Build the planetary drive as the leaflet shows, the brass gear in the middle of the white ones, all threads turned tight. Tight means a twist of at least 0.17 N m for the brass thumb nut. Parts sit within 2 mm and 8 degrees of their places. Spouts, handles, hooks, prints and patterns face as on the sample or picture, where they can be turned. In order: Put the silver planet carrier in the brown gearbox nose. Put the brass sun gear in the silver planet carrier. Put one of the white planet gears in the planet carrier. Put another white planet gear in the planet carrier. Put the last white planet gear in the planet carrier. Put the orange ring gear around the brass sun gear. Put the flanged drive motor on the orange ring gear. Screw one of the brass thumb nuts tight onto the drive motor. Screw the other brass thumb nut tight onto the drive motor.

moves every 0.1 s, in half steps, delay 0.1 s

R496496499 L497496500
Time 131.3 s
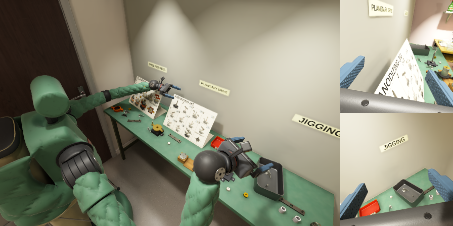C537 R578610339587524543543506410110e497704260 L518660521588509453452514413110e352695567

R497494500 L496494499
R497486500e500486500 L496486499e508496496
R496474502e500476500 L497476500e509484495
R494462501e500464500 L497464500e511472496
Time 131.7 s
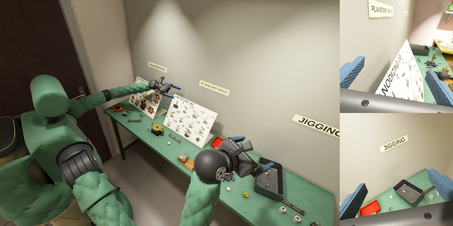C537 R578610339587524543543506410110e497703259 L518659521588509453452514413110e352695567

R496454499e501456498 L496456499e510466497
R496446499e502446497 L496446499e511458499
R496444499e502444497 L497444500e512456497
R497444500e502446497 L497446500e512458497
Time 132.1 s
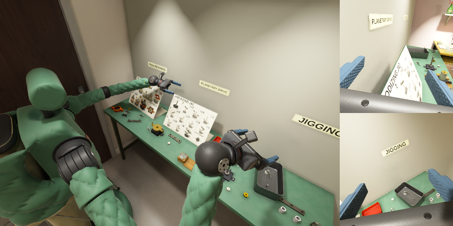C537 R578599339587524543543506410110e498695259 L518649521588509453452514413110e352686567

R497454500e500456500 L497454500e511464496
R496456502e500458500 L497456500e509464495
R494450501e500452500 L497450500e510460497
R496450499e501452498 L496450499e510460497
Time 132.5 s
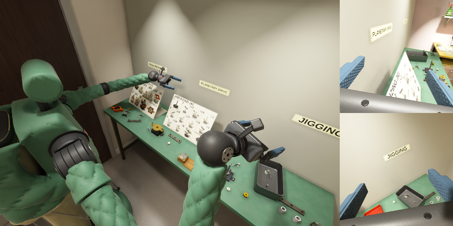C537 R578591339587524543543506410110e498685259 L518640522588509453452514413110e352676567

R496454499e500454497 L496454499e510462497
R496458499e498460499 L496460499e509468495
R496454499e500454500 L497454500e511464496
R496452502e501452498 L497452500e511462496
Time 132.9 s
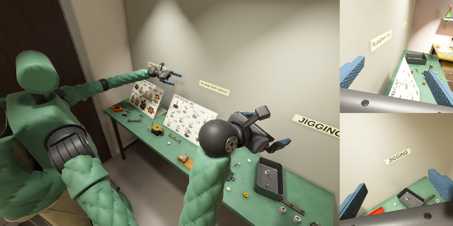C537 R578580339587524543543506410110e498675259 L518630521588509453452514413110e352667567

R496452502e501454498 L497454500e511462496
R496452499e500454500 L496456499e511464496
R496452499e500454500 L494454501e511462496
R494456501e500456500 L494456501e511464496
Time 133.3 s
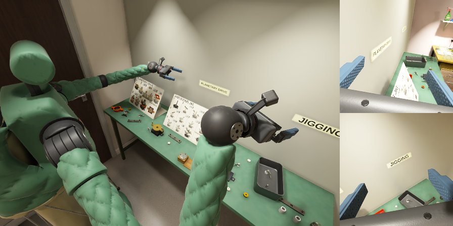C537 R578571339587524543543506410110e498666259 L518621521588509453452514413110e352658567

R496454502e501454498 L497452500e511462496
R497456500e500456500 L497456500e511464496
R496462499e497464500 L497464500e509468495
R496476499e496478502 L496478499e509480495
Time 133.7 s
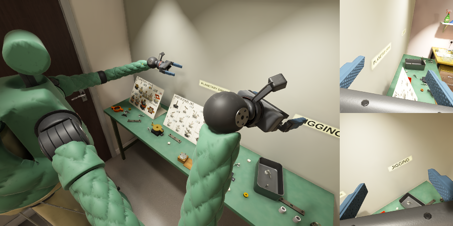C537 R578562339587524543543506410110e498657259 L518612521588509453452514413110e352649567

R494486501 L496488499
hold
hold
hold
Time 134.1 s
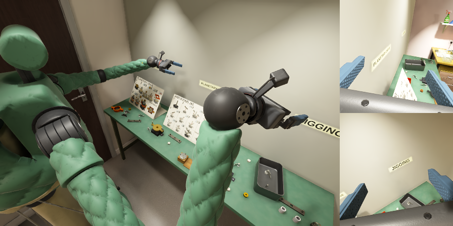C537 R578561339587524543543506410110e497655260 L518611521588509453452514413110e351646567

hold
hold
B499497501
B497491504
B494483508
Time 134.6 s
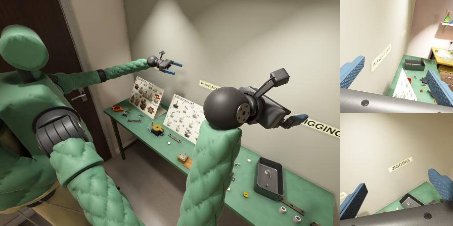C537 R578560339587524543543506410110e498655259 L518610521588509453452514413110e351645566

L499494494 B492476511
B490469514
R499498494 B488463516
B486458519
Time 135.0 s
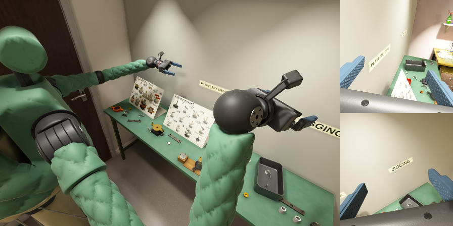C537 R583560337586524546546506411110e505655255 L518610517589509456455514412110e350645557

B485454521
B484451522
B483448523
B482446524
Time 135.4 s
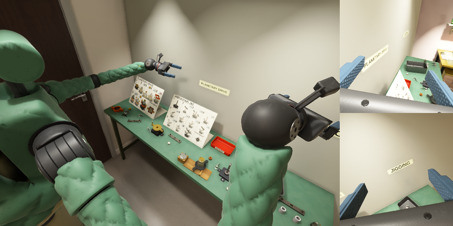C537 R593561332583524551551506414110e520655245 L517610508592509461460514409110e347645538

B482446524
B483448523
B484449523
B484451522
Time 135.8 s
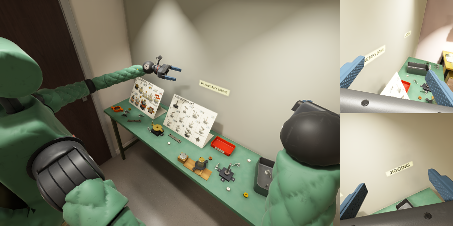C537 R606561326579524556557506418110e539655235 L518610497594509468467514407110e345645515

B486456520
B487461517
B489468515
B491474512
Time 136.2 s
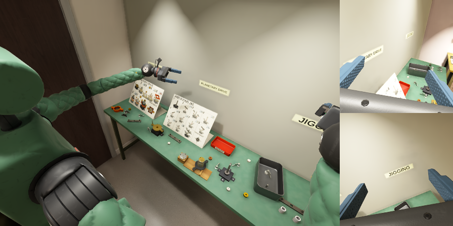C537 R617561324576524561562506421110e555654228 L518610488596509474473514405110e345645496

B493480509
B496487506
hold
hold
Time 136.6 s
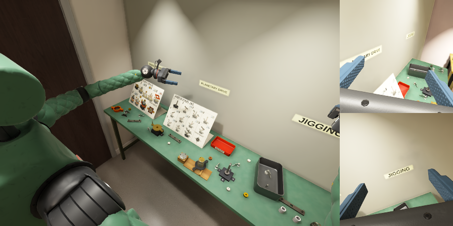C537 R621561322574524563564506423110e563654225 L518610484597509476475514404110e345646487

hold
hold
hold
hold
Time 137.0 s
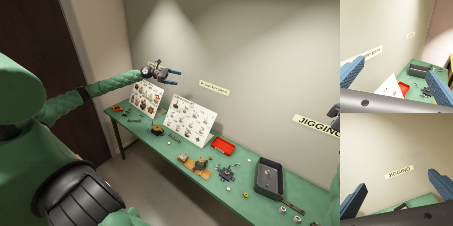C537 R621560323574524563564506423110e563654225 L518610485597509477475514404110e345645487

hold
hold
hold
R489504506498500501460 L495492504500494503460
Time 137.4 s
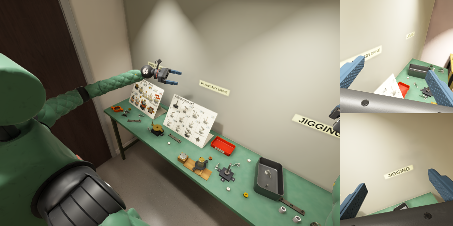C537 R622561323574524563564506423110e563655225 L519610484597509476475514404110e345645487

R483514510498498501460 L495486506502488506460
R474528519495498504460 L492488519504478512460
R466544531495496506467 L488500531504470515460
R455560544493494508500 L485508539503468518460
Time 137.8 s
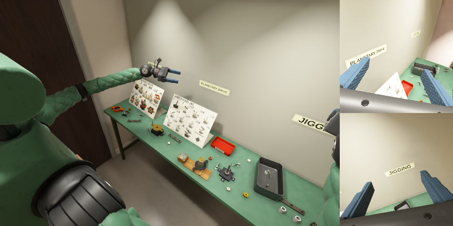C537 R619564325573526563564505424074e562656226 L518609486598514485483514402082e343636489

R446572551490494510500 L485522539502468519470
R442578556488494511500 L485528539500466517500
R439582559488494511500 L485530539500464517500
R442580556490494510500e494504492 L485528536500464517500
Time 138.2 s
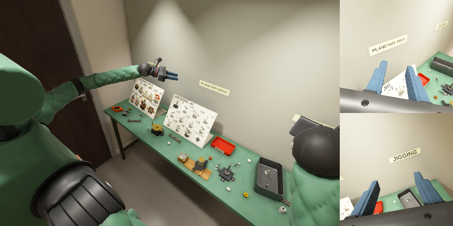C537 R610577334569534564567505426062e560660225 L516613494597525506502515401034e340631490

R443578553490492510500 L485528534498466517500
R441578552488492511500 L484530532496466518500
R441580555488492511500 L483532530496464518500
R441580557487494510500 L483532530496466518500e534500502
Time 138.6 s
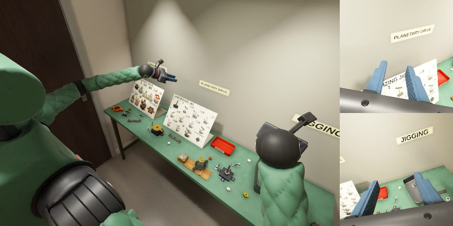C537 R597597348562545564570504429062e559662224 L513620503586539532528516405034e344633490

R441580555487494510500 L483532530495466516500e537496502
R441578555487492510500 L481530532493466518500
R439580556490492510500 L482536529492466516500
R443578553490494510500 L482532529492466516500
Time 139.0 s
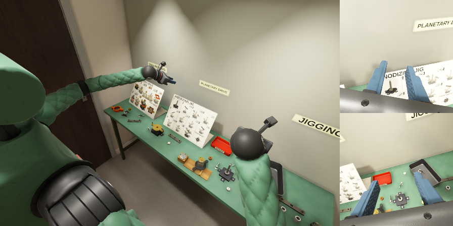C537 R585616360556555562573503432062e560659224 L510628509570551550549517414034e349633490

R441582555487492510500 L480534527491464514500
R441578552487492510500 L482530526491466514500
R440580553487492510500 L481534524488466514500
R441580555489494508500 L481532524488466514500
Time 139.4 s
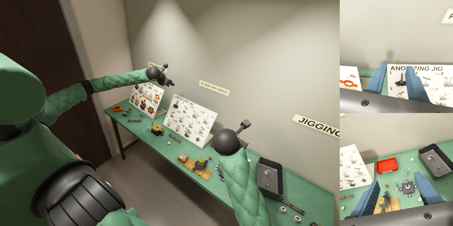C537 R574633372549564559576502435062e564654228 L507636515550561561567518428034e357633490

R443580553489494508500 L481534524488464514500
R443580553487492510500 L481534522487464512500
R441580552487492510500 L481532522486466511500
R440580553489492508500 L480532520486466511500
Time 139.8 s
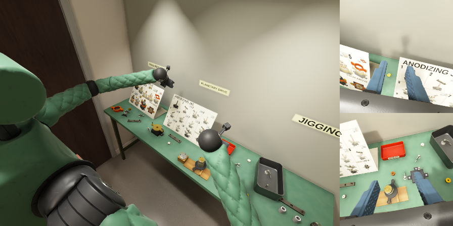C537 R562651383542572555579502438062e567662241 L504643521527571565581519445034e365634490

R440580553489494508500 L480532520484466509500e546498495
R443580551487494510500 L482534519484466509500e542478499
R443580551486494508500 L482532519485466506500e540472500
R443582551486492508500 L485532516485466506500e540468500
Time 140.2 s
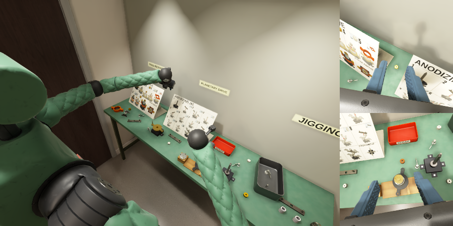C537 R552667393536578551581502441062e564676257 L500650525509578562590520462034e372632489

R444582552488494507500 L484534515482466506500e540480497
R446582551488494507500 L484532515484466505500e544490495
R445582549488494507500 L485534514482466503500e541488494
R446584548486494508500 L486532515481466502500e540492493
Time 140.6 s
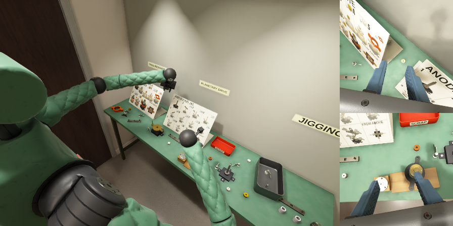C537 R539687406528586544584500446062e559689271 L497659529488586550597521486034e378627489

R448584544488494507500 L484530515481466502500e543506490
R459572536489494506500 L486536511483468500500e540498493
R466562525492494506500 L488534511483466500500e538494491
R481542512 L488530511483466498500e535488493
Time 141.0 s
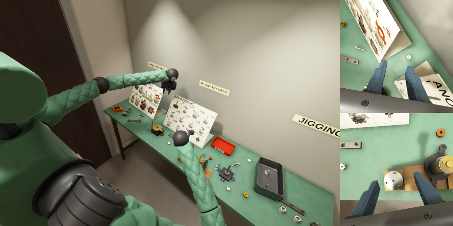C537 R529705416522591536586500449062e552697282 L495667532477591534597522507034e383626488

R492526503498500501500 L489536508483466498500e536500491
R497510500 L490532510482466496500e539514488
L492534509482466496500e538528484
R499498498 L492536509484466495500e536530485
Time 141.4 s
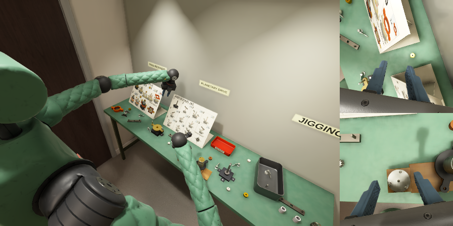C537 R527712417520592535587500451062e550700283 L493674535472594518594523526034e387625487

L493538508484466492500
L495536506484466492500
L495534504484468492500
L497528500490476493500
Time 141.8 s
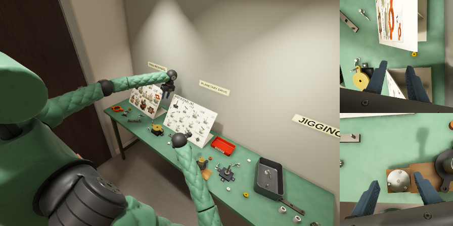C537 R527712417520592535587500450062e550700283 L492683537475597496584524548034e390631486

L497518500494484495500
L498506497496492498500
hold
hold
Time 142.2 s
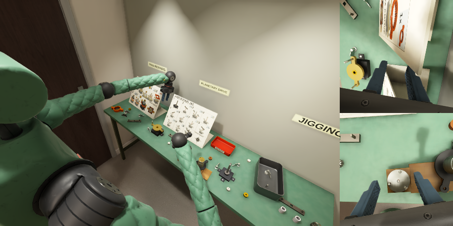C537 R527712417520592535587500450062e550700283 L492688537479597487578525558034e391634485

hold
L497498500
hold
R496494498
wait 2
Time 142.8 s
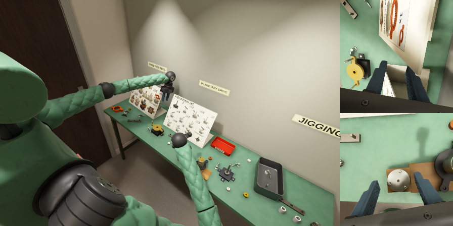C537 R527712417520592535587500450062e550700283 L493688537479597487578525558034e391634485

hold
R498506501
R498516501
R500528500
R500536500
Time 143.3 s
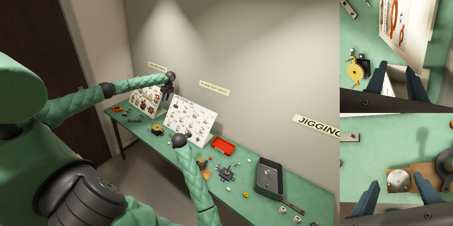C537 R527714417520592535587500450062e550700282 L493688537479597487578525558034e391634485

R497532500
R497522500
R497510500502500499500
hold
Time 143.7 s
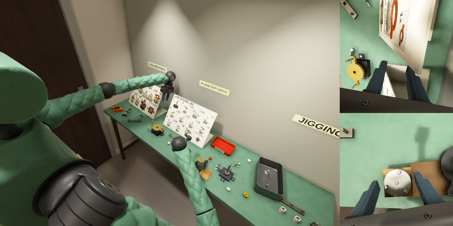C537 R527721417520592535587500450062e548702280 L493688537479597487578525558034e391634485

hold
hold
R499496498500500500460
R499496498500500500460
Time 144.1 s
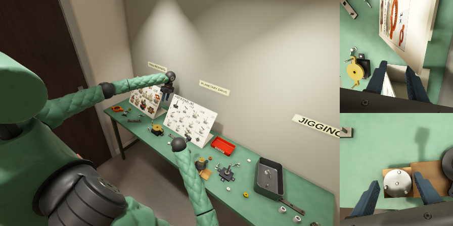C537 R527721417520591535587500450062e548702280 L493688537479597487578525558034e391634485

R497496500500500500460
R497498500500500500490
R497492500500500500490 L500498503500498500500
R499482498500500500490 L506500508502496499500
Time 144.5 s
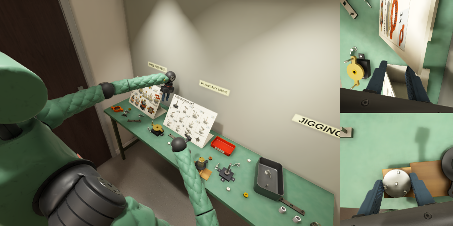C537 R527721417520592535587500450048e548702280 L493688537479597487578525558034e391634485

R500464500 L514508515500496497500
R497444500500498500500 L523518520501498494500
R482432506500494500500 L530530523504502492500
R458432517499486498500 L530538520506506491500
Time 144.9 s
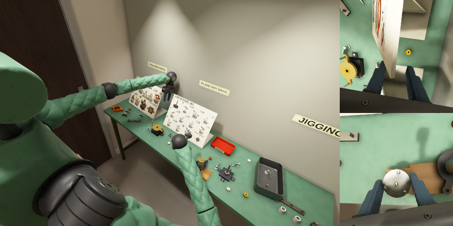C537 R527713417519592535587500451048e550700282 L497691541482597487577523559034e396634483

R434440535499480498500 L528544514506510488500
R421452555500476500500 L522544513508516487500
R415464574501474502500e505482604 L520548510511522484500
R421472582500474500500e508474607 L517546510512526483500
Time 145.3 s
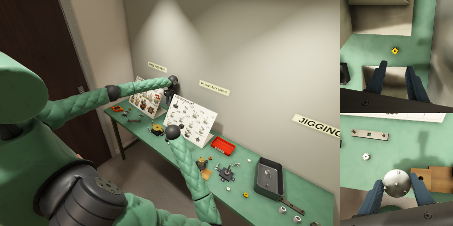C537 R513702427514592537594500465048e550700296 L503701545489599493584513552034e401637481

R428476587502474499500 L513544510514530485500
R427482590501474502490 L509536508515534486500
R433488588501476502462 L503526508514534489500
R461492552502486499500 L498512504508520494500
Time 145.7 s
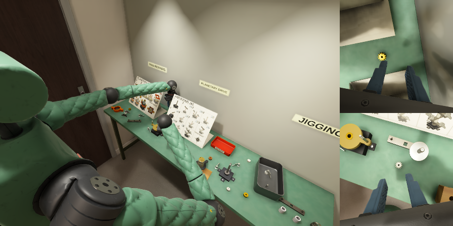C537 R498698446506592539599500483024e549696318 L506711547499600504595500532034e397642481

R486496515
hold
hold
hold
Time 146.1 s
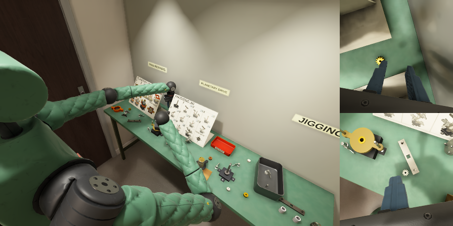C537 R495698450506591540599500487000e547696325 L506712548501600506596498527034e395643481

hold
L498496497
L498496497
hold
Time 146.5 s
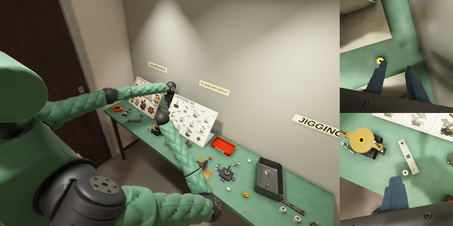C537 R495698450505591540599500487000e547696325 L506712547501600506596498527034e395643481

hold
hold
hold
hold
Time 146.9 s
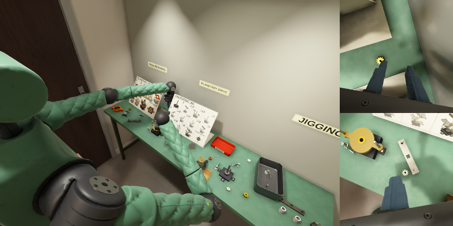C537 R495698450505591540599500487000e547696325 L506712547501600506596498527034e395643481

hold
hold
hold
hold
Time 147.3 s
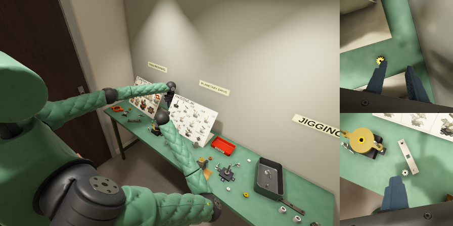C537 R495698450505591540599500487000e547696325 L506712547501600506596498527034e395643481

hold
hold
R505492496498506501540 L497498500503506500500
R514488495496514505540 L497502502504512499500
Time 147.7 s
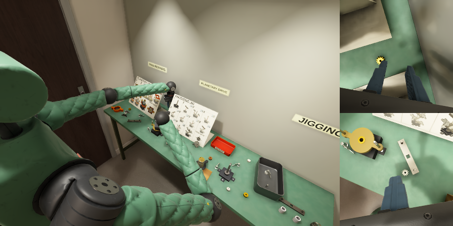C537 R495698450506591540599500487000e547696325 L506712547501600506596498527034e395643481

R530490493494522509540e513486500 L495504504507522500500
R544498489494530512540e527474492 L494508505510530500500
R553502487495534514527e522482489 L494510502510534500500
R553506487494536515500 L493512498508536501500
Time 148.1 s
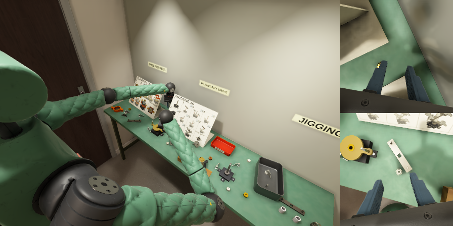C537 R502697449506593535595506469057e549693324 L505714549502599512600497509034e393643482

R550508490495536516500 L491514492507538502500
R550510490496534515500 L492518486504538502500
R550512490498534514500 L490524483501538502500
R550512490498536514500 L490526480501536502500
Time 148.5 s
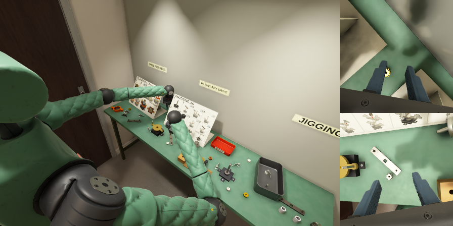C537 R513700447503595531583515446057e550694320 L504718547505599515598498482034e388645483

R548512491499536516500 L490522483501526502500
R548512491500536517500 L493514488501518502500
R548512491502534516500 L495504494
R551512491504534515500 L498500497
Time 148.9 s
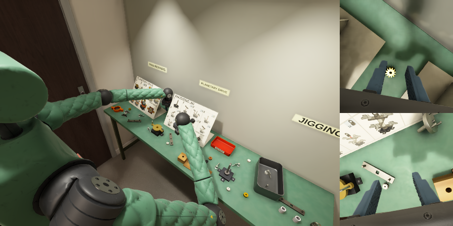C537 R522702445500595530566522429057e549698315 L503722545506599515594499465034e385647483

R547514492505534514500
R548514494505536514500
R547516492505536514500e478522487
R546514495507534512500
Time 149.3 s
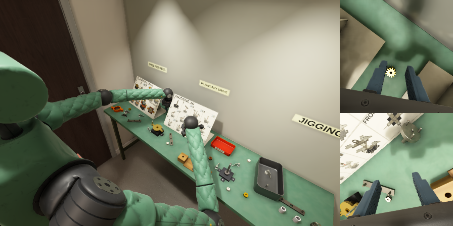C537 R535706444498594534540532414057e546701309 L502723544506599515593500464034e385647483

R546516495508534514500
R548516494510536513500
R548518494511536512500
R545518493510534510500
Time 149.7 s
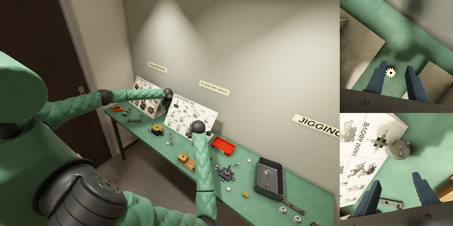C537 R545710443498592540513540409057e542706304 L502723544506599515593500464034e385647483

R546520495512534509500
R544522495512534509500
R532522496510526507500
R516516498508518504500
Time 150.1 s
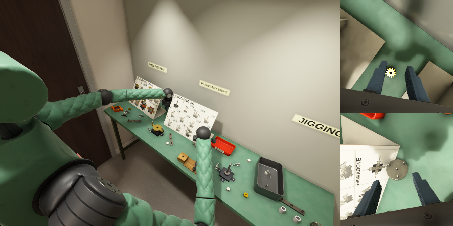C537 R555716442502588547488547413057e538710299 L502723544506599515593500464034e385647483

hold
R499500498
hold
hold
hold
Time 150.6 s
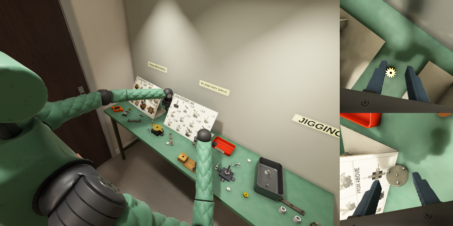C537 R556717442504587549483549415057e535712297 L502723544506599515593500464034e385647483

hold
L496494498
L495494496
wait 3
R497502502499506498500
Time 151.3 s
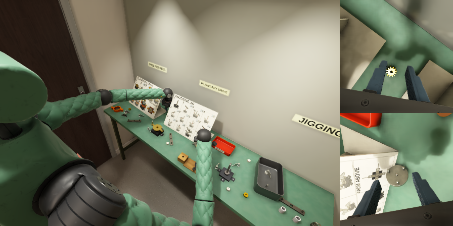C537 R556717442504587549483549415057e535712297 L502722544506599515593500464034e384647483

R495506506499510498500
R492510509499510496500
R494514509499508496500
R497518510500506497500
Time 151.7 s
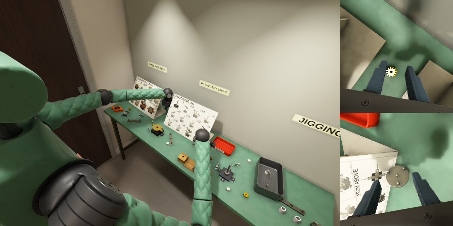C537 R555719443507587548479549415057e534713298 L502722544506599515593500464034e384647483

R500518510
R500518510
R500516510
R500514510
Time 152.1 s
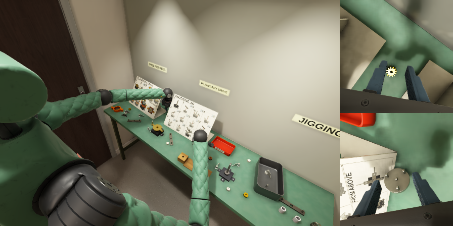C537 R555724445510587548477549416057e532715300 L502722544506599515593500464034e384647483

R500512507
hold
hold
R499496498
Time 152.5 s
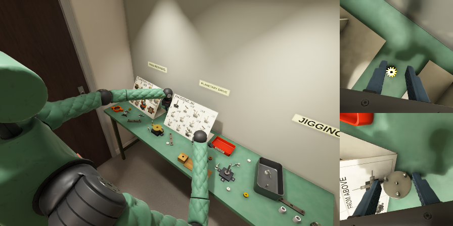C537 R556727447510587548477549416057e531715301 L502722544506599515593500464034e384647483

hold
R499498498500500500460
R500498500500500500460
R498498501500500500460
R497498500500500500490
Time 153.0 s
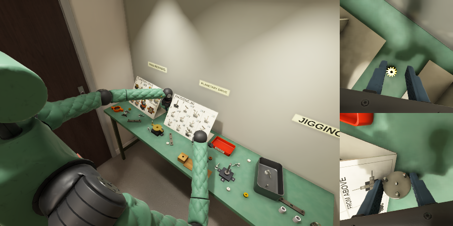C537 R556727447510587548477549416048e531715301 L502722544506599515593500464034e384647483

R499498498500500500490
R499498498500500500490
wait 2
R499496498
R499488498
R499476498499498498500
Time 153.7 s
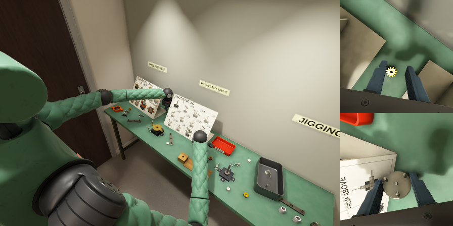C537 R556727447509587548477549416048e531715301 L502722544506599515593500464034e384647483

R497458500498494497500
R494446499496488495500
R490442500495478494500
R487444502493468490500
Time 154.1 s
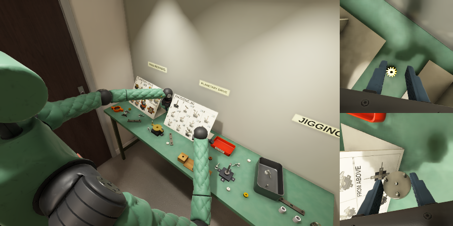C537 R555718447509588547484548414048e534712303 L502722544506599515593500464034e384647483

R479452508493464488500
R471454512495464486500
R464460515495464486500
R462466516495464486500
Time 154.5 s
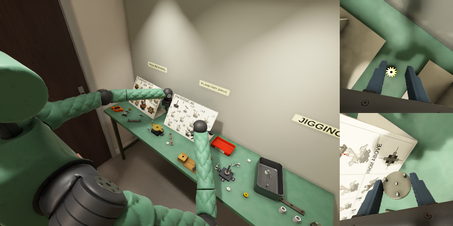C537 R551709449505590544511544411048e542706306 L502722544506599515593500464034e384647483

R459470519495464486500e512480539
R456474518498464487500
R454476519499466486500
R456478521499466486500
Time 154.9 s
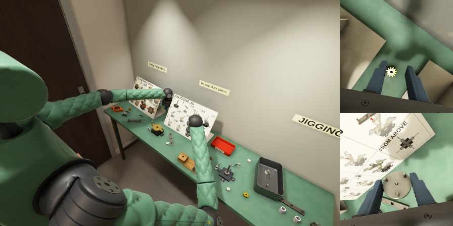C537 R542704454503590542538538416048e545701312 L502722544506599515593500464034e384647483

R456480521499464486500
R456482521502464486500
R454482519505464486500
R453482521505464486500
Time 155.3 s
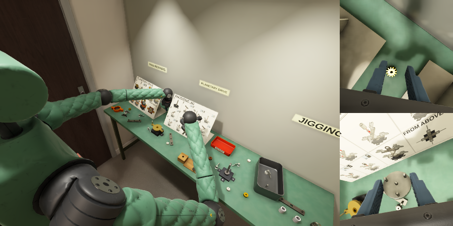C537 R533701458502590543563533429048e548697317 L502722544506599515593500464034e384647483

R454482522505464486500
R454486522505464486500
R454484522508466487500
R454486522508466487500
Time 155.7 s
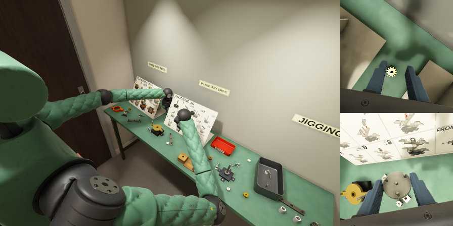C537 R523698463499589546582527450048e549694322 L502722544506599515593500464034e384647483

R454486522509464488500 L499494498
R454486522510464490500
R451486522510464490500
R451486522510466490500
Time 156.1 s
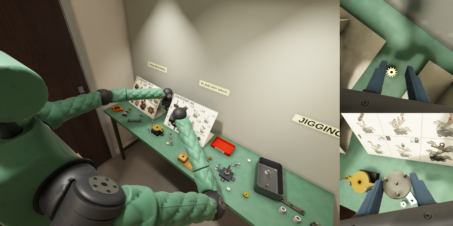C537 R514696469494586551594522475048e550691326 L502722544506599515593500464034e384646483

R451486522513466490500
R451488522514464492500
R451490522512464493500
R451490522512464493500
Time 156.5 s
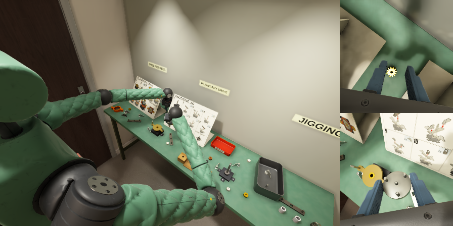C537 R503694474485582556599516502048e550690329 L502722544506599514593500464034e384646483

R450492523515464494500e486504525
R450492520515464496500
R450496520515466496500
R451496522516466498500
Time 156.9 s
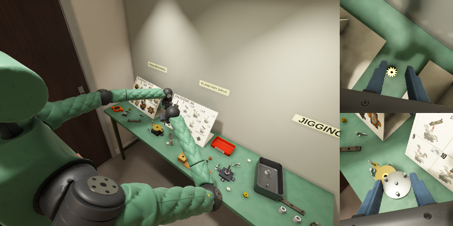C537 R493694479474577558595511529048e548690333 L502722544506599514593500464034e384647483

R452504519514464499500
R453508518514464499500
R458518514516466501500
R463526511515464504500
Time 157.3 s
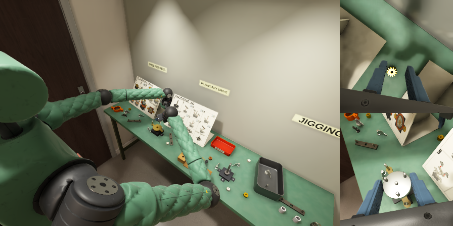C537 R483696484459571557584505554048e546690337 L502722544506599514593500464034e384647483

R472534506515464504500
R481538502515468504500
R492534499510480503500
R498522497504490502500
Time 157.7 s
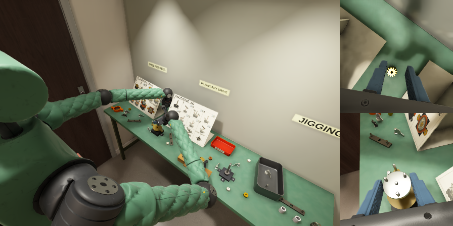C537 R477704485444564553569501572048e544693337 L502722544506599514593500464034e384647483

R499508496
hold
hold
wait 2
R502496496
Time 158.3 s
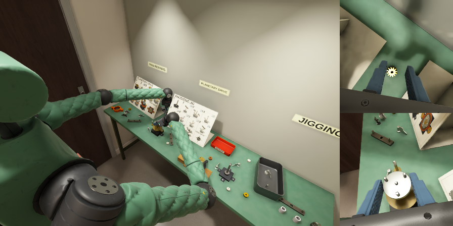C537 R477706485442563552567500574048e543694337 L502722544506599514593500464034e384647483

hold
hold
hold
R502500499 L498502494500506500500
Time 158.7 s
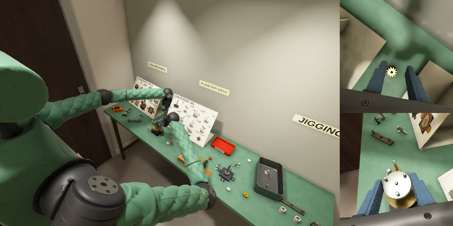C537 R478706485442563552567500574048e543694337 L502722544506599514593500464034e384647483

R503506498 L497510492500510500500
R503508498501500502500 L494516492500512500500
R500508497 L493518490500514500500
L493518488500512500500
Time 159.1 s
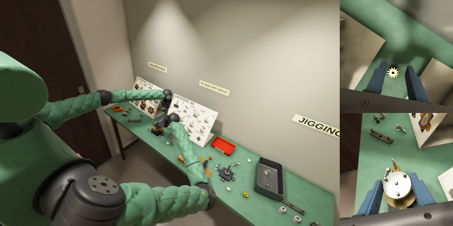C537 R478708485442563552567501574048e543694336 L501725543507599514591500458034e383648483

L494518489500510500500
L496516491500508500500
L494514492
hold
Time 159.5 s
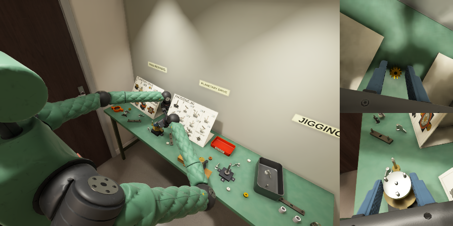C537 R478709485442563552567501574048e543695336 L500730542508599513587500451034e382650483

hold
L500496497
hold
L500496497
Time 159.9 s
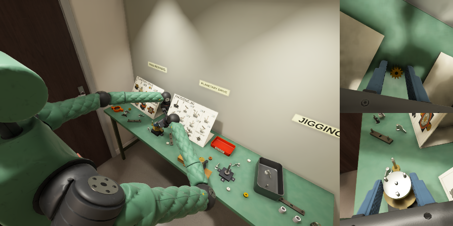C537 R478709485442563552567501574048e543695336 L500731542508599513587500451034e381650482

hold
L502494496
hold
hold
L500496497
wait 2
R500506497
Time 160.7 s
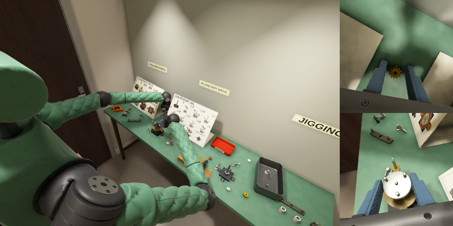C537 R478709485442563552567501574048e543695336 L500730541508599513587500452034e382650482

R500514497
R502522496
R500522497
R500520497
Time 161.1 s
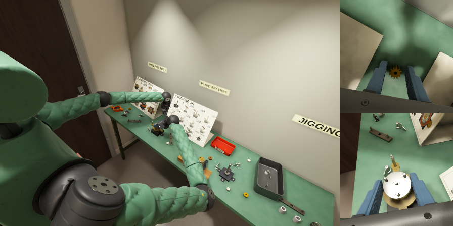C537 R478712485442563552567501574048e542696335 L500730541508599513587500452034e382650482

R500516497
R502508496
hold
hold
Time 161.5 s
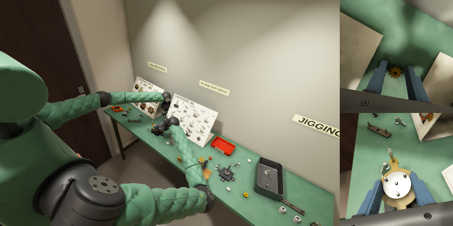C537 R478716485442563552567501574048e541697335 L500730541508599513587500452034e382650482

hold
R500496497500500500510 L500496497500500500466
hold
hold
hold
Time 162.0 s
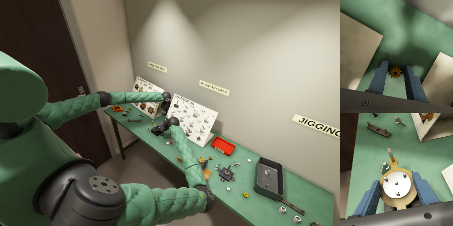C537 R478716485442563552567501574058e541697335 L500730541508599513587499452021e382650482

R500498497
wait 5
R500492497 L502490499
R500484497 L503484500500498500500
R499468498 L506472505500492500500
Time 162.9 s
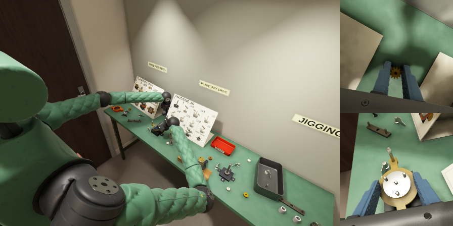C537 R478716485442563552567501574058e541697335 L500730542508599513587499452021e382650482

R499450498 L510460510500482500500
R506442495498506497500 L514452515500472500500
R514444489491518492500 L513452518500466500500
R528456481486526488500 L512456519500464500500
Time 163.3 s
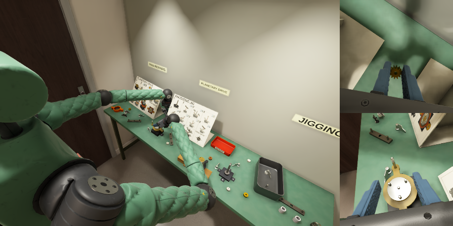C537 R478707485443564552568501573058e544694336 L502723544506599514593499463021e385647483

R540466473485530486500e520478497 L509460518499460498500
R546484465485530486500e517486490 L508468514499460498500
R549498463483530488500 L506474511499462498500
R551506461482530489500 L504480505496462498500
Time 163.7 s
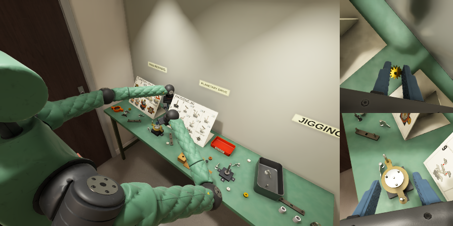C537 R486701480461574555582501557058e549689334 L505716548503599514600498490021e390644482

R551514461482530489500 L503482500493462500500
R545520463482528489500 L504482495492464503500
R545528463481528492500 L503482490491464504500
R542532466480530493500 L498480487491464504500
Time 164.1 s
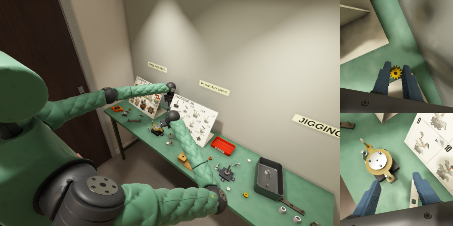C537 R497704472479583551593500538058e553687329 L506712549499600510598499518021e395642481

R538538467480530493500 L494472485490462507500
R528544474481528494500 L489464488490464510500
R520548480480528497500 L484454489488466511500
R510544487483522498500 L482446489490468513500
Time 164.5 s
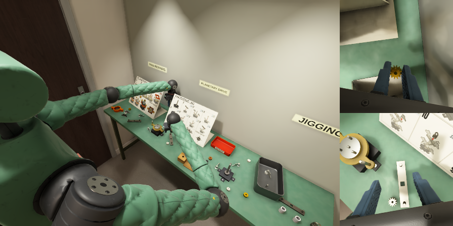C537 R505713466493591542598500517058e553687327 L505708547493600502590506543021e399640481

R504532495 L478444487492470513500
R499516498 L477446482492474513500
R499506498 L474444482494478512500
L473450478494484509500
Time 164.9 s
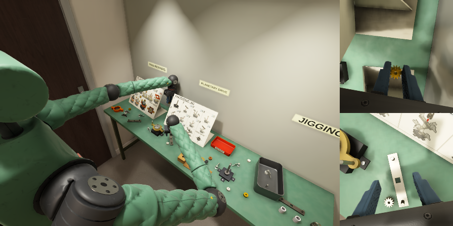C537 R507720465497594535600500508058e551689328 L501697545484598493577517561021e400635481

L470456473496488508500
L466462465496494505500
L466470455497504502500
L465482444497514500500
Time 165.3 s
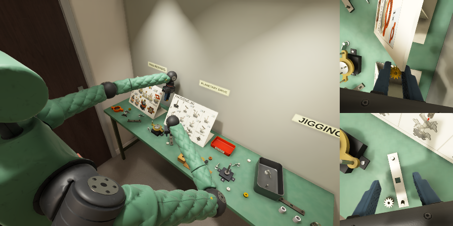C537 R507721465497593535600500508058e551689328 L495688539479597489570523567021e394633484

R499496498 L469496436496522495500e456502511
L473508430497530492500e453500511
L476514428500534490500
L478522424502538489500
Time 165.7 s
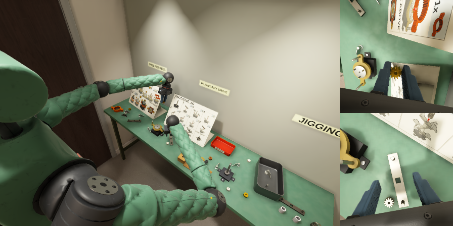C537 R507720465497593535600500508058e551689328 L488687527480598491580521556021e379633488

L480524427502538489500
L483524430503538488500
L485528431504538489500
L487530430506538488500
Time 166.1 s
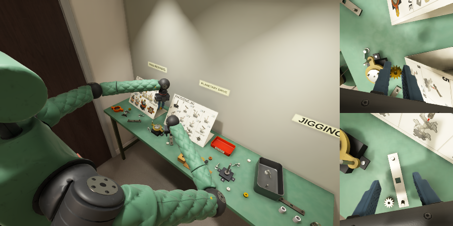C537 R507720465497593535600500508058e551689328 L484692512487599497594513533021e366637489

L487534430507538490500
L488536434508538491500
L489538438510536490500
L491542442511534492500
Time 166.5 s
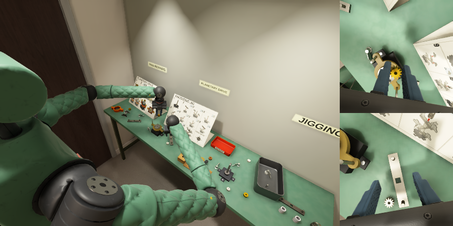C537 R507720465497593535600500508058e551689328 L481699498495600506600505506021e358642488

L491540449510530493500
L494530459508524494500
L496520471508516497500
L498508484504510499500
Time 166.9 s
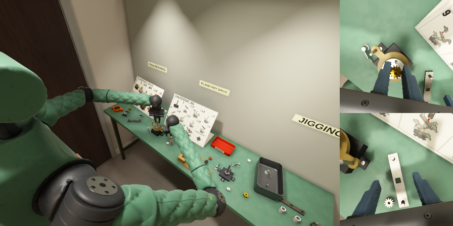C537 R507720465497593535600500508058e551689328 L480708488502599513599500484021e352646487

L500502493
hold
hold
hold
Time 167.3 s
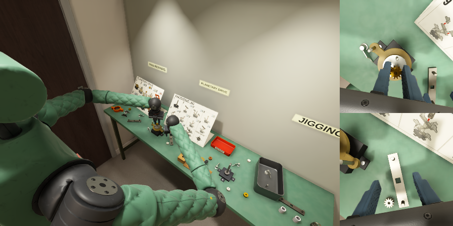C537 R507721465497593535600500508058e551689328 L479710486503599515598500479021e352646487

R500504497500500500475 L499500498
R500512497 L497506500
R500520497 L499512498
R499524498 L499514498
R499526498 L500514497
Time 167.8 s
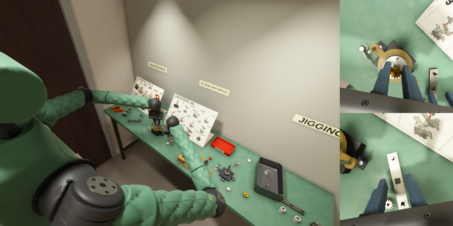C537 R507723465497594535600500508033e551690328 L479711486503599515598500480021e351647486

R500526497 L499510498
R500522497 L500504497
R500518497
hold
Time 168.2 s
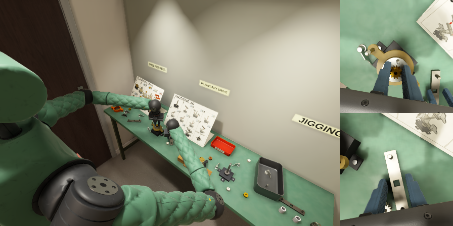C537 R507729465497594535600500508033e549692327 L479714486503599515598500480021e351648486

hold
R499496498
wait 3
L499498498
hold
hold
L500498497
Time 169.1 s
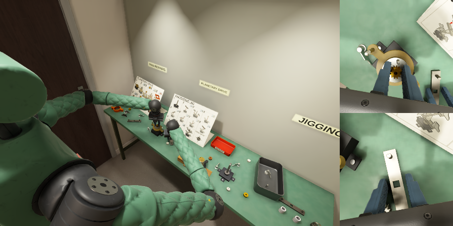C537 R507730465497594535600500508033e549692326 L479715486503599515598500480021e351648486

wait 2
R500498497502500499482 L499496498500500500540
L499496498500500500540
L500496497502500499540
L500498497502500499539
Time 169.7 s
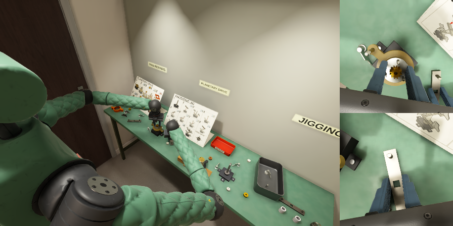C537 R507731465498593536600499508022e549692326 L479715486503599515598500480044e351648486

L499498496500500500500
R499496498500500500493
hold
hold
hold
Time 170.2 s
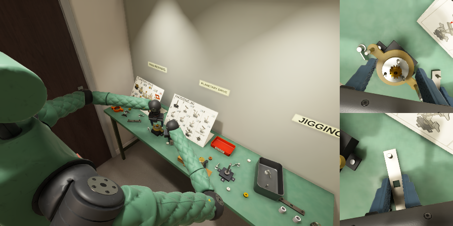C537 R507731465498593536600499508022e549692326 L479715486504599515598499480072e351648486

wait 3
R500492497501498502500 L499492498
R500486497501496502500 L499480498
R504484499500486500500 L497466500
R507488500500474500500 L492452503502502499500
R510492500500466500500 L475452516503508500500
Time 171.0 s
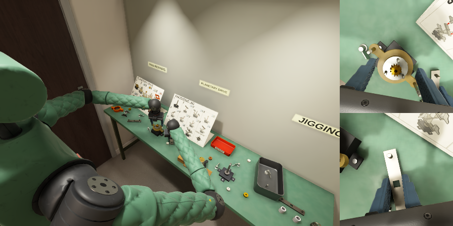C537 R507729465496593536599500513022e550691326 L479711486504599515598499480072e351647486

R510496500500464500500 L451462535504514499500
R511494502500462500500 L427474550506518498500e428474501
R510496500500462500500 L413482561506520498500e416472498
R510496500500462500500 L407486565508522497500e410472493
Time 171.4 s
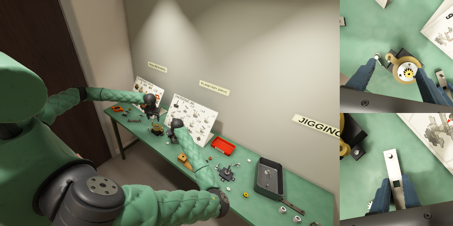C537 R509728465487593533593500538022e554687327 L469704493506598517596499471072e340641487

R511498502500462500500 L407490563508524497500
R513498500500462500500 L407492565508522497500
R512500499501464502500 L408494564508522497500
R510500500501470502500 L407496566508522497500
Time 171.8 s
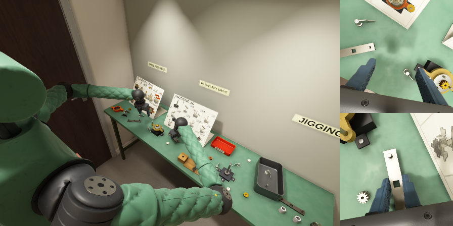C537 R512729466478593528578500562022e557682328 L450702507512597521589499455072e318635485

R506508498500482500500 L407496563508522497500e422476476
R500510497 L410498563508522497500
R500506497500498500500 L408498564506522495500
L407500563506524495500
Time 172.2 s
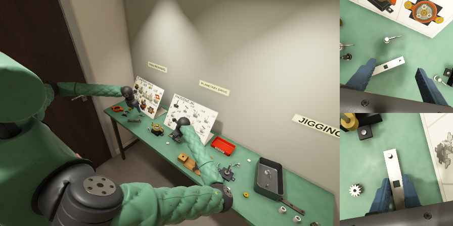C537 R513730466474593525568500573022e557681329 L430702522518595524581500441072e298630479

L410500563506522495500
L408502564506522495500
L410504560505522494500e456484475
L408504564505522494500e459484476
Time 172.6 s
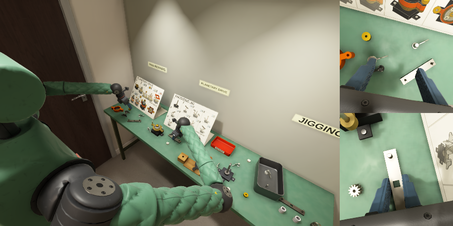C537 R513731466473593524568500574022e557681329 L410703536525594524570500428072e283626471

L408504564506522495500e466488478
R500496497 L410510560506522495500
L409514561505522494500
L418518554504522495500
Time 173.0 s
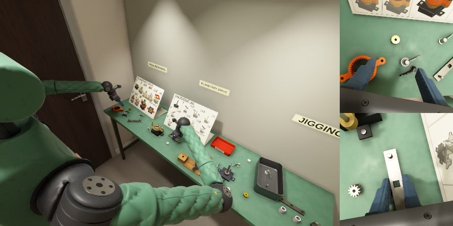C537 R513731466473593524568500573022e557681329 L391705550533592523557500418072e273622465

L437522543504518495500
L458526527502512496500
L480526510502506499500
L497516500
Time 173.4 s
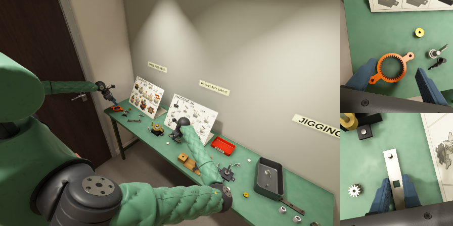C537 R513730466473593524568500573022e557681329 L376711560540590520546499411072e269622462

L502506496
hold
hold
hold
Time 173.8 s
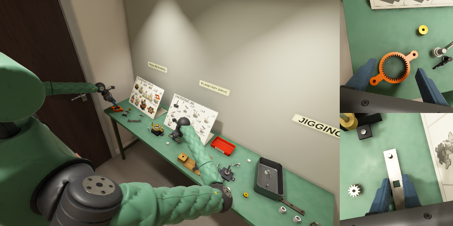C537 R513730466473593524568500573022e557681329 L376713560540590520545500411072e270623462

R500498497500500500511
hold
hold
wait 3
R500492497
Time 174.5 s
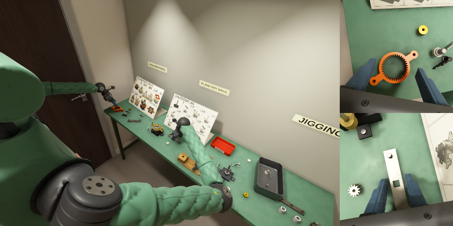C537 R513731466473593524568500573033e557681329 L376713560540590520545500411072e270623462

R500482497
R500468497500502500500
R498452497501508502500e498496511
R491446492503518500500e500500503
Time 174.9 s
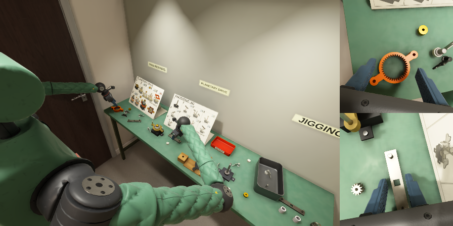C537 R513728466474593524568500573033e558680329 L376713560540590520545500411072e270623462

R483448480504528502500
R474458472502534503500
R469466466502538503500
R465476464504538502500
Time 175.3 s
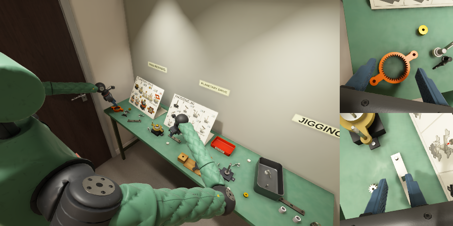C537 R510717463477592531581500559033e559680325 L376713560540590520545500411072e270623462

R463486461504536502500
R465504464504534502500
R473520470504536502500
R483530478503528500500
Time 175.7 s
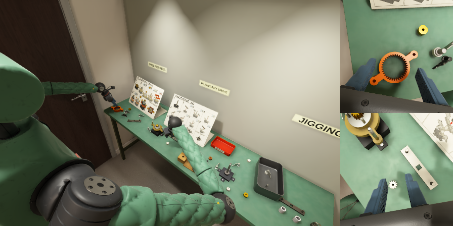C537 R502715456486591538593500536033e558685319 L376713560540590520545500411072e270623462

R493526488
R499516496500504500500
hold
R500500497
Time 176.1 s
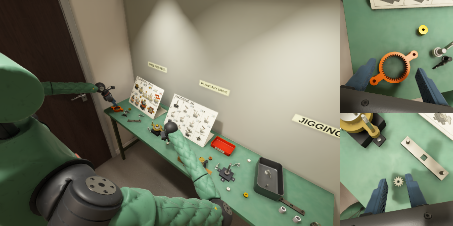C537 R500721453491591541597500523033e555690316 L376713560540590520545500411072e270623462

hold
R500498497
R500502497
R502510499
R502520499
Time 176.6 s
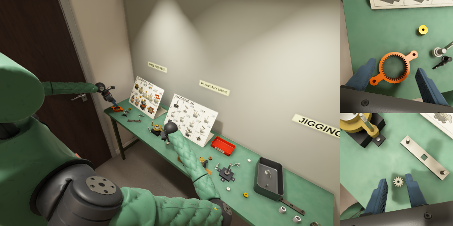C537 R500721453491591541597500523033e555690316 L376713560540590520545500411072e270623462

R500532497
R500534497
R500524497
R500512497
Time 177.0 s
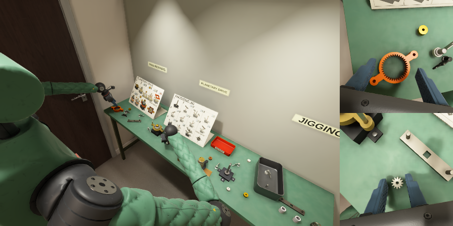C537 R500728453490591541597500523033e554692315 L376713560540590520545500411072e270623462

R500504497500498500500
hold
hold
hold
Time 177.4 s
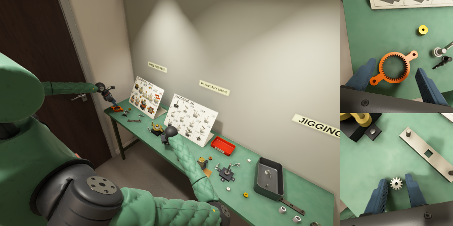C537 R500730453490591540597500524033e553692314 L376713560540590520545500411072e270623462

R499496498501500502467
hold
hold
hold
hold
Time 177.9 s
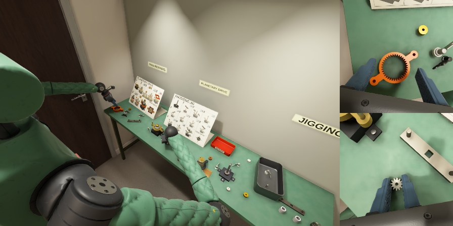C537 R500730453490591541597500524020e553692314 L376713560540590520545500411072e270623462

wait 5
R500492497
R500482497
R496464495502496499500
R488444494502490499500
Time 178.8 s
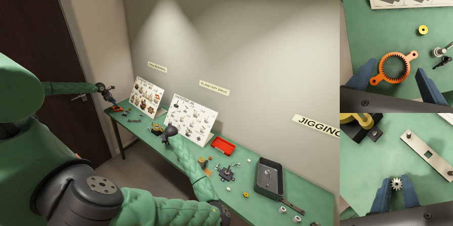C537 R500728453489591541597500524020e553692314 L376713560540590520545500411072e270623462

R470428503499480498500
R445422517498468501500
R433424538500462500500
R439436561500460500500
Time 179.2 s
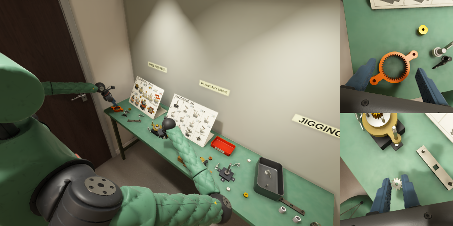C537 R491713456483591538591500541020e556687321 L376713560540590520545500411072e270623462

R450448580500460500500
R460462590500462500500
R477482585500464500500
R495506569500468500500
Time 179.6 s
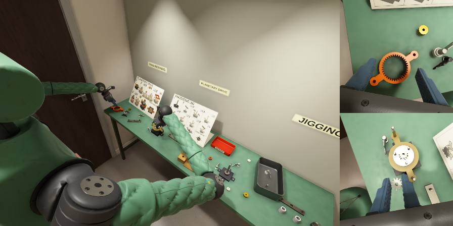C537 R481704473473591531576500565020e552680342 L376713560540590520545500411072e270623462

R505524544501478502500
R506526518503490500500
R503518500
hold
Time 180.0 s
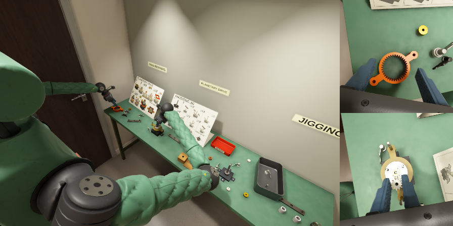C537 R482709482469591528566500575020e548678351 L376713560540590520545500411072e270623462

R500498497
hold
hold
R499502498e486508511
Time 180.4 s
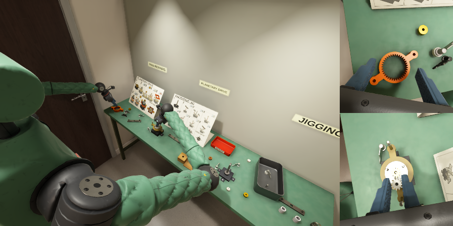C537 R481709482469591528566500575020e548678351 L376713560540590520545500411072e270623462

R499506498
R499508498
R502508499500502500500
hold
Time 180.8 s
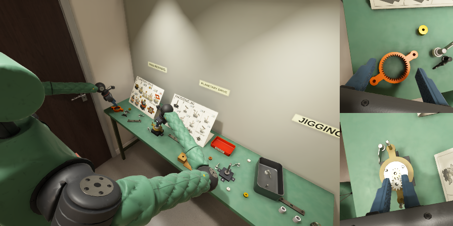C537 R481711482469591528566500575020e547680351 L376713560540590520545500411072e270623462

R500502497
hold
hold
hold
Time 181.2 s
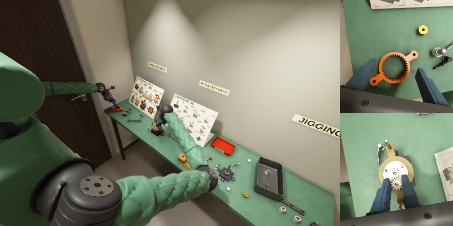C537 R481712482469591528567500574020e547680351 L376713560540590520545500411072e270623462

R500500497500498500500
R500504497
R500508497
R500508497
hold
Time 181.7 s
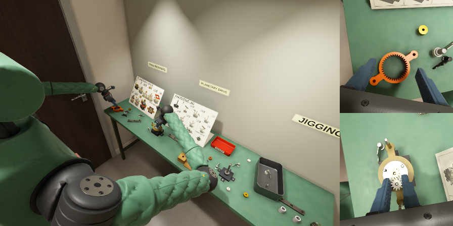C537 R481713482469591528566500575020e546680351 L376713560540590520545500411072e270623462

hold
R499498498500500500513
hold
R500498497
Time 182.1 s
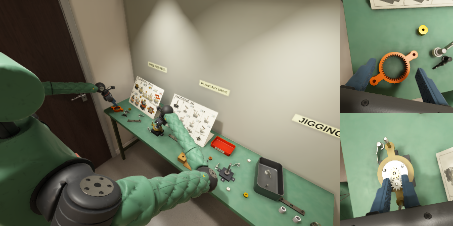C537 R481714482469591528566500575021e546681351 L376713560540590520545500411072e270623462

hold
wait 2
R500494497
R500486497
R500476497
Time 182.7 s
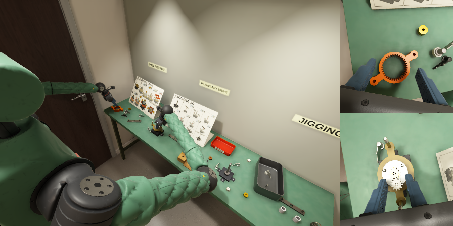C537 R481714482469591527566500575033e546681351 L376713560540590520545500411072e270623462

R504460495500502500500
R511450492500508500500
R534454479500518500500
R558466464501528502500
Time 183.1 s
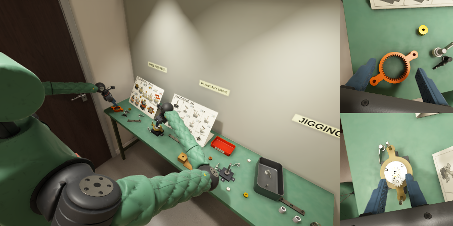C537 R482707482470591528568500573033e548678351 L376713560540590520545500411072e270623462

R575478453501534502500
R585484450502538499500e528506441
R585490451500538500500
R588494451500540500500
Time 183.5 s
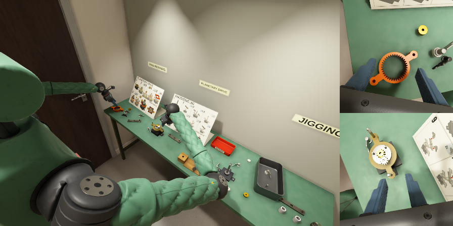C537 R497702473477591535583500555033e556678339 L376713560540590520545500411072e270623462

R589494453500540500500
R589496453500538500500
R588498454501538502500
R592498453502540499500
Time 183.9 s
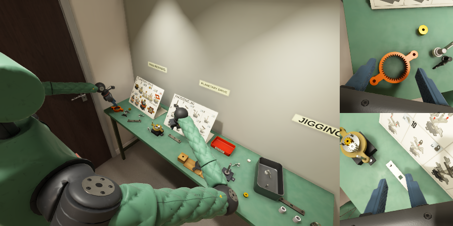C537 R513701465486591540595500532033e562678324 L376713560540590520545500411072e270623462

R589502453502538499500
R589500455502538499500
R592502456500538500500
R593500457500538500500
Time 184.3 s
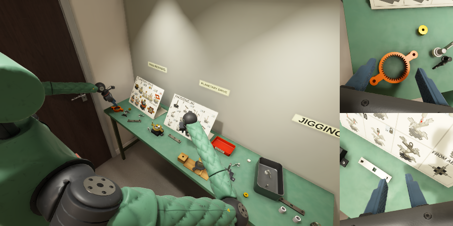C537 R535702454500590543600500501033e566677310 L376713560540590520545500411072e270623462

R595502456500540500500
R593504457500540500500
R591506459502538499500
R593504460502538499500
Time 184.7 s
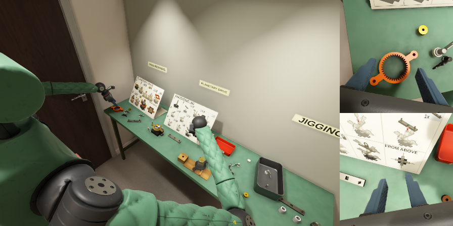C537 R555703446512590541596500472033e568675300 L376713560540590520545500411072e270623462

R591506459500538500500
R594504459500538500500
R594506462502538499500
R595506461500540497500
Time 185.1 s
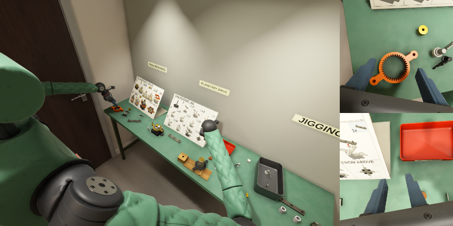C537 R574704438523590537585500447033e570674292 L376713560540590520545500411072e270623462

R592508463499538498500
R592508463502538499500
R594510462502540499500
R592510463502538499500
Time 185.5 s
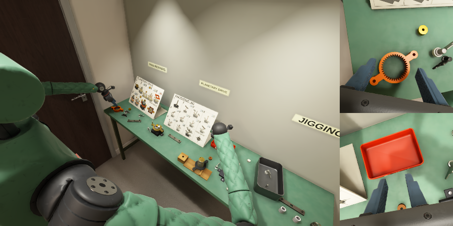C537 R595706430533590529566500425033e570673288 L376713560540590520545500411072e270623462

R593510465500538500500
R595510466499538498500
R592512469500538497500
R593516467500540497500
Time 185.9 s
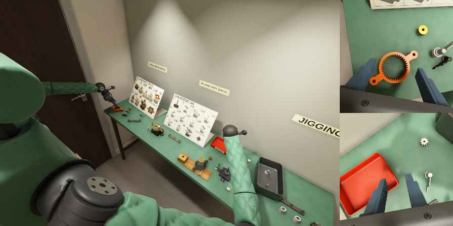C537 R614709423540590519543500409033e571672288 L376713560540590520545500411072e270623462

R590518467500540500500
R587522469500538500500
R575528473500534497500
R559534478500528497500
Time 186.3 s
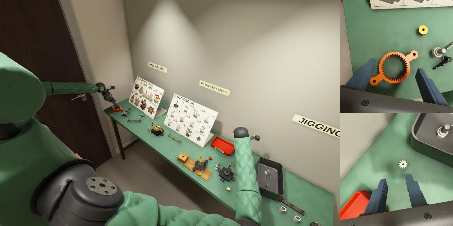C537 R634714417544589507515500401033e571672292 L376713560540590520545500411072e270623462

R532530486502516499500
R511522494500506500500
R500512497
hold
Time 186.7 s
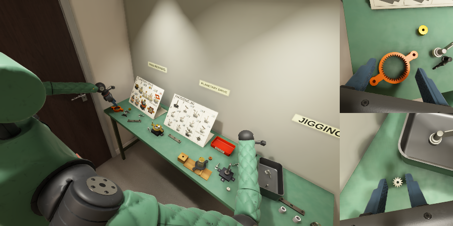C537 R642720414545589500501500400033e570674295 L376713560540590520545500411072e270623462

hold
hold
R500506497
R502516499
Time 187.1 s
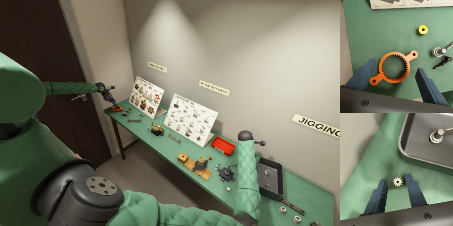C537 R642721414545589500501500400033e570674296 L376713560540590520545500411072e270623462

R502530499
R502536499
R500530497
R500520497
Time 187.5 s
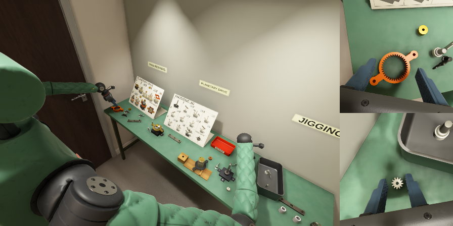C537 R642728414545589500501500400033e568676297 L376713560540590520545500411072e270623462

R499510496
hold
hold
hold
R502498499500500500467
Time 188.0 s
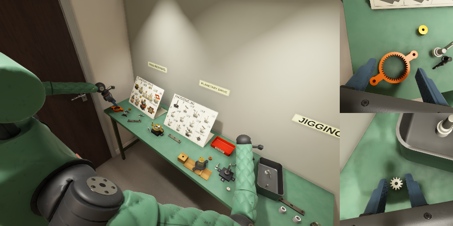C537 R642730414545589500501500400033e568677297 L376713560540590520545500411072e270623462

hold
hold
hold
hold
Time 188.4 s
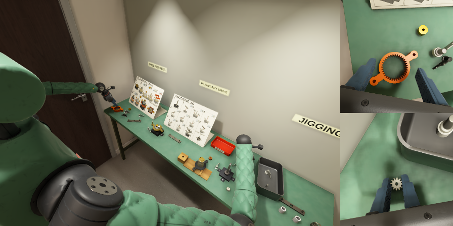C537 R642730414545589500501500400020e568677297 L376713560540590520545500411072e270623462

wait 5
R500492497
R499484496
R496466498502498499500
R490448500502494499500e503494508
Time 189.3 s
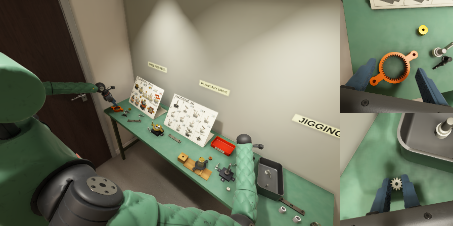C537 R642728414546589500501500400020e568676297 L376713560540590520545500411072e270623462

R470436507500488500500
R442434516500482500500
R420440523500480500500
R409450529500478503500
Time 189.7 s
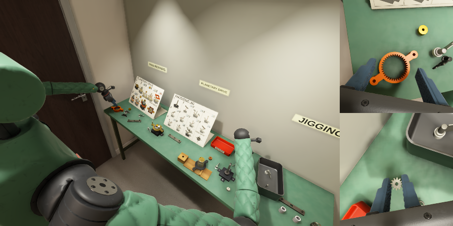C537 R633715417546589505512500401020e570674293 L376713560540590520545500411072e270623462

R403458531500478503500
R400464533500476500500
R401470532500476500500
R398470534500476500500
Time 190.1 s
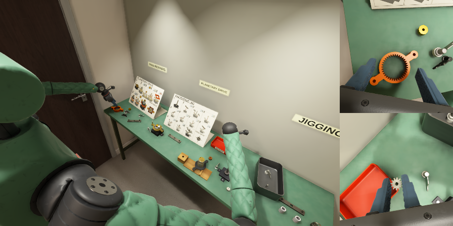C537 R613707424544589513528500404020e570674292 L376713560540590520545500411072e270623462

R397472536501478502500
R396476538501478502500
R396478538498476501500
R399478539498476501500
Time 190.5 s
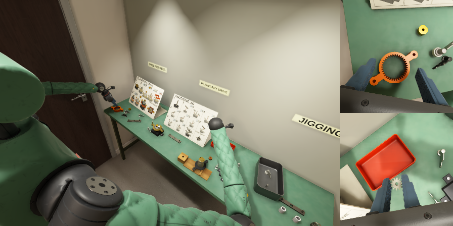C537 R591701432541589520544500410020e569675296 L376713560540590520545500411072e270623462

R399480541501478502500
R399482542501478502500
R396484541500476500500
R401484542500478500500
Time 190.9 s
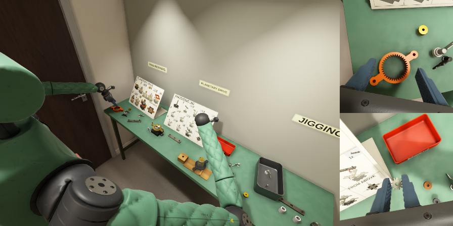C537 R569698442537589526558500419020e566678304 L376713560540590520545500411072e270623462

R400486543500478500500
R398486544500476500500
R399490546501476502500
R399490549501476502500e467518570
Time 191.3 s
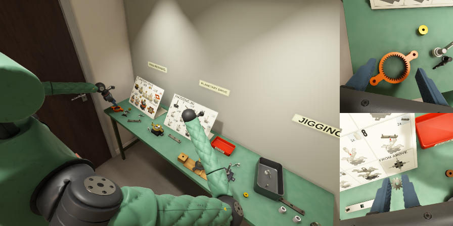C537 R547695451533589532571499430020e563680315 L376713560540590520545500411072e270623462

R399492549500478500500
R402492549500478500500
R405494549501478502500
R403498551501476502500
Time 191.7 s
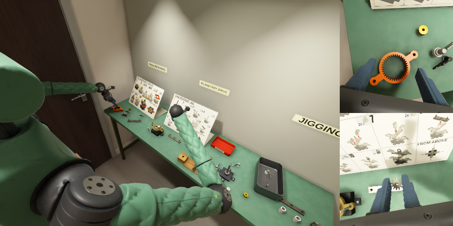C537 R526694463527589537582499442020e557682328 L376713560540590520545500411072e270623462

R400500553501476502500
R404502552500478500500
R406508551500478500500
R405510554502476499500
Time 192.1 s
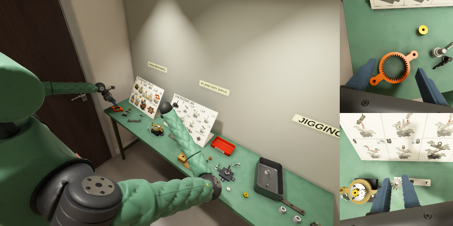C537 R505695474520589540590499457020e549683342 L376713560540590520545500411072e270623462

R407518555503476500500
R410526553501478502500
R425536544500480500500
R448544531500482500500e460516530
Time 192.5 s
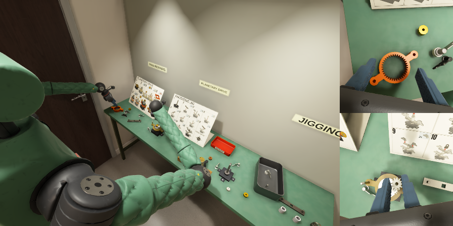C537 R485700487513589544596499473020e540684355 L376713560540590520545500411072e270623462

R470544517501488502500
R490532503501494502500
R498518497
hold
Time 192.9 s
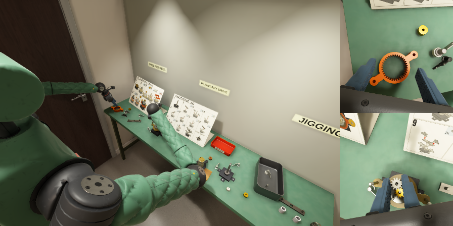C537 R480709490509589544598500480020e535687358 L376713560540590520545500411072e270623462

hold
R502496499
hold
hold
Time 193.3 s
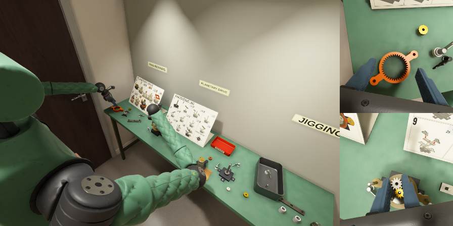C537 R480710490509589544598500480020e535688357 L376713560540590520545500411072e270623462

R500500497500498500500
R500504500
R500508500500498500500
R499506498502498499500
R500502497
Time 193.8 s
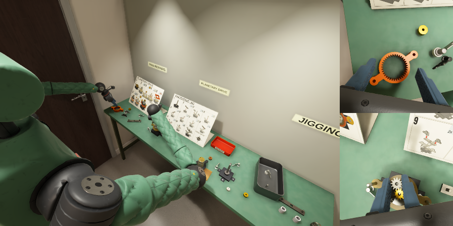C537 R480711491509589544598500481020e535688357 L376713560540590520545500411072e270623462

R500500497500498500500
hold
hold
R502500499500502500500
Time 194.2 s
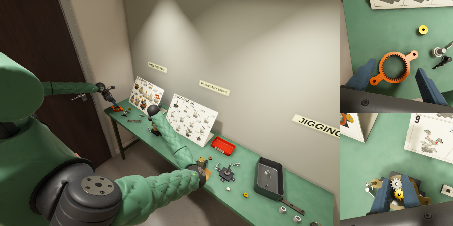C537 R480712490508589545598499483020e535688357 L376713560540590520545500411072e270623462

R502504499500504500500
R500508497
R500508497503502500500
hold
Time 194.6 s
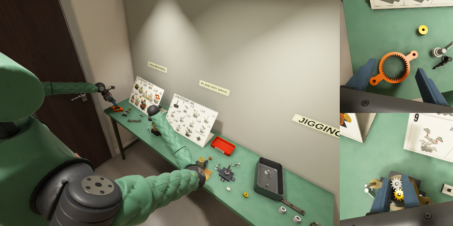C537 R480713491509589544598499481020e534688357 L376713560540590520545500411072e270623462

hold
hold
R502498499500500500513
hold
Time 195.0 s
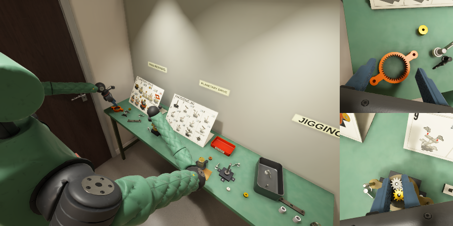C537 R480714490509589545598500480020e534689356 L376713560540590520545500411072e270623462

hold
hold
hold
hold
R499490496
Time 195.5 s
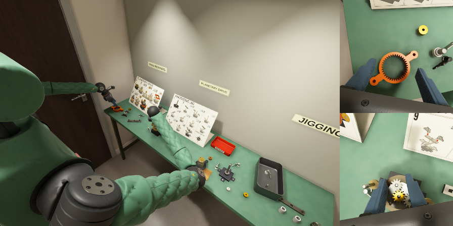C537 R480714491509589545598500480033e534689356 L376713560540590520545500411072e270623462

R500482497
R502468496500502500500
R502452493
R512446479500504500500
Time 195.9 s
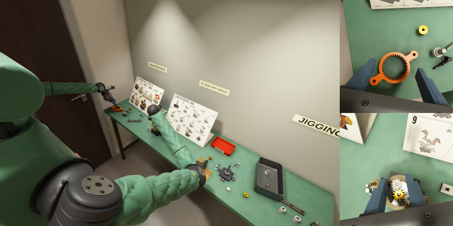C537 R480710490509589544598500480033e535688357 L376713560540590520545500411072e270623462

R528454454500506500500
R544466429500510500500
R556474415498512501500
R563480407498514501500
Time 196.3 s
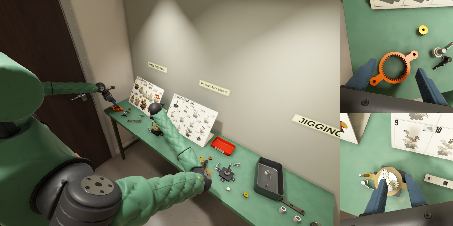C537 R487701480512589544597500474033e541686352 L376713560540590520545500411072e270623462

R565488403498514501500
R565494406499512498500
R567494407499512498500
R566496408498514501500
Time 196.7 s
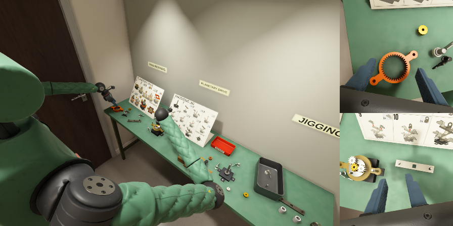C537 R500699460516589542594500466033e551686334 L376713560540590520545500411072e270623462

R569498405498514501500
R570500407498514501500
R571500409498512501500
R569502413498512501500
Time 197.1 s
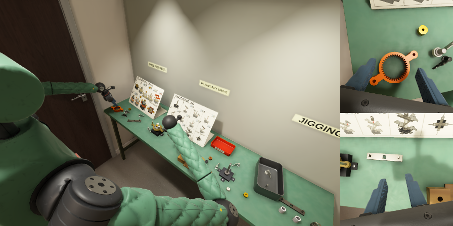C537 R515699441519590540590500456033e559685314 L376713560540590520545500411072e270623462

R572502413499514498500
R574506412499514498500
R573504415498512501500
R576506415498512501500
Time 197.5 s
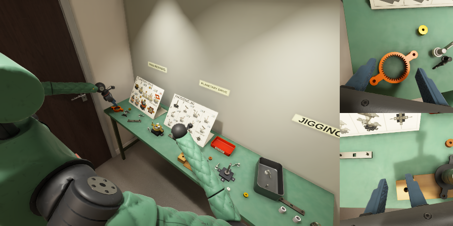C537 R530700423523590537585500448033e566680292 L376713560540590520545500411072e270623462

R576508418500514500500
R579508415500514500500
R576510418498512501500
R580512417498514501500
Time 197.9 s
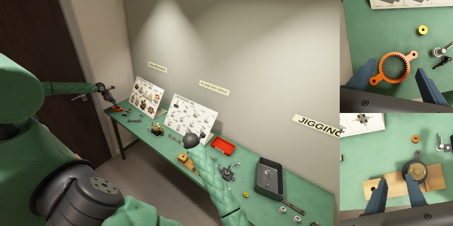C537 R547702405526590534580500440033e570672270 L376713560540590520545500411072e270623462

R581514419500514500500
R581514421500512500500
R584514422498514501500
R581518424498514501500
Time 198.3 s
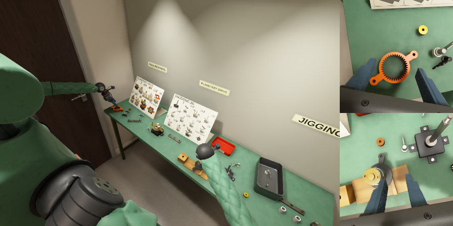C537 R564706389528591531574500433033e571659249 L376713560540590520545500411072e270623462

R583522425500514500500
R583526425500512500500
R581528429498512501500
R571534439498512501500
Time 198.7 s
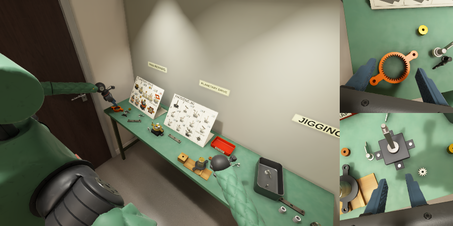C537 R581711373531591528567500426033e571646234 L376713560540590520545500411072e270623462

R553540455500510500500
R534540469500508500500
R515532486
R502520496
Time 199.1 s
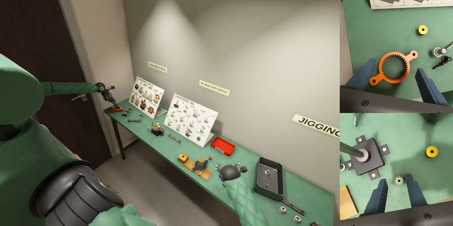C537 R591719365532591526562500421033e570639228 L376713560540590520545500411072e270624462

hold
hold
hold
R500506497
R500516497
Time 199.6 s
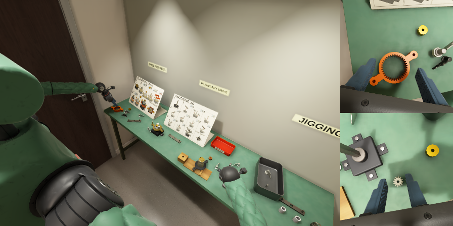C537 R591721365532591525562500421033e570641228 L376713560540590520545500411072e270624462

R499528498
R499534498
R499532498e499524516
R500522497
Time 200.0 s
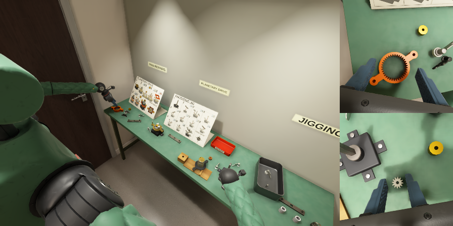C537 R591727365532591525562500421033e569644229 L376713560540590520545500411072e270624462

R500508497
hold
hold
hold
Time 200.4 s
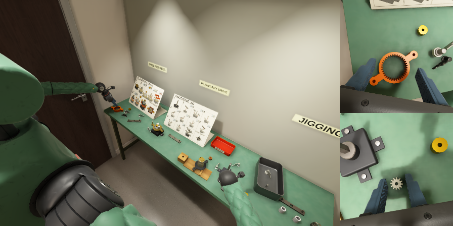C537 R591730365532591525562500421033e569645229 L376713560540590520545500411072e270624462

R499498498500500500467
hold
hold
R500498497
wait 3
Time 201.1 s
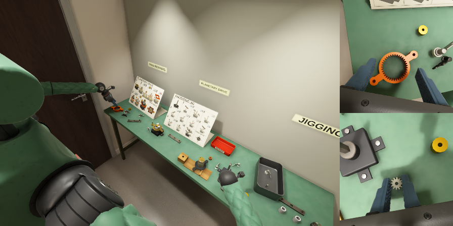C537 R591730365532591525562500421020e569645229 L376713560540590520545500411072e270624462

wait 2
R500488497
R499476498
R495456504
R487440510500502500500
R469430528500504500500
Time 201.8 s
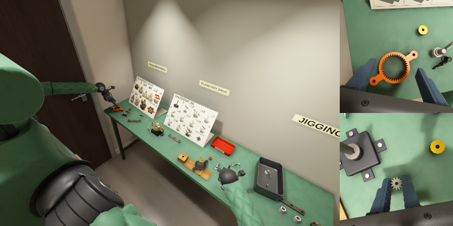C537 R591725366532591525562500421020e569643229 L376713560540590520545500411072e270624462

R449434549500506500500
R435442564500506500500
R429450571500506500500
R427458573500506500500
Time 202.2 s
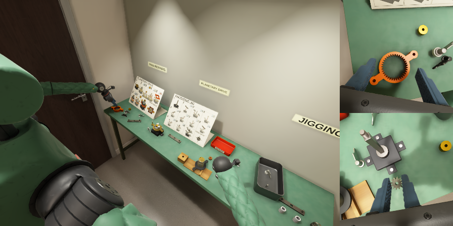C537 R581712375533591524559500419020e571649236 L376713560540590520545500411072e270624462

R425464574500506500500
R424468575500506500500
R425472574502506499500e494568612
R422474576502506499500
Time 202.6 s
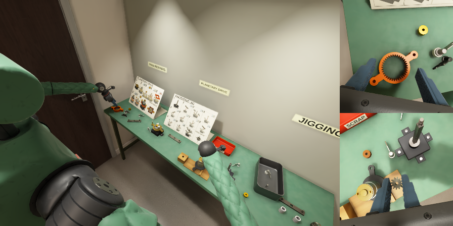C537 R568705389534591522556500417020e570665255 L376713560540590520545500411072e270624462

R425476574500506500500
R424478575500506500500e484550625
R424478575500506500500e500514626
R424482575501506502500e516476624
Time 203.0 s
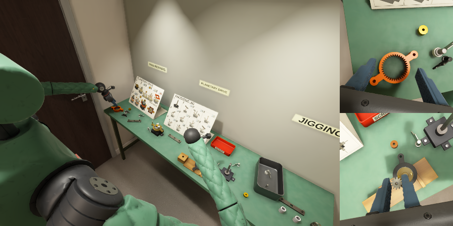C537 R549699408535591521551500414020e568676279 L376713560540590520545500411072e270623462

R425482574501506502500e521454624
R424484575501506502500e516446628
R421486575501506502500e510440630
R419488576501506502500e504434635
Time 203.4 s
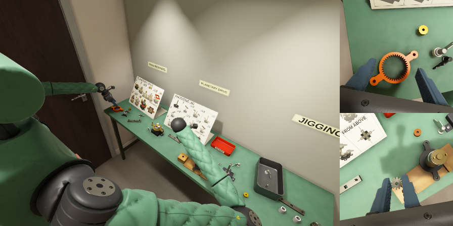C537 R533696425537591519547500412020e572669304 L376713560540590520545500411072e270623462

R422490576500506500500e497430635
R422490576500506500500e487432632
R422492576501506502500e471452627
R423496573500506503500e462464619
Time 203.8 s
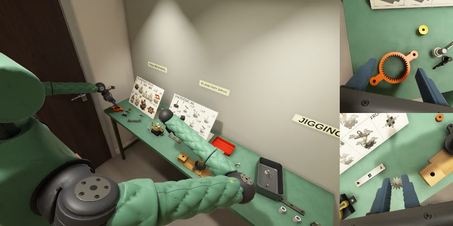C537 R516694442538591518543500410020e572654332 L376713560540590520545500411072e270623462

R423498573501506502500e450478616
R422498576501506502500e444474615
R422504576500506500500e440472613
R422506576500504500500e432486606
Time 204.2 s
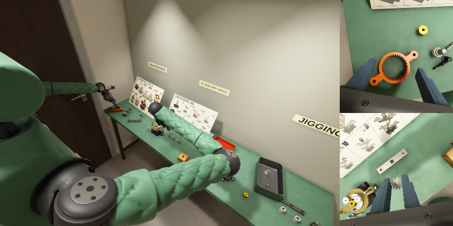C537 R500695458538591516538500408020e563647355 L376713560540590520545500411072e270623462

R424512572501504502500
R426522571501506502500
R432532566502506499500
R447540550502504499500
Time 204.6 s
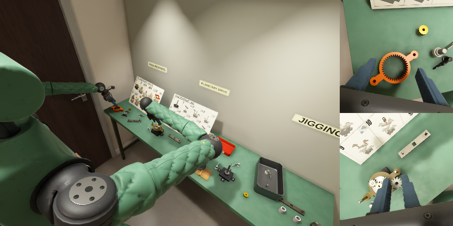C537 R483698475538591514534499406020e549647374 L376713560540590520545500411072e270623462

R463546533503504500500
R484540512
R496528501
R503510498
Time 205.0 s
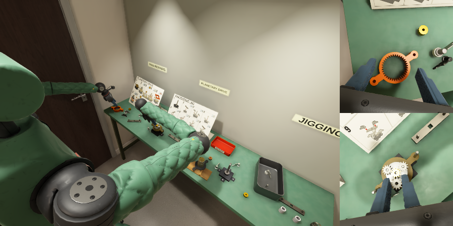C537 R475708483539591513532500405020e539652382 L376713560540590520545500411072e270623462

hold
hold
hold
R499500498 L500504497500500500512
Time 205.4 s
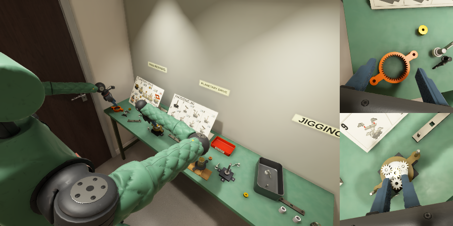C537 R475709483539591513532500405020e539653381 L376713560540590520545500411072e270623462

R500504497 L502512496
R499508496 L505520496
R502508496500502500500 L503522498
R500504497 L502524496
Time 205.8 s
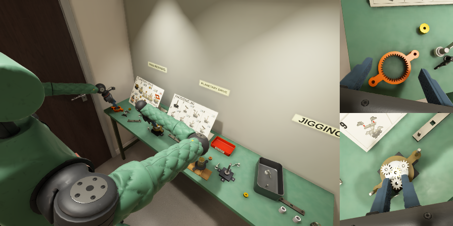C537 R475711483539591513532500405020e538653381 L376716560540590520545500411084e270624462

L502522496
L502522496
L500522497
L500524497
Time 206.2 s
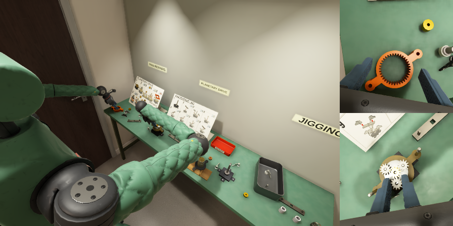C537 R475712483539591513531500405020e538654381 L377722560540590519545499411084e272626463

L500522497e524514515
L500520497
L500516497
hold
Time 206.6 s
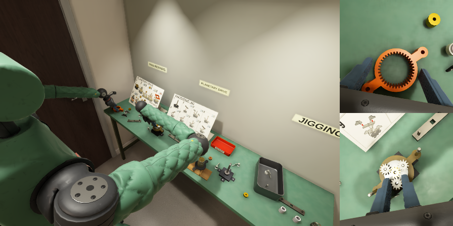C537 R475712483539591513531500405020e538653381 L376728560540590520545500411084e273627464

hold
hold
L500496497
hold
R500502497
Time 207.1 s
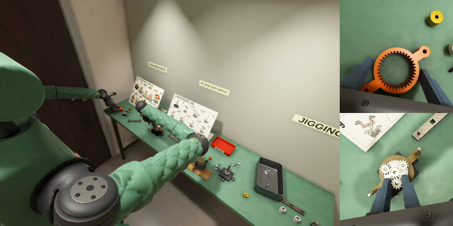C537 R475712483539591513531500405020e538654381 L376729560540590520545500411084e274628464

R500506497500498500500
R499508496
R500506497
hold
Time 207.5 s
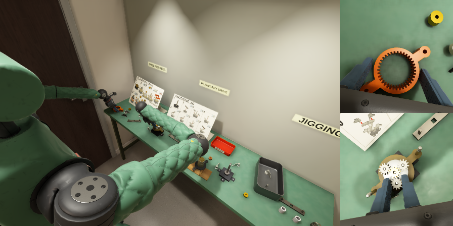C537 R475713483539591513532500405020e538654381 L376729560540590520545500411084e274628464

R500498497
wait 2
R500498497500500500526 L500496497500500500460
L500496497500500500460
L500496497500500500460
hold
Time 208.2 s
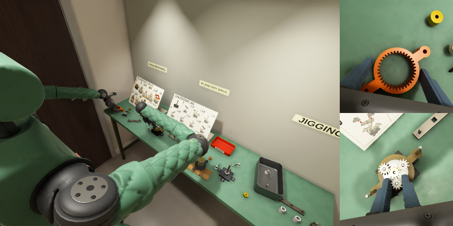C537 R475714483539591513532500405021e538654381 L376729560540590519545499411084e274628464

R500496497 L500494497501500502490
L500494497501500502490
L500496497500500500490
hold
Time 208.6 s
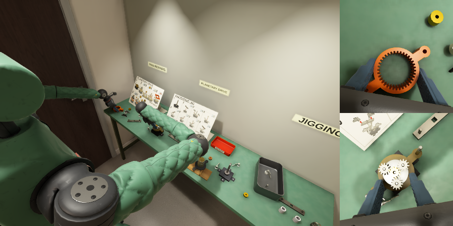C537 R475714483539591513532500405046e538654381 L376729560539590520545500411072e274628464

hold
hold
R500496497 L500494497
R500486497 L500486497
R502474496 L502472496
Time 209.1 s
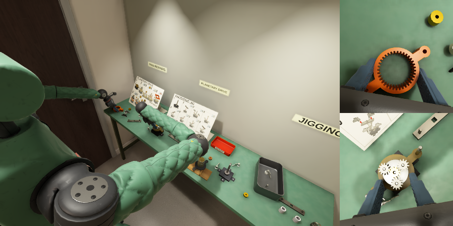C537 R475714483539591513532500405046e538654381 L376729560540590519545499411072e274628464

R504460492 L502452496
R509450486 L507434492502502499500
R530452467500502500500 L526424478500504500500
R553462447 L550424460500508500500
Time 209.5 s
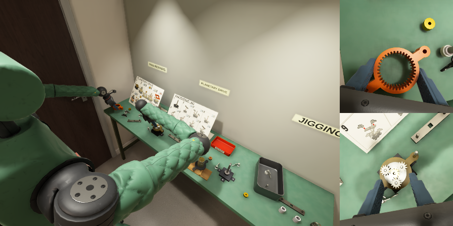C537 R476707482539591513532500405046e540651381 L377721560540590520545500410072e272625463

R573476430500504500500 L570434447500510500500
R580482420 L578444441500510500500
R583488417498504501500e565490426 L585452436500510500500
R581490419e561488424 L585460436500510500500e534506525
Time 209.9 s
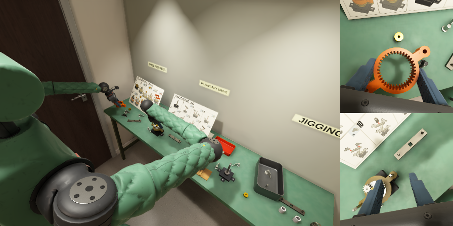C537 R490701469539591513530500405046e553649368 L390708550541590517539500408072e272623464

R581490419500504500500e557490419 L583466435500510500500e538506527
R580492417e552492416 L585466436499508498500
R579496418500504500500e548492414 L586470435499508498500
R581498419e545490411 L588472434500510500500
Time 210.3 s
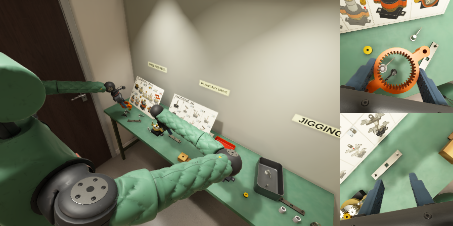C537 R507700452539591512528500404046e567646349 L408701537542590514533500406072e277623467

R580498420500504500500e541490411 L588476434500510500500
R581498419e539488405 L587478432500510500500
R581500419500504500500e533486405 L587478432500510500500
R581502419e529484406 L588480434500510500500
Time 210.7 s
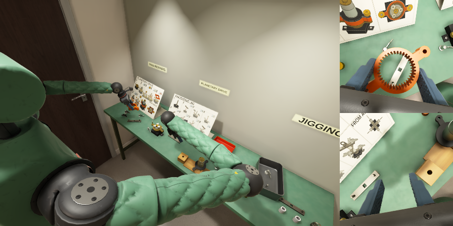C537 R524700435539591511525501403046e577643327 L427696523543590511526500403072e286625473

R582506416497504500500e527484402 L589484433499510498500
R580508417498504501500e519486403 L588488434499508498500
R578510421500504500500e515486404 L588490434500508500500
R577516422e510486407 L590494430500510500500
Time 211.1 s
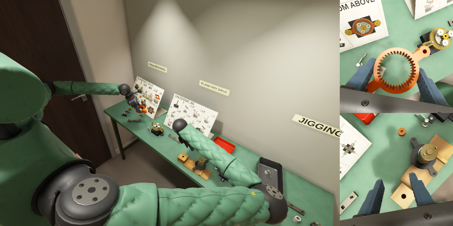C537 R541701418539591509523500403046e583639304 L446693509544590508519499402072e298628479

R565522433500502500500e506488425 L590496430500510500500
R549526448500502500500 L589500433500510500500
R526528471500502500500 L586510435502510499500
R507524490 L580522440502508499500
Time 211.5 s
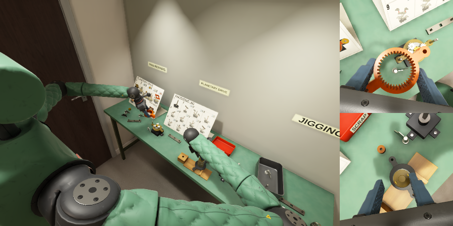C537 R555706404540591509521500402046e585636286 L465693495544590505512499401072e315633484

R497512500 L561534454500506500500
L540540467499506498500
L518536481499504498500e531520502
L501522492
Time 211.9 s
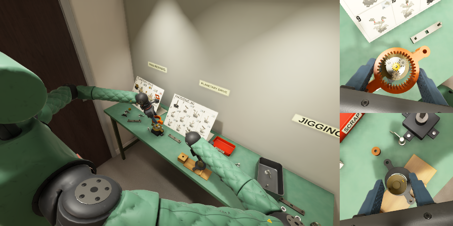C537 R557710403539591508521500402046e585637284 L479701485544590503507499400072e328639486

L496508498
hold
hold
hold
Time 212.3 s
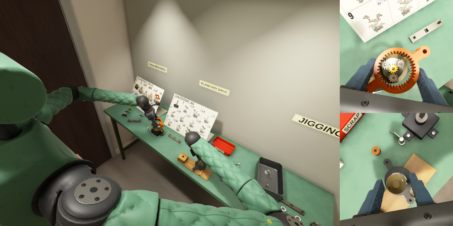C537 R556710403540591509521500402046e585637284 L480704484544590502506499400072e329640486

hold
hold
R496498501 L496496501
hold
hold
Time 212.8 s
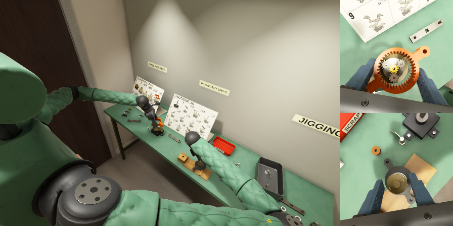C537 R556710403540591509521500402046e585638284 L479704484544590502506499400072e329640486

L499498498
hold
R499498498500500500507
R500504500 L497502500
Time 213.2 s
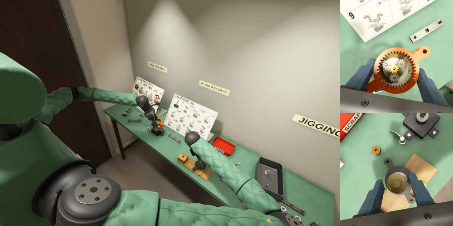C537 R556710403540591508521500402046e585638284 L479704484544590502506499400072e329640486

R500512500 L497510500
R497526500 L497516500500502500500
R497538500 L497518500
R499544498 L498516497500500500500
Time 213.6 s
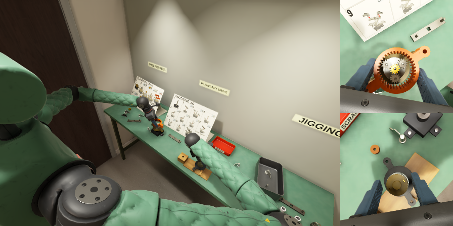C537 R556714403539592508521500402053e584639285 L479707485544590502506499400072e329641486

R500540497 L498512497
R499532498e496512515 L498506497
R499520498
R497506500
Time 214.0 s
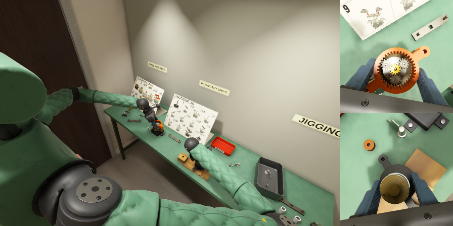C537 R556723403539591508521500402053e583643286 L479710484544590502506499400072e329643485

hold
L497496500
hold
L497498500
R499498498 L499504498
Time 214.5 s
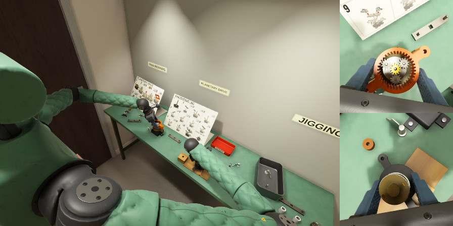C537 R556724403539591508521500402053e583643286 L479710485544590502506499400072e329643485

L499512498
L499516498
L497514500
L497508500
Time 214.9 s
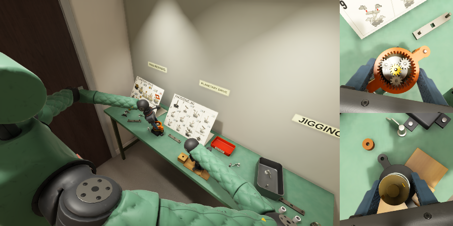C537 R556724403539591508521500402053e583643286 L479713484544590502506499400072e330644485

hold
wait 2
L499500498
L499504498
L499508498
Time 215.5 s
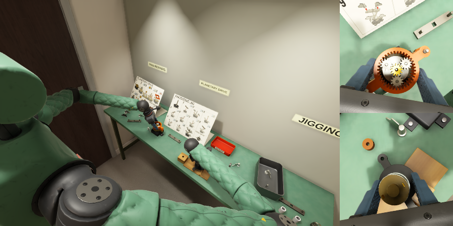C537 R556724403539591508521500402053e583643286 L479714485544590502506499400072e330645485

L499506498
L498502497
hold
hold
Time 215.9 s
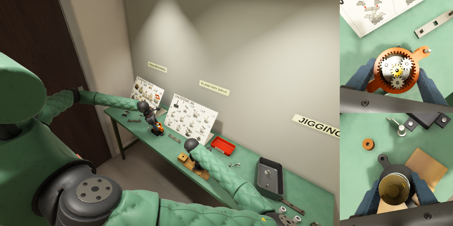C537 R556724403539591508521500402053e583643286 L479716485544590502506499400072e330646485

L497498500
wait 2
R499496498500502500460 L499500498500500500510
R499496498500502500460
R497496500500500500460
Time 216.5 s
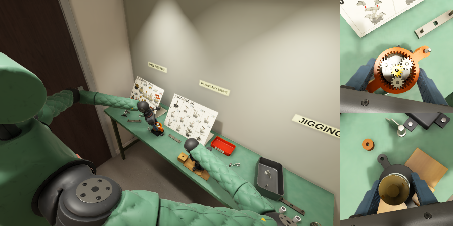C537 R556724403539592508520500402053e583643286 L479716485544590502506499400073e330646485

R497498500500500500460 L499498498
R497498500500500500490
R499498498500500500490
R499498498500500500490
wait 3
R499492498 L499492498
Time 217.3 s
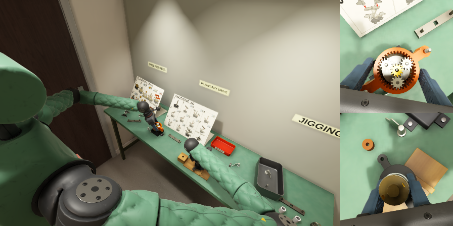C537 R556724403539592508520500402038e583643286 L479716485544590502506499400082e330646485

R499482498 L499482498
R495466504500496500500 L497464500
R489450508500490497500 L496446501500498500500
R478442521500480497500 L484444512500492503500e500474507
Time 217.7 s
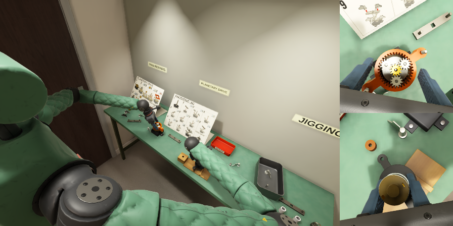C537 R556720404539592509522500402038e584642286 L479712485544590502506499400082e330644485

R462446539500470500500 L465456534499482506500e489472506
R450456553500464500500 L447472555497472510500
R445464559500462500500 L431482572497466512500
R443466561500462500500e499494561 L423488578497462512500
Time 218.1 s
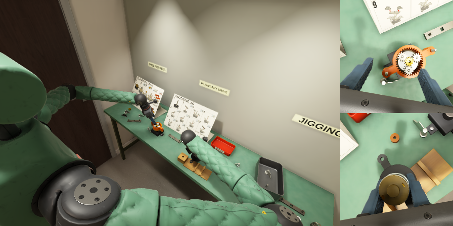C537 R548710413537591517543500410038e584639291 L471703493538592507521499402082e325638486

R443470561500462500500e497494562 L422494576497462512500
R442472559502462499500e494496565 L422496576497462512500
R442474559500462500500e493500563 L423496578495462514500
R443476558501462502500e491498562 L424498575494462512500
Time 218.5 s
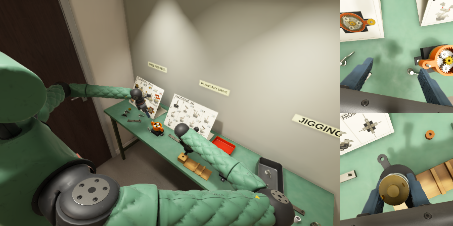C537 R536705426531591527567499425038e584638302 L455703510527595514548499412082e316634484

R443478558501462502500e490496563 L425500574493462510500
R443480558502462499500e488498564 L425502574493464510500
R442478559502462499500e487498565 L425502574493464510500
R442480556500464500500e485498564 L425504574492462509500
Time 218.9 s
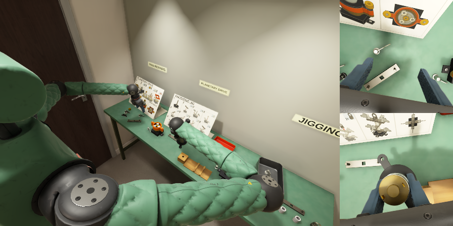C537 R524701439522591534585499447038e582637314 L439704527515598514570499428082e310632483

R442480556501464502500e484498562 L429506571492462509500
R442482556501462502500e483496563 L427508570492462509500
R443482558500462500500e479496568 L427510570490462507500
R442484556500462500500e478496567 L427512570489462506500
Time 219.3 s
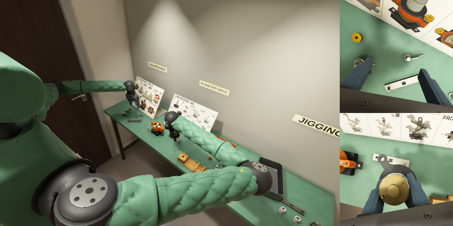C537 R512699452511592538596500472038e579635327 L424706542506599510587500451082e307630482

R439486556501462502500e475500566 L427516570489462506500
R441486557503462500500e472498569 L434520562489466506500
R441488557502462499500e470496570 L446528551491470504500
R442490556500462500500e467498570 L465530534494478502500
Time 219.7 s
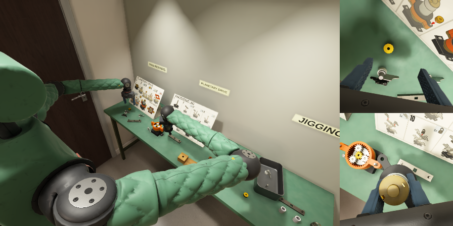C537 R499697465500592540600500500038e575634340 L409711557501600502597500475082e307631482

R443492553501462502500e467502565 L484526512497488502500
R441492555501462502500e463502568 L497516500
R441496555502462499500e457504573
R446504551502464499500e455510569
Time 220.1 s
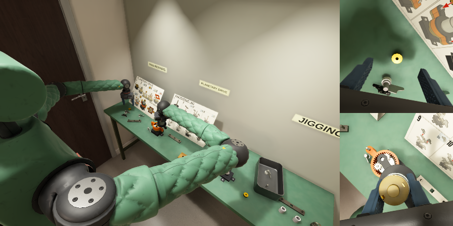C537 R487697477489592538596500527038e569633353 L406716560500600499599500483082e308633482

R453516543501466502500e459516556
R467524530501474502500
R487522512
R499514498500496500500
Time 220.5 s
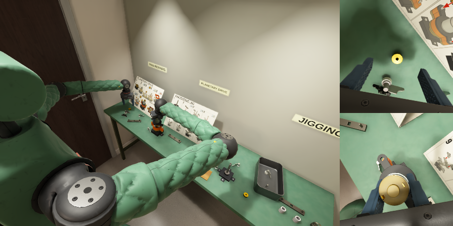C537 R478701486481592535588500547038e562634363 L406716560500600500598500483082e308633482

hold
R501496494
hold
hold
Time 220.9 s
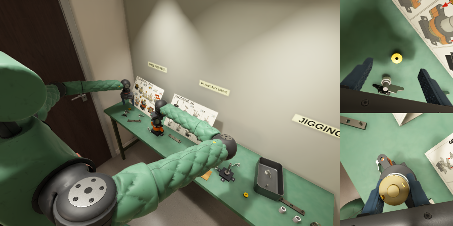C537 R478703486481592535588500548038e561636363 L406716560500600500598500483082e308633482

hold
hold
R502494493 L504496495
hold
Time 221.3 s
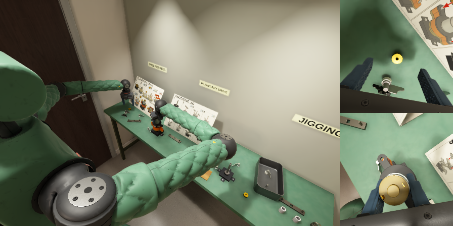C537 R478703486481592535588500548038e561636364 L406716560500600500598500483082e308633482

hold
hold
R500502497 L500504497502500499460
R500508497501502502500 L500514497502500499460
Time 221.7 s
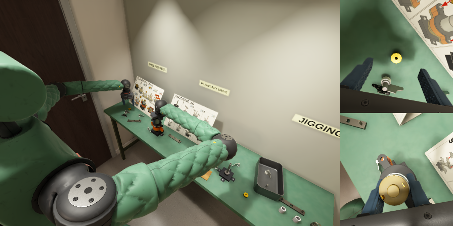C537 R478703486481592535588500548038e561636363 L406716560500600500598500483082e309633482

R500514497 L500526497500500500460
R500516497 L500536497500500500460
R500514497 L501544494500502500478
R500508497500500500500 L499542496
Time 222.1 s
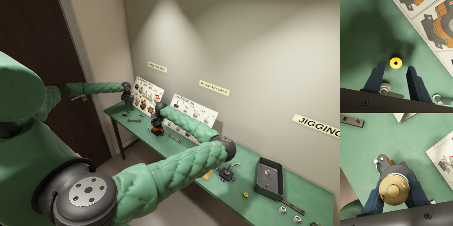C537 R478707486480591535588501547038e561638363 L406724560500600500598500482034e310635482

R499502496 L500530497
L500520497
hold
R500494497
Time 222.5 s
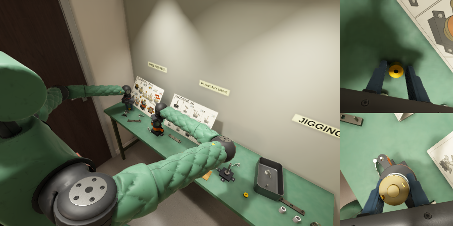C537 R478709486480592535588501547038e561639363 L406731560500600500598500482034e311639482

hold
L500496497
R500496497500500500511 L500496497500500500466
hold
hold
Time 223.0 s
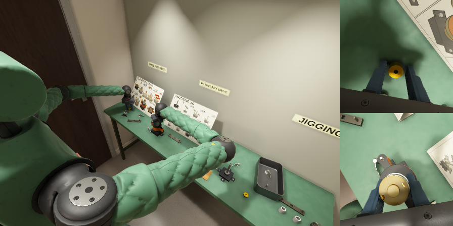C537 R478709486480592535588501547038e560639363 L406731560500600500598500482031e311639482

hold
hold
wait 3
R500496497
R500486497 L500486497
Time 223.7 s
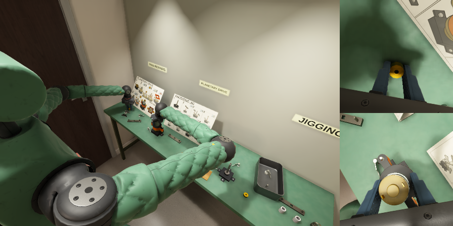C537 R478709486480592535588501547049e560639363 L406731560500600500598500482022e312639482

R500474497 L500476497
R500452497 L504458492500496500500
R501434494 L511446484500490500500
R502432486500498500500 L526438468500482500500
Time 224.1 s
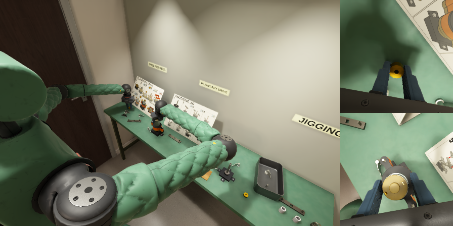C537 R478702486480592535588501547049e561637363 L407725559500600500599500484022e310637482

R509444476499496498500e511474494 L545436451500474500500
R524464449496494498500e522476476 L559440435501470502500e526490511
R539480423496490498500 L565446431500468500500e530490513
R550490404495488496500 L567450427500468500500e534498512
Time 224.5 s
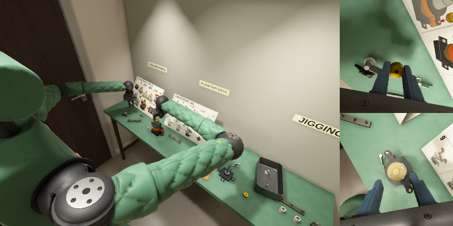C537 R482692478480592533587501550049e565630359 L417713548500600501600500503022e310634482

R554496399493486498500 L566456425498468501500
R557498397493486498500 L569458423498468501500
R560502397494486495500 L571460424499468498500
R561504399494486495500 L571462424500468500500
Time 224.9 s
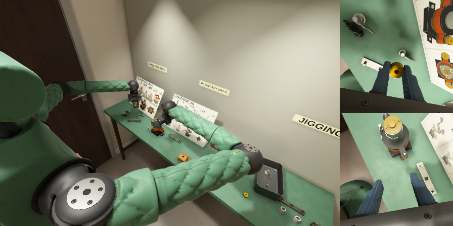C537 R493692458479594528581501558049e575627342 L431705533500600500597500526022e314632484

R564504399494486495500e532488413 L571464421500466500500
R568506401494486495500e528488414 L573468420500468500500
R569506405494486495500e523488415 L569470423500468500500e560510513
R570508407495486496500e519490413 L572474423500468500500e567508512
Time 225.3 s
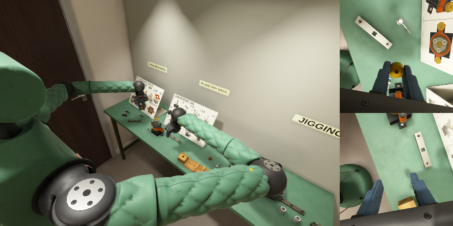C537 R507693437481596522575500566049e583624321 L446698517500600500588500548022e322634486

R573506407495486496500e517488410 L574476422500468500500e571510511
R575508411494488495500e512490416 L569484423500470500500
R577508412494488495500e509492413 L566492425499470498500
R581508414495486494500e505490414 L554506439499474498500
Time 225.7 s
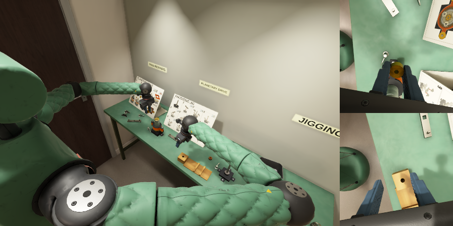C537 R522695418482597516568500573049e587621300 L461694501500600501574500567022e333635488

R582508416495486494500e502490416 L539518455500480500500
R581510419495486494500e498492421 L519524476500488500500
R583510420495486494500e496490425 L504522492
R585510423495486494500 L497510500
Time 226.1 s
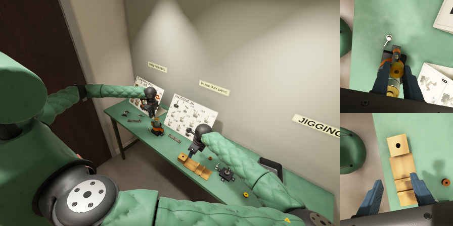C537 R540698401484598512560500580049e588618279 L469699493500600500565500576022e342639488

R587510427495486494500 L496502501
R589512428495486494500
R589512433495488494500
R592512433497488492500e489490453
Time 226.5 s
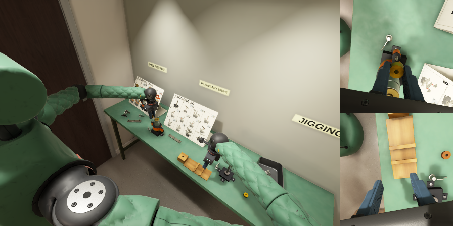C537 R559701385488599507552500586049e586616261 L469700493500600500565500576022e342640488

R593512437497486492500
R596514438497486492500
R595516441497486492500
R598516444497488492500
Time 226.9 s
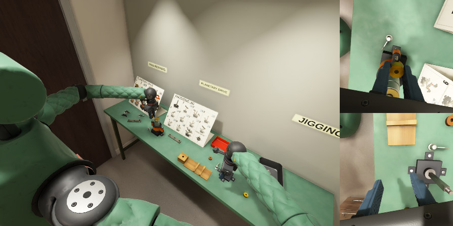C537 R580704372492600504543500590049e583614249 L469700493500600500565500576022e342640488

R597518447497488492500
R599520448497486492500
R595520453497486492500e501496502
R583524460497488492500e502502506
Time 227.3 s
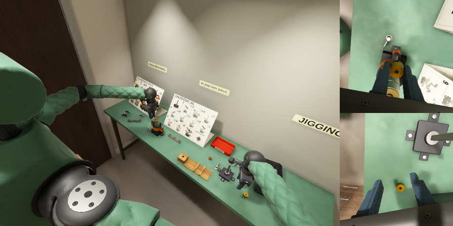C537 R601709361496600501534500594049e580614242 L469700493500600500565500576022e342640488

R563526470498492494500e504506512
R532528483499496496500
R512520496
R497510500
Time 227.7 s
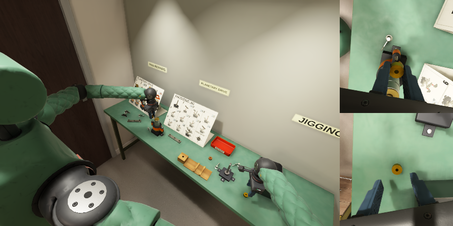C537 R613715355499600500529500596049e580614241 L469700493500600500565500576022e342640488

hold
hold
hold
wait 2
R495496504 L496498501
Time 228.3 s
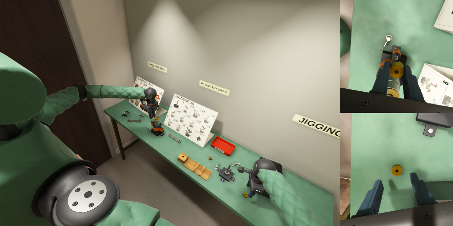C537 R613716355500600500529500596049e580614241 L469700493500600500565500576022e342640488

L494498502
hold
hold
hold
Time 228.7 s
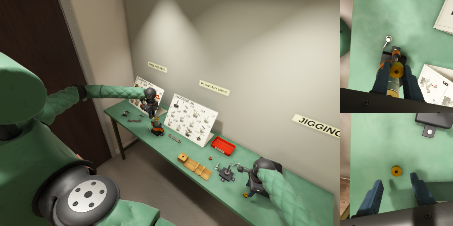C537 R612716356500600500529500596049e580614242 L468700494500600500565500576022e341640488

L499504498
L499514498
L496520498
L496522498
L497524500
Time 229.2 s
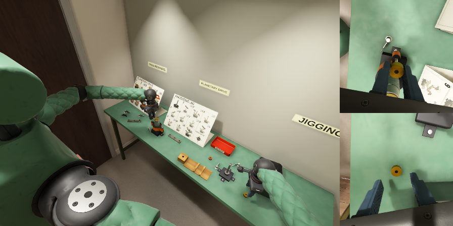C537 R612716356500600500529500596049e580614242 L468703494500600500565500576022e341641488

L497524500
L497520500
L497514500
L497506500
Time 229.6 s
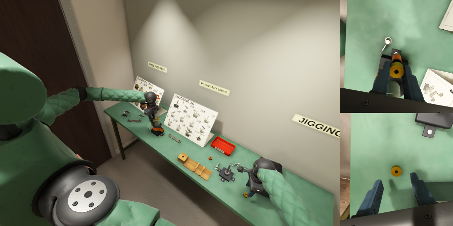C537 R612716356500600500529500596049e580614242 L468708493500600500565500576022e342643487

hold
hold
L497498500500546500500
L497498500500592500500
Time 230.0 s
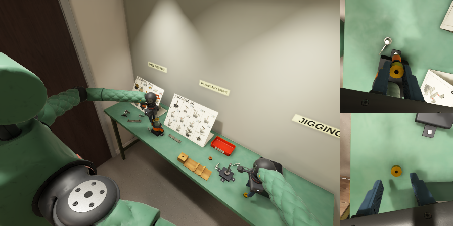C537 R612716356500600500529500596049e580614242 L468709494500600500565500576022e342644487

L497498500500610500500
R497496500 L497498500500612500500e515482506
L497498500500614500500
L497498500500614500500
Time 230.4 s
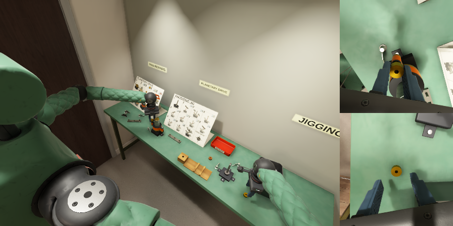C537 R612716356500600500529500596049e580614242 L468709493500600500599500513022e342640488

L497498500500616500500e515480506
L497498500500612500500
L500498500500614500500
L500498500500612500500
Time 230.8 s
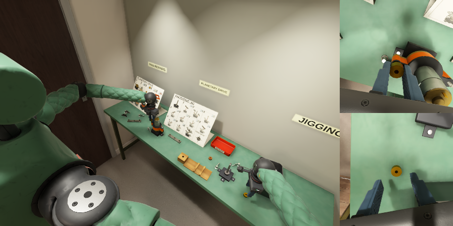C537 R612716356500600500529500596049e580614242 L468709493500600500576500435022e342635489

L500498500500616500500
L499498498500616500500
L499498498500616500500e516482505
L500498497500612500500
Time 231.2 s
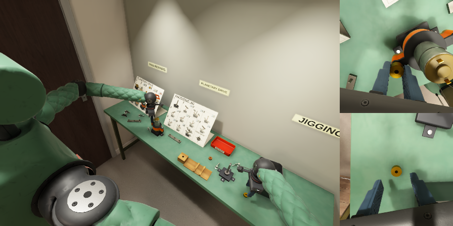C537 R612716356500600500529500596049e580614242 L468709494500600500503500400022e343633490

L500498497500612500500
L500498497500614500500
L500498497500614500500
L499498496500612500500
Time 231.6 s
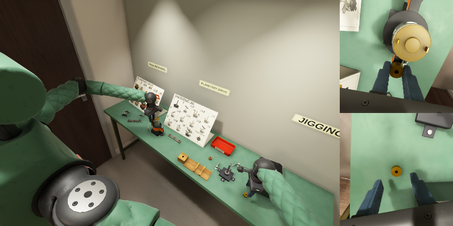C537 R612716356500600500529500596049e580614242 L468709494500600500428500430022e343629491

L499498496500614500500e520490503
L499498496500616500500
L499498496500616500500
L499498496500612500500
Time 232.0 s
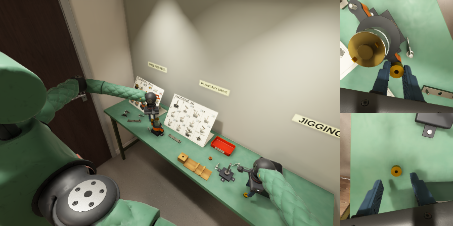C537 R612716356500600500529500596049e580614242 L468709494500600500400500506022e344626491

L496498495500612500500e520490503
L496498495500612500500
L496498495500612500500
L496498495500608500500
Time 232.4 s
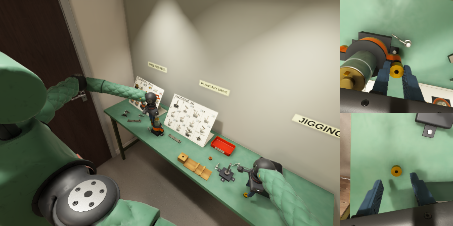C537 R612716356500600500529500596049e580614241 L468709494500600500436500577022e345623492

L498498497500566500500
L496498498500524500500
hold
hold
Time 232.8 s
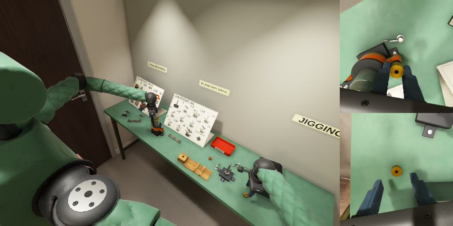C537 R612716356500600500529500596049e580614241 L469709494500600500482500598022e345622492

L496498498500492500510
L496498498500478500507
L496498498500442500500e513506500
L497498500500408500500
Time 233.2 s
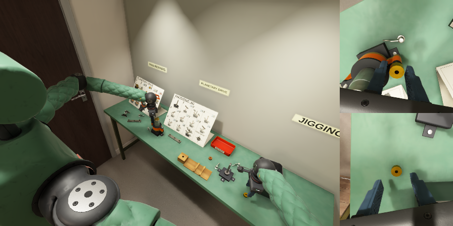C537 R612716356500600500529500596049e580614241 L468709494500600500476500597032e345622492

L497496500500392500500
L497498500500386500500
L497496500500388500500
L497498500500386500500e512514499
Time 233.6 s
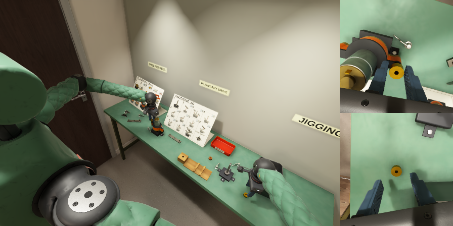C537 R612716356500600500529500596049e580614241 L468709494500600500417500556029e344624491

L497498500500388500500
L499496498500390500500
L498498497500388500500
L497498500502390499500
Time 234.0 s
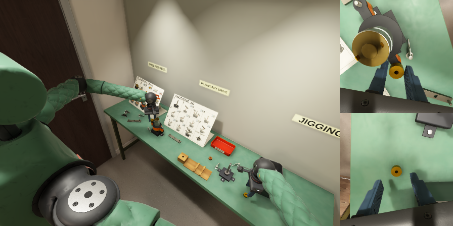C537 R612716356500600500529500596049e580614241 L468709494500600500403499477029e344627491

L497498500502388499500e510518497
L497498500500388500500
L497496500500388500500
L497498500500386500500
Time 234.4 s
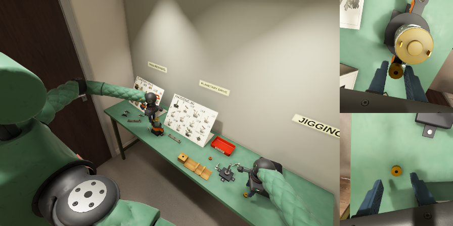C537 R612716356500600500529500596049e580614242 L468709494500600500450500413029e344630490

L496498498500390500500e510518497
L497498500502388499500
L497498500502388499500
L499498498500388500500
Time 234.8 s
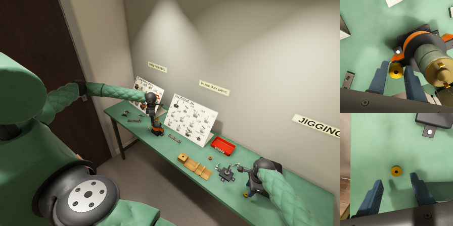C537 R612716356500600500529500596049e580614242 L468709494500600500530500405029e343633490

L499496498500386500500e513516498
L497498500500390500500
L497498500500388500500
L497498500500390500500
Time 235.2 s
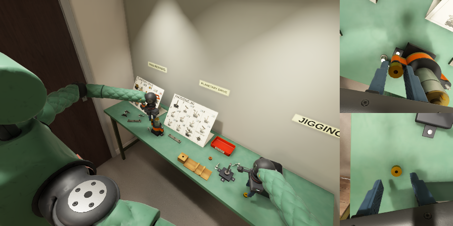C537 R612716356500600500529500596049e580614242 L468709494500600500590500457029e342637489

L497496500500388500500
L496498498500386500500e511522494
L497498500500388500500
R497496500 L497498500500388500500
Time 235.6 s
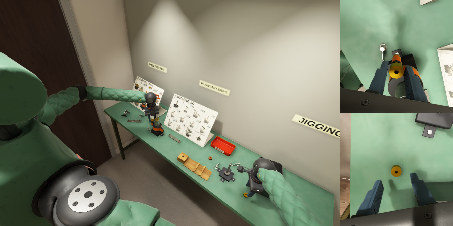C537 R612716356500600500529500596049e580614242 L468709493500600500593500537029e342641488

L497500500500388500500
L497496500500398500500e514522495
L497498500500432500500
hold
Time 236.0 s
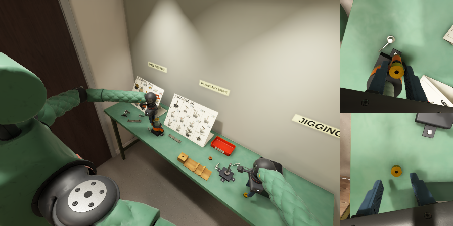C537 R612716356500600500529500596049e580614242 L468709494500600500547500588029e342646486

L497496500500496500500
hold
hold
L497498500500508500489
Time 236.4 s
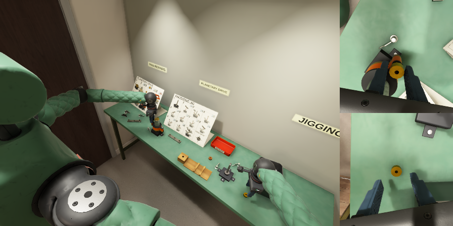C537 R612716356500600500529500596049e580614242 L468709494500600500528500596029e342646486

L497498500500522500500
L497498500502558499500
L498498497502592499500
L498498497500610500500e516478508
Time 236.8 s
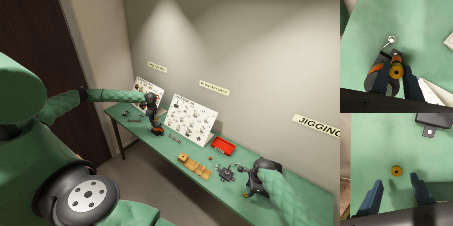C537 R612716356500600500529500596049e580614242 L468709494500600500546500589024e342645486

L499498498500614500494
L499498498500614500500
L497498500500612500500
L497498500500614500500
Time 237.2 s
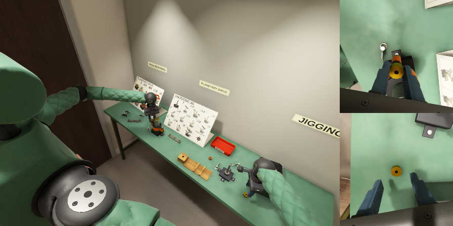C537 R612716356500600500529500596049e580614242 L468709494500600500596500528024e342640488

L499498498500612500500e515482506
L499498498500612500500
L499498498500614500500
L499498498500614500500
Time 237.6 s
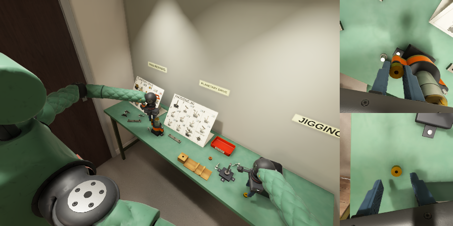C537 R612716356500600500529500596049e580614242 L468709494500600500586500448024e343636489

L499498498500612500500
L499498498500612500500e516482505
L499498498500614500500
L499498498500612500500
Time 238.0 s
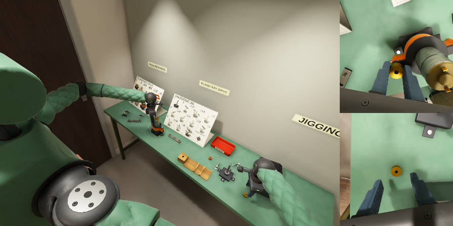C537 R612716356500600500529500596049e580614242 L468709494500600500519500402024e343633490

L499498498500614500500
L499498498500614500500
L498498497500614500500
L498498497500612500500e518486504
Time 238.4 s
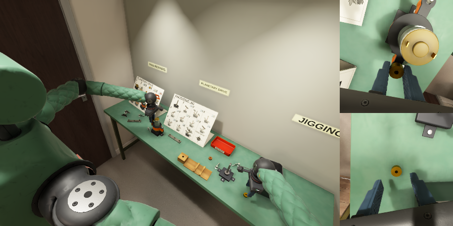C537 R612716356500600500529500596049e580614242 L468710494500600500440500420024e343630490

L498498497500610500500
L498498497500610500500
L498498497500612500500
L498498497500614500500
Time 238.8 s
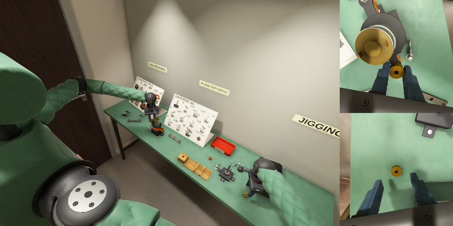C537 R612716356500600500529500596049e580614241 L468710494500600500401500488024e344626491

L498498497500614500500
L498498497500612500500e520488503
L498498497500616500500
L498498497500614500500
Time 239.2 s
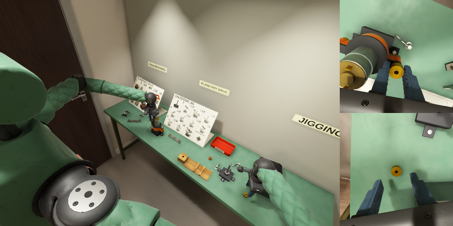C537 R612716356500600500529500596049e580614241 L468710494500600500425500566024e345624491

L498498497500606500500
L498498497500566500500
L498498497500524500500
hold
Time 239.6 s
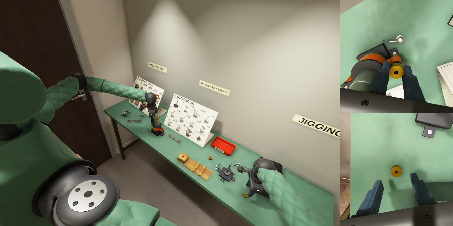C537 R612716356500600500529500596049e580614242 L468710494500600500485500599024e345622492

hold
L498498497500492500510
L498498497500478500506
L497498500500442500500
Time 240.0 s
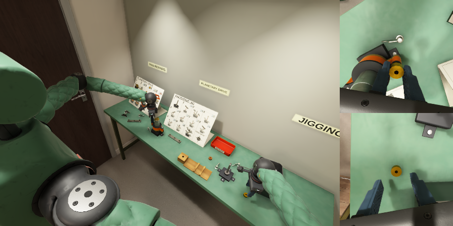C537 R612716356500600500529500596049e580614241 L468710494500600500485500599030e345622492

L496498501500406500500e512514499
L496498501500390500500
L497496500500386500500
L497498500500386500500
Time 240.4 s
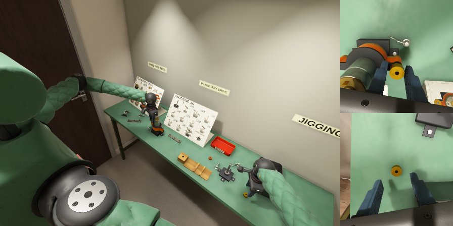C537 R612716356500600500529500596049e580614242 L468710493500600500433500575030e345623491

L497498500500386500500e512514499
L497498500500386500500
L499496498500388500500
L499498498500386500500
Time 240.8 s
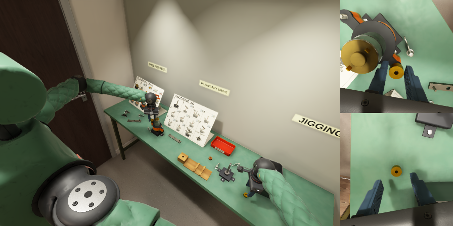C537 R612716356500600500529500596049e580614242 L468710494500600500400500501030e344626491

L497498500502386499500
L497498500502386499500e509514498
L496498498500388500500
L497496500500388500500
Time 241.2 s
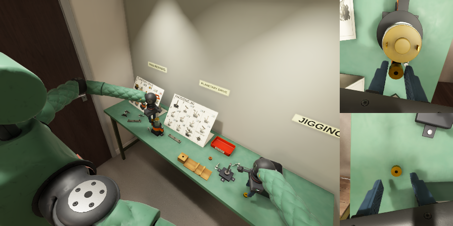C537 R612716356500600500529500596049e580614242 L468710494500600500432500427030e344629491

L497498500500388500500
L497498500500388500500
L497498500500386500500
L497496500500388500500e510516497
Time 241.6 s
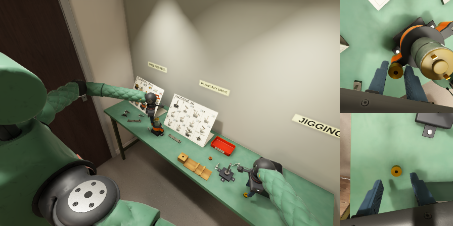C537 R612716356500600500529500596049e580614241 L468710493500600500508500400030e343633490

L499498498500386500500
L499496498502388499500
L497498500500386500500
L496498501500388500500
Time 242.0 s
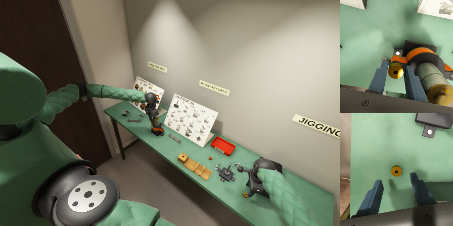C537 R612716356500600500529500596049e580614242 L468710493500600500579500439030e342636489

L497500500500388500500e512520496
L499498498500388500500
L497498500500388500500
L497498500500388500500
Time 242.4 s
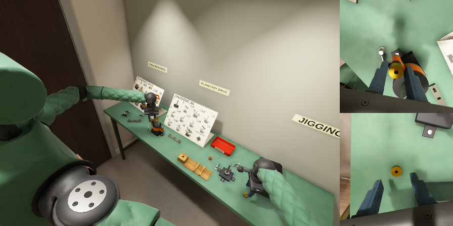C537 R612716356500600500529500596049e580614242 L468710494500600500599500516030e342640488

L497496500500386500500e514520495
L496498498500386500500
L497498500500396500500
L497498500500432500500
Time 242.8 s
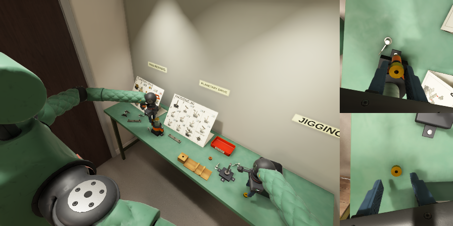C537 R612716356500600500529500596049e580614242 L468710494500600500555500583030e342644487

L497496500500476500500
L497496500
L497498500500500500500
L497498500500502500489
L497498500500508500500
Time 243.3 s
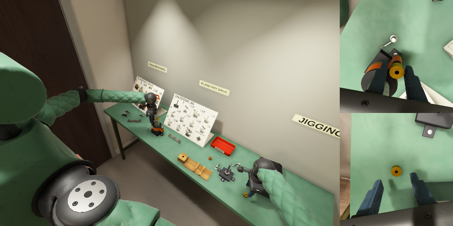C537 R612716356500600500529500596049e580614242 L468710494500600500528500596030e342646486

L497496500500520500500
L496496498500556500500
L496496498500592500500e513482508
L496496498500612500495
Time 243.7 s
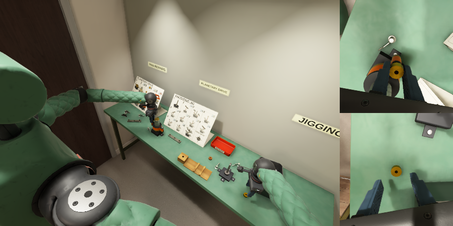C537 R612716356500600500529500596049e580614242 L468710494500600500545500589023e342645486

L497498500500616500500
L497498500500612500500
L497498500500612500500e515480506
L497498500500612500500
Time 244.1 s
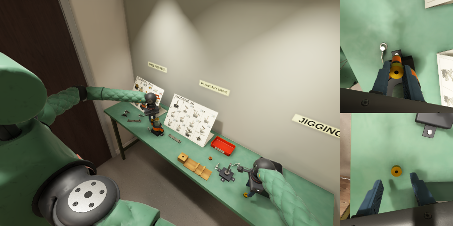C537 R612716356500600500529500596049e580614241 L468710494500600500596500527023e342641488

L497498500500616500500
L499498498500612500500
L499498498500610500500
L499498498500612500500e516484505
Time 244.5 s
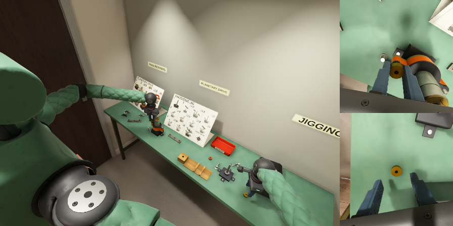C537 R612716356500600500529500596049e580614242 L468710494500600500585500448023e342637489

L499498498500614500500
L499498498500612500500
L499498498500614500500
L499498498500612500500
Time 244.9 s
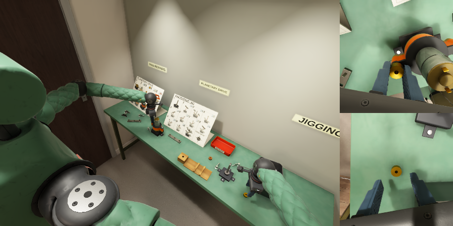C537 R612716356500600500529500596049e580614242 L468710494500600500519500402023e343633490

L499498498500612500500e515488504
L499498498500612500500
L499498498500614500500
L498498497498614501500
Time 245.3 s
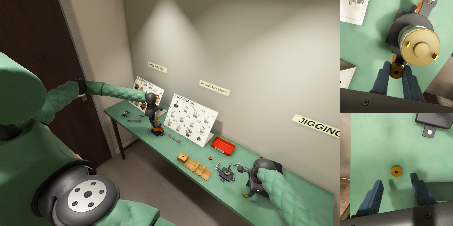C537 R612716356500600500529500596049e580614242 L468710494500600500441500419023e344629490

L498498497498612501500e518486504
L498498497498614501500
L498498497500612500500
L498498497500612500500
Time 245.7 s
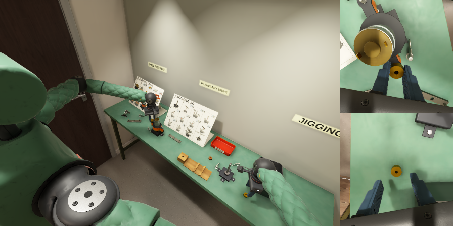C537 R612716356500600500529500596049e580614242 L468710494500600500401500490023e344626491

L498498497500614500500
L498498497498614501500e520490503
L498498497498612501500
L498498497500612500500
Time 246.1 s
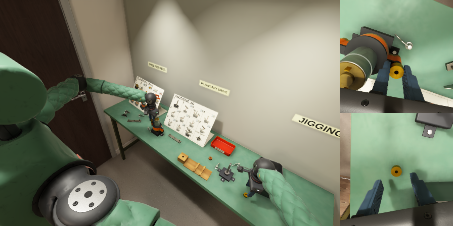C537 R612716356500600500529500596049e580614241 L468710494500600500425500566023e345624492

L498498497500606500500
L498498497500568500500
L498498497500526500500
hold
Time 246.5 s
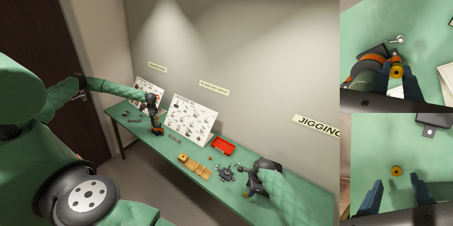C537 R612716356500600500529500596049e580614241 L468710494500600500484500599022e345622492

hold
L496498498500492500510
L496498498500478500507
L496498498500442500500e513504500
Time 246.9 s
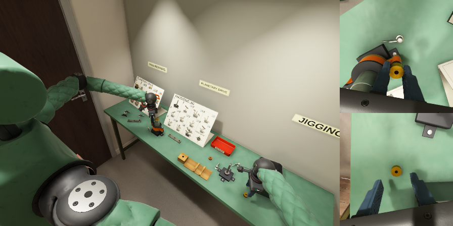C537 R612716356500600500529500596049e580614241 L468710494500600500485500599024e345622492

L497498500500406500500
L497496500500388500500
L497498500500388500500
L497498500500390500500
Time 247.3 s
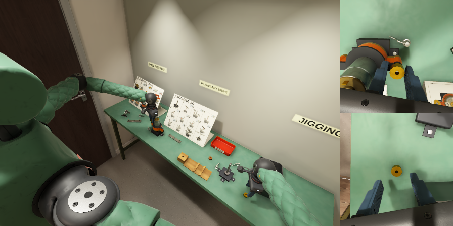C537 R612716356500600500529500596049e580614241 L468710493500600500440500580029e345623492

L497496500502386499500
L497498500502386499500e509514498
L497498500500386500500
L497496500500386500500
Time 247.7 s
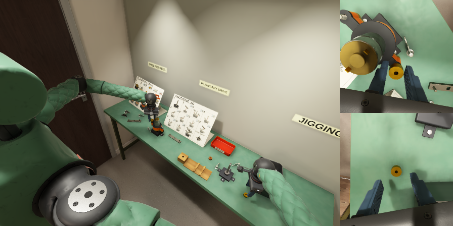C537 R612716356500600500529500596049e580614241 L468710493500600500400500501029e344626491

L499498498500386500500
L497498500500386500500
L497498500500388500500e510516497
L497498500502386499500
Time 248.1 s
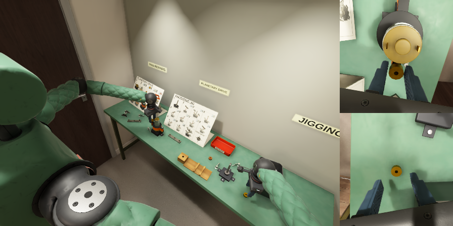C537 R612716356500600500529500596049e580614241 L468710494499600500432499427029e344629491

L499496498502386499500
L496498498500386500500
L497498500500386500500
L497498500500386500500e510518497
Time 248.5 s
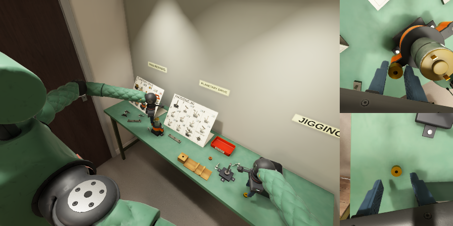C537 R612716356500600500529500596049e580614242 L468710493500600500508500400029e343633490

L499498498500386500500
L497496500502388499500
L497498500500388500500
L497498500500386500500e512520496
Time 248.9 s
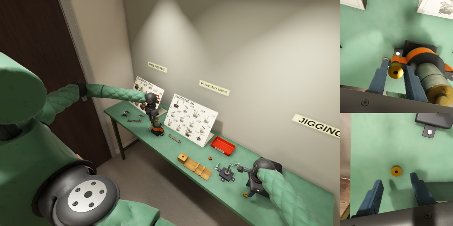C537 R612716356500600500529500596049e580614242 L468710494500600500578500438029e342636489

L497498500500386500500
L497496500500388500500
L497498500500386500500
L497498500500388500500
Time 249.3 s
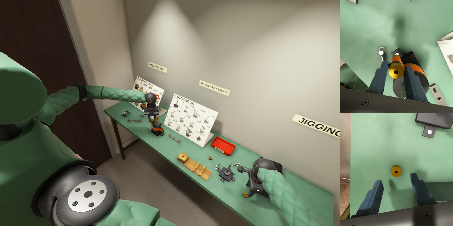C537 R612716356500600500529500596049e580614242 L468710494500600500599500517029e342640488

L497498500500386500500e515518496
L497498500500386500500
L497496500500394500500
L496498498500432500500
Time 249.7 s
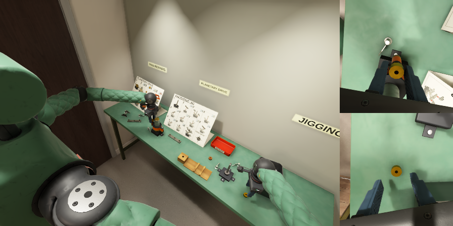C537 R612716356500600500529500596049e580614242 L468710494500600500555500584029e342644487

hold
hold
L497498500500500500500
hold
L497498500500502500489
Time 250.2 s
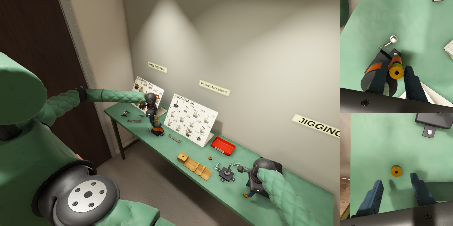C537 R612716356500600500529500596049e580614242 L468710493500600500528500596029e341646486

L497496500500508500500
L499496498500520500500
L499498498500556500500
L499498498500592500500
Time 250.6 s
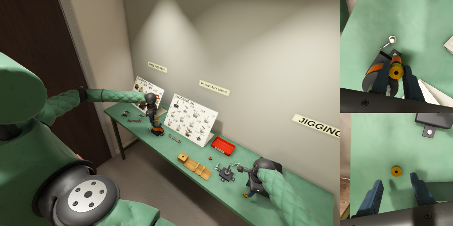C537 R612716356500600500529500596049e580614242 L468710494500600500539500592024e342645486

L499498498500608500500
L498498497500612500494e513480508
L498498497500614500500
L498498497500614500500
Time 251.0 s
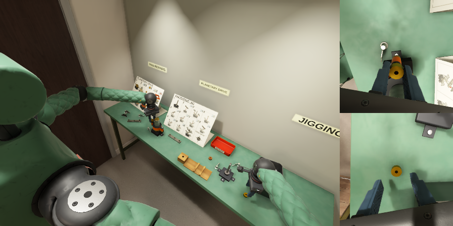C537 R612716356500600500529500596049e580614242 L468710494500600500593500537023e342642487

L498498497500612500500
L498498497500612500500e516482505
L498498497500614500500
L498498497500612500500
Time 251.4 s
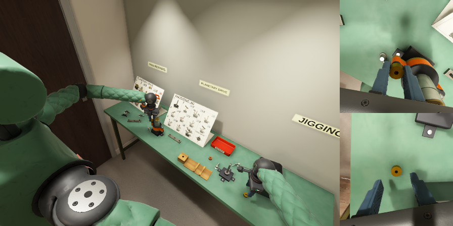C537 R612716356500600500529500596049e580614242 L468710494500600500590500457023e342637489

L498498497500612500500
L498498497500614500500
L498498497500612500500e516484505
L498498497500612500500
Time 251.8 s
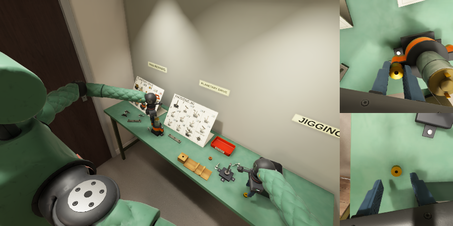C537 R612716356500600500529500596049e580614242 L468710494500600500529500404023e343634489

L498498497500614500500
L498498497500612500500
L498498497500612500500
L498498497500614500500e518486504
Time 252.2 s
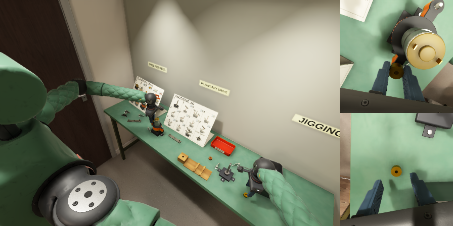C537 R612716356500600500529500596049e580614242 L468710494500600500450500413023e343630490

L498498497500614500500
L498498497500614500500
L499498498500612500500
L499498498500614500500
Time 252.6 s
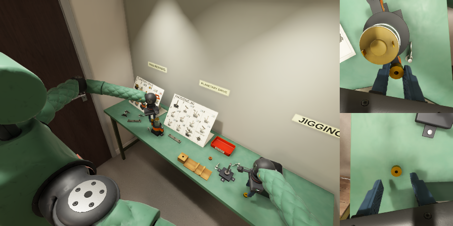C537 R612716356500600500529500596049e580614241 L468710494500600500402500479023e344627491

L499498498500614500500e520490503
L499498498500614500500
L499498498500612500500
L499498498500614500500
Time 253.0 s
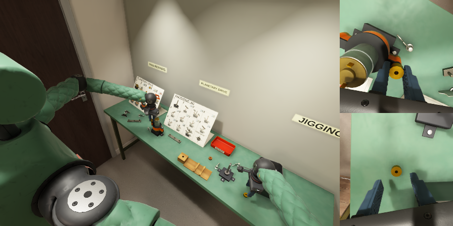C537 R612716356500600500529500596049e580614242 L468710494500600500418500558023e345624491

L499498498500612500500e520490503
L499498498500604500500
L499498498500566500500
L499498498500524500500
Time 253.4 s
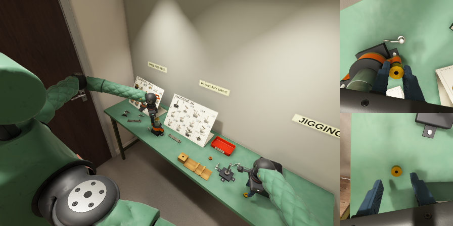C537 R612716356500600500529500596049e580614242 L468710494500600500482500598023e346621492

L499498498500504500500
hold
L499498498500498500510
L499498498500492500506
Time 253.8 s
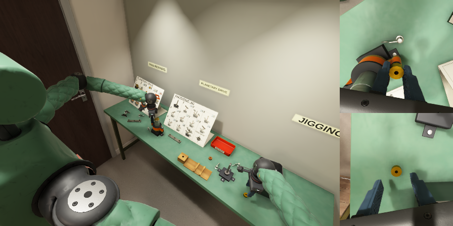C537 R612716356500600500529500596049e580614242 L468710494500600500486500599023e346621492

L499498498500478500500
L497498500500442500500
L494498499500408500500
L494498499500392500500e512514499
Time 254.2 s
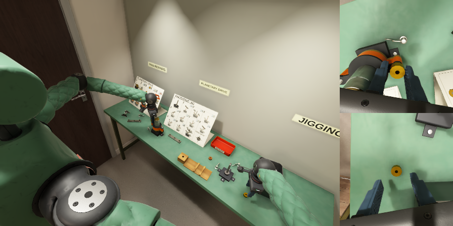C537 R612716356500600500529500596049e580614241 L469710494500600500458500591029e346622492

L497498500500388500500
L500496500502386499500
L497496500502386499500
L496498498500388500500
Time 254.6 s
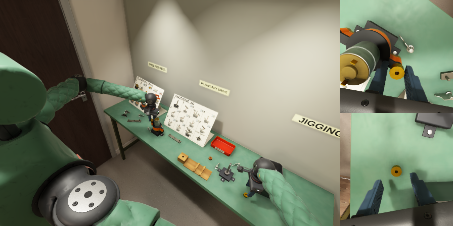C537 R612716356500600500529500596049e580614241 L469710494500600500405500532029e345625491

L496498498500386500500e512514499
L497498500500388500500
L498496501500388500500
L497498500500386500500
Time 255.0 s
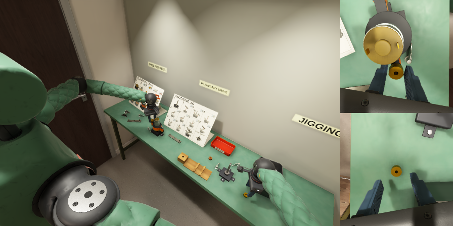C537 R612716356500600500529500596049e580614241 L468710493500600500412500452029e344627491

L497498500500386500500
L497498500500388500500e510518497
L499496498502388499500
L498498497502388499500
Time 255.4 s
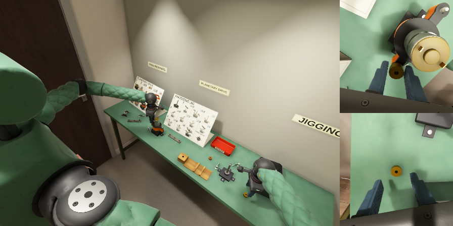C537 R612716356500600500529500596049e580614241 L468710494500600500477500403029e344631490

L496500498500388500500
L498496501500388500500e510516497
L497498500500388500500
L497498500500388500500
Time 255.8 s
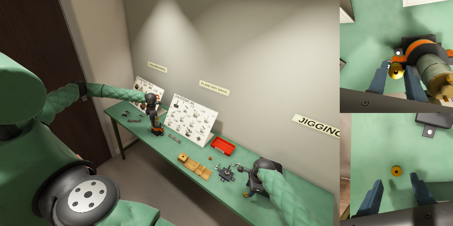C537 R612716356500600500529500596049e580614242 L468710494500600500556500417029e343634489

L497498500500388500500
L497498500500388500500
L497498500500388500500e512520496
L497498500500386500500
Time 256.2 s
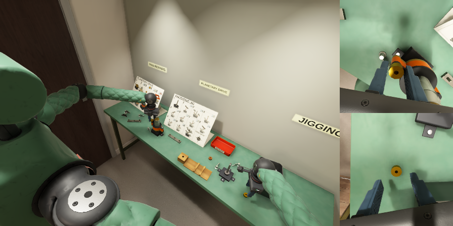C537 R612716356500600500529500596049e580614242 L468710494500600500599500486029e342638488

L499496498500390500500
L498498497500386500500
L497496500501386502500e514522495
L497500500501388502500
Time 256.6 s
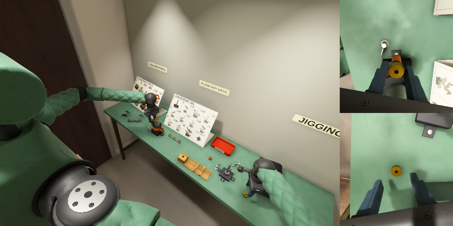C537 R612716356500600500529500596049e580614242 L468710493500600500578500563029e342642487

L497498500500394500500
L496498498500432500500
L497496500500474500500
L498496501
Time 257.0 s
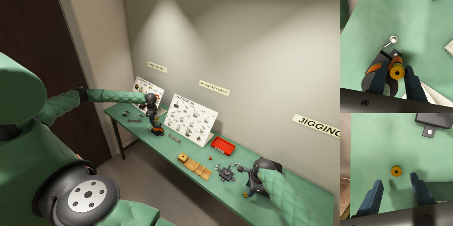C537 R612716356500600500529500596049e580614242 L468710493500600500528500596029e342646486

hold
L497498500502502499489
L497498500502508499500
L497496500500520500500
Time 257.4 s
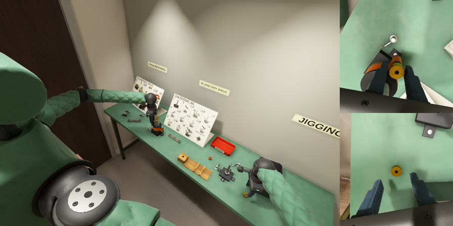C537 R612716356500600500529500596049e580614242 L468710494500600500529500596028e342646486

L496496498500556500500e515484506
L496496498500592500500
L496496498500610500495
L496496498500614500500
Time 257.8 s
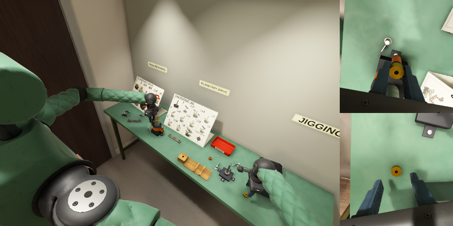C537 R612716356500600500529500596049e580614242 L468710494500600501570499572023e342643487

L497496500498614501500
L497496500498612501500
L497496500500612500500e518480507
L497496500500612500500
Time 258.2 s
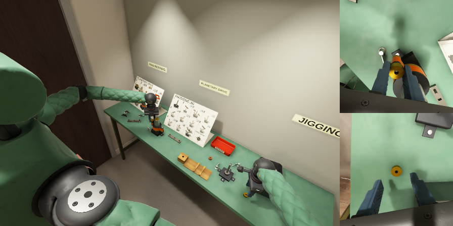C537 R612716356500600500529500596049e580614242 L468711494500600500600500497023e342640488

L497496500500614500500
L499496498500612500500
L499496498500612500500
L499496498500612500500e516484505
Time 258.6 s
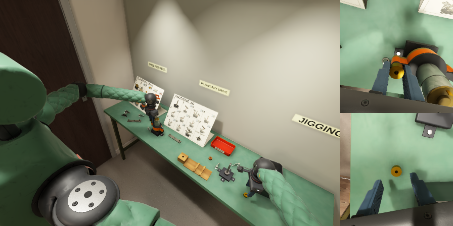C537 R612716356500600500529500596049e580614242 L468711494500600500565500424023e343636489

L499498498500614500500
L499498498500614500500
L499498498500616500500
L499498498500612500500e518486504
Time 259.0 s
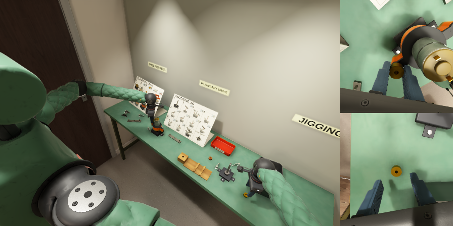C537 R612716356500600500529500596049e580614242 L468711494500600500488500401023e343632490

L499498498500612500500
L499498498500612500500
L498498497500616500500
L498498497500616500500
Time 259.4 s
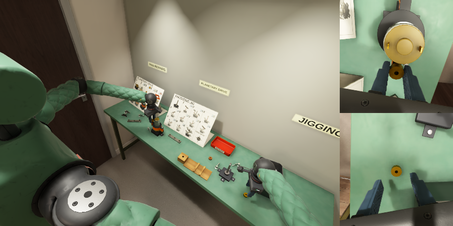C537 R612716356500600500529500596049e580614242 L468711494500600500420500441025e344629491

L497498500497616500500e515486504
L497498500497614500500
L498498501500616500500
L498498501500618500493
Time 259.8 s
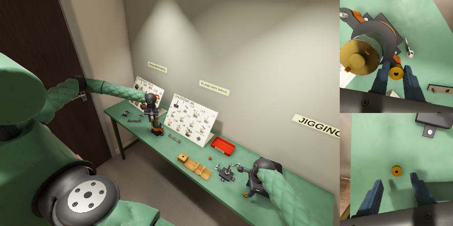C537 R612716356500600500529500596049e580614242 L468711493500600500402500519025e345625491

L498498501500616500504
L499498498500614500504
L499496498500616500500e517488502
L499496498500608500504
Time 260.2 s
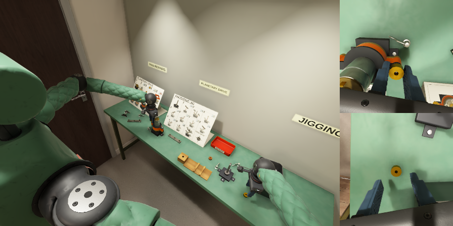C537 R612716356500600500529500596049e580614242 L468711494500600500448500585025e345623492

L499496498500570500500
L499496498500526500504
hold
hold
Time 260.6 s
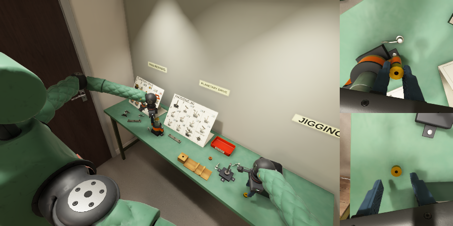C537 R612716356500600500529500596049e580614242 L468711494500600500486500599022e346621492

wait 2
L498496497500494500510
L498496497500480500507
L498496497502444499500
L496498501502408499500
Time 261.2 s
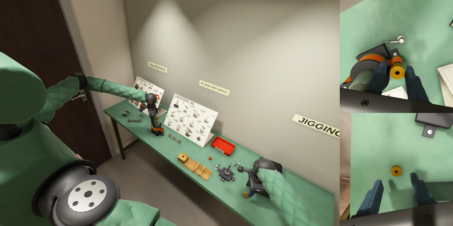C537 R612716356500600500529500596049e580614241 L469711493499600500475500597029e346621492

L496498501499392498500e509516498
L496498501499388498500
L498498501500386500500
L497498500500388500500
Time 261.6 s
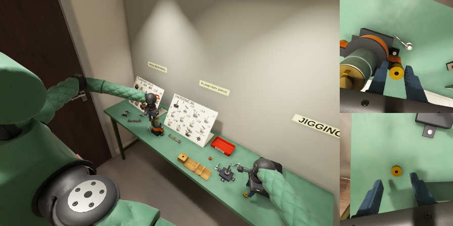C537 R612716356500600500529500596049e580614242 L468711494500600500414500551029e345624491

L499498498500388500500e512514499
L496498498500388500500
L499496498500388500500
L497496500500396500500
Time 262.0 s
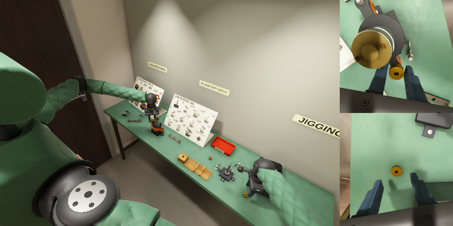C537 R612716356500600500529500596049e580614242 L468711493500600500404499471029e345626491

L497498500502436499500
L497498500502476499500
hold
hold
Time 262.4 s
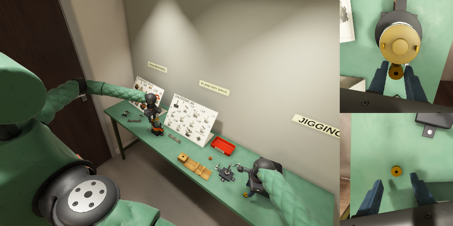C537 R612716356500600500529500596049e580614242 L468711494500600500423500437029e344629491

L497498500500508500485
L497498500500520500500
L497498500500552500500
L497496500500582500500
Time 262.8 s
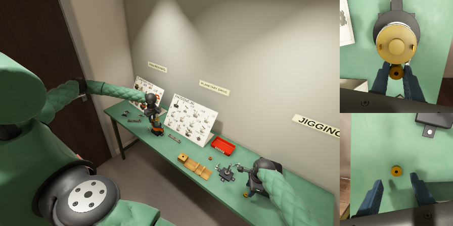C537 R612716356500600500529500596049e580614242 L468711494500600500416500445024e344628491

L497496500500598500500e520490503
L497498500500602500500
L497498500500602500500
L497498500500600500500
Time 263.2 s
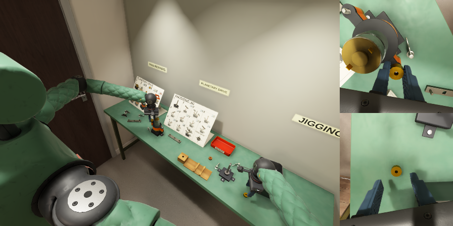C537 R612716356500600500529500596049e580614242 L468711494500600500401500511023e344626491

L499498498500604500500e520492503
L499498498500602500500
L499498498500604500500
L499498498500596500500
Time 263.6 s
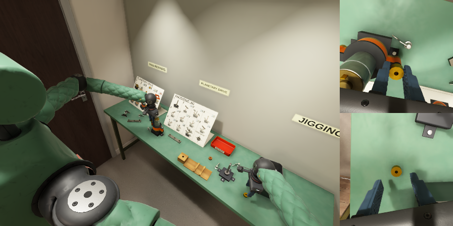C537 R612716356500600500529500596049e580614242 L468711494500600500432500574023e345624491

L499496498500564500500
hold
hold
hold
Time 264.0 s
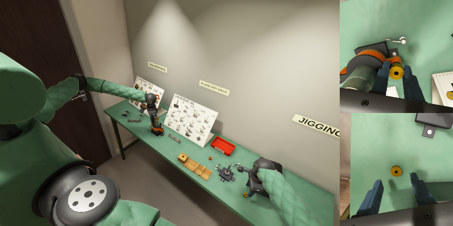C537 R612716356500600500529500596049e580614242 L468711494500600500462500593024e345623492

L498496497500526500500
L498496497500546500500e518496501
L499496498500536500500
hold
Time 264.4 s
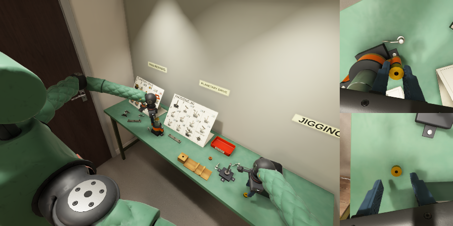C537 R612716356500600500529500596049e580614241 L468711494500600500481500598024e345622492

hold
hold
R497504500500500500485
R497514500
R499528498500502500500
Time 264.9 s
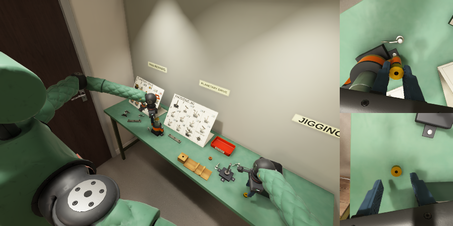C537 R612717356500600500529500596049e580614242 L468711494500600500484500599023e346621492

R499538498500504500500
R499544498500504500500
R497544500
R497532500500502497500
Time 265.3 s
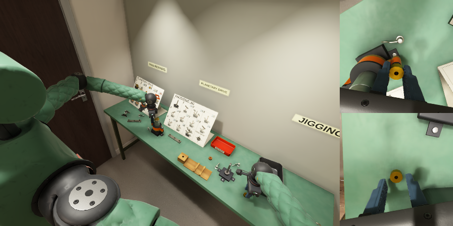C537 R613725356499600500531500595034e581616244 L468711494500600500484500599023e346621492

R497518500
R498508497
hold
hold
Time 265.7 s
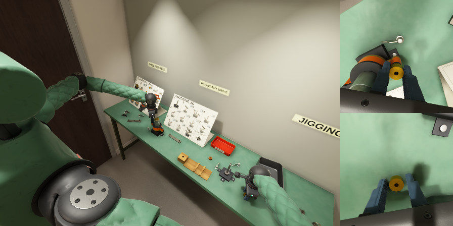C537 R612731356500600500532500595034e581618246 L468711494500600500484500599023e346621492

hold
R497496500500500500466 L499496498500500500510
L499496498500500500509
hold
hold
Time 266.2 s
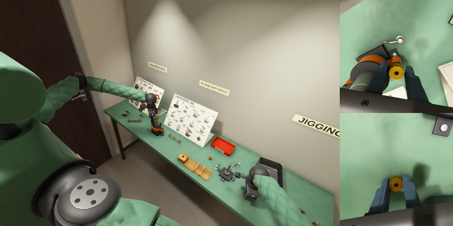C537 R613731356500600500532500595023e581618246 L468711494500600500485500599033e346621492

hold
hold
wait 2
R497490500 L497494500
R497480500 L496484498
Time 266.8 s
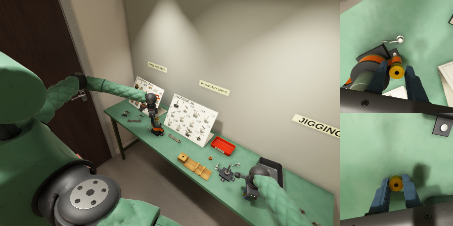C537 R612731356500600500532500595023e581618246 L468711494500600500484500599032e346621492

R492464503500496500500 L496468498
R482444506500488500500 L497448500
R462434516500478500500 L497434500499498498500
R437438533500470500500 L494430499499494498500
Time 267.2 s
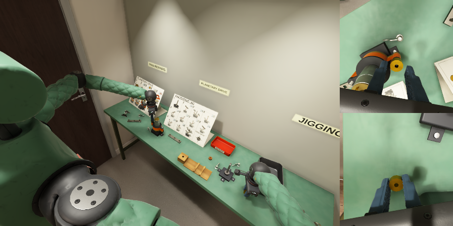C537 R610723357500600500526500596023e581616244 L468703494500600500484500599032e345619492

R416446548500462500500 L478434501500486500500
R408456557498460501500e516496548 L455446507500476500500
R410464560498460501500 L431462512500468500500e446482495
R411464567500460500500 L418470514500464500500e436486491
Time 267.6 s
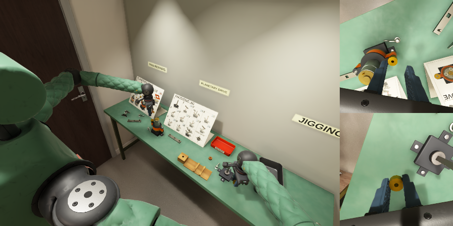C537 R593713367500600500500500600023e582615247 L462691494500600500472500596032e339613492

R412468566500460500500 L414478512500464500500e433492488
R415470569500462500500 L414484509500464500500e432492486
R415476569500460500500 L412492509498464501500
R417474573500460500500 L413488511498464501500
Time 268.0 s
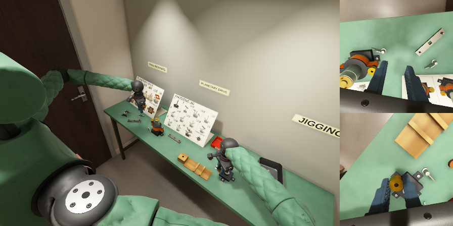C537 R575707382500600500471500596023e585615259 L444687497500600500447500585032e321610489

R418472577501460502500e514498598 L417488513500466500500
R417478575501460502500 L423496511500468500500
R417476575500462500500 L439496509500476500500
R418480574500462500500 L461498505500484500500
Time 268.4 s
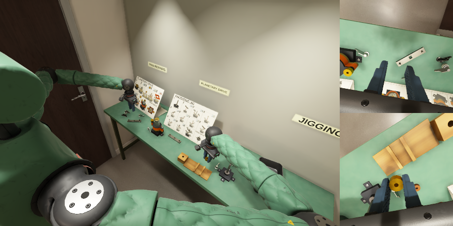C537 R558702398500600500444500583023e588615276 L428686500500600500428500569032e305609484

R421478575500460500500 L481496502500492500500
R419480576501460502500e496500611 L492496499
R418480577501460502500e491498614
R418480577502460499500e485502616 L500496497500500500500
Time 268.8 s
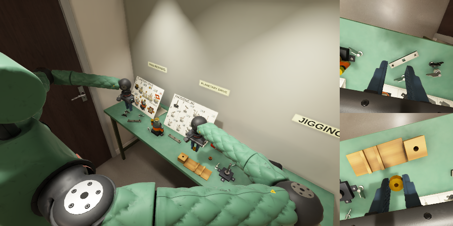C537 R541698414499600500422500563023e588616297 L424686501500600500424500565032e300609482

R419480576502460499500e482502612
R421480575500460500500e476504614
R419482576500460500500e471502614
R421484577501460502500e466502614
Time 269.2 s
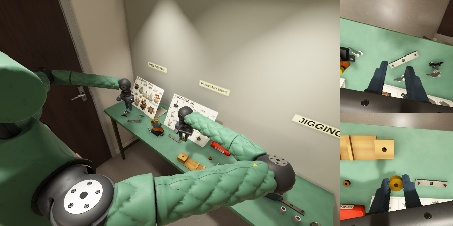C537 R524695431500600499407500538023e584615319 L424686501500600500424500565032e300609482

R422484579503460500500
R425484579502460499500
R427488580500462500500
R428490584500462500500 L499496496
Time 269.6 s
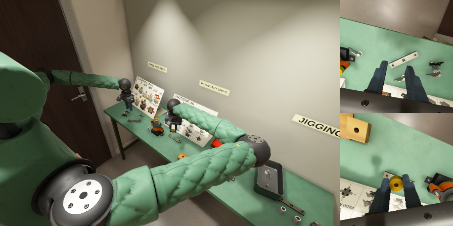C537 R507692449500600500400500509023e577615342 L424686501500600500424500565032e300609482

R434494585503460500500
R437502585503460500500
R445512579501464502500
R460526563500470500500
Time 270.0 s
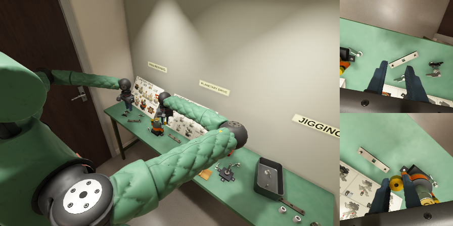C537 R493693468500600500402500480023e566616362 L424686501500600500424500565032e300609482

R477532540502478499500
R492530516502488499500
R500518500503496500500
hold
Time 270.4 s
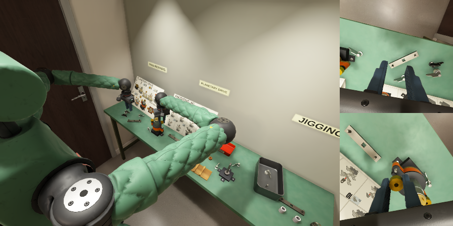C537 R489699476500600500406500467023e559619372 L424686501500600500424500566032e300609482

R500498497
hold
hold
hold
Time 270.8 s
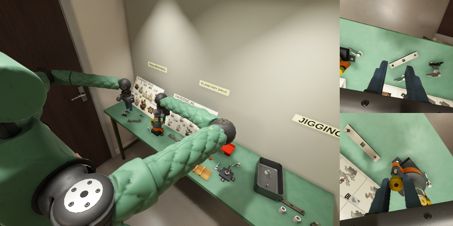C537 R489700476500600500406500467023e559620372 L424686500500600500424500565032e300609482

hold
R502496493 L504496495
R504496492
L504496495
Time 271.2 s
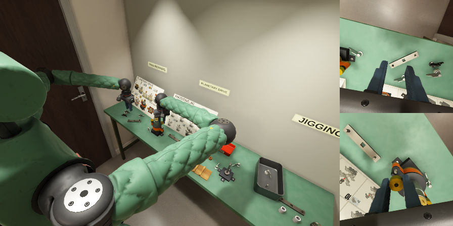C537 R489700475500600500406500467023e559620371 L424686500500600500424500566032e300609482

hold
hold
R500506497
R500514497e488506514
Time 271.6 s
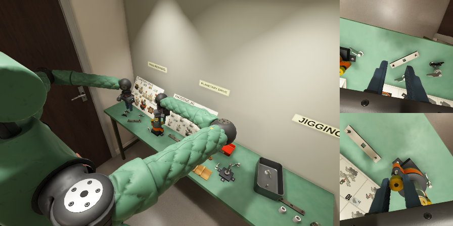C537 R489700475500600500406500467023e559620371 L424686500500600500424500565032e300609482

R500518497e486512515
R500518497500500500500
R500524497
R500522497
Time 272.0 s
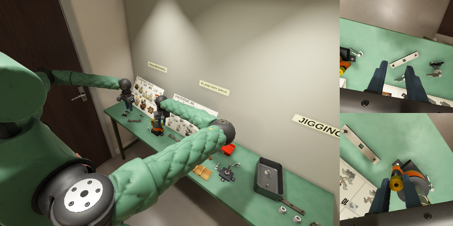C537 R489705475500600500406500467023e558621371 L424686500500600500424500565032e300609482

R500520497
R500516497
R500508497
hold
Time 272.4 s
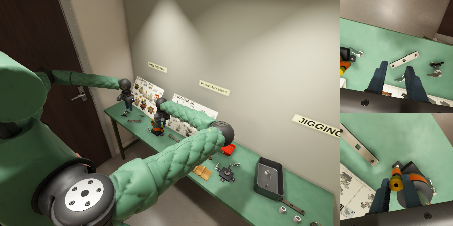C537 R489709475500600500406500467023e558624372 L424686500500600500424500565032e300609482

hold
R500500497500546500500
R500500497500590500500
R500498497500608500500
R500498497500612500500
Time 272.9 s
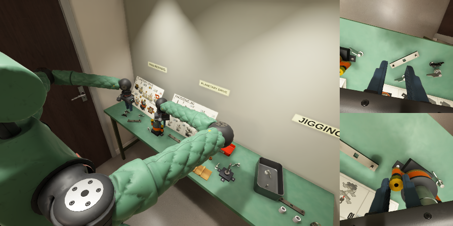C537 R489709475500600500400500497023e558625371 L424686500500600500424500565032e300609482

R500498497500614500500
R500498497500614500500
R500498497500614500500
R500498497500612500500
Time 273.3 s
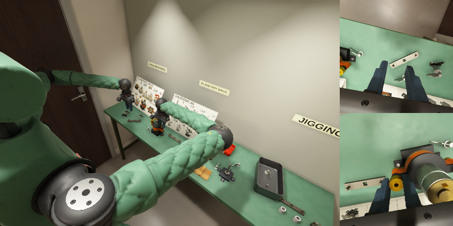C537 R489709475500600500430500572023e558629371 L424686500500600500424500565032e300609482

R500498497500610500500
R500498497500612500500
R500498497500612500500
R500498497501612502500
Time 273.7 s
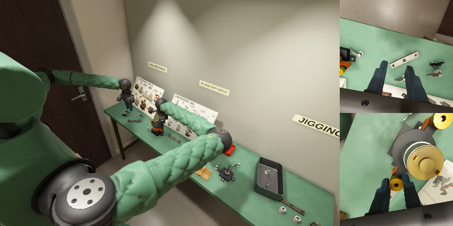C537 R489709475500600500504500600023e557633370 L424686500500600500424500565032e300609482

R500498497501614502500
R500498497500612500500
R500498497500612500500e488524504
R500498497501610502500
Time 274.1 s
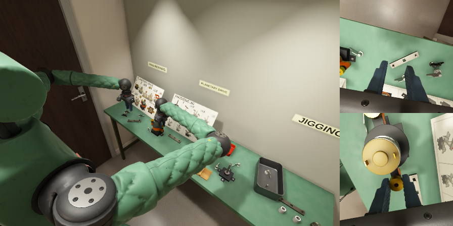C537 R489709475501600500577500564023e557638369 L424686500500600500424500565032e300609482

R500498497500610500500
R500498497500612500500
R500498497501612502500 L500496497
R500498497501614502500
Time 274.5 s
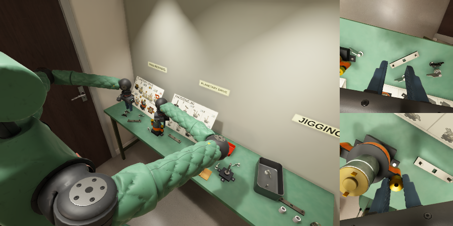C537 R489709475501600500599499490023e556643368 L424686500500600500424500565032e300609482

R500498497500612500500
R500498497501610502500
R500498497501610502500
R500498497500612500500
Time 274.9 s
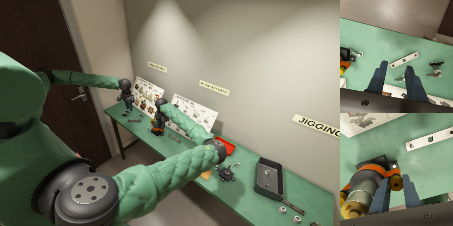C537 R489709475500600500560500420023e554649366 L424686500500600500424500565032e300609482

R500498497500612500500
R500498497500612500500
R500498497500612500500
R500496497500604500500e481530504
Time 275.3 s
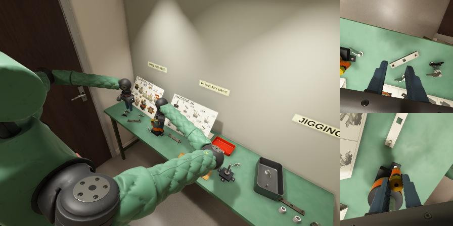C537 R489709475500600500482500402022e552657365 L424686500500600500424500565032e300609482

R502496496500568500500
hold
R502496496500504500500
hold
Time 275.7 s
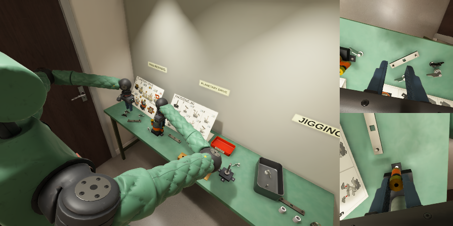C537 R489709475500600500437500422022e550661364 L424686500500600500424500565032e300609482

hold
R500498497500492500510
R500498497500478500507
R500498497500442500500
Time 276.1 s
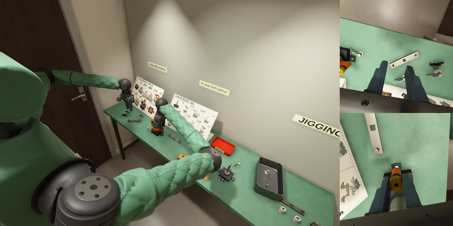C537 R489709475500600500440500420022e550661364 L424686500500600500424500565032e300609482

R500496497500408500500
R500494497500390500500
R500496497500388500500
R500496497500390500500
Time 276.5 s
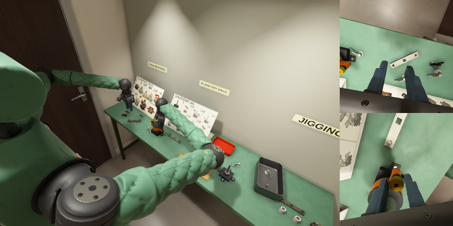C537 R489709475500600499501499400029e552655365 L424686500500600500424500565032e300609482

R500496497501388502500
R500498497501388502500
R500498497500390500500
R500496497502388499500
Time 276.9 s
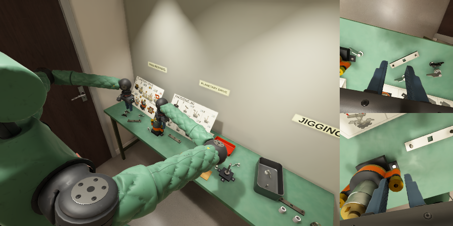C537 R489710475500600499574500432029e555648366 L424686500500600500424500565032e300609482

R498496497501388502500
R500496497500390500500
R500498497500392500500
R500496497500390500500
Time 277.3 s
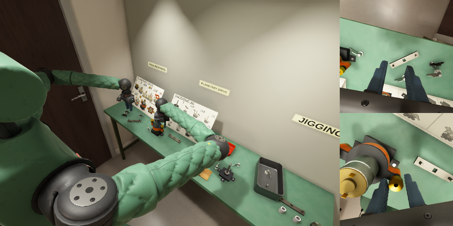C537 R489710475501600500600499507029e556642368 L424686500500600500424500565032e300609482

R500496497500388500500
R500496497500388500500
R500496497500390500500
R499496496501388502500
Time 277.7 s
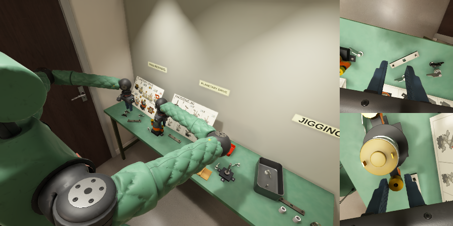C537 R489709475501600500563500578029e557637369 L424686500500600500424500565032e300609482

R500496497501390502500
R500496497500390500500
R499498498500390500500
R499498498500388500500
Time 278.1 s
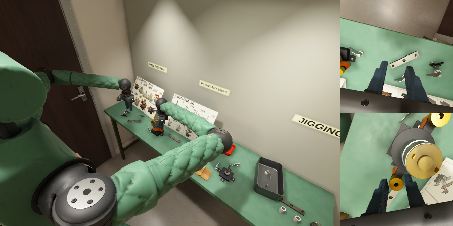C537 R489710475500600500487500599029e557633370 L424686500500600500424500565032e300609482

R500496497500390500500
R500496497500390500500
R500496497500388500500
R500496497500388500500
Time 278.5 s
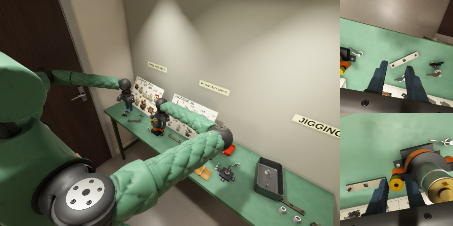C537 R489710475500600500419500559029e558629371 L424686500500600500424500565032e300609482

R500496497500390500500
R500496497500390500500
R499498496500396500500e489490516
R499498496500436500500
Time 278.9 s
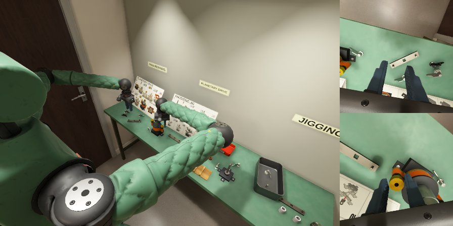C537 R489709475500600500402500482029e558626372 L424686500500600500424500565032e300609482

R500496497500474500500
hold
hold
R500496497502508499489
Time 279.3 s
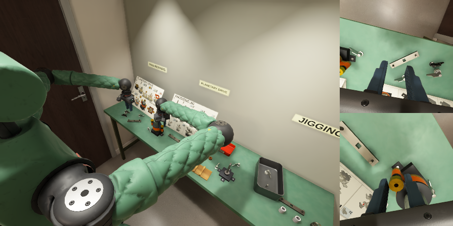C537 R489709475500600499407500463029e557624372 L424686500500600500424500565032e300609482

R500496497502522499500
R500498497500556500500
R500498497501592502500
R500498497501608502500
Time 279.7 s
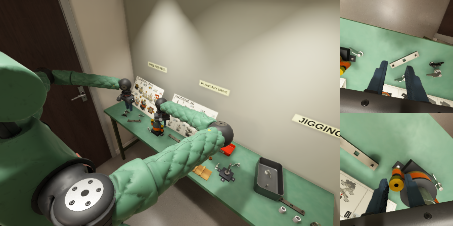C537 R489710475500600500400500491029e557625372 L424686500500600500424500565032e300609482

R500498497500612500500
R500498497500612500500
R500498497500612500500
R500498497500612500500
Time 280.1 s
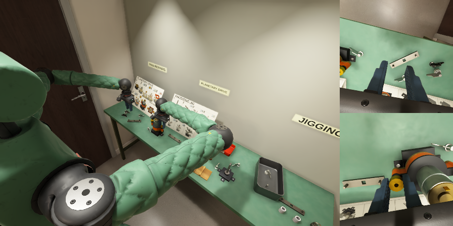C537 R489710475500600500426500567023e558628371 L424686500500600500424500565032e300609482

R500498497500614500494
R500498497500614500500
R500498497500612500500e489522506
R500498497500612500500
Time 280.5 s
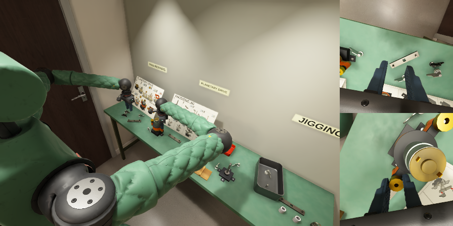C537 R489710475500600500499500600023e557632370 L424686500500600500424500565032e300609482

R500498497500614500500
R500498497500612500500
R500498497500612500500
R500498497500612500500
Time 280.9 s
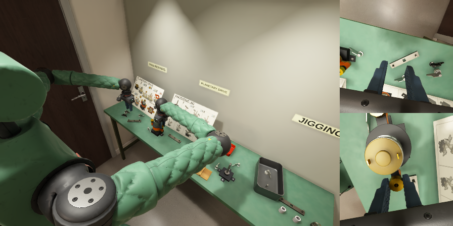C537 R489710475500600500572500569023e557636369 L424686500500600500424500565032e300609482

R500498497500614500500
R500498497500614500500
R500498497500614500500
R500498497500614500500
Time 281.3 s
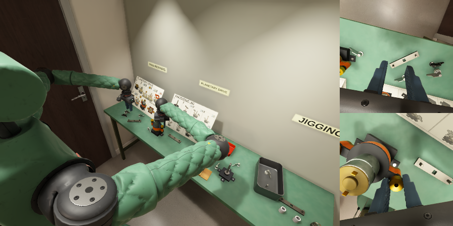C537 R489710475500600500600500492023e556642368 L424686500500600500424500565032e300609482

R500498497500612500500
R500498497500612500500
R500498497500614500500
R500498497500612500500e485528504
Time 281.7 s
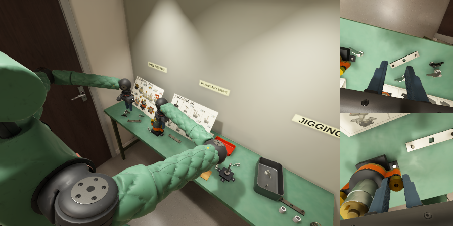C537 R489710475500600500561500421023e554648366 L424686500500600500424500565032e300609482

R500498497500610500500
R500498497500610500500
R500498497500612500500
R500498497500614500500
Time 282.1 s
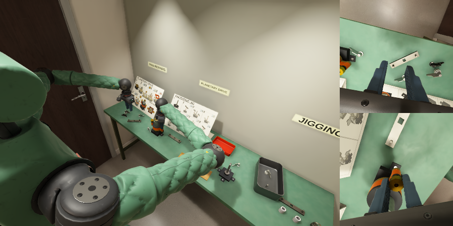C537 R489710475500600500485500401023e553654365 L424686500500600500424500565032e300609482

R500498497500606500500
R500498497500568500500
R500498497500526500500
hold
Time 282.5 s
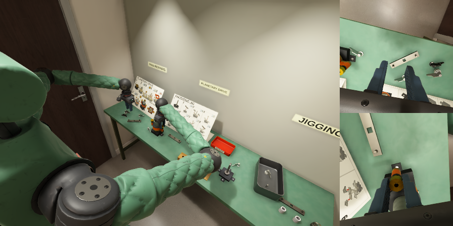C537 R489710475500600500431500428023e550661364 L424686500500600500424500565032e300609482

hold
R500498497500492500510
R500498497500478500506
R500498497500444500500
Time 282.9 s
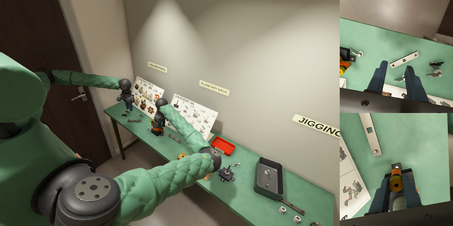C537 R489710475500600500433500425027e550661364 L424686500500600500424500565032e300609482

R500496497500408500500
R500494497500390500500
R500496497501386502500
R500496497501386502500
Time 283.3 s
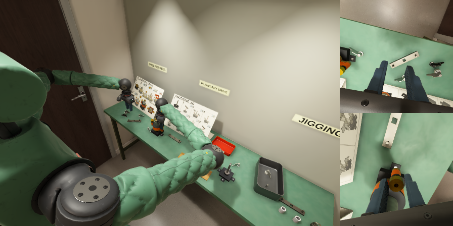C537 R489710475500600499493499400029e552656365 L424686500500600500424500565032e300609482

R500496497500388500500
R500496497502388499500
R500496497500386500500
R500496497500386500500
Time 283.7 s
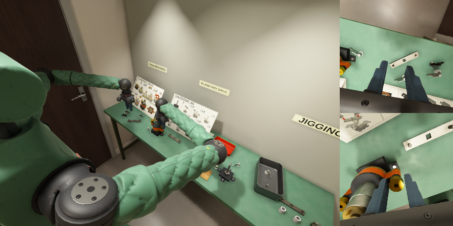C537 R489710475500600500568500427029e554649366 L424686500500600500424500565032e300609482

R499498498501386502500
R500496497501388502500
R499496496500386500500
R500496497500388500500
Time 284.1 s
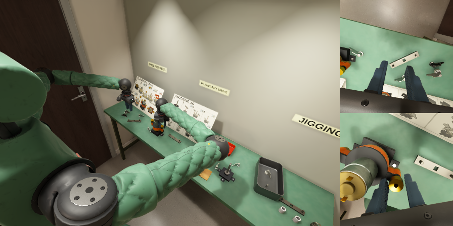C537 R489710475500600500600500501029e556643368 L424686500500600500424500565032e300609482

R500498497500388500500
R500496497500388500500
R500496497500386500500
R500496497501390502500
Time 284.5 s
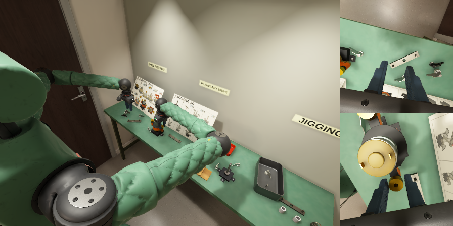C537 R489710475500600500573500568029e557637369 L424686500500600500424500565032e300609482

R500498497501388502500
R500496497500386500500
R499498496500388500500
R500496497500388500500
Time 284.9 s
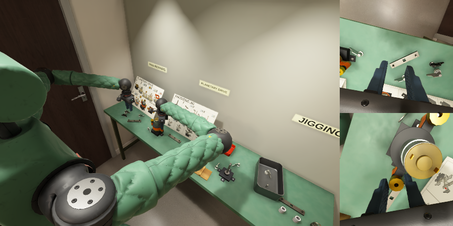C537 R489710475500600500491500600029e557633370 L424686500500600500424500565032e300609482

R500496497500386500500
R500496497500386500500e490480517
R499498498500388500500
R500496497500388500500
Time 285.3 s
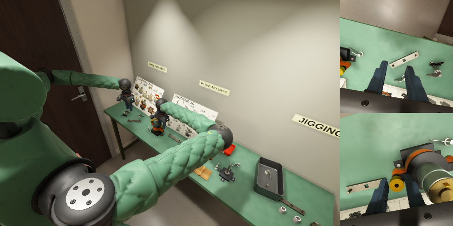C537 R489710475500600500420500560029e557628371 L424686500500600500424500565032e300609482

R499496496500388500500
R500496497501388502500
R500498497500394500500
R500496497500434500500
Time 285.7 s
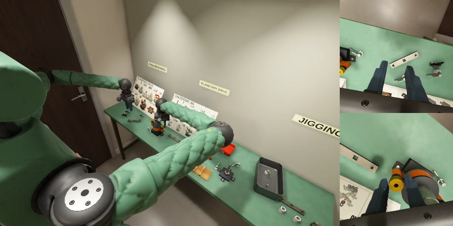C537 R489710475499600500401499483029e557625372 L424686500500600500424500565032e300609482

R500496497500474500500
hold
hold
R500496497500508500489
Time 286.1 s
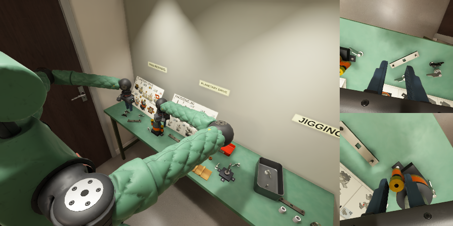C537 R489710475500600500407500463029e557624372 L424686500500600500424500565032e300609482

R500496497500522500500
R500496497500558500500
R500498497502592499500
R500498497500610500500
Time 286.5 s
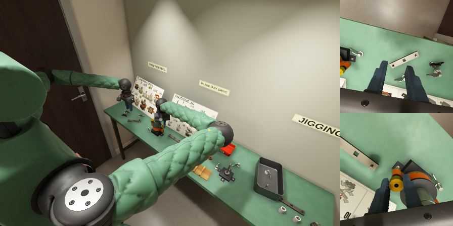C537 R489710475500600500400500492024e557624372 L424686500500600500424500565032e300609482

R500498497500614500494
R500498497500612500500
R500498497500614500500
R500498497500614500500
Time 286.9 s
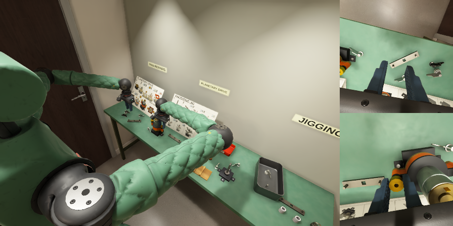C537 R489710475500600500427500568024e557628371 L424686500500600500424500565032e300609482

R500498497500612500500
R500498497500612500500
R500498497500612500500
R502498496500612500500
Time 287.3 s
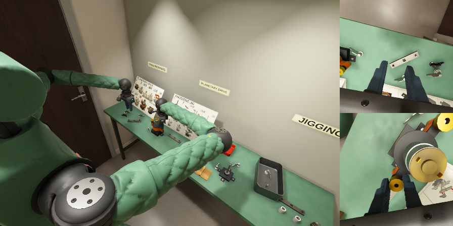C537 R489710475500600500499500600024e557632370 L424686500500600500424500565032e300609482

R502498496500614500500
R502498496500614500500e489520506
R502498496500614500500
R502498496500614500500
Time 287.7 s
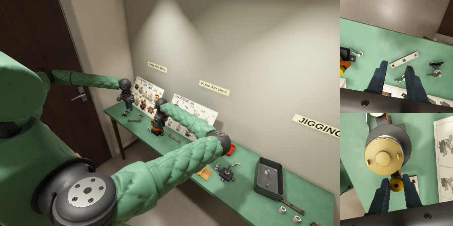C537 R489710475500600500573500568024e557636369 L424686500500600500424500565032e300609482

R502498496500614500500
R502498496500612500500
R502498496500612500500
R500498497500612500500
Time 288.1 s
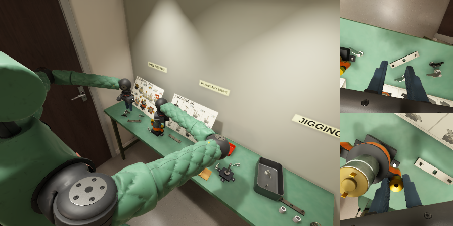C537 R489710475500600500600500491024e556641368 L424686500500600500424500565032e300609482

R500498497500612500500
R500498497500610500500
R500498497500612500500
R500498497500612500500
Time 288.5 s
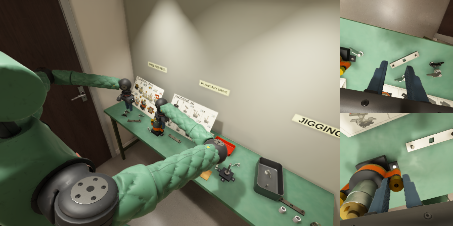C537 R489710475500600500561500421024e555647367 L424686500500600500424500565032e301609482

R500498497500610500500
R500498497501612502500
R500498497501612502500
R500498497500612500500
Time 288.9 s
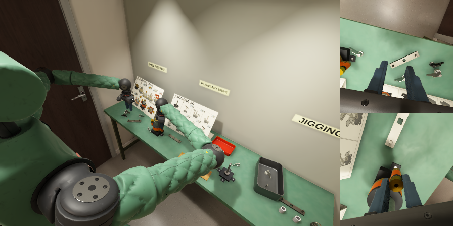C537 R489710475500600500484500401024e553655365 L424686500500600500424500565032e300609482

R500498497500606500500e481530504
R500498497500566500500
hold
R500498497500504500500
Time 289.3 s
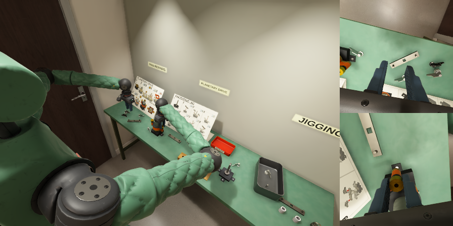C537 R489710475500600500430500428024e550660364 L424686500500600500424500565032e300609482

hold
hold
R500498497500492500510
R500498497500478500506
R500498497500442500500
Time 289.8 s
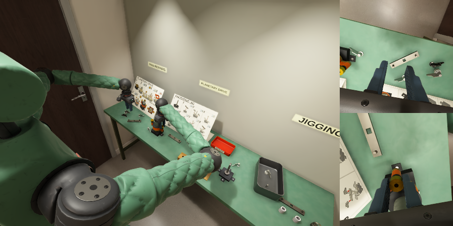C537 R489710475500600500430500428024e550660364 L424686500500600500424500565032e301609482

R500496497501408502500
R500494497501392502500
R500496497500388500500
R500496497500390500500
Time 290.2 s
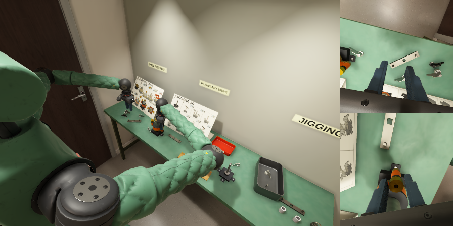C537 R489710475500600500483500401030e553655365 L424686500500600500424500565032e300609482

R500496497500388500500
R500496497501386502500
R498496497500388500500
R500496497502386499500
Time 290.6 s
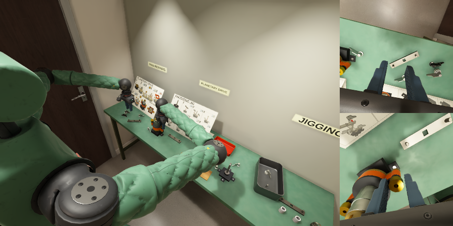C537 R489710475500600499560500420030e555648366 L424686500500600500424500565032e300609482

R499498498500386500500
R500496497500388500500
R500496497501388502500
R500496497501386502500
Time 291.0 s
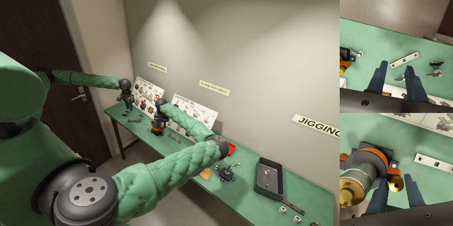C537 R489710475501600500600499490030e556642368 L424686500500600500424500565032e300609482

R500498497500388500500
R500496497500388500500
R500496497500386500500
R499496496500384500500
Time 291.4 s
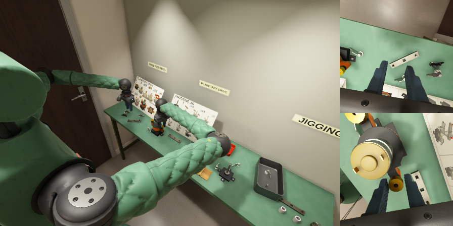C537 R489710475500600500575500566030e557637369 L424686500500600500424500565032e300609482

R500496497500388500500
R500496497500388500500
R500498497500386500500
R499496498500386500500
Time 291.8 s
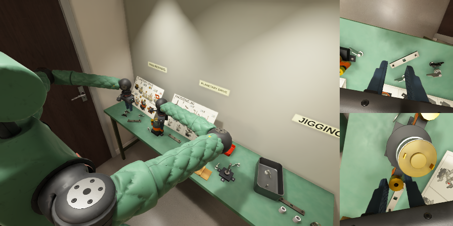C537 R489710475500600500501500600030e557632370 L424686500500600500424500565032e300609482

R500496497500386500500
R500498497500386500500
R500498497500388500500
R500496497500388500500
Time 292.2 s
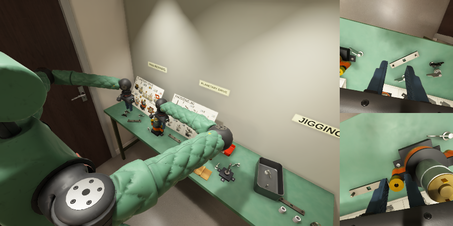C537 R489710475500600500426500568030e557628371 L424686500500600500424500565032e300609482

R500496497500388500500
R500496497500388500500
R499498496500396500500
R500496497500434500500
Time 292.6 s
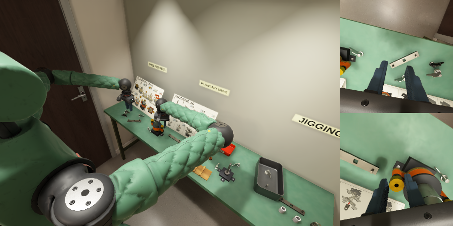C537 R489710475500600500400500492030e557625372 L424686500500600500424500565032e300609482

R500496497500474500500
hold
hold
R500496497500508500489
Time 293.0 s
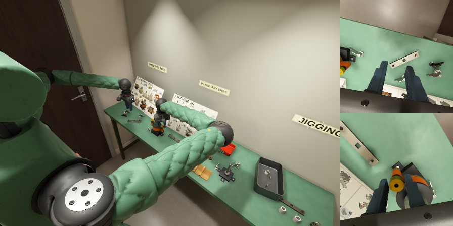C537 R489710475500600500407500463030e557624372 L424686500500600500424500565032e300609482

R500496497500522500500
R500496497500556500500e490510510
R500498497500592500500
R500498497500608500500
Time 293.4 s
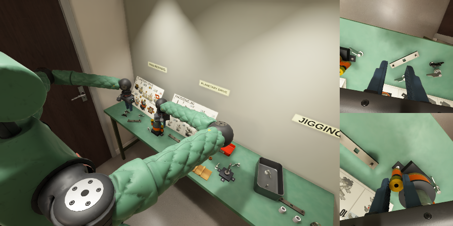C537 R489710475500600500402500483022e557625372 L424686500500600500424500565032e300609482

R500498497500614500496
R500498497500614500500
R500498497500612500500
R500498497500612500500
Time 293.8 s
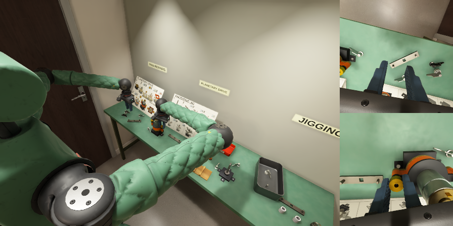C537 R489710475500600500419500559022e557628371 L424686500500600500424500565032e300609482

R500498497500614500500
R500498497500616500500
R500498497500614500500
R500498497500612500500
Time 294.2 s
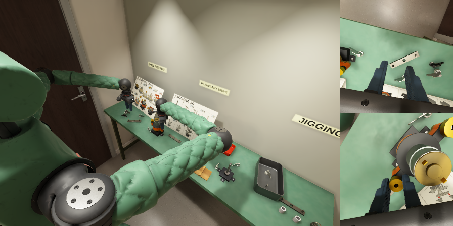C537 R489710475500600500489500599022e557632370 L424686500500600500424500565032e300609482

R500498497500614500500
R502498496500614500500e489520506
R502498496500612500500
R502498496500612500500
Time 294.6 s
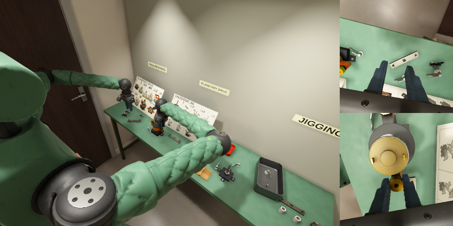C537 R489710475500600500566500575022e557636369 L424686500500600500424500565032e300609482

R502498496500614500500
R500498497500612500500
R500498497500612500500
R500498497500614500500
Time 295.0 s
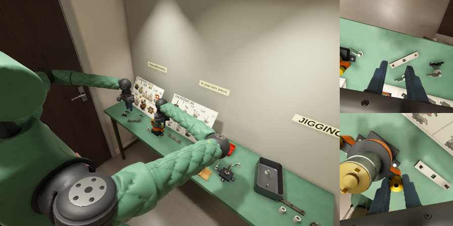C537 R489710475500600500600500503022e556641368 L424686500500600500424500565032e300609482

R500498497500612500500
R500498497500614500500
R500498497500612500500
R500498497500612500500
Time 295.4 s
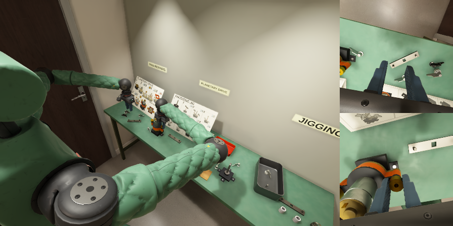C537 R489710475500600500569500428022e555647367 L424686500500600500424500565032e300609482

R500498497500614500500
R500498497500610500500
R500498497500612500500
R500498497500612500500
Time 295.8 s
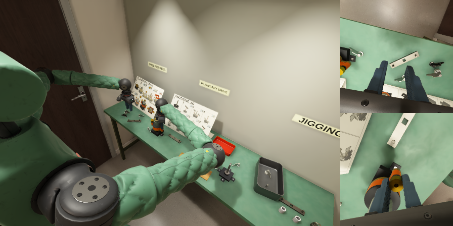C537 R489710475500600500493500400022e553654365 L424686500500600500424500565032e300609482

R500498497500604500500e481530504
R500498497501566502500
R500498497501526502500
hold
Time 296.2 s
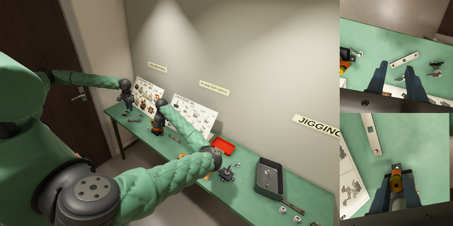C537 R489710475500600500432500427022e551660364 L424686500500600500424500565032e300609482

R500498497500500500500
hold
R500498497500498500510
R500498497500492500507
R500498497500480500500
R500498497500444500500
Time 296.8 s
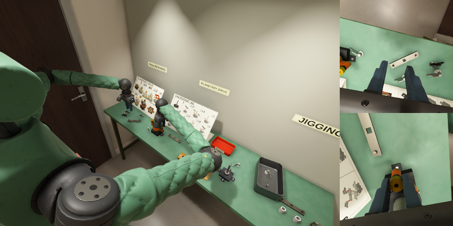C537 R489710475500600500432500427026e551660364 L424686500500600500424500565032e301609482

R500496497500408500500
R500496497500392500500
R500496497500386500500
R500496497500386500500
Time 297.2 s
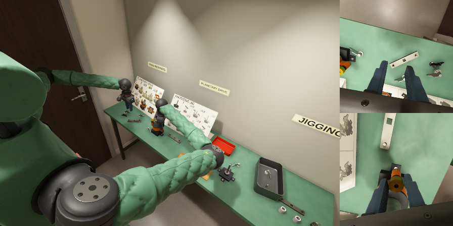C537 R489711475500600500482500402029e553655365 L424686500500600500424500565032e300609482

R500496497500388500500
R500496497501388502500
R499496496501390502500
R500496497500388500500
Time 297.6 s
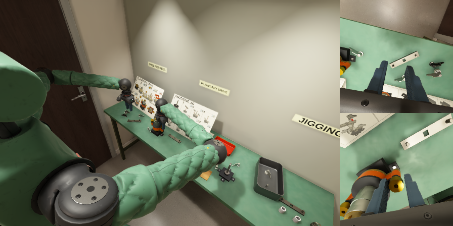C537 R489711475500600500561500421029e555648367 L424686500500600500424500565032e300609482

R499496498500388500500
R499496498500388500500
R500498497500388500500
R500496497500386500500
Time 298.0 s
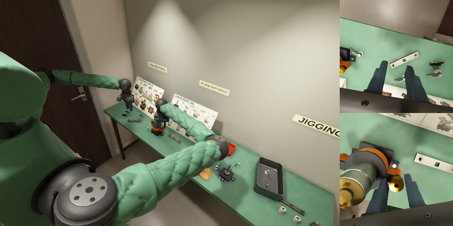C537 R489711475500600500600500490029e556642368 L424686500500600500424500565032e300609482

R500496497501386502500
R500496497501386502500
R500496497500388500500
R499498496500388500500
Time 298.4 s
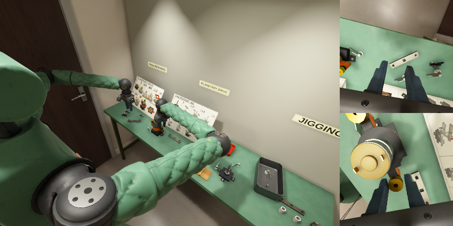C537 R489710475500600500574500567029e557637369 L424686500500600500424500565032e300609482

R500496497500388500500
R500496497500386500500
R500496497500388500500
R500496497500390500500
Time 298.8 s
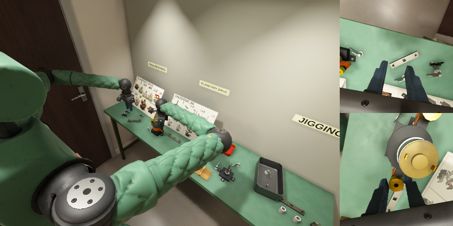C537 R489711475500600500500500600029e557632370 L424686500500600500424500565032e300609482

R500498497500388500500
R499498498501386502500
R499498496500386500500
R502496496500388500500
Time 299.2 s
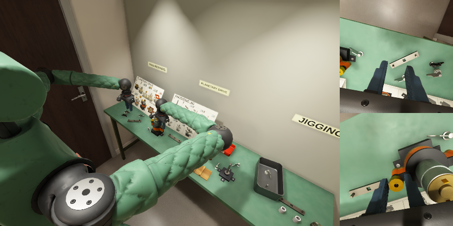C537 R489711475500600500427500568029e557629371 L424686500500600500424500565032e300609482

R500494497500390500500e491486514
R500496497500388500500
R498498497500394500500
R500498497500432500500
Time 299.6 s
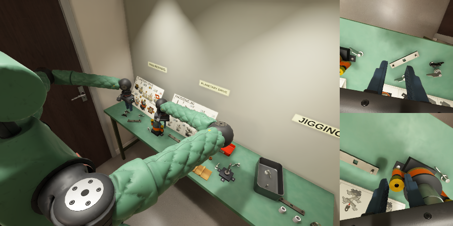C537 R489710475500600500400500492029e557624372 L424686500500600500424500565032e300609482

hold
hold
hold
R500496497500508500489
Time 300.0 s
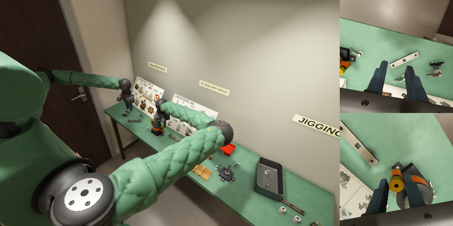C537 R489711475500600500407500463029e557624372 L424686500500600500424500565032e300609482

R500496497500522500500
R500496497500556500500
R500498497500592500500
R500498497500610500500
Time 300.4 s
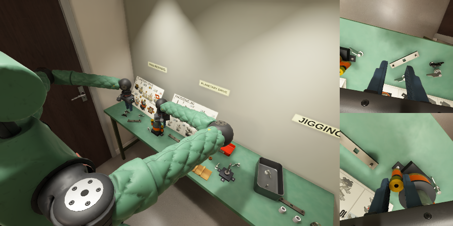C537 R489711475500600500402500482024e557624372 L424686500500600500424500565032e300609482

R500498497500614500494
R500498497500610500500
R500498497500614500500
R500498497500614500500
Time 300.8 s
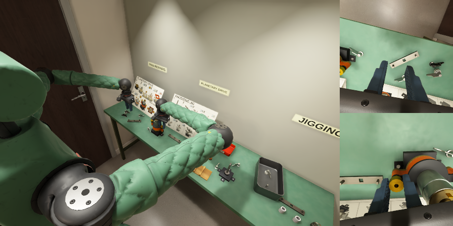C537 R489711475500600500419500559024e557628371 L424686500500600500424500565032e300609482

R500498497500614500500e490518507
R500498497500610500500
R500498497500612500500
R500498497500612500500
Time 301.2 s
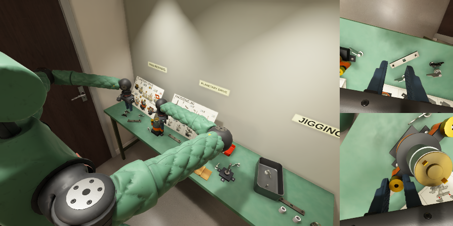C537 R489711475500600500490500599024e557631370 L424686500500600500424500565032e300609482

R502498496500612500500
R502498496500614500500
R502498496500612500500
R502498496500612500500
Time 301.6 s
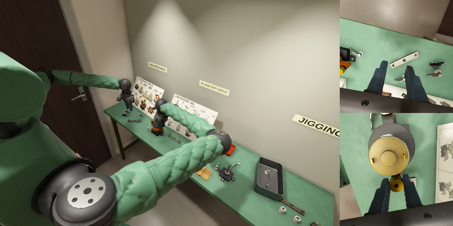C537 R489711475500600500566500575024e557635369 L424686500500600500424500565032e300609482

R502498496500614500500
R502498496500614500500
R500498497500612500500
R500498497500612500500
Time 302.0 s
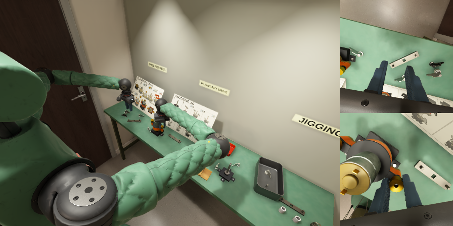C537 R489711475500600500600500502024e556641368 L424686500500600500424500565032e300609482

R500498497500614500500
R500498497500612500500
R500498497500616500500
R502498496500614500500
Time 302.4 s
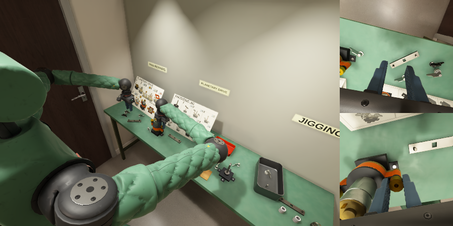C537 R489711475500600500570500428023e555647367 L424686500500600500424500565032e300609482

R500498497500616500500
R500498497500616500500e482530503
R500498497500616500500
R500498497500616500500
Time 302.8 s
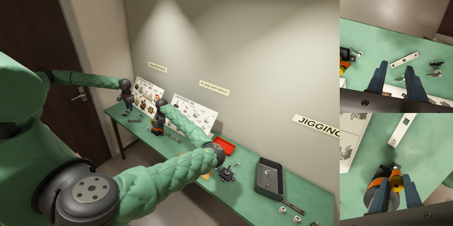C537 R489711475500600500496500400024e553653365 L424686500500600500424500565032e300609482

R500498497500608500500
R500498497500570500500
hold
hold
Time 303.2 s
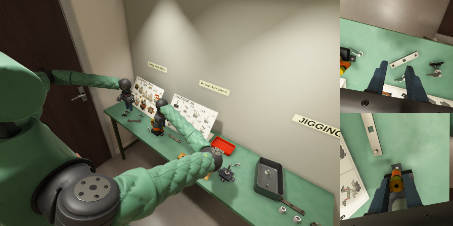C537 R489711475500600500432500427024e551659364 L424686500500600500424500565032e300609482

R500498497500502500500
hold
R500498497500500500510
R500498497500494500506
R500498497500480500500
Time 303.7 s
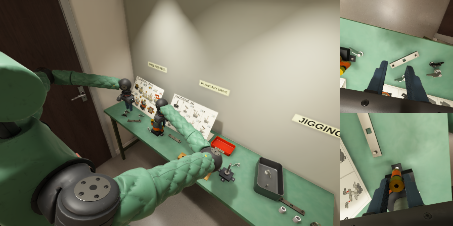C537 R489711475500600500431500428033e551660364 L424686500500600500424500565032e300609482

R500496497500446500500
R500496497500412500500
R500498497500394500500
R500496497500392500500
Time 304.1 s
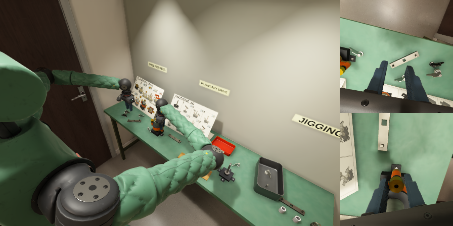C537 R489711475500600500471500404029e552656365 L424686500500600500424500565032e300609482

R500496497500392500500
R499496498500392500500
R499496498501392502500
R499496496501392502500
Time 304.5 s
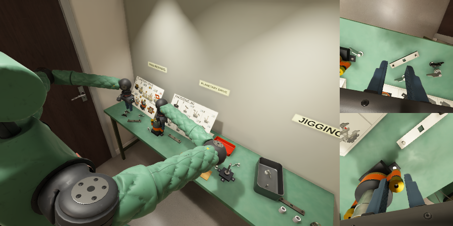C537 R489711475500600499548499412029e554649366 L424686500500600500424500565032e300609482

R500496497500390500500
R500496497500400500500
R500496497500436500500
hold
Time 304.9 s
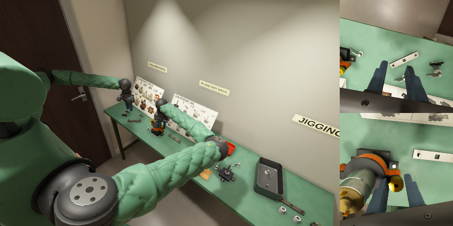C537 R489711475500600500595500468029e555644368 L424686500500600500424500565032e300609482

hold
hold
R500496497500508500485
R500496497500520500500
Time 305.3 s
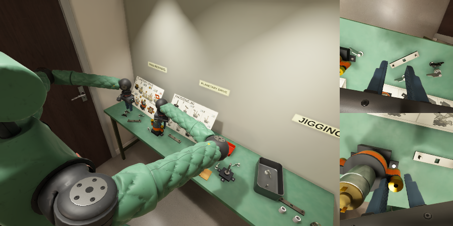C537 R489711475500600500596500472029e556643368 L424686500500600500424500565032e300609482

R500498497500550500500
R499498498500578500500
R500498497502592499500
R500498497502596499500e486524505
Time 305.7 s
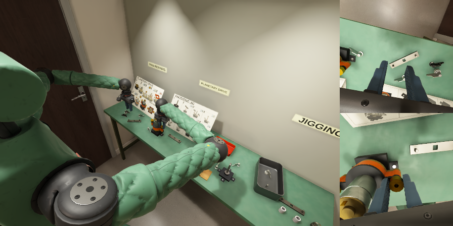C537 R489711475500600499576499435024e555645367 L424686500500600500424500565032e300609482

R500498497500598500500
R500498497500600500500
R499498496500600500500
R500498497500600500500
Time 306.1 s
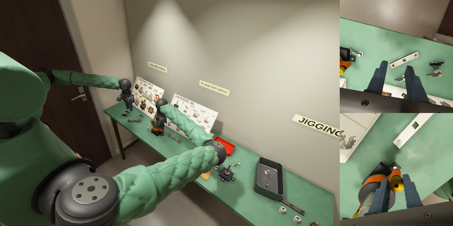C537 R489711475500600500518500402025e554650366 L424686500500600500424500565032e300609482

R500498497500600500500
R500498497500592500500
R500498497500558500500
R500500497500526500500
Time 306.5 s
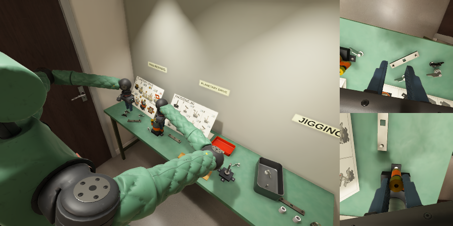C537 R489711475500600500455500411024e552657365 L424686500500600500424500565032e300609482

R500498497500510500500
hold
R500498497500508500500
R500498497500526500500
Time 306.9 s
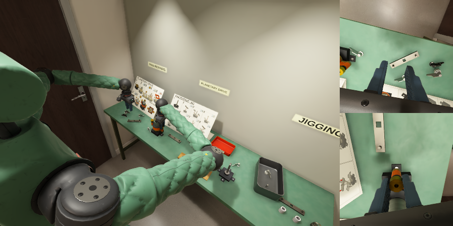C537 R489711475500600500450500413023e552657365 L424686500500600500424500565032e300609482

R500498497500544500500
R500498497500536500500
hold
hold
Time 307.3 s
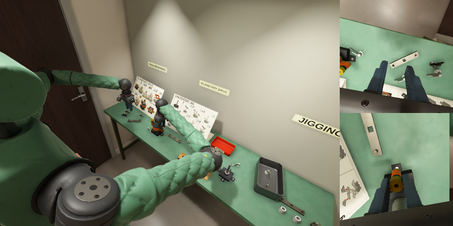C537 R489711475500600500434500425024e551659364 L424686500500600500424500565032e300609482

R500498497500504500510
R500498497500504500509
hold
hold
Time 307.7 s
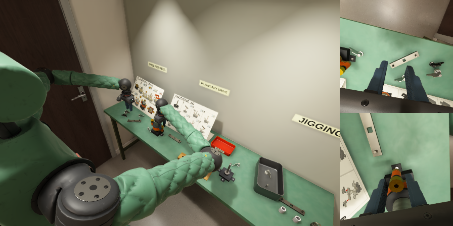C537 R489711475500600500433500426033e551660364 L424686500500600500424500565032e300609482

hold
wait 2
R500488497
R500476497
R500456497
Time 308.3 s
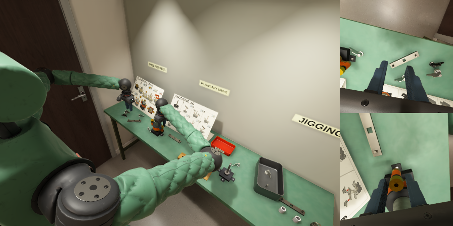C537 R489710475500600500432500427033e551659364 L424686500500600500424500565032e300609482

R500440497
R501432494500496500500
R502434489500492500500
R502442469500482500500
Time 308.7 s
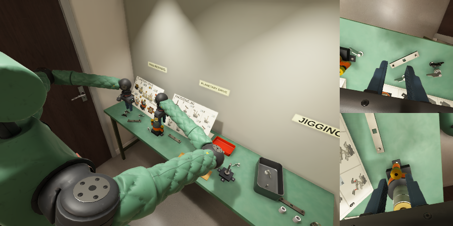C537 R489700475500600500433500426033e552655365 L424686500500600500424500565032e300609482

R501454444500472500500e527474480
R503464428500466500500
R504470422500464500500
R502478423498466501500
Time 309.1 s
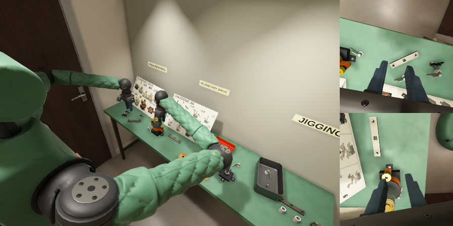C537 R490689463500600500450500413033e559649360 L424686500500600500424500565032e300609482

R501482434498470501500
R500490450498478501500
R500494467500486500500
hold
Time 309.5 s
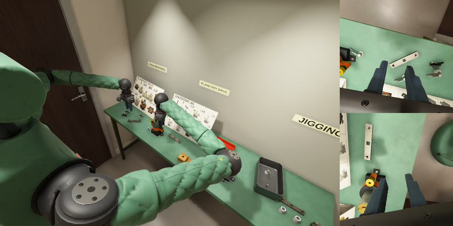C537 R490686451500600500468500405033e565647352 L424686500500600500424500565032e300609482

R501496494
hold
hold
hold
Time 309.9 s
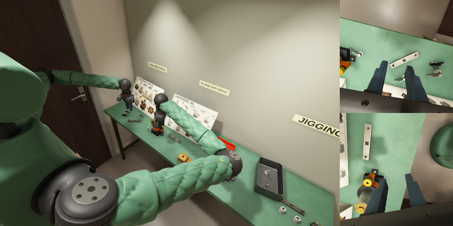C537 R490686450500600500470500405033e566647350 L424686500500600500424500565032e300609482

hold
hold
hold
hold
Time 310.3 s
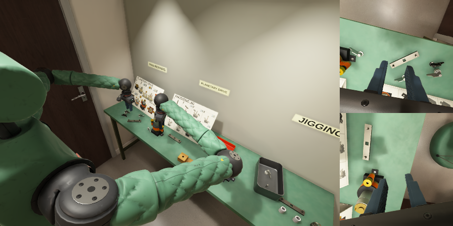C537 R490686450500600500470500405033e566647350 L424686500500600500424500565032e300609482

done
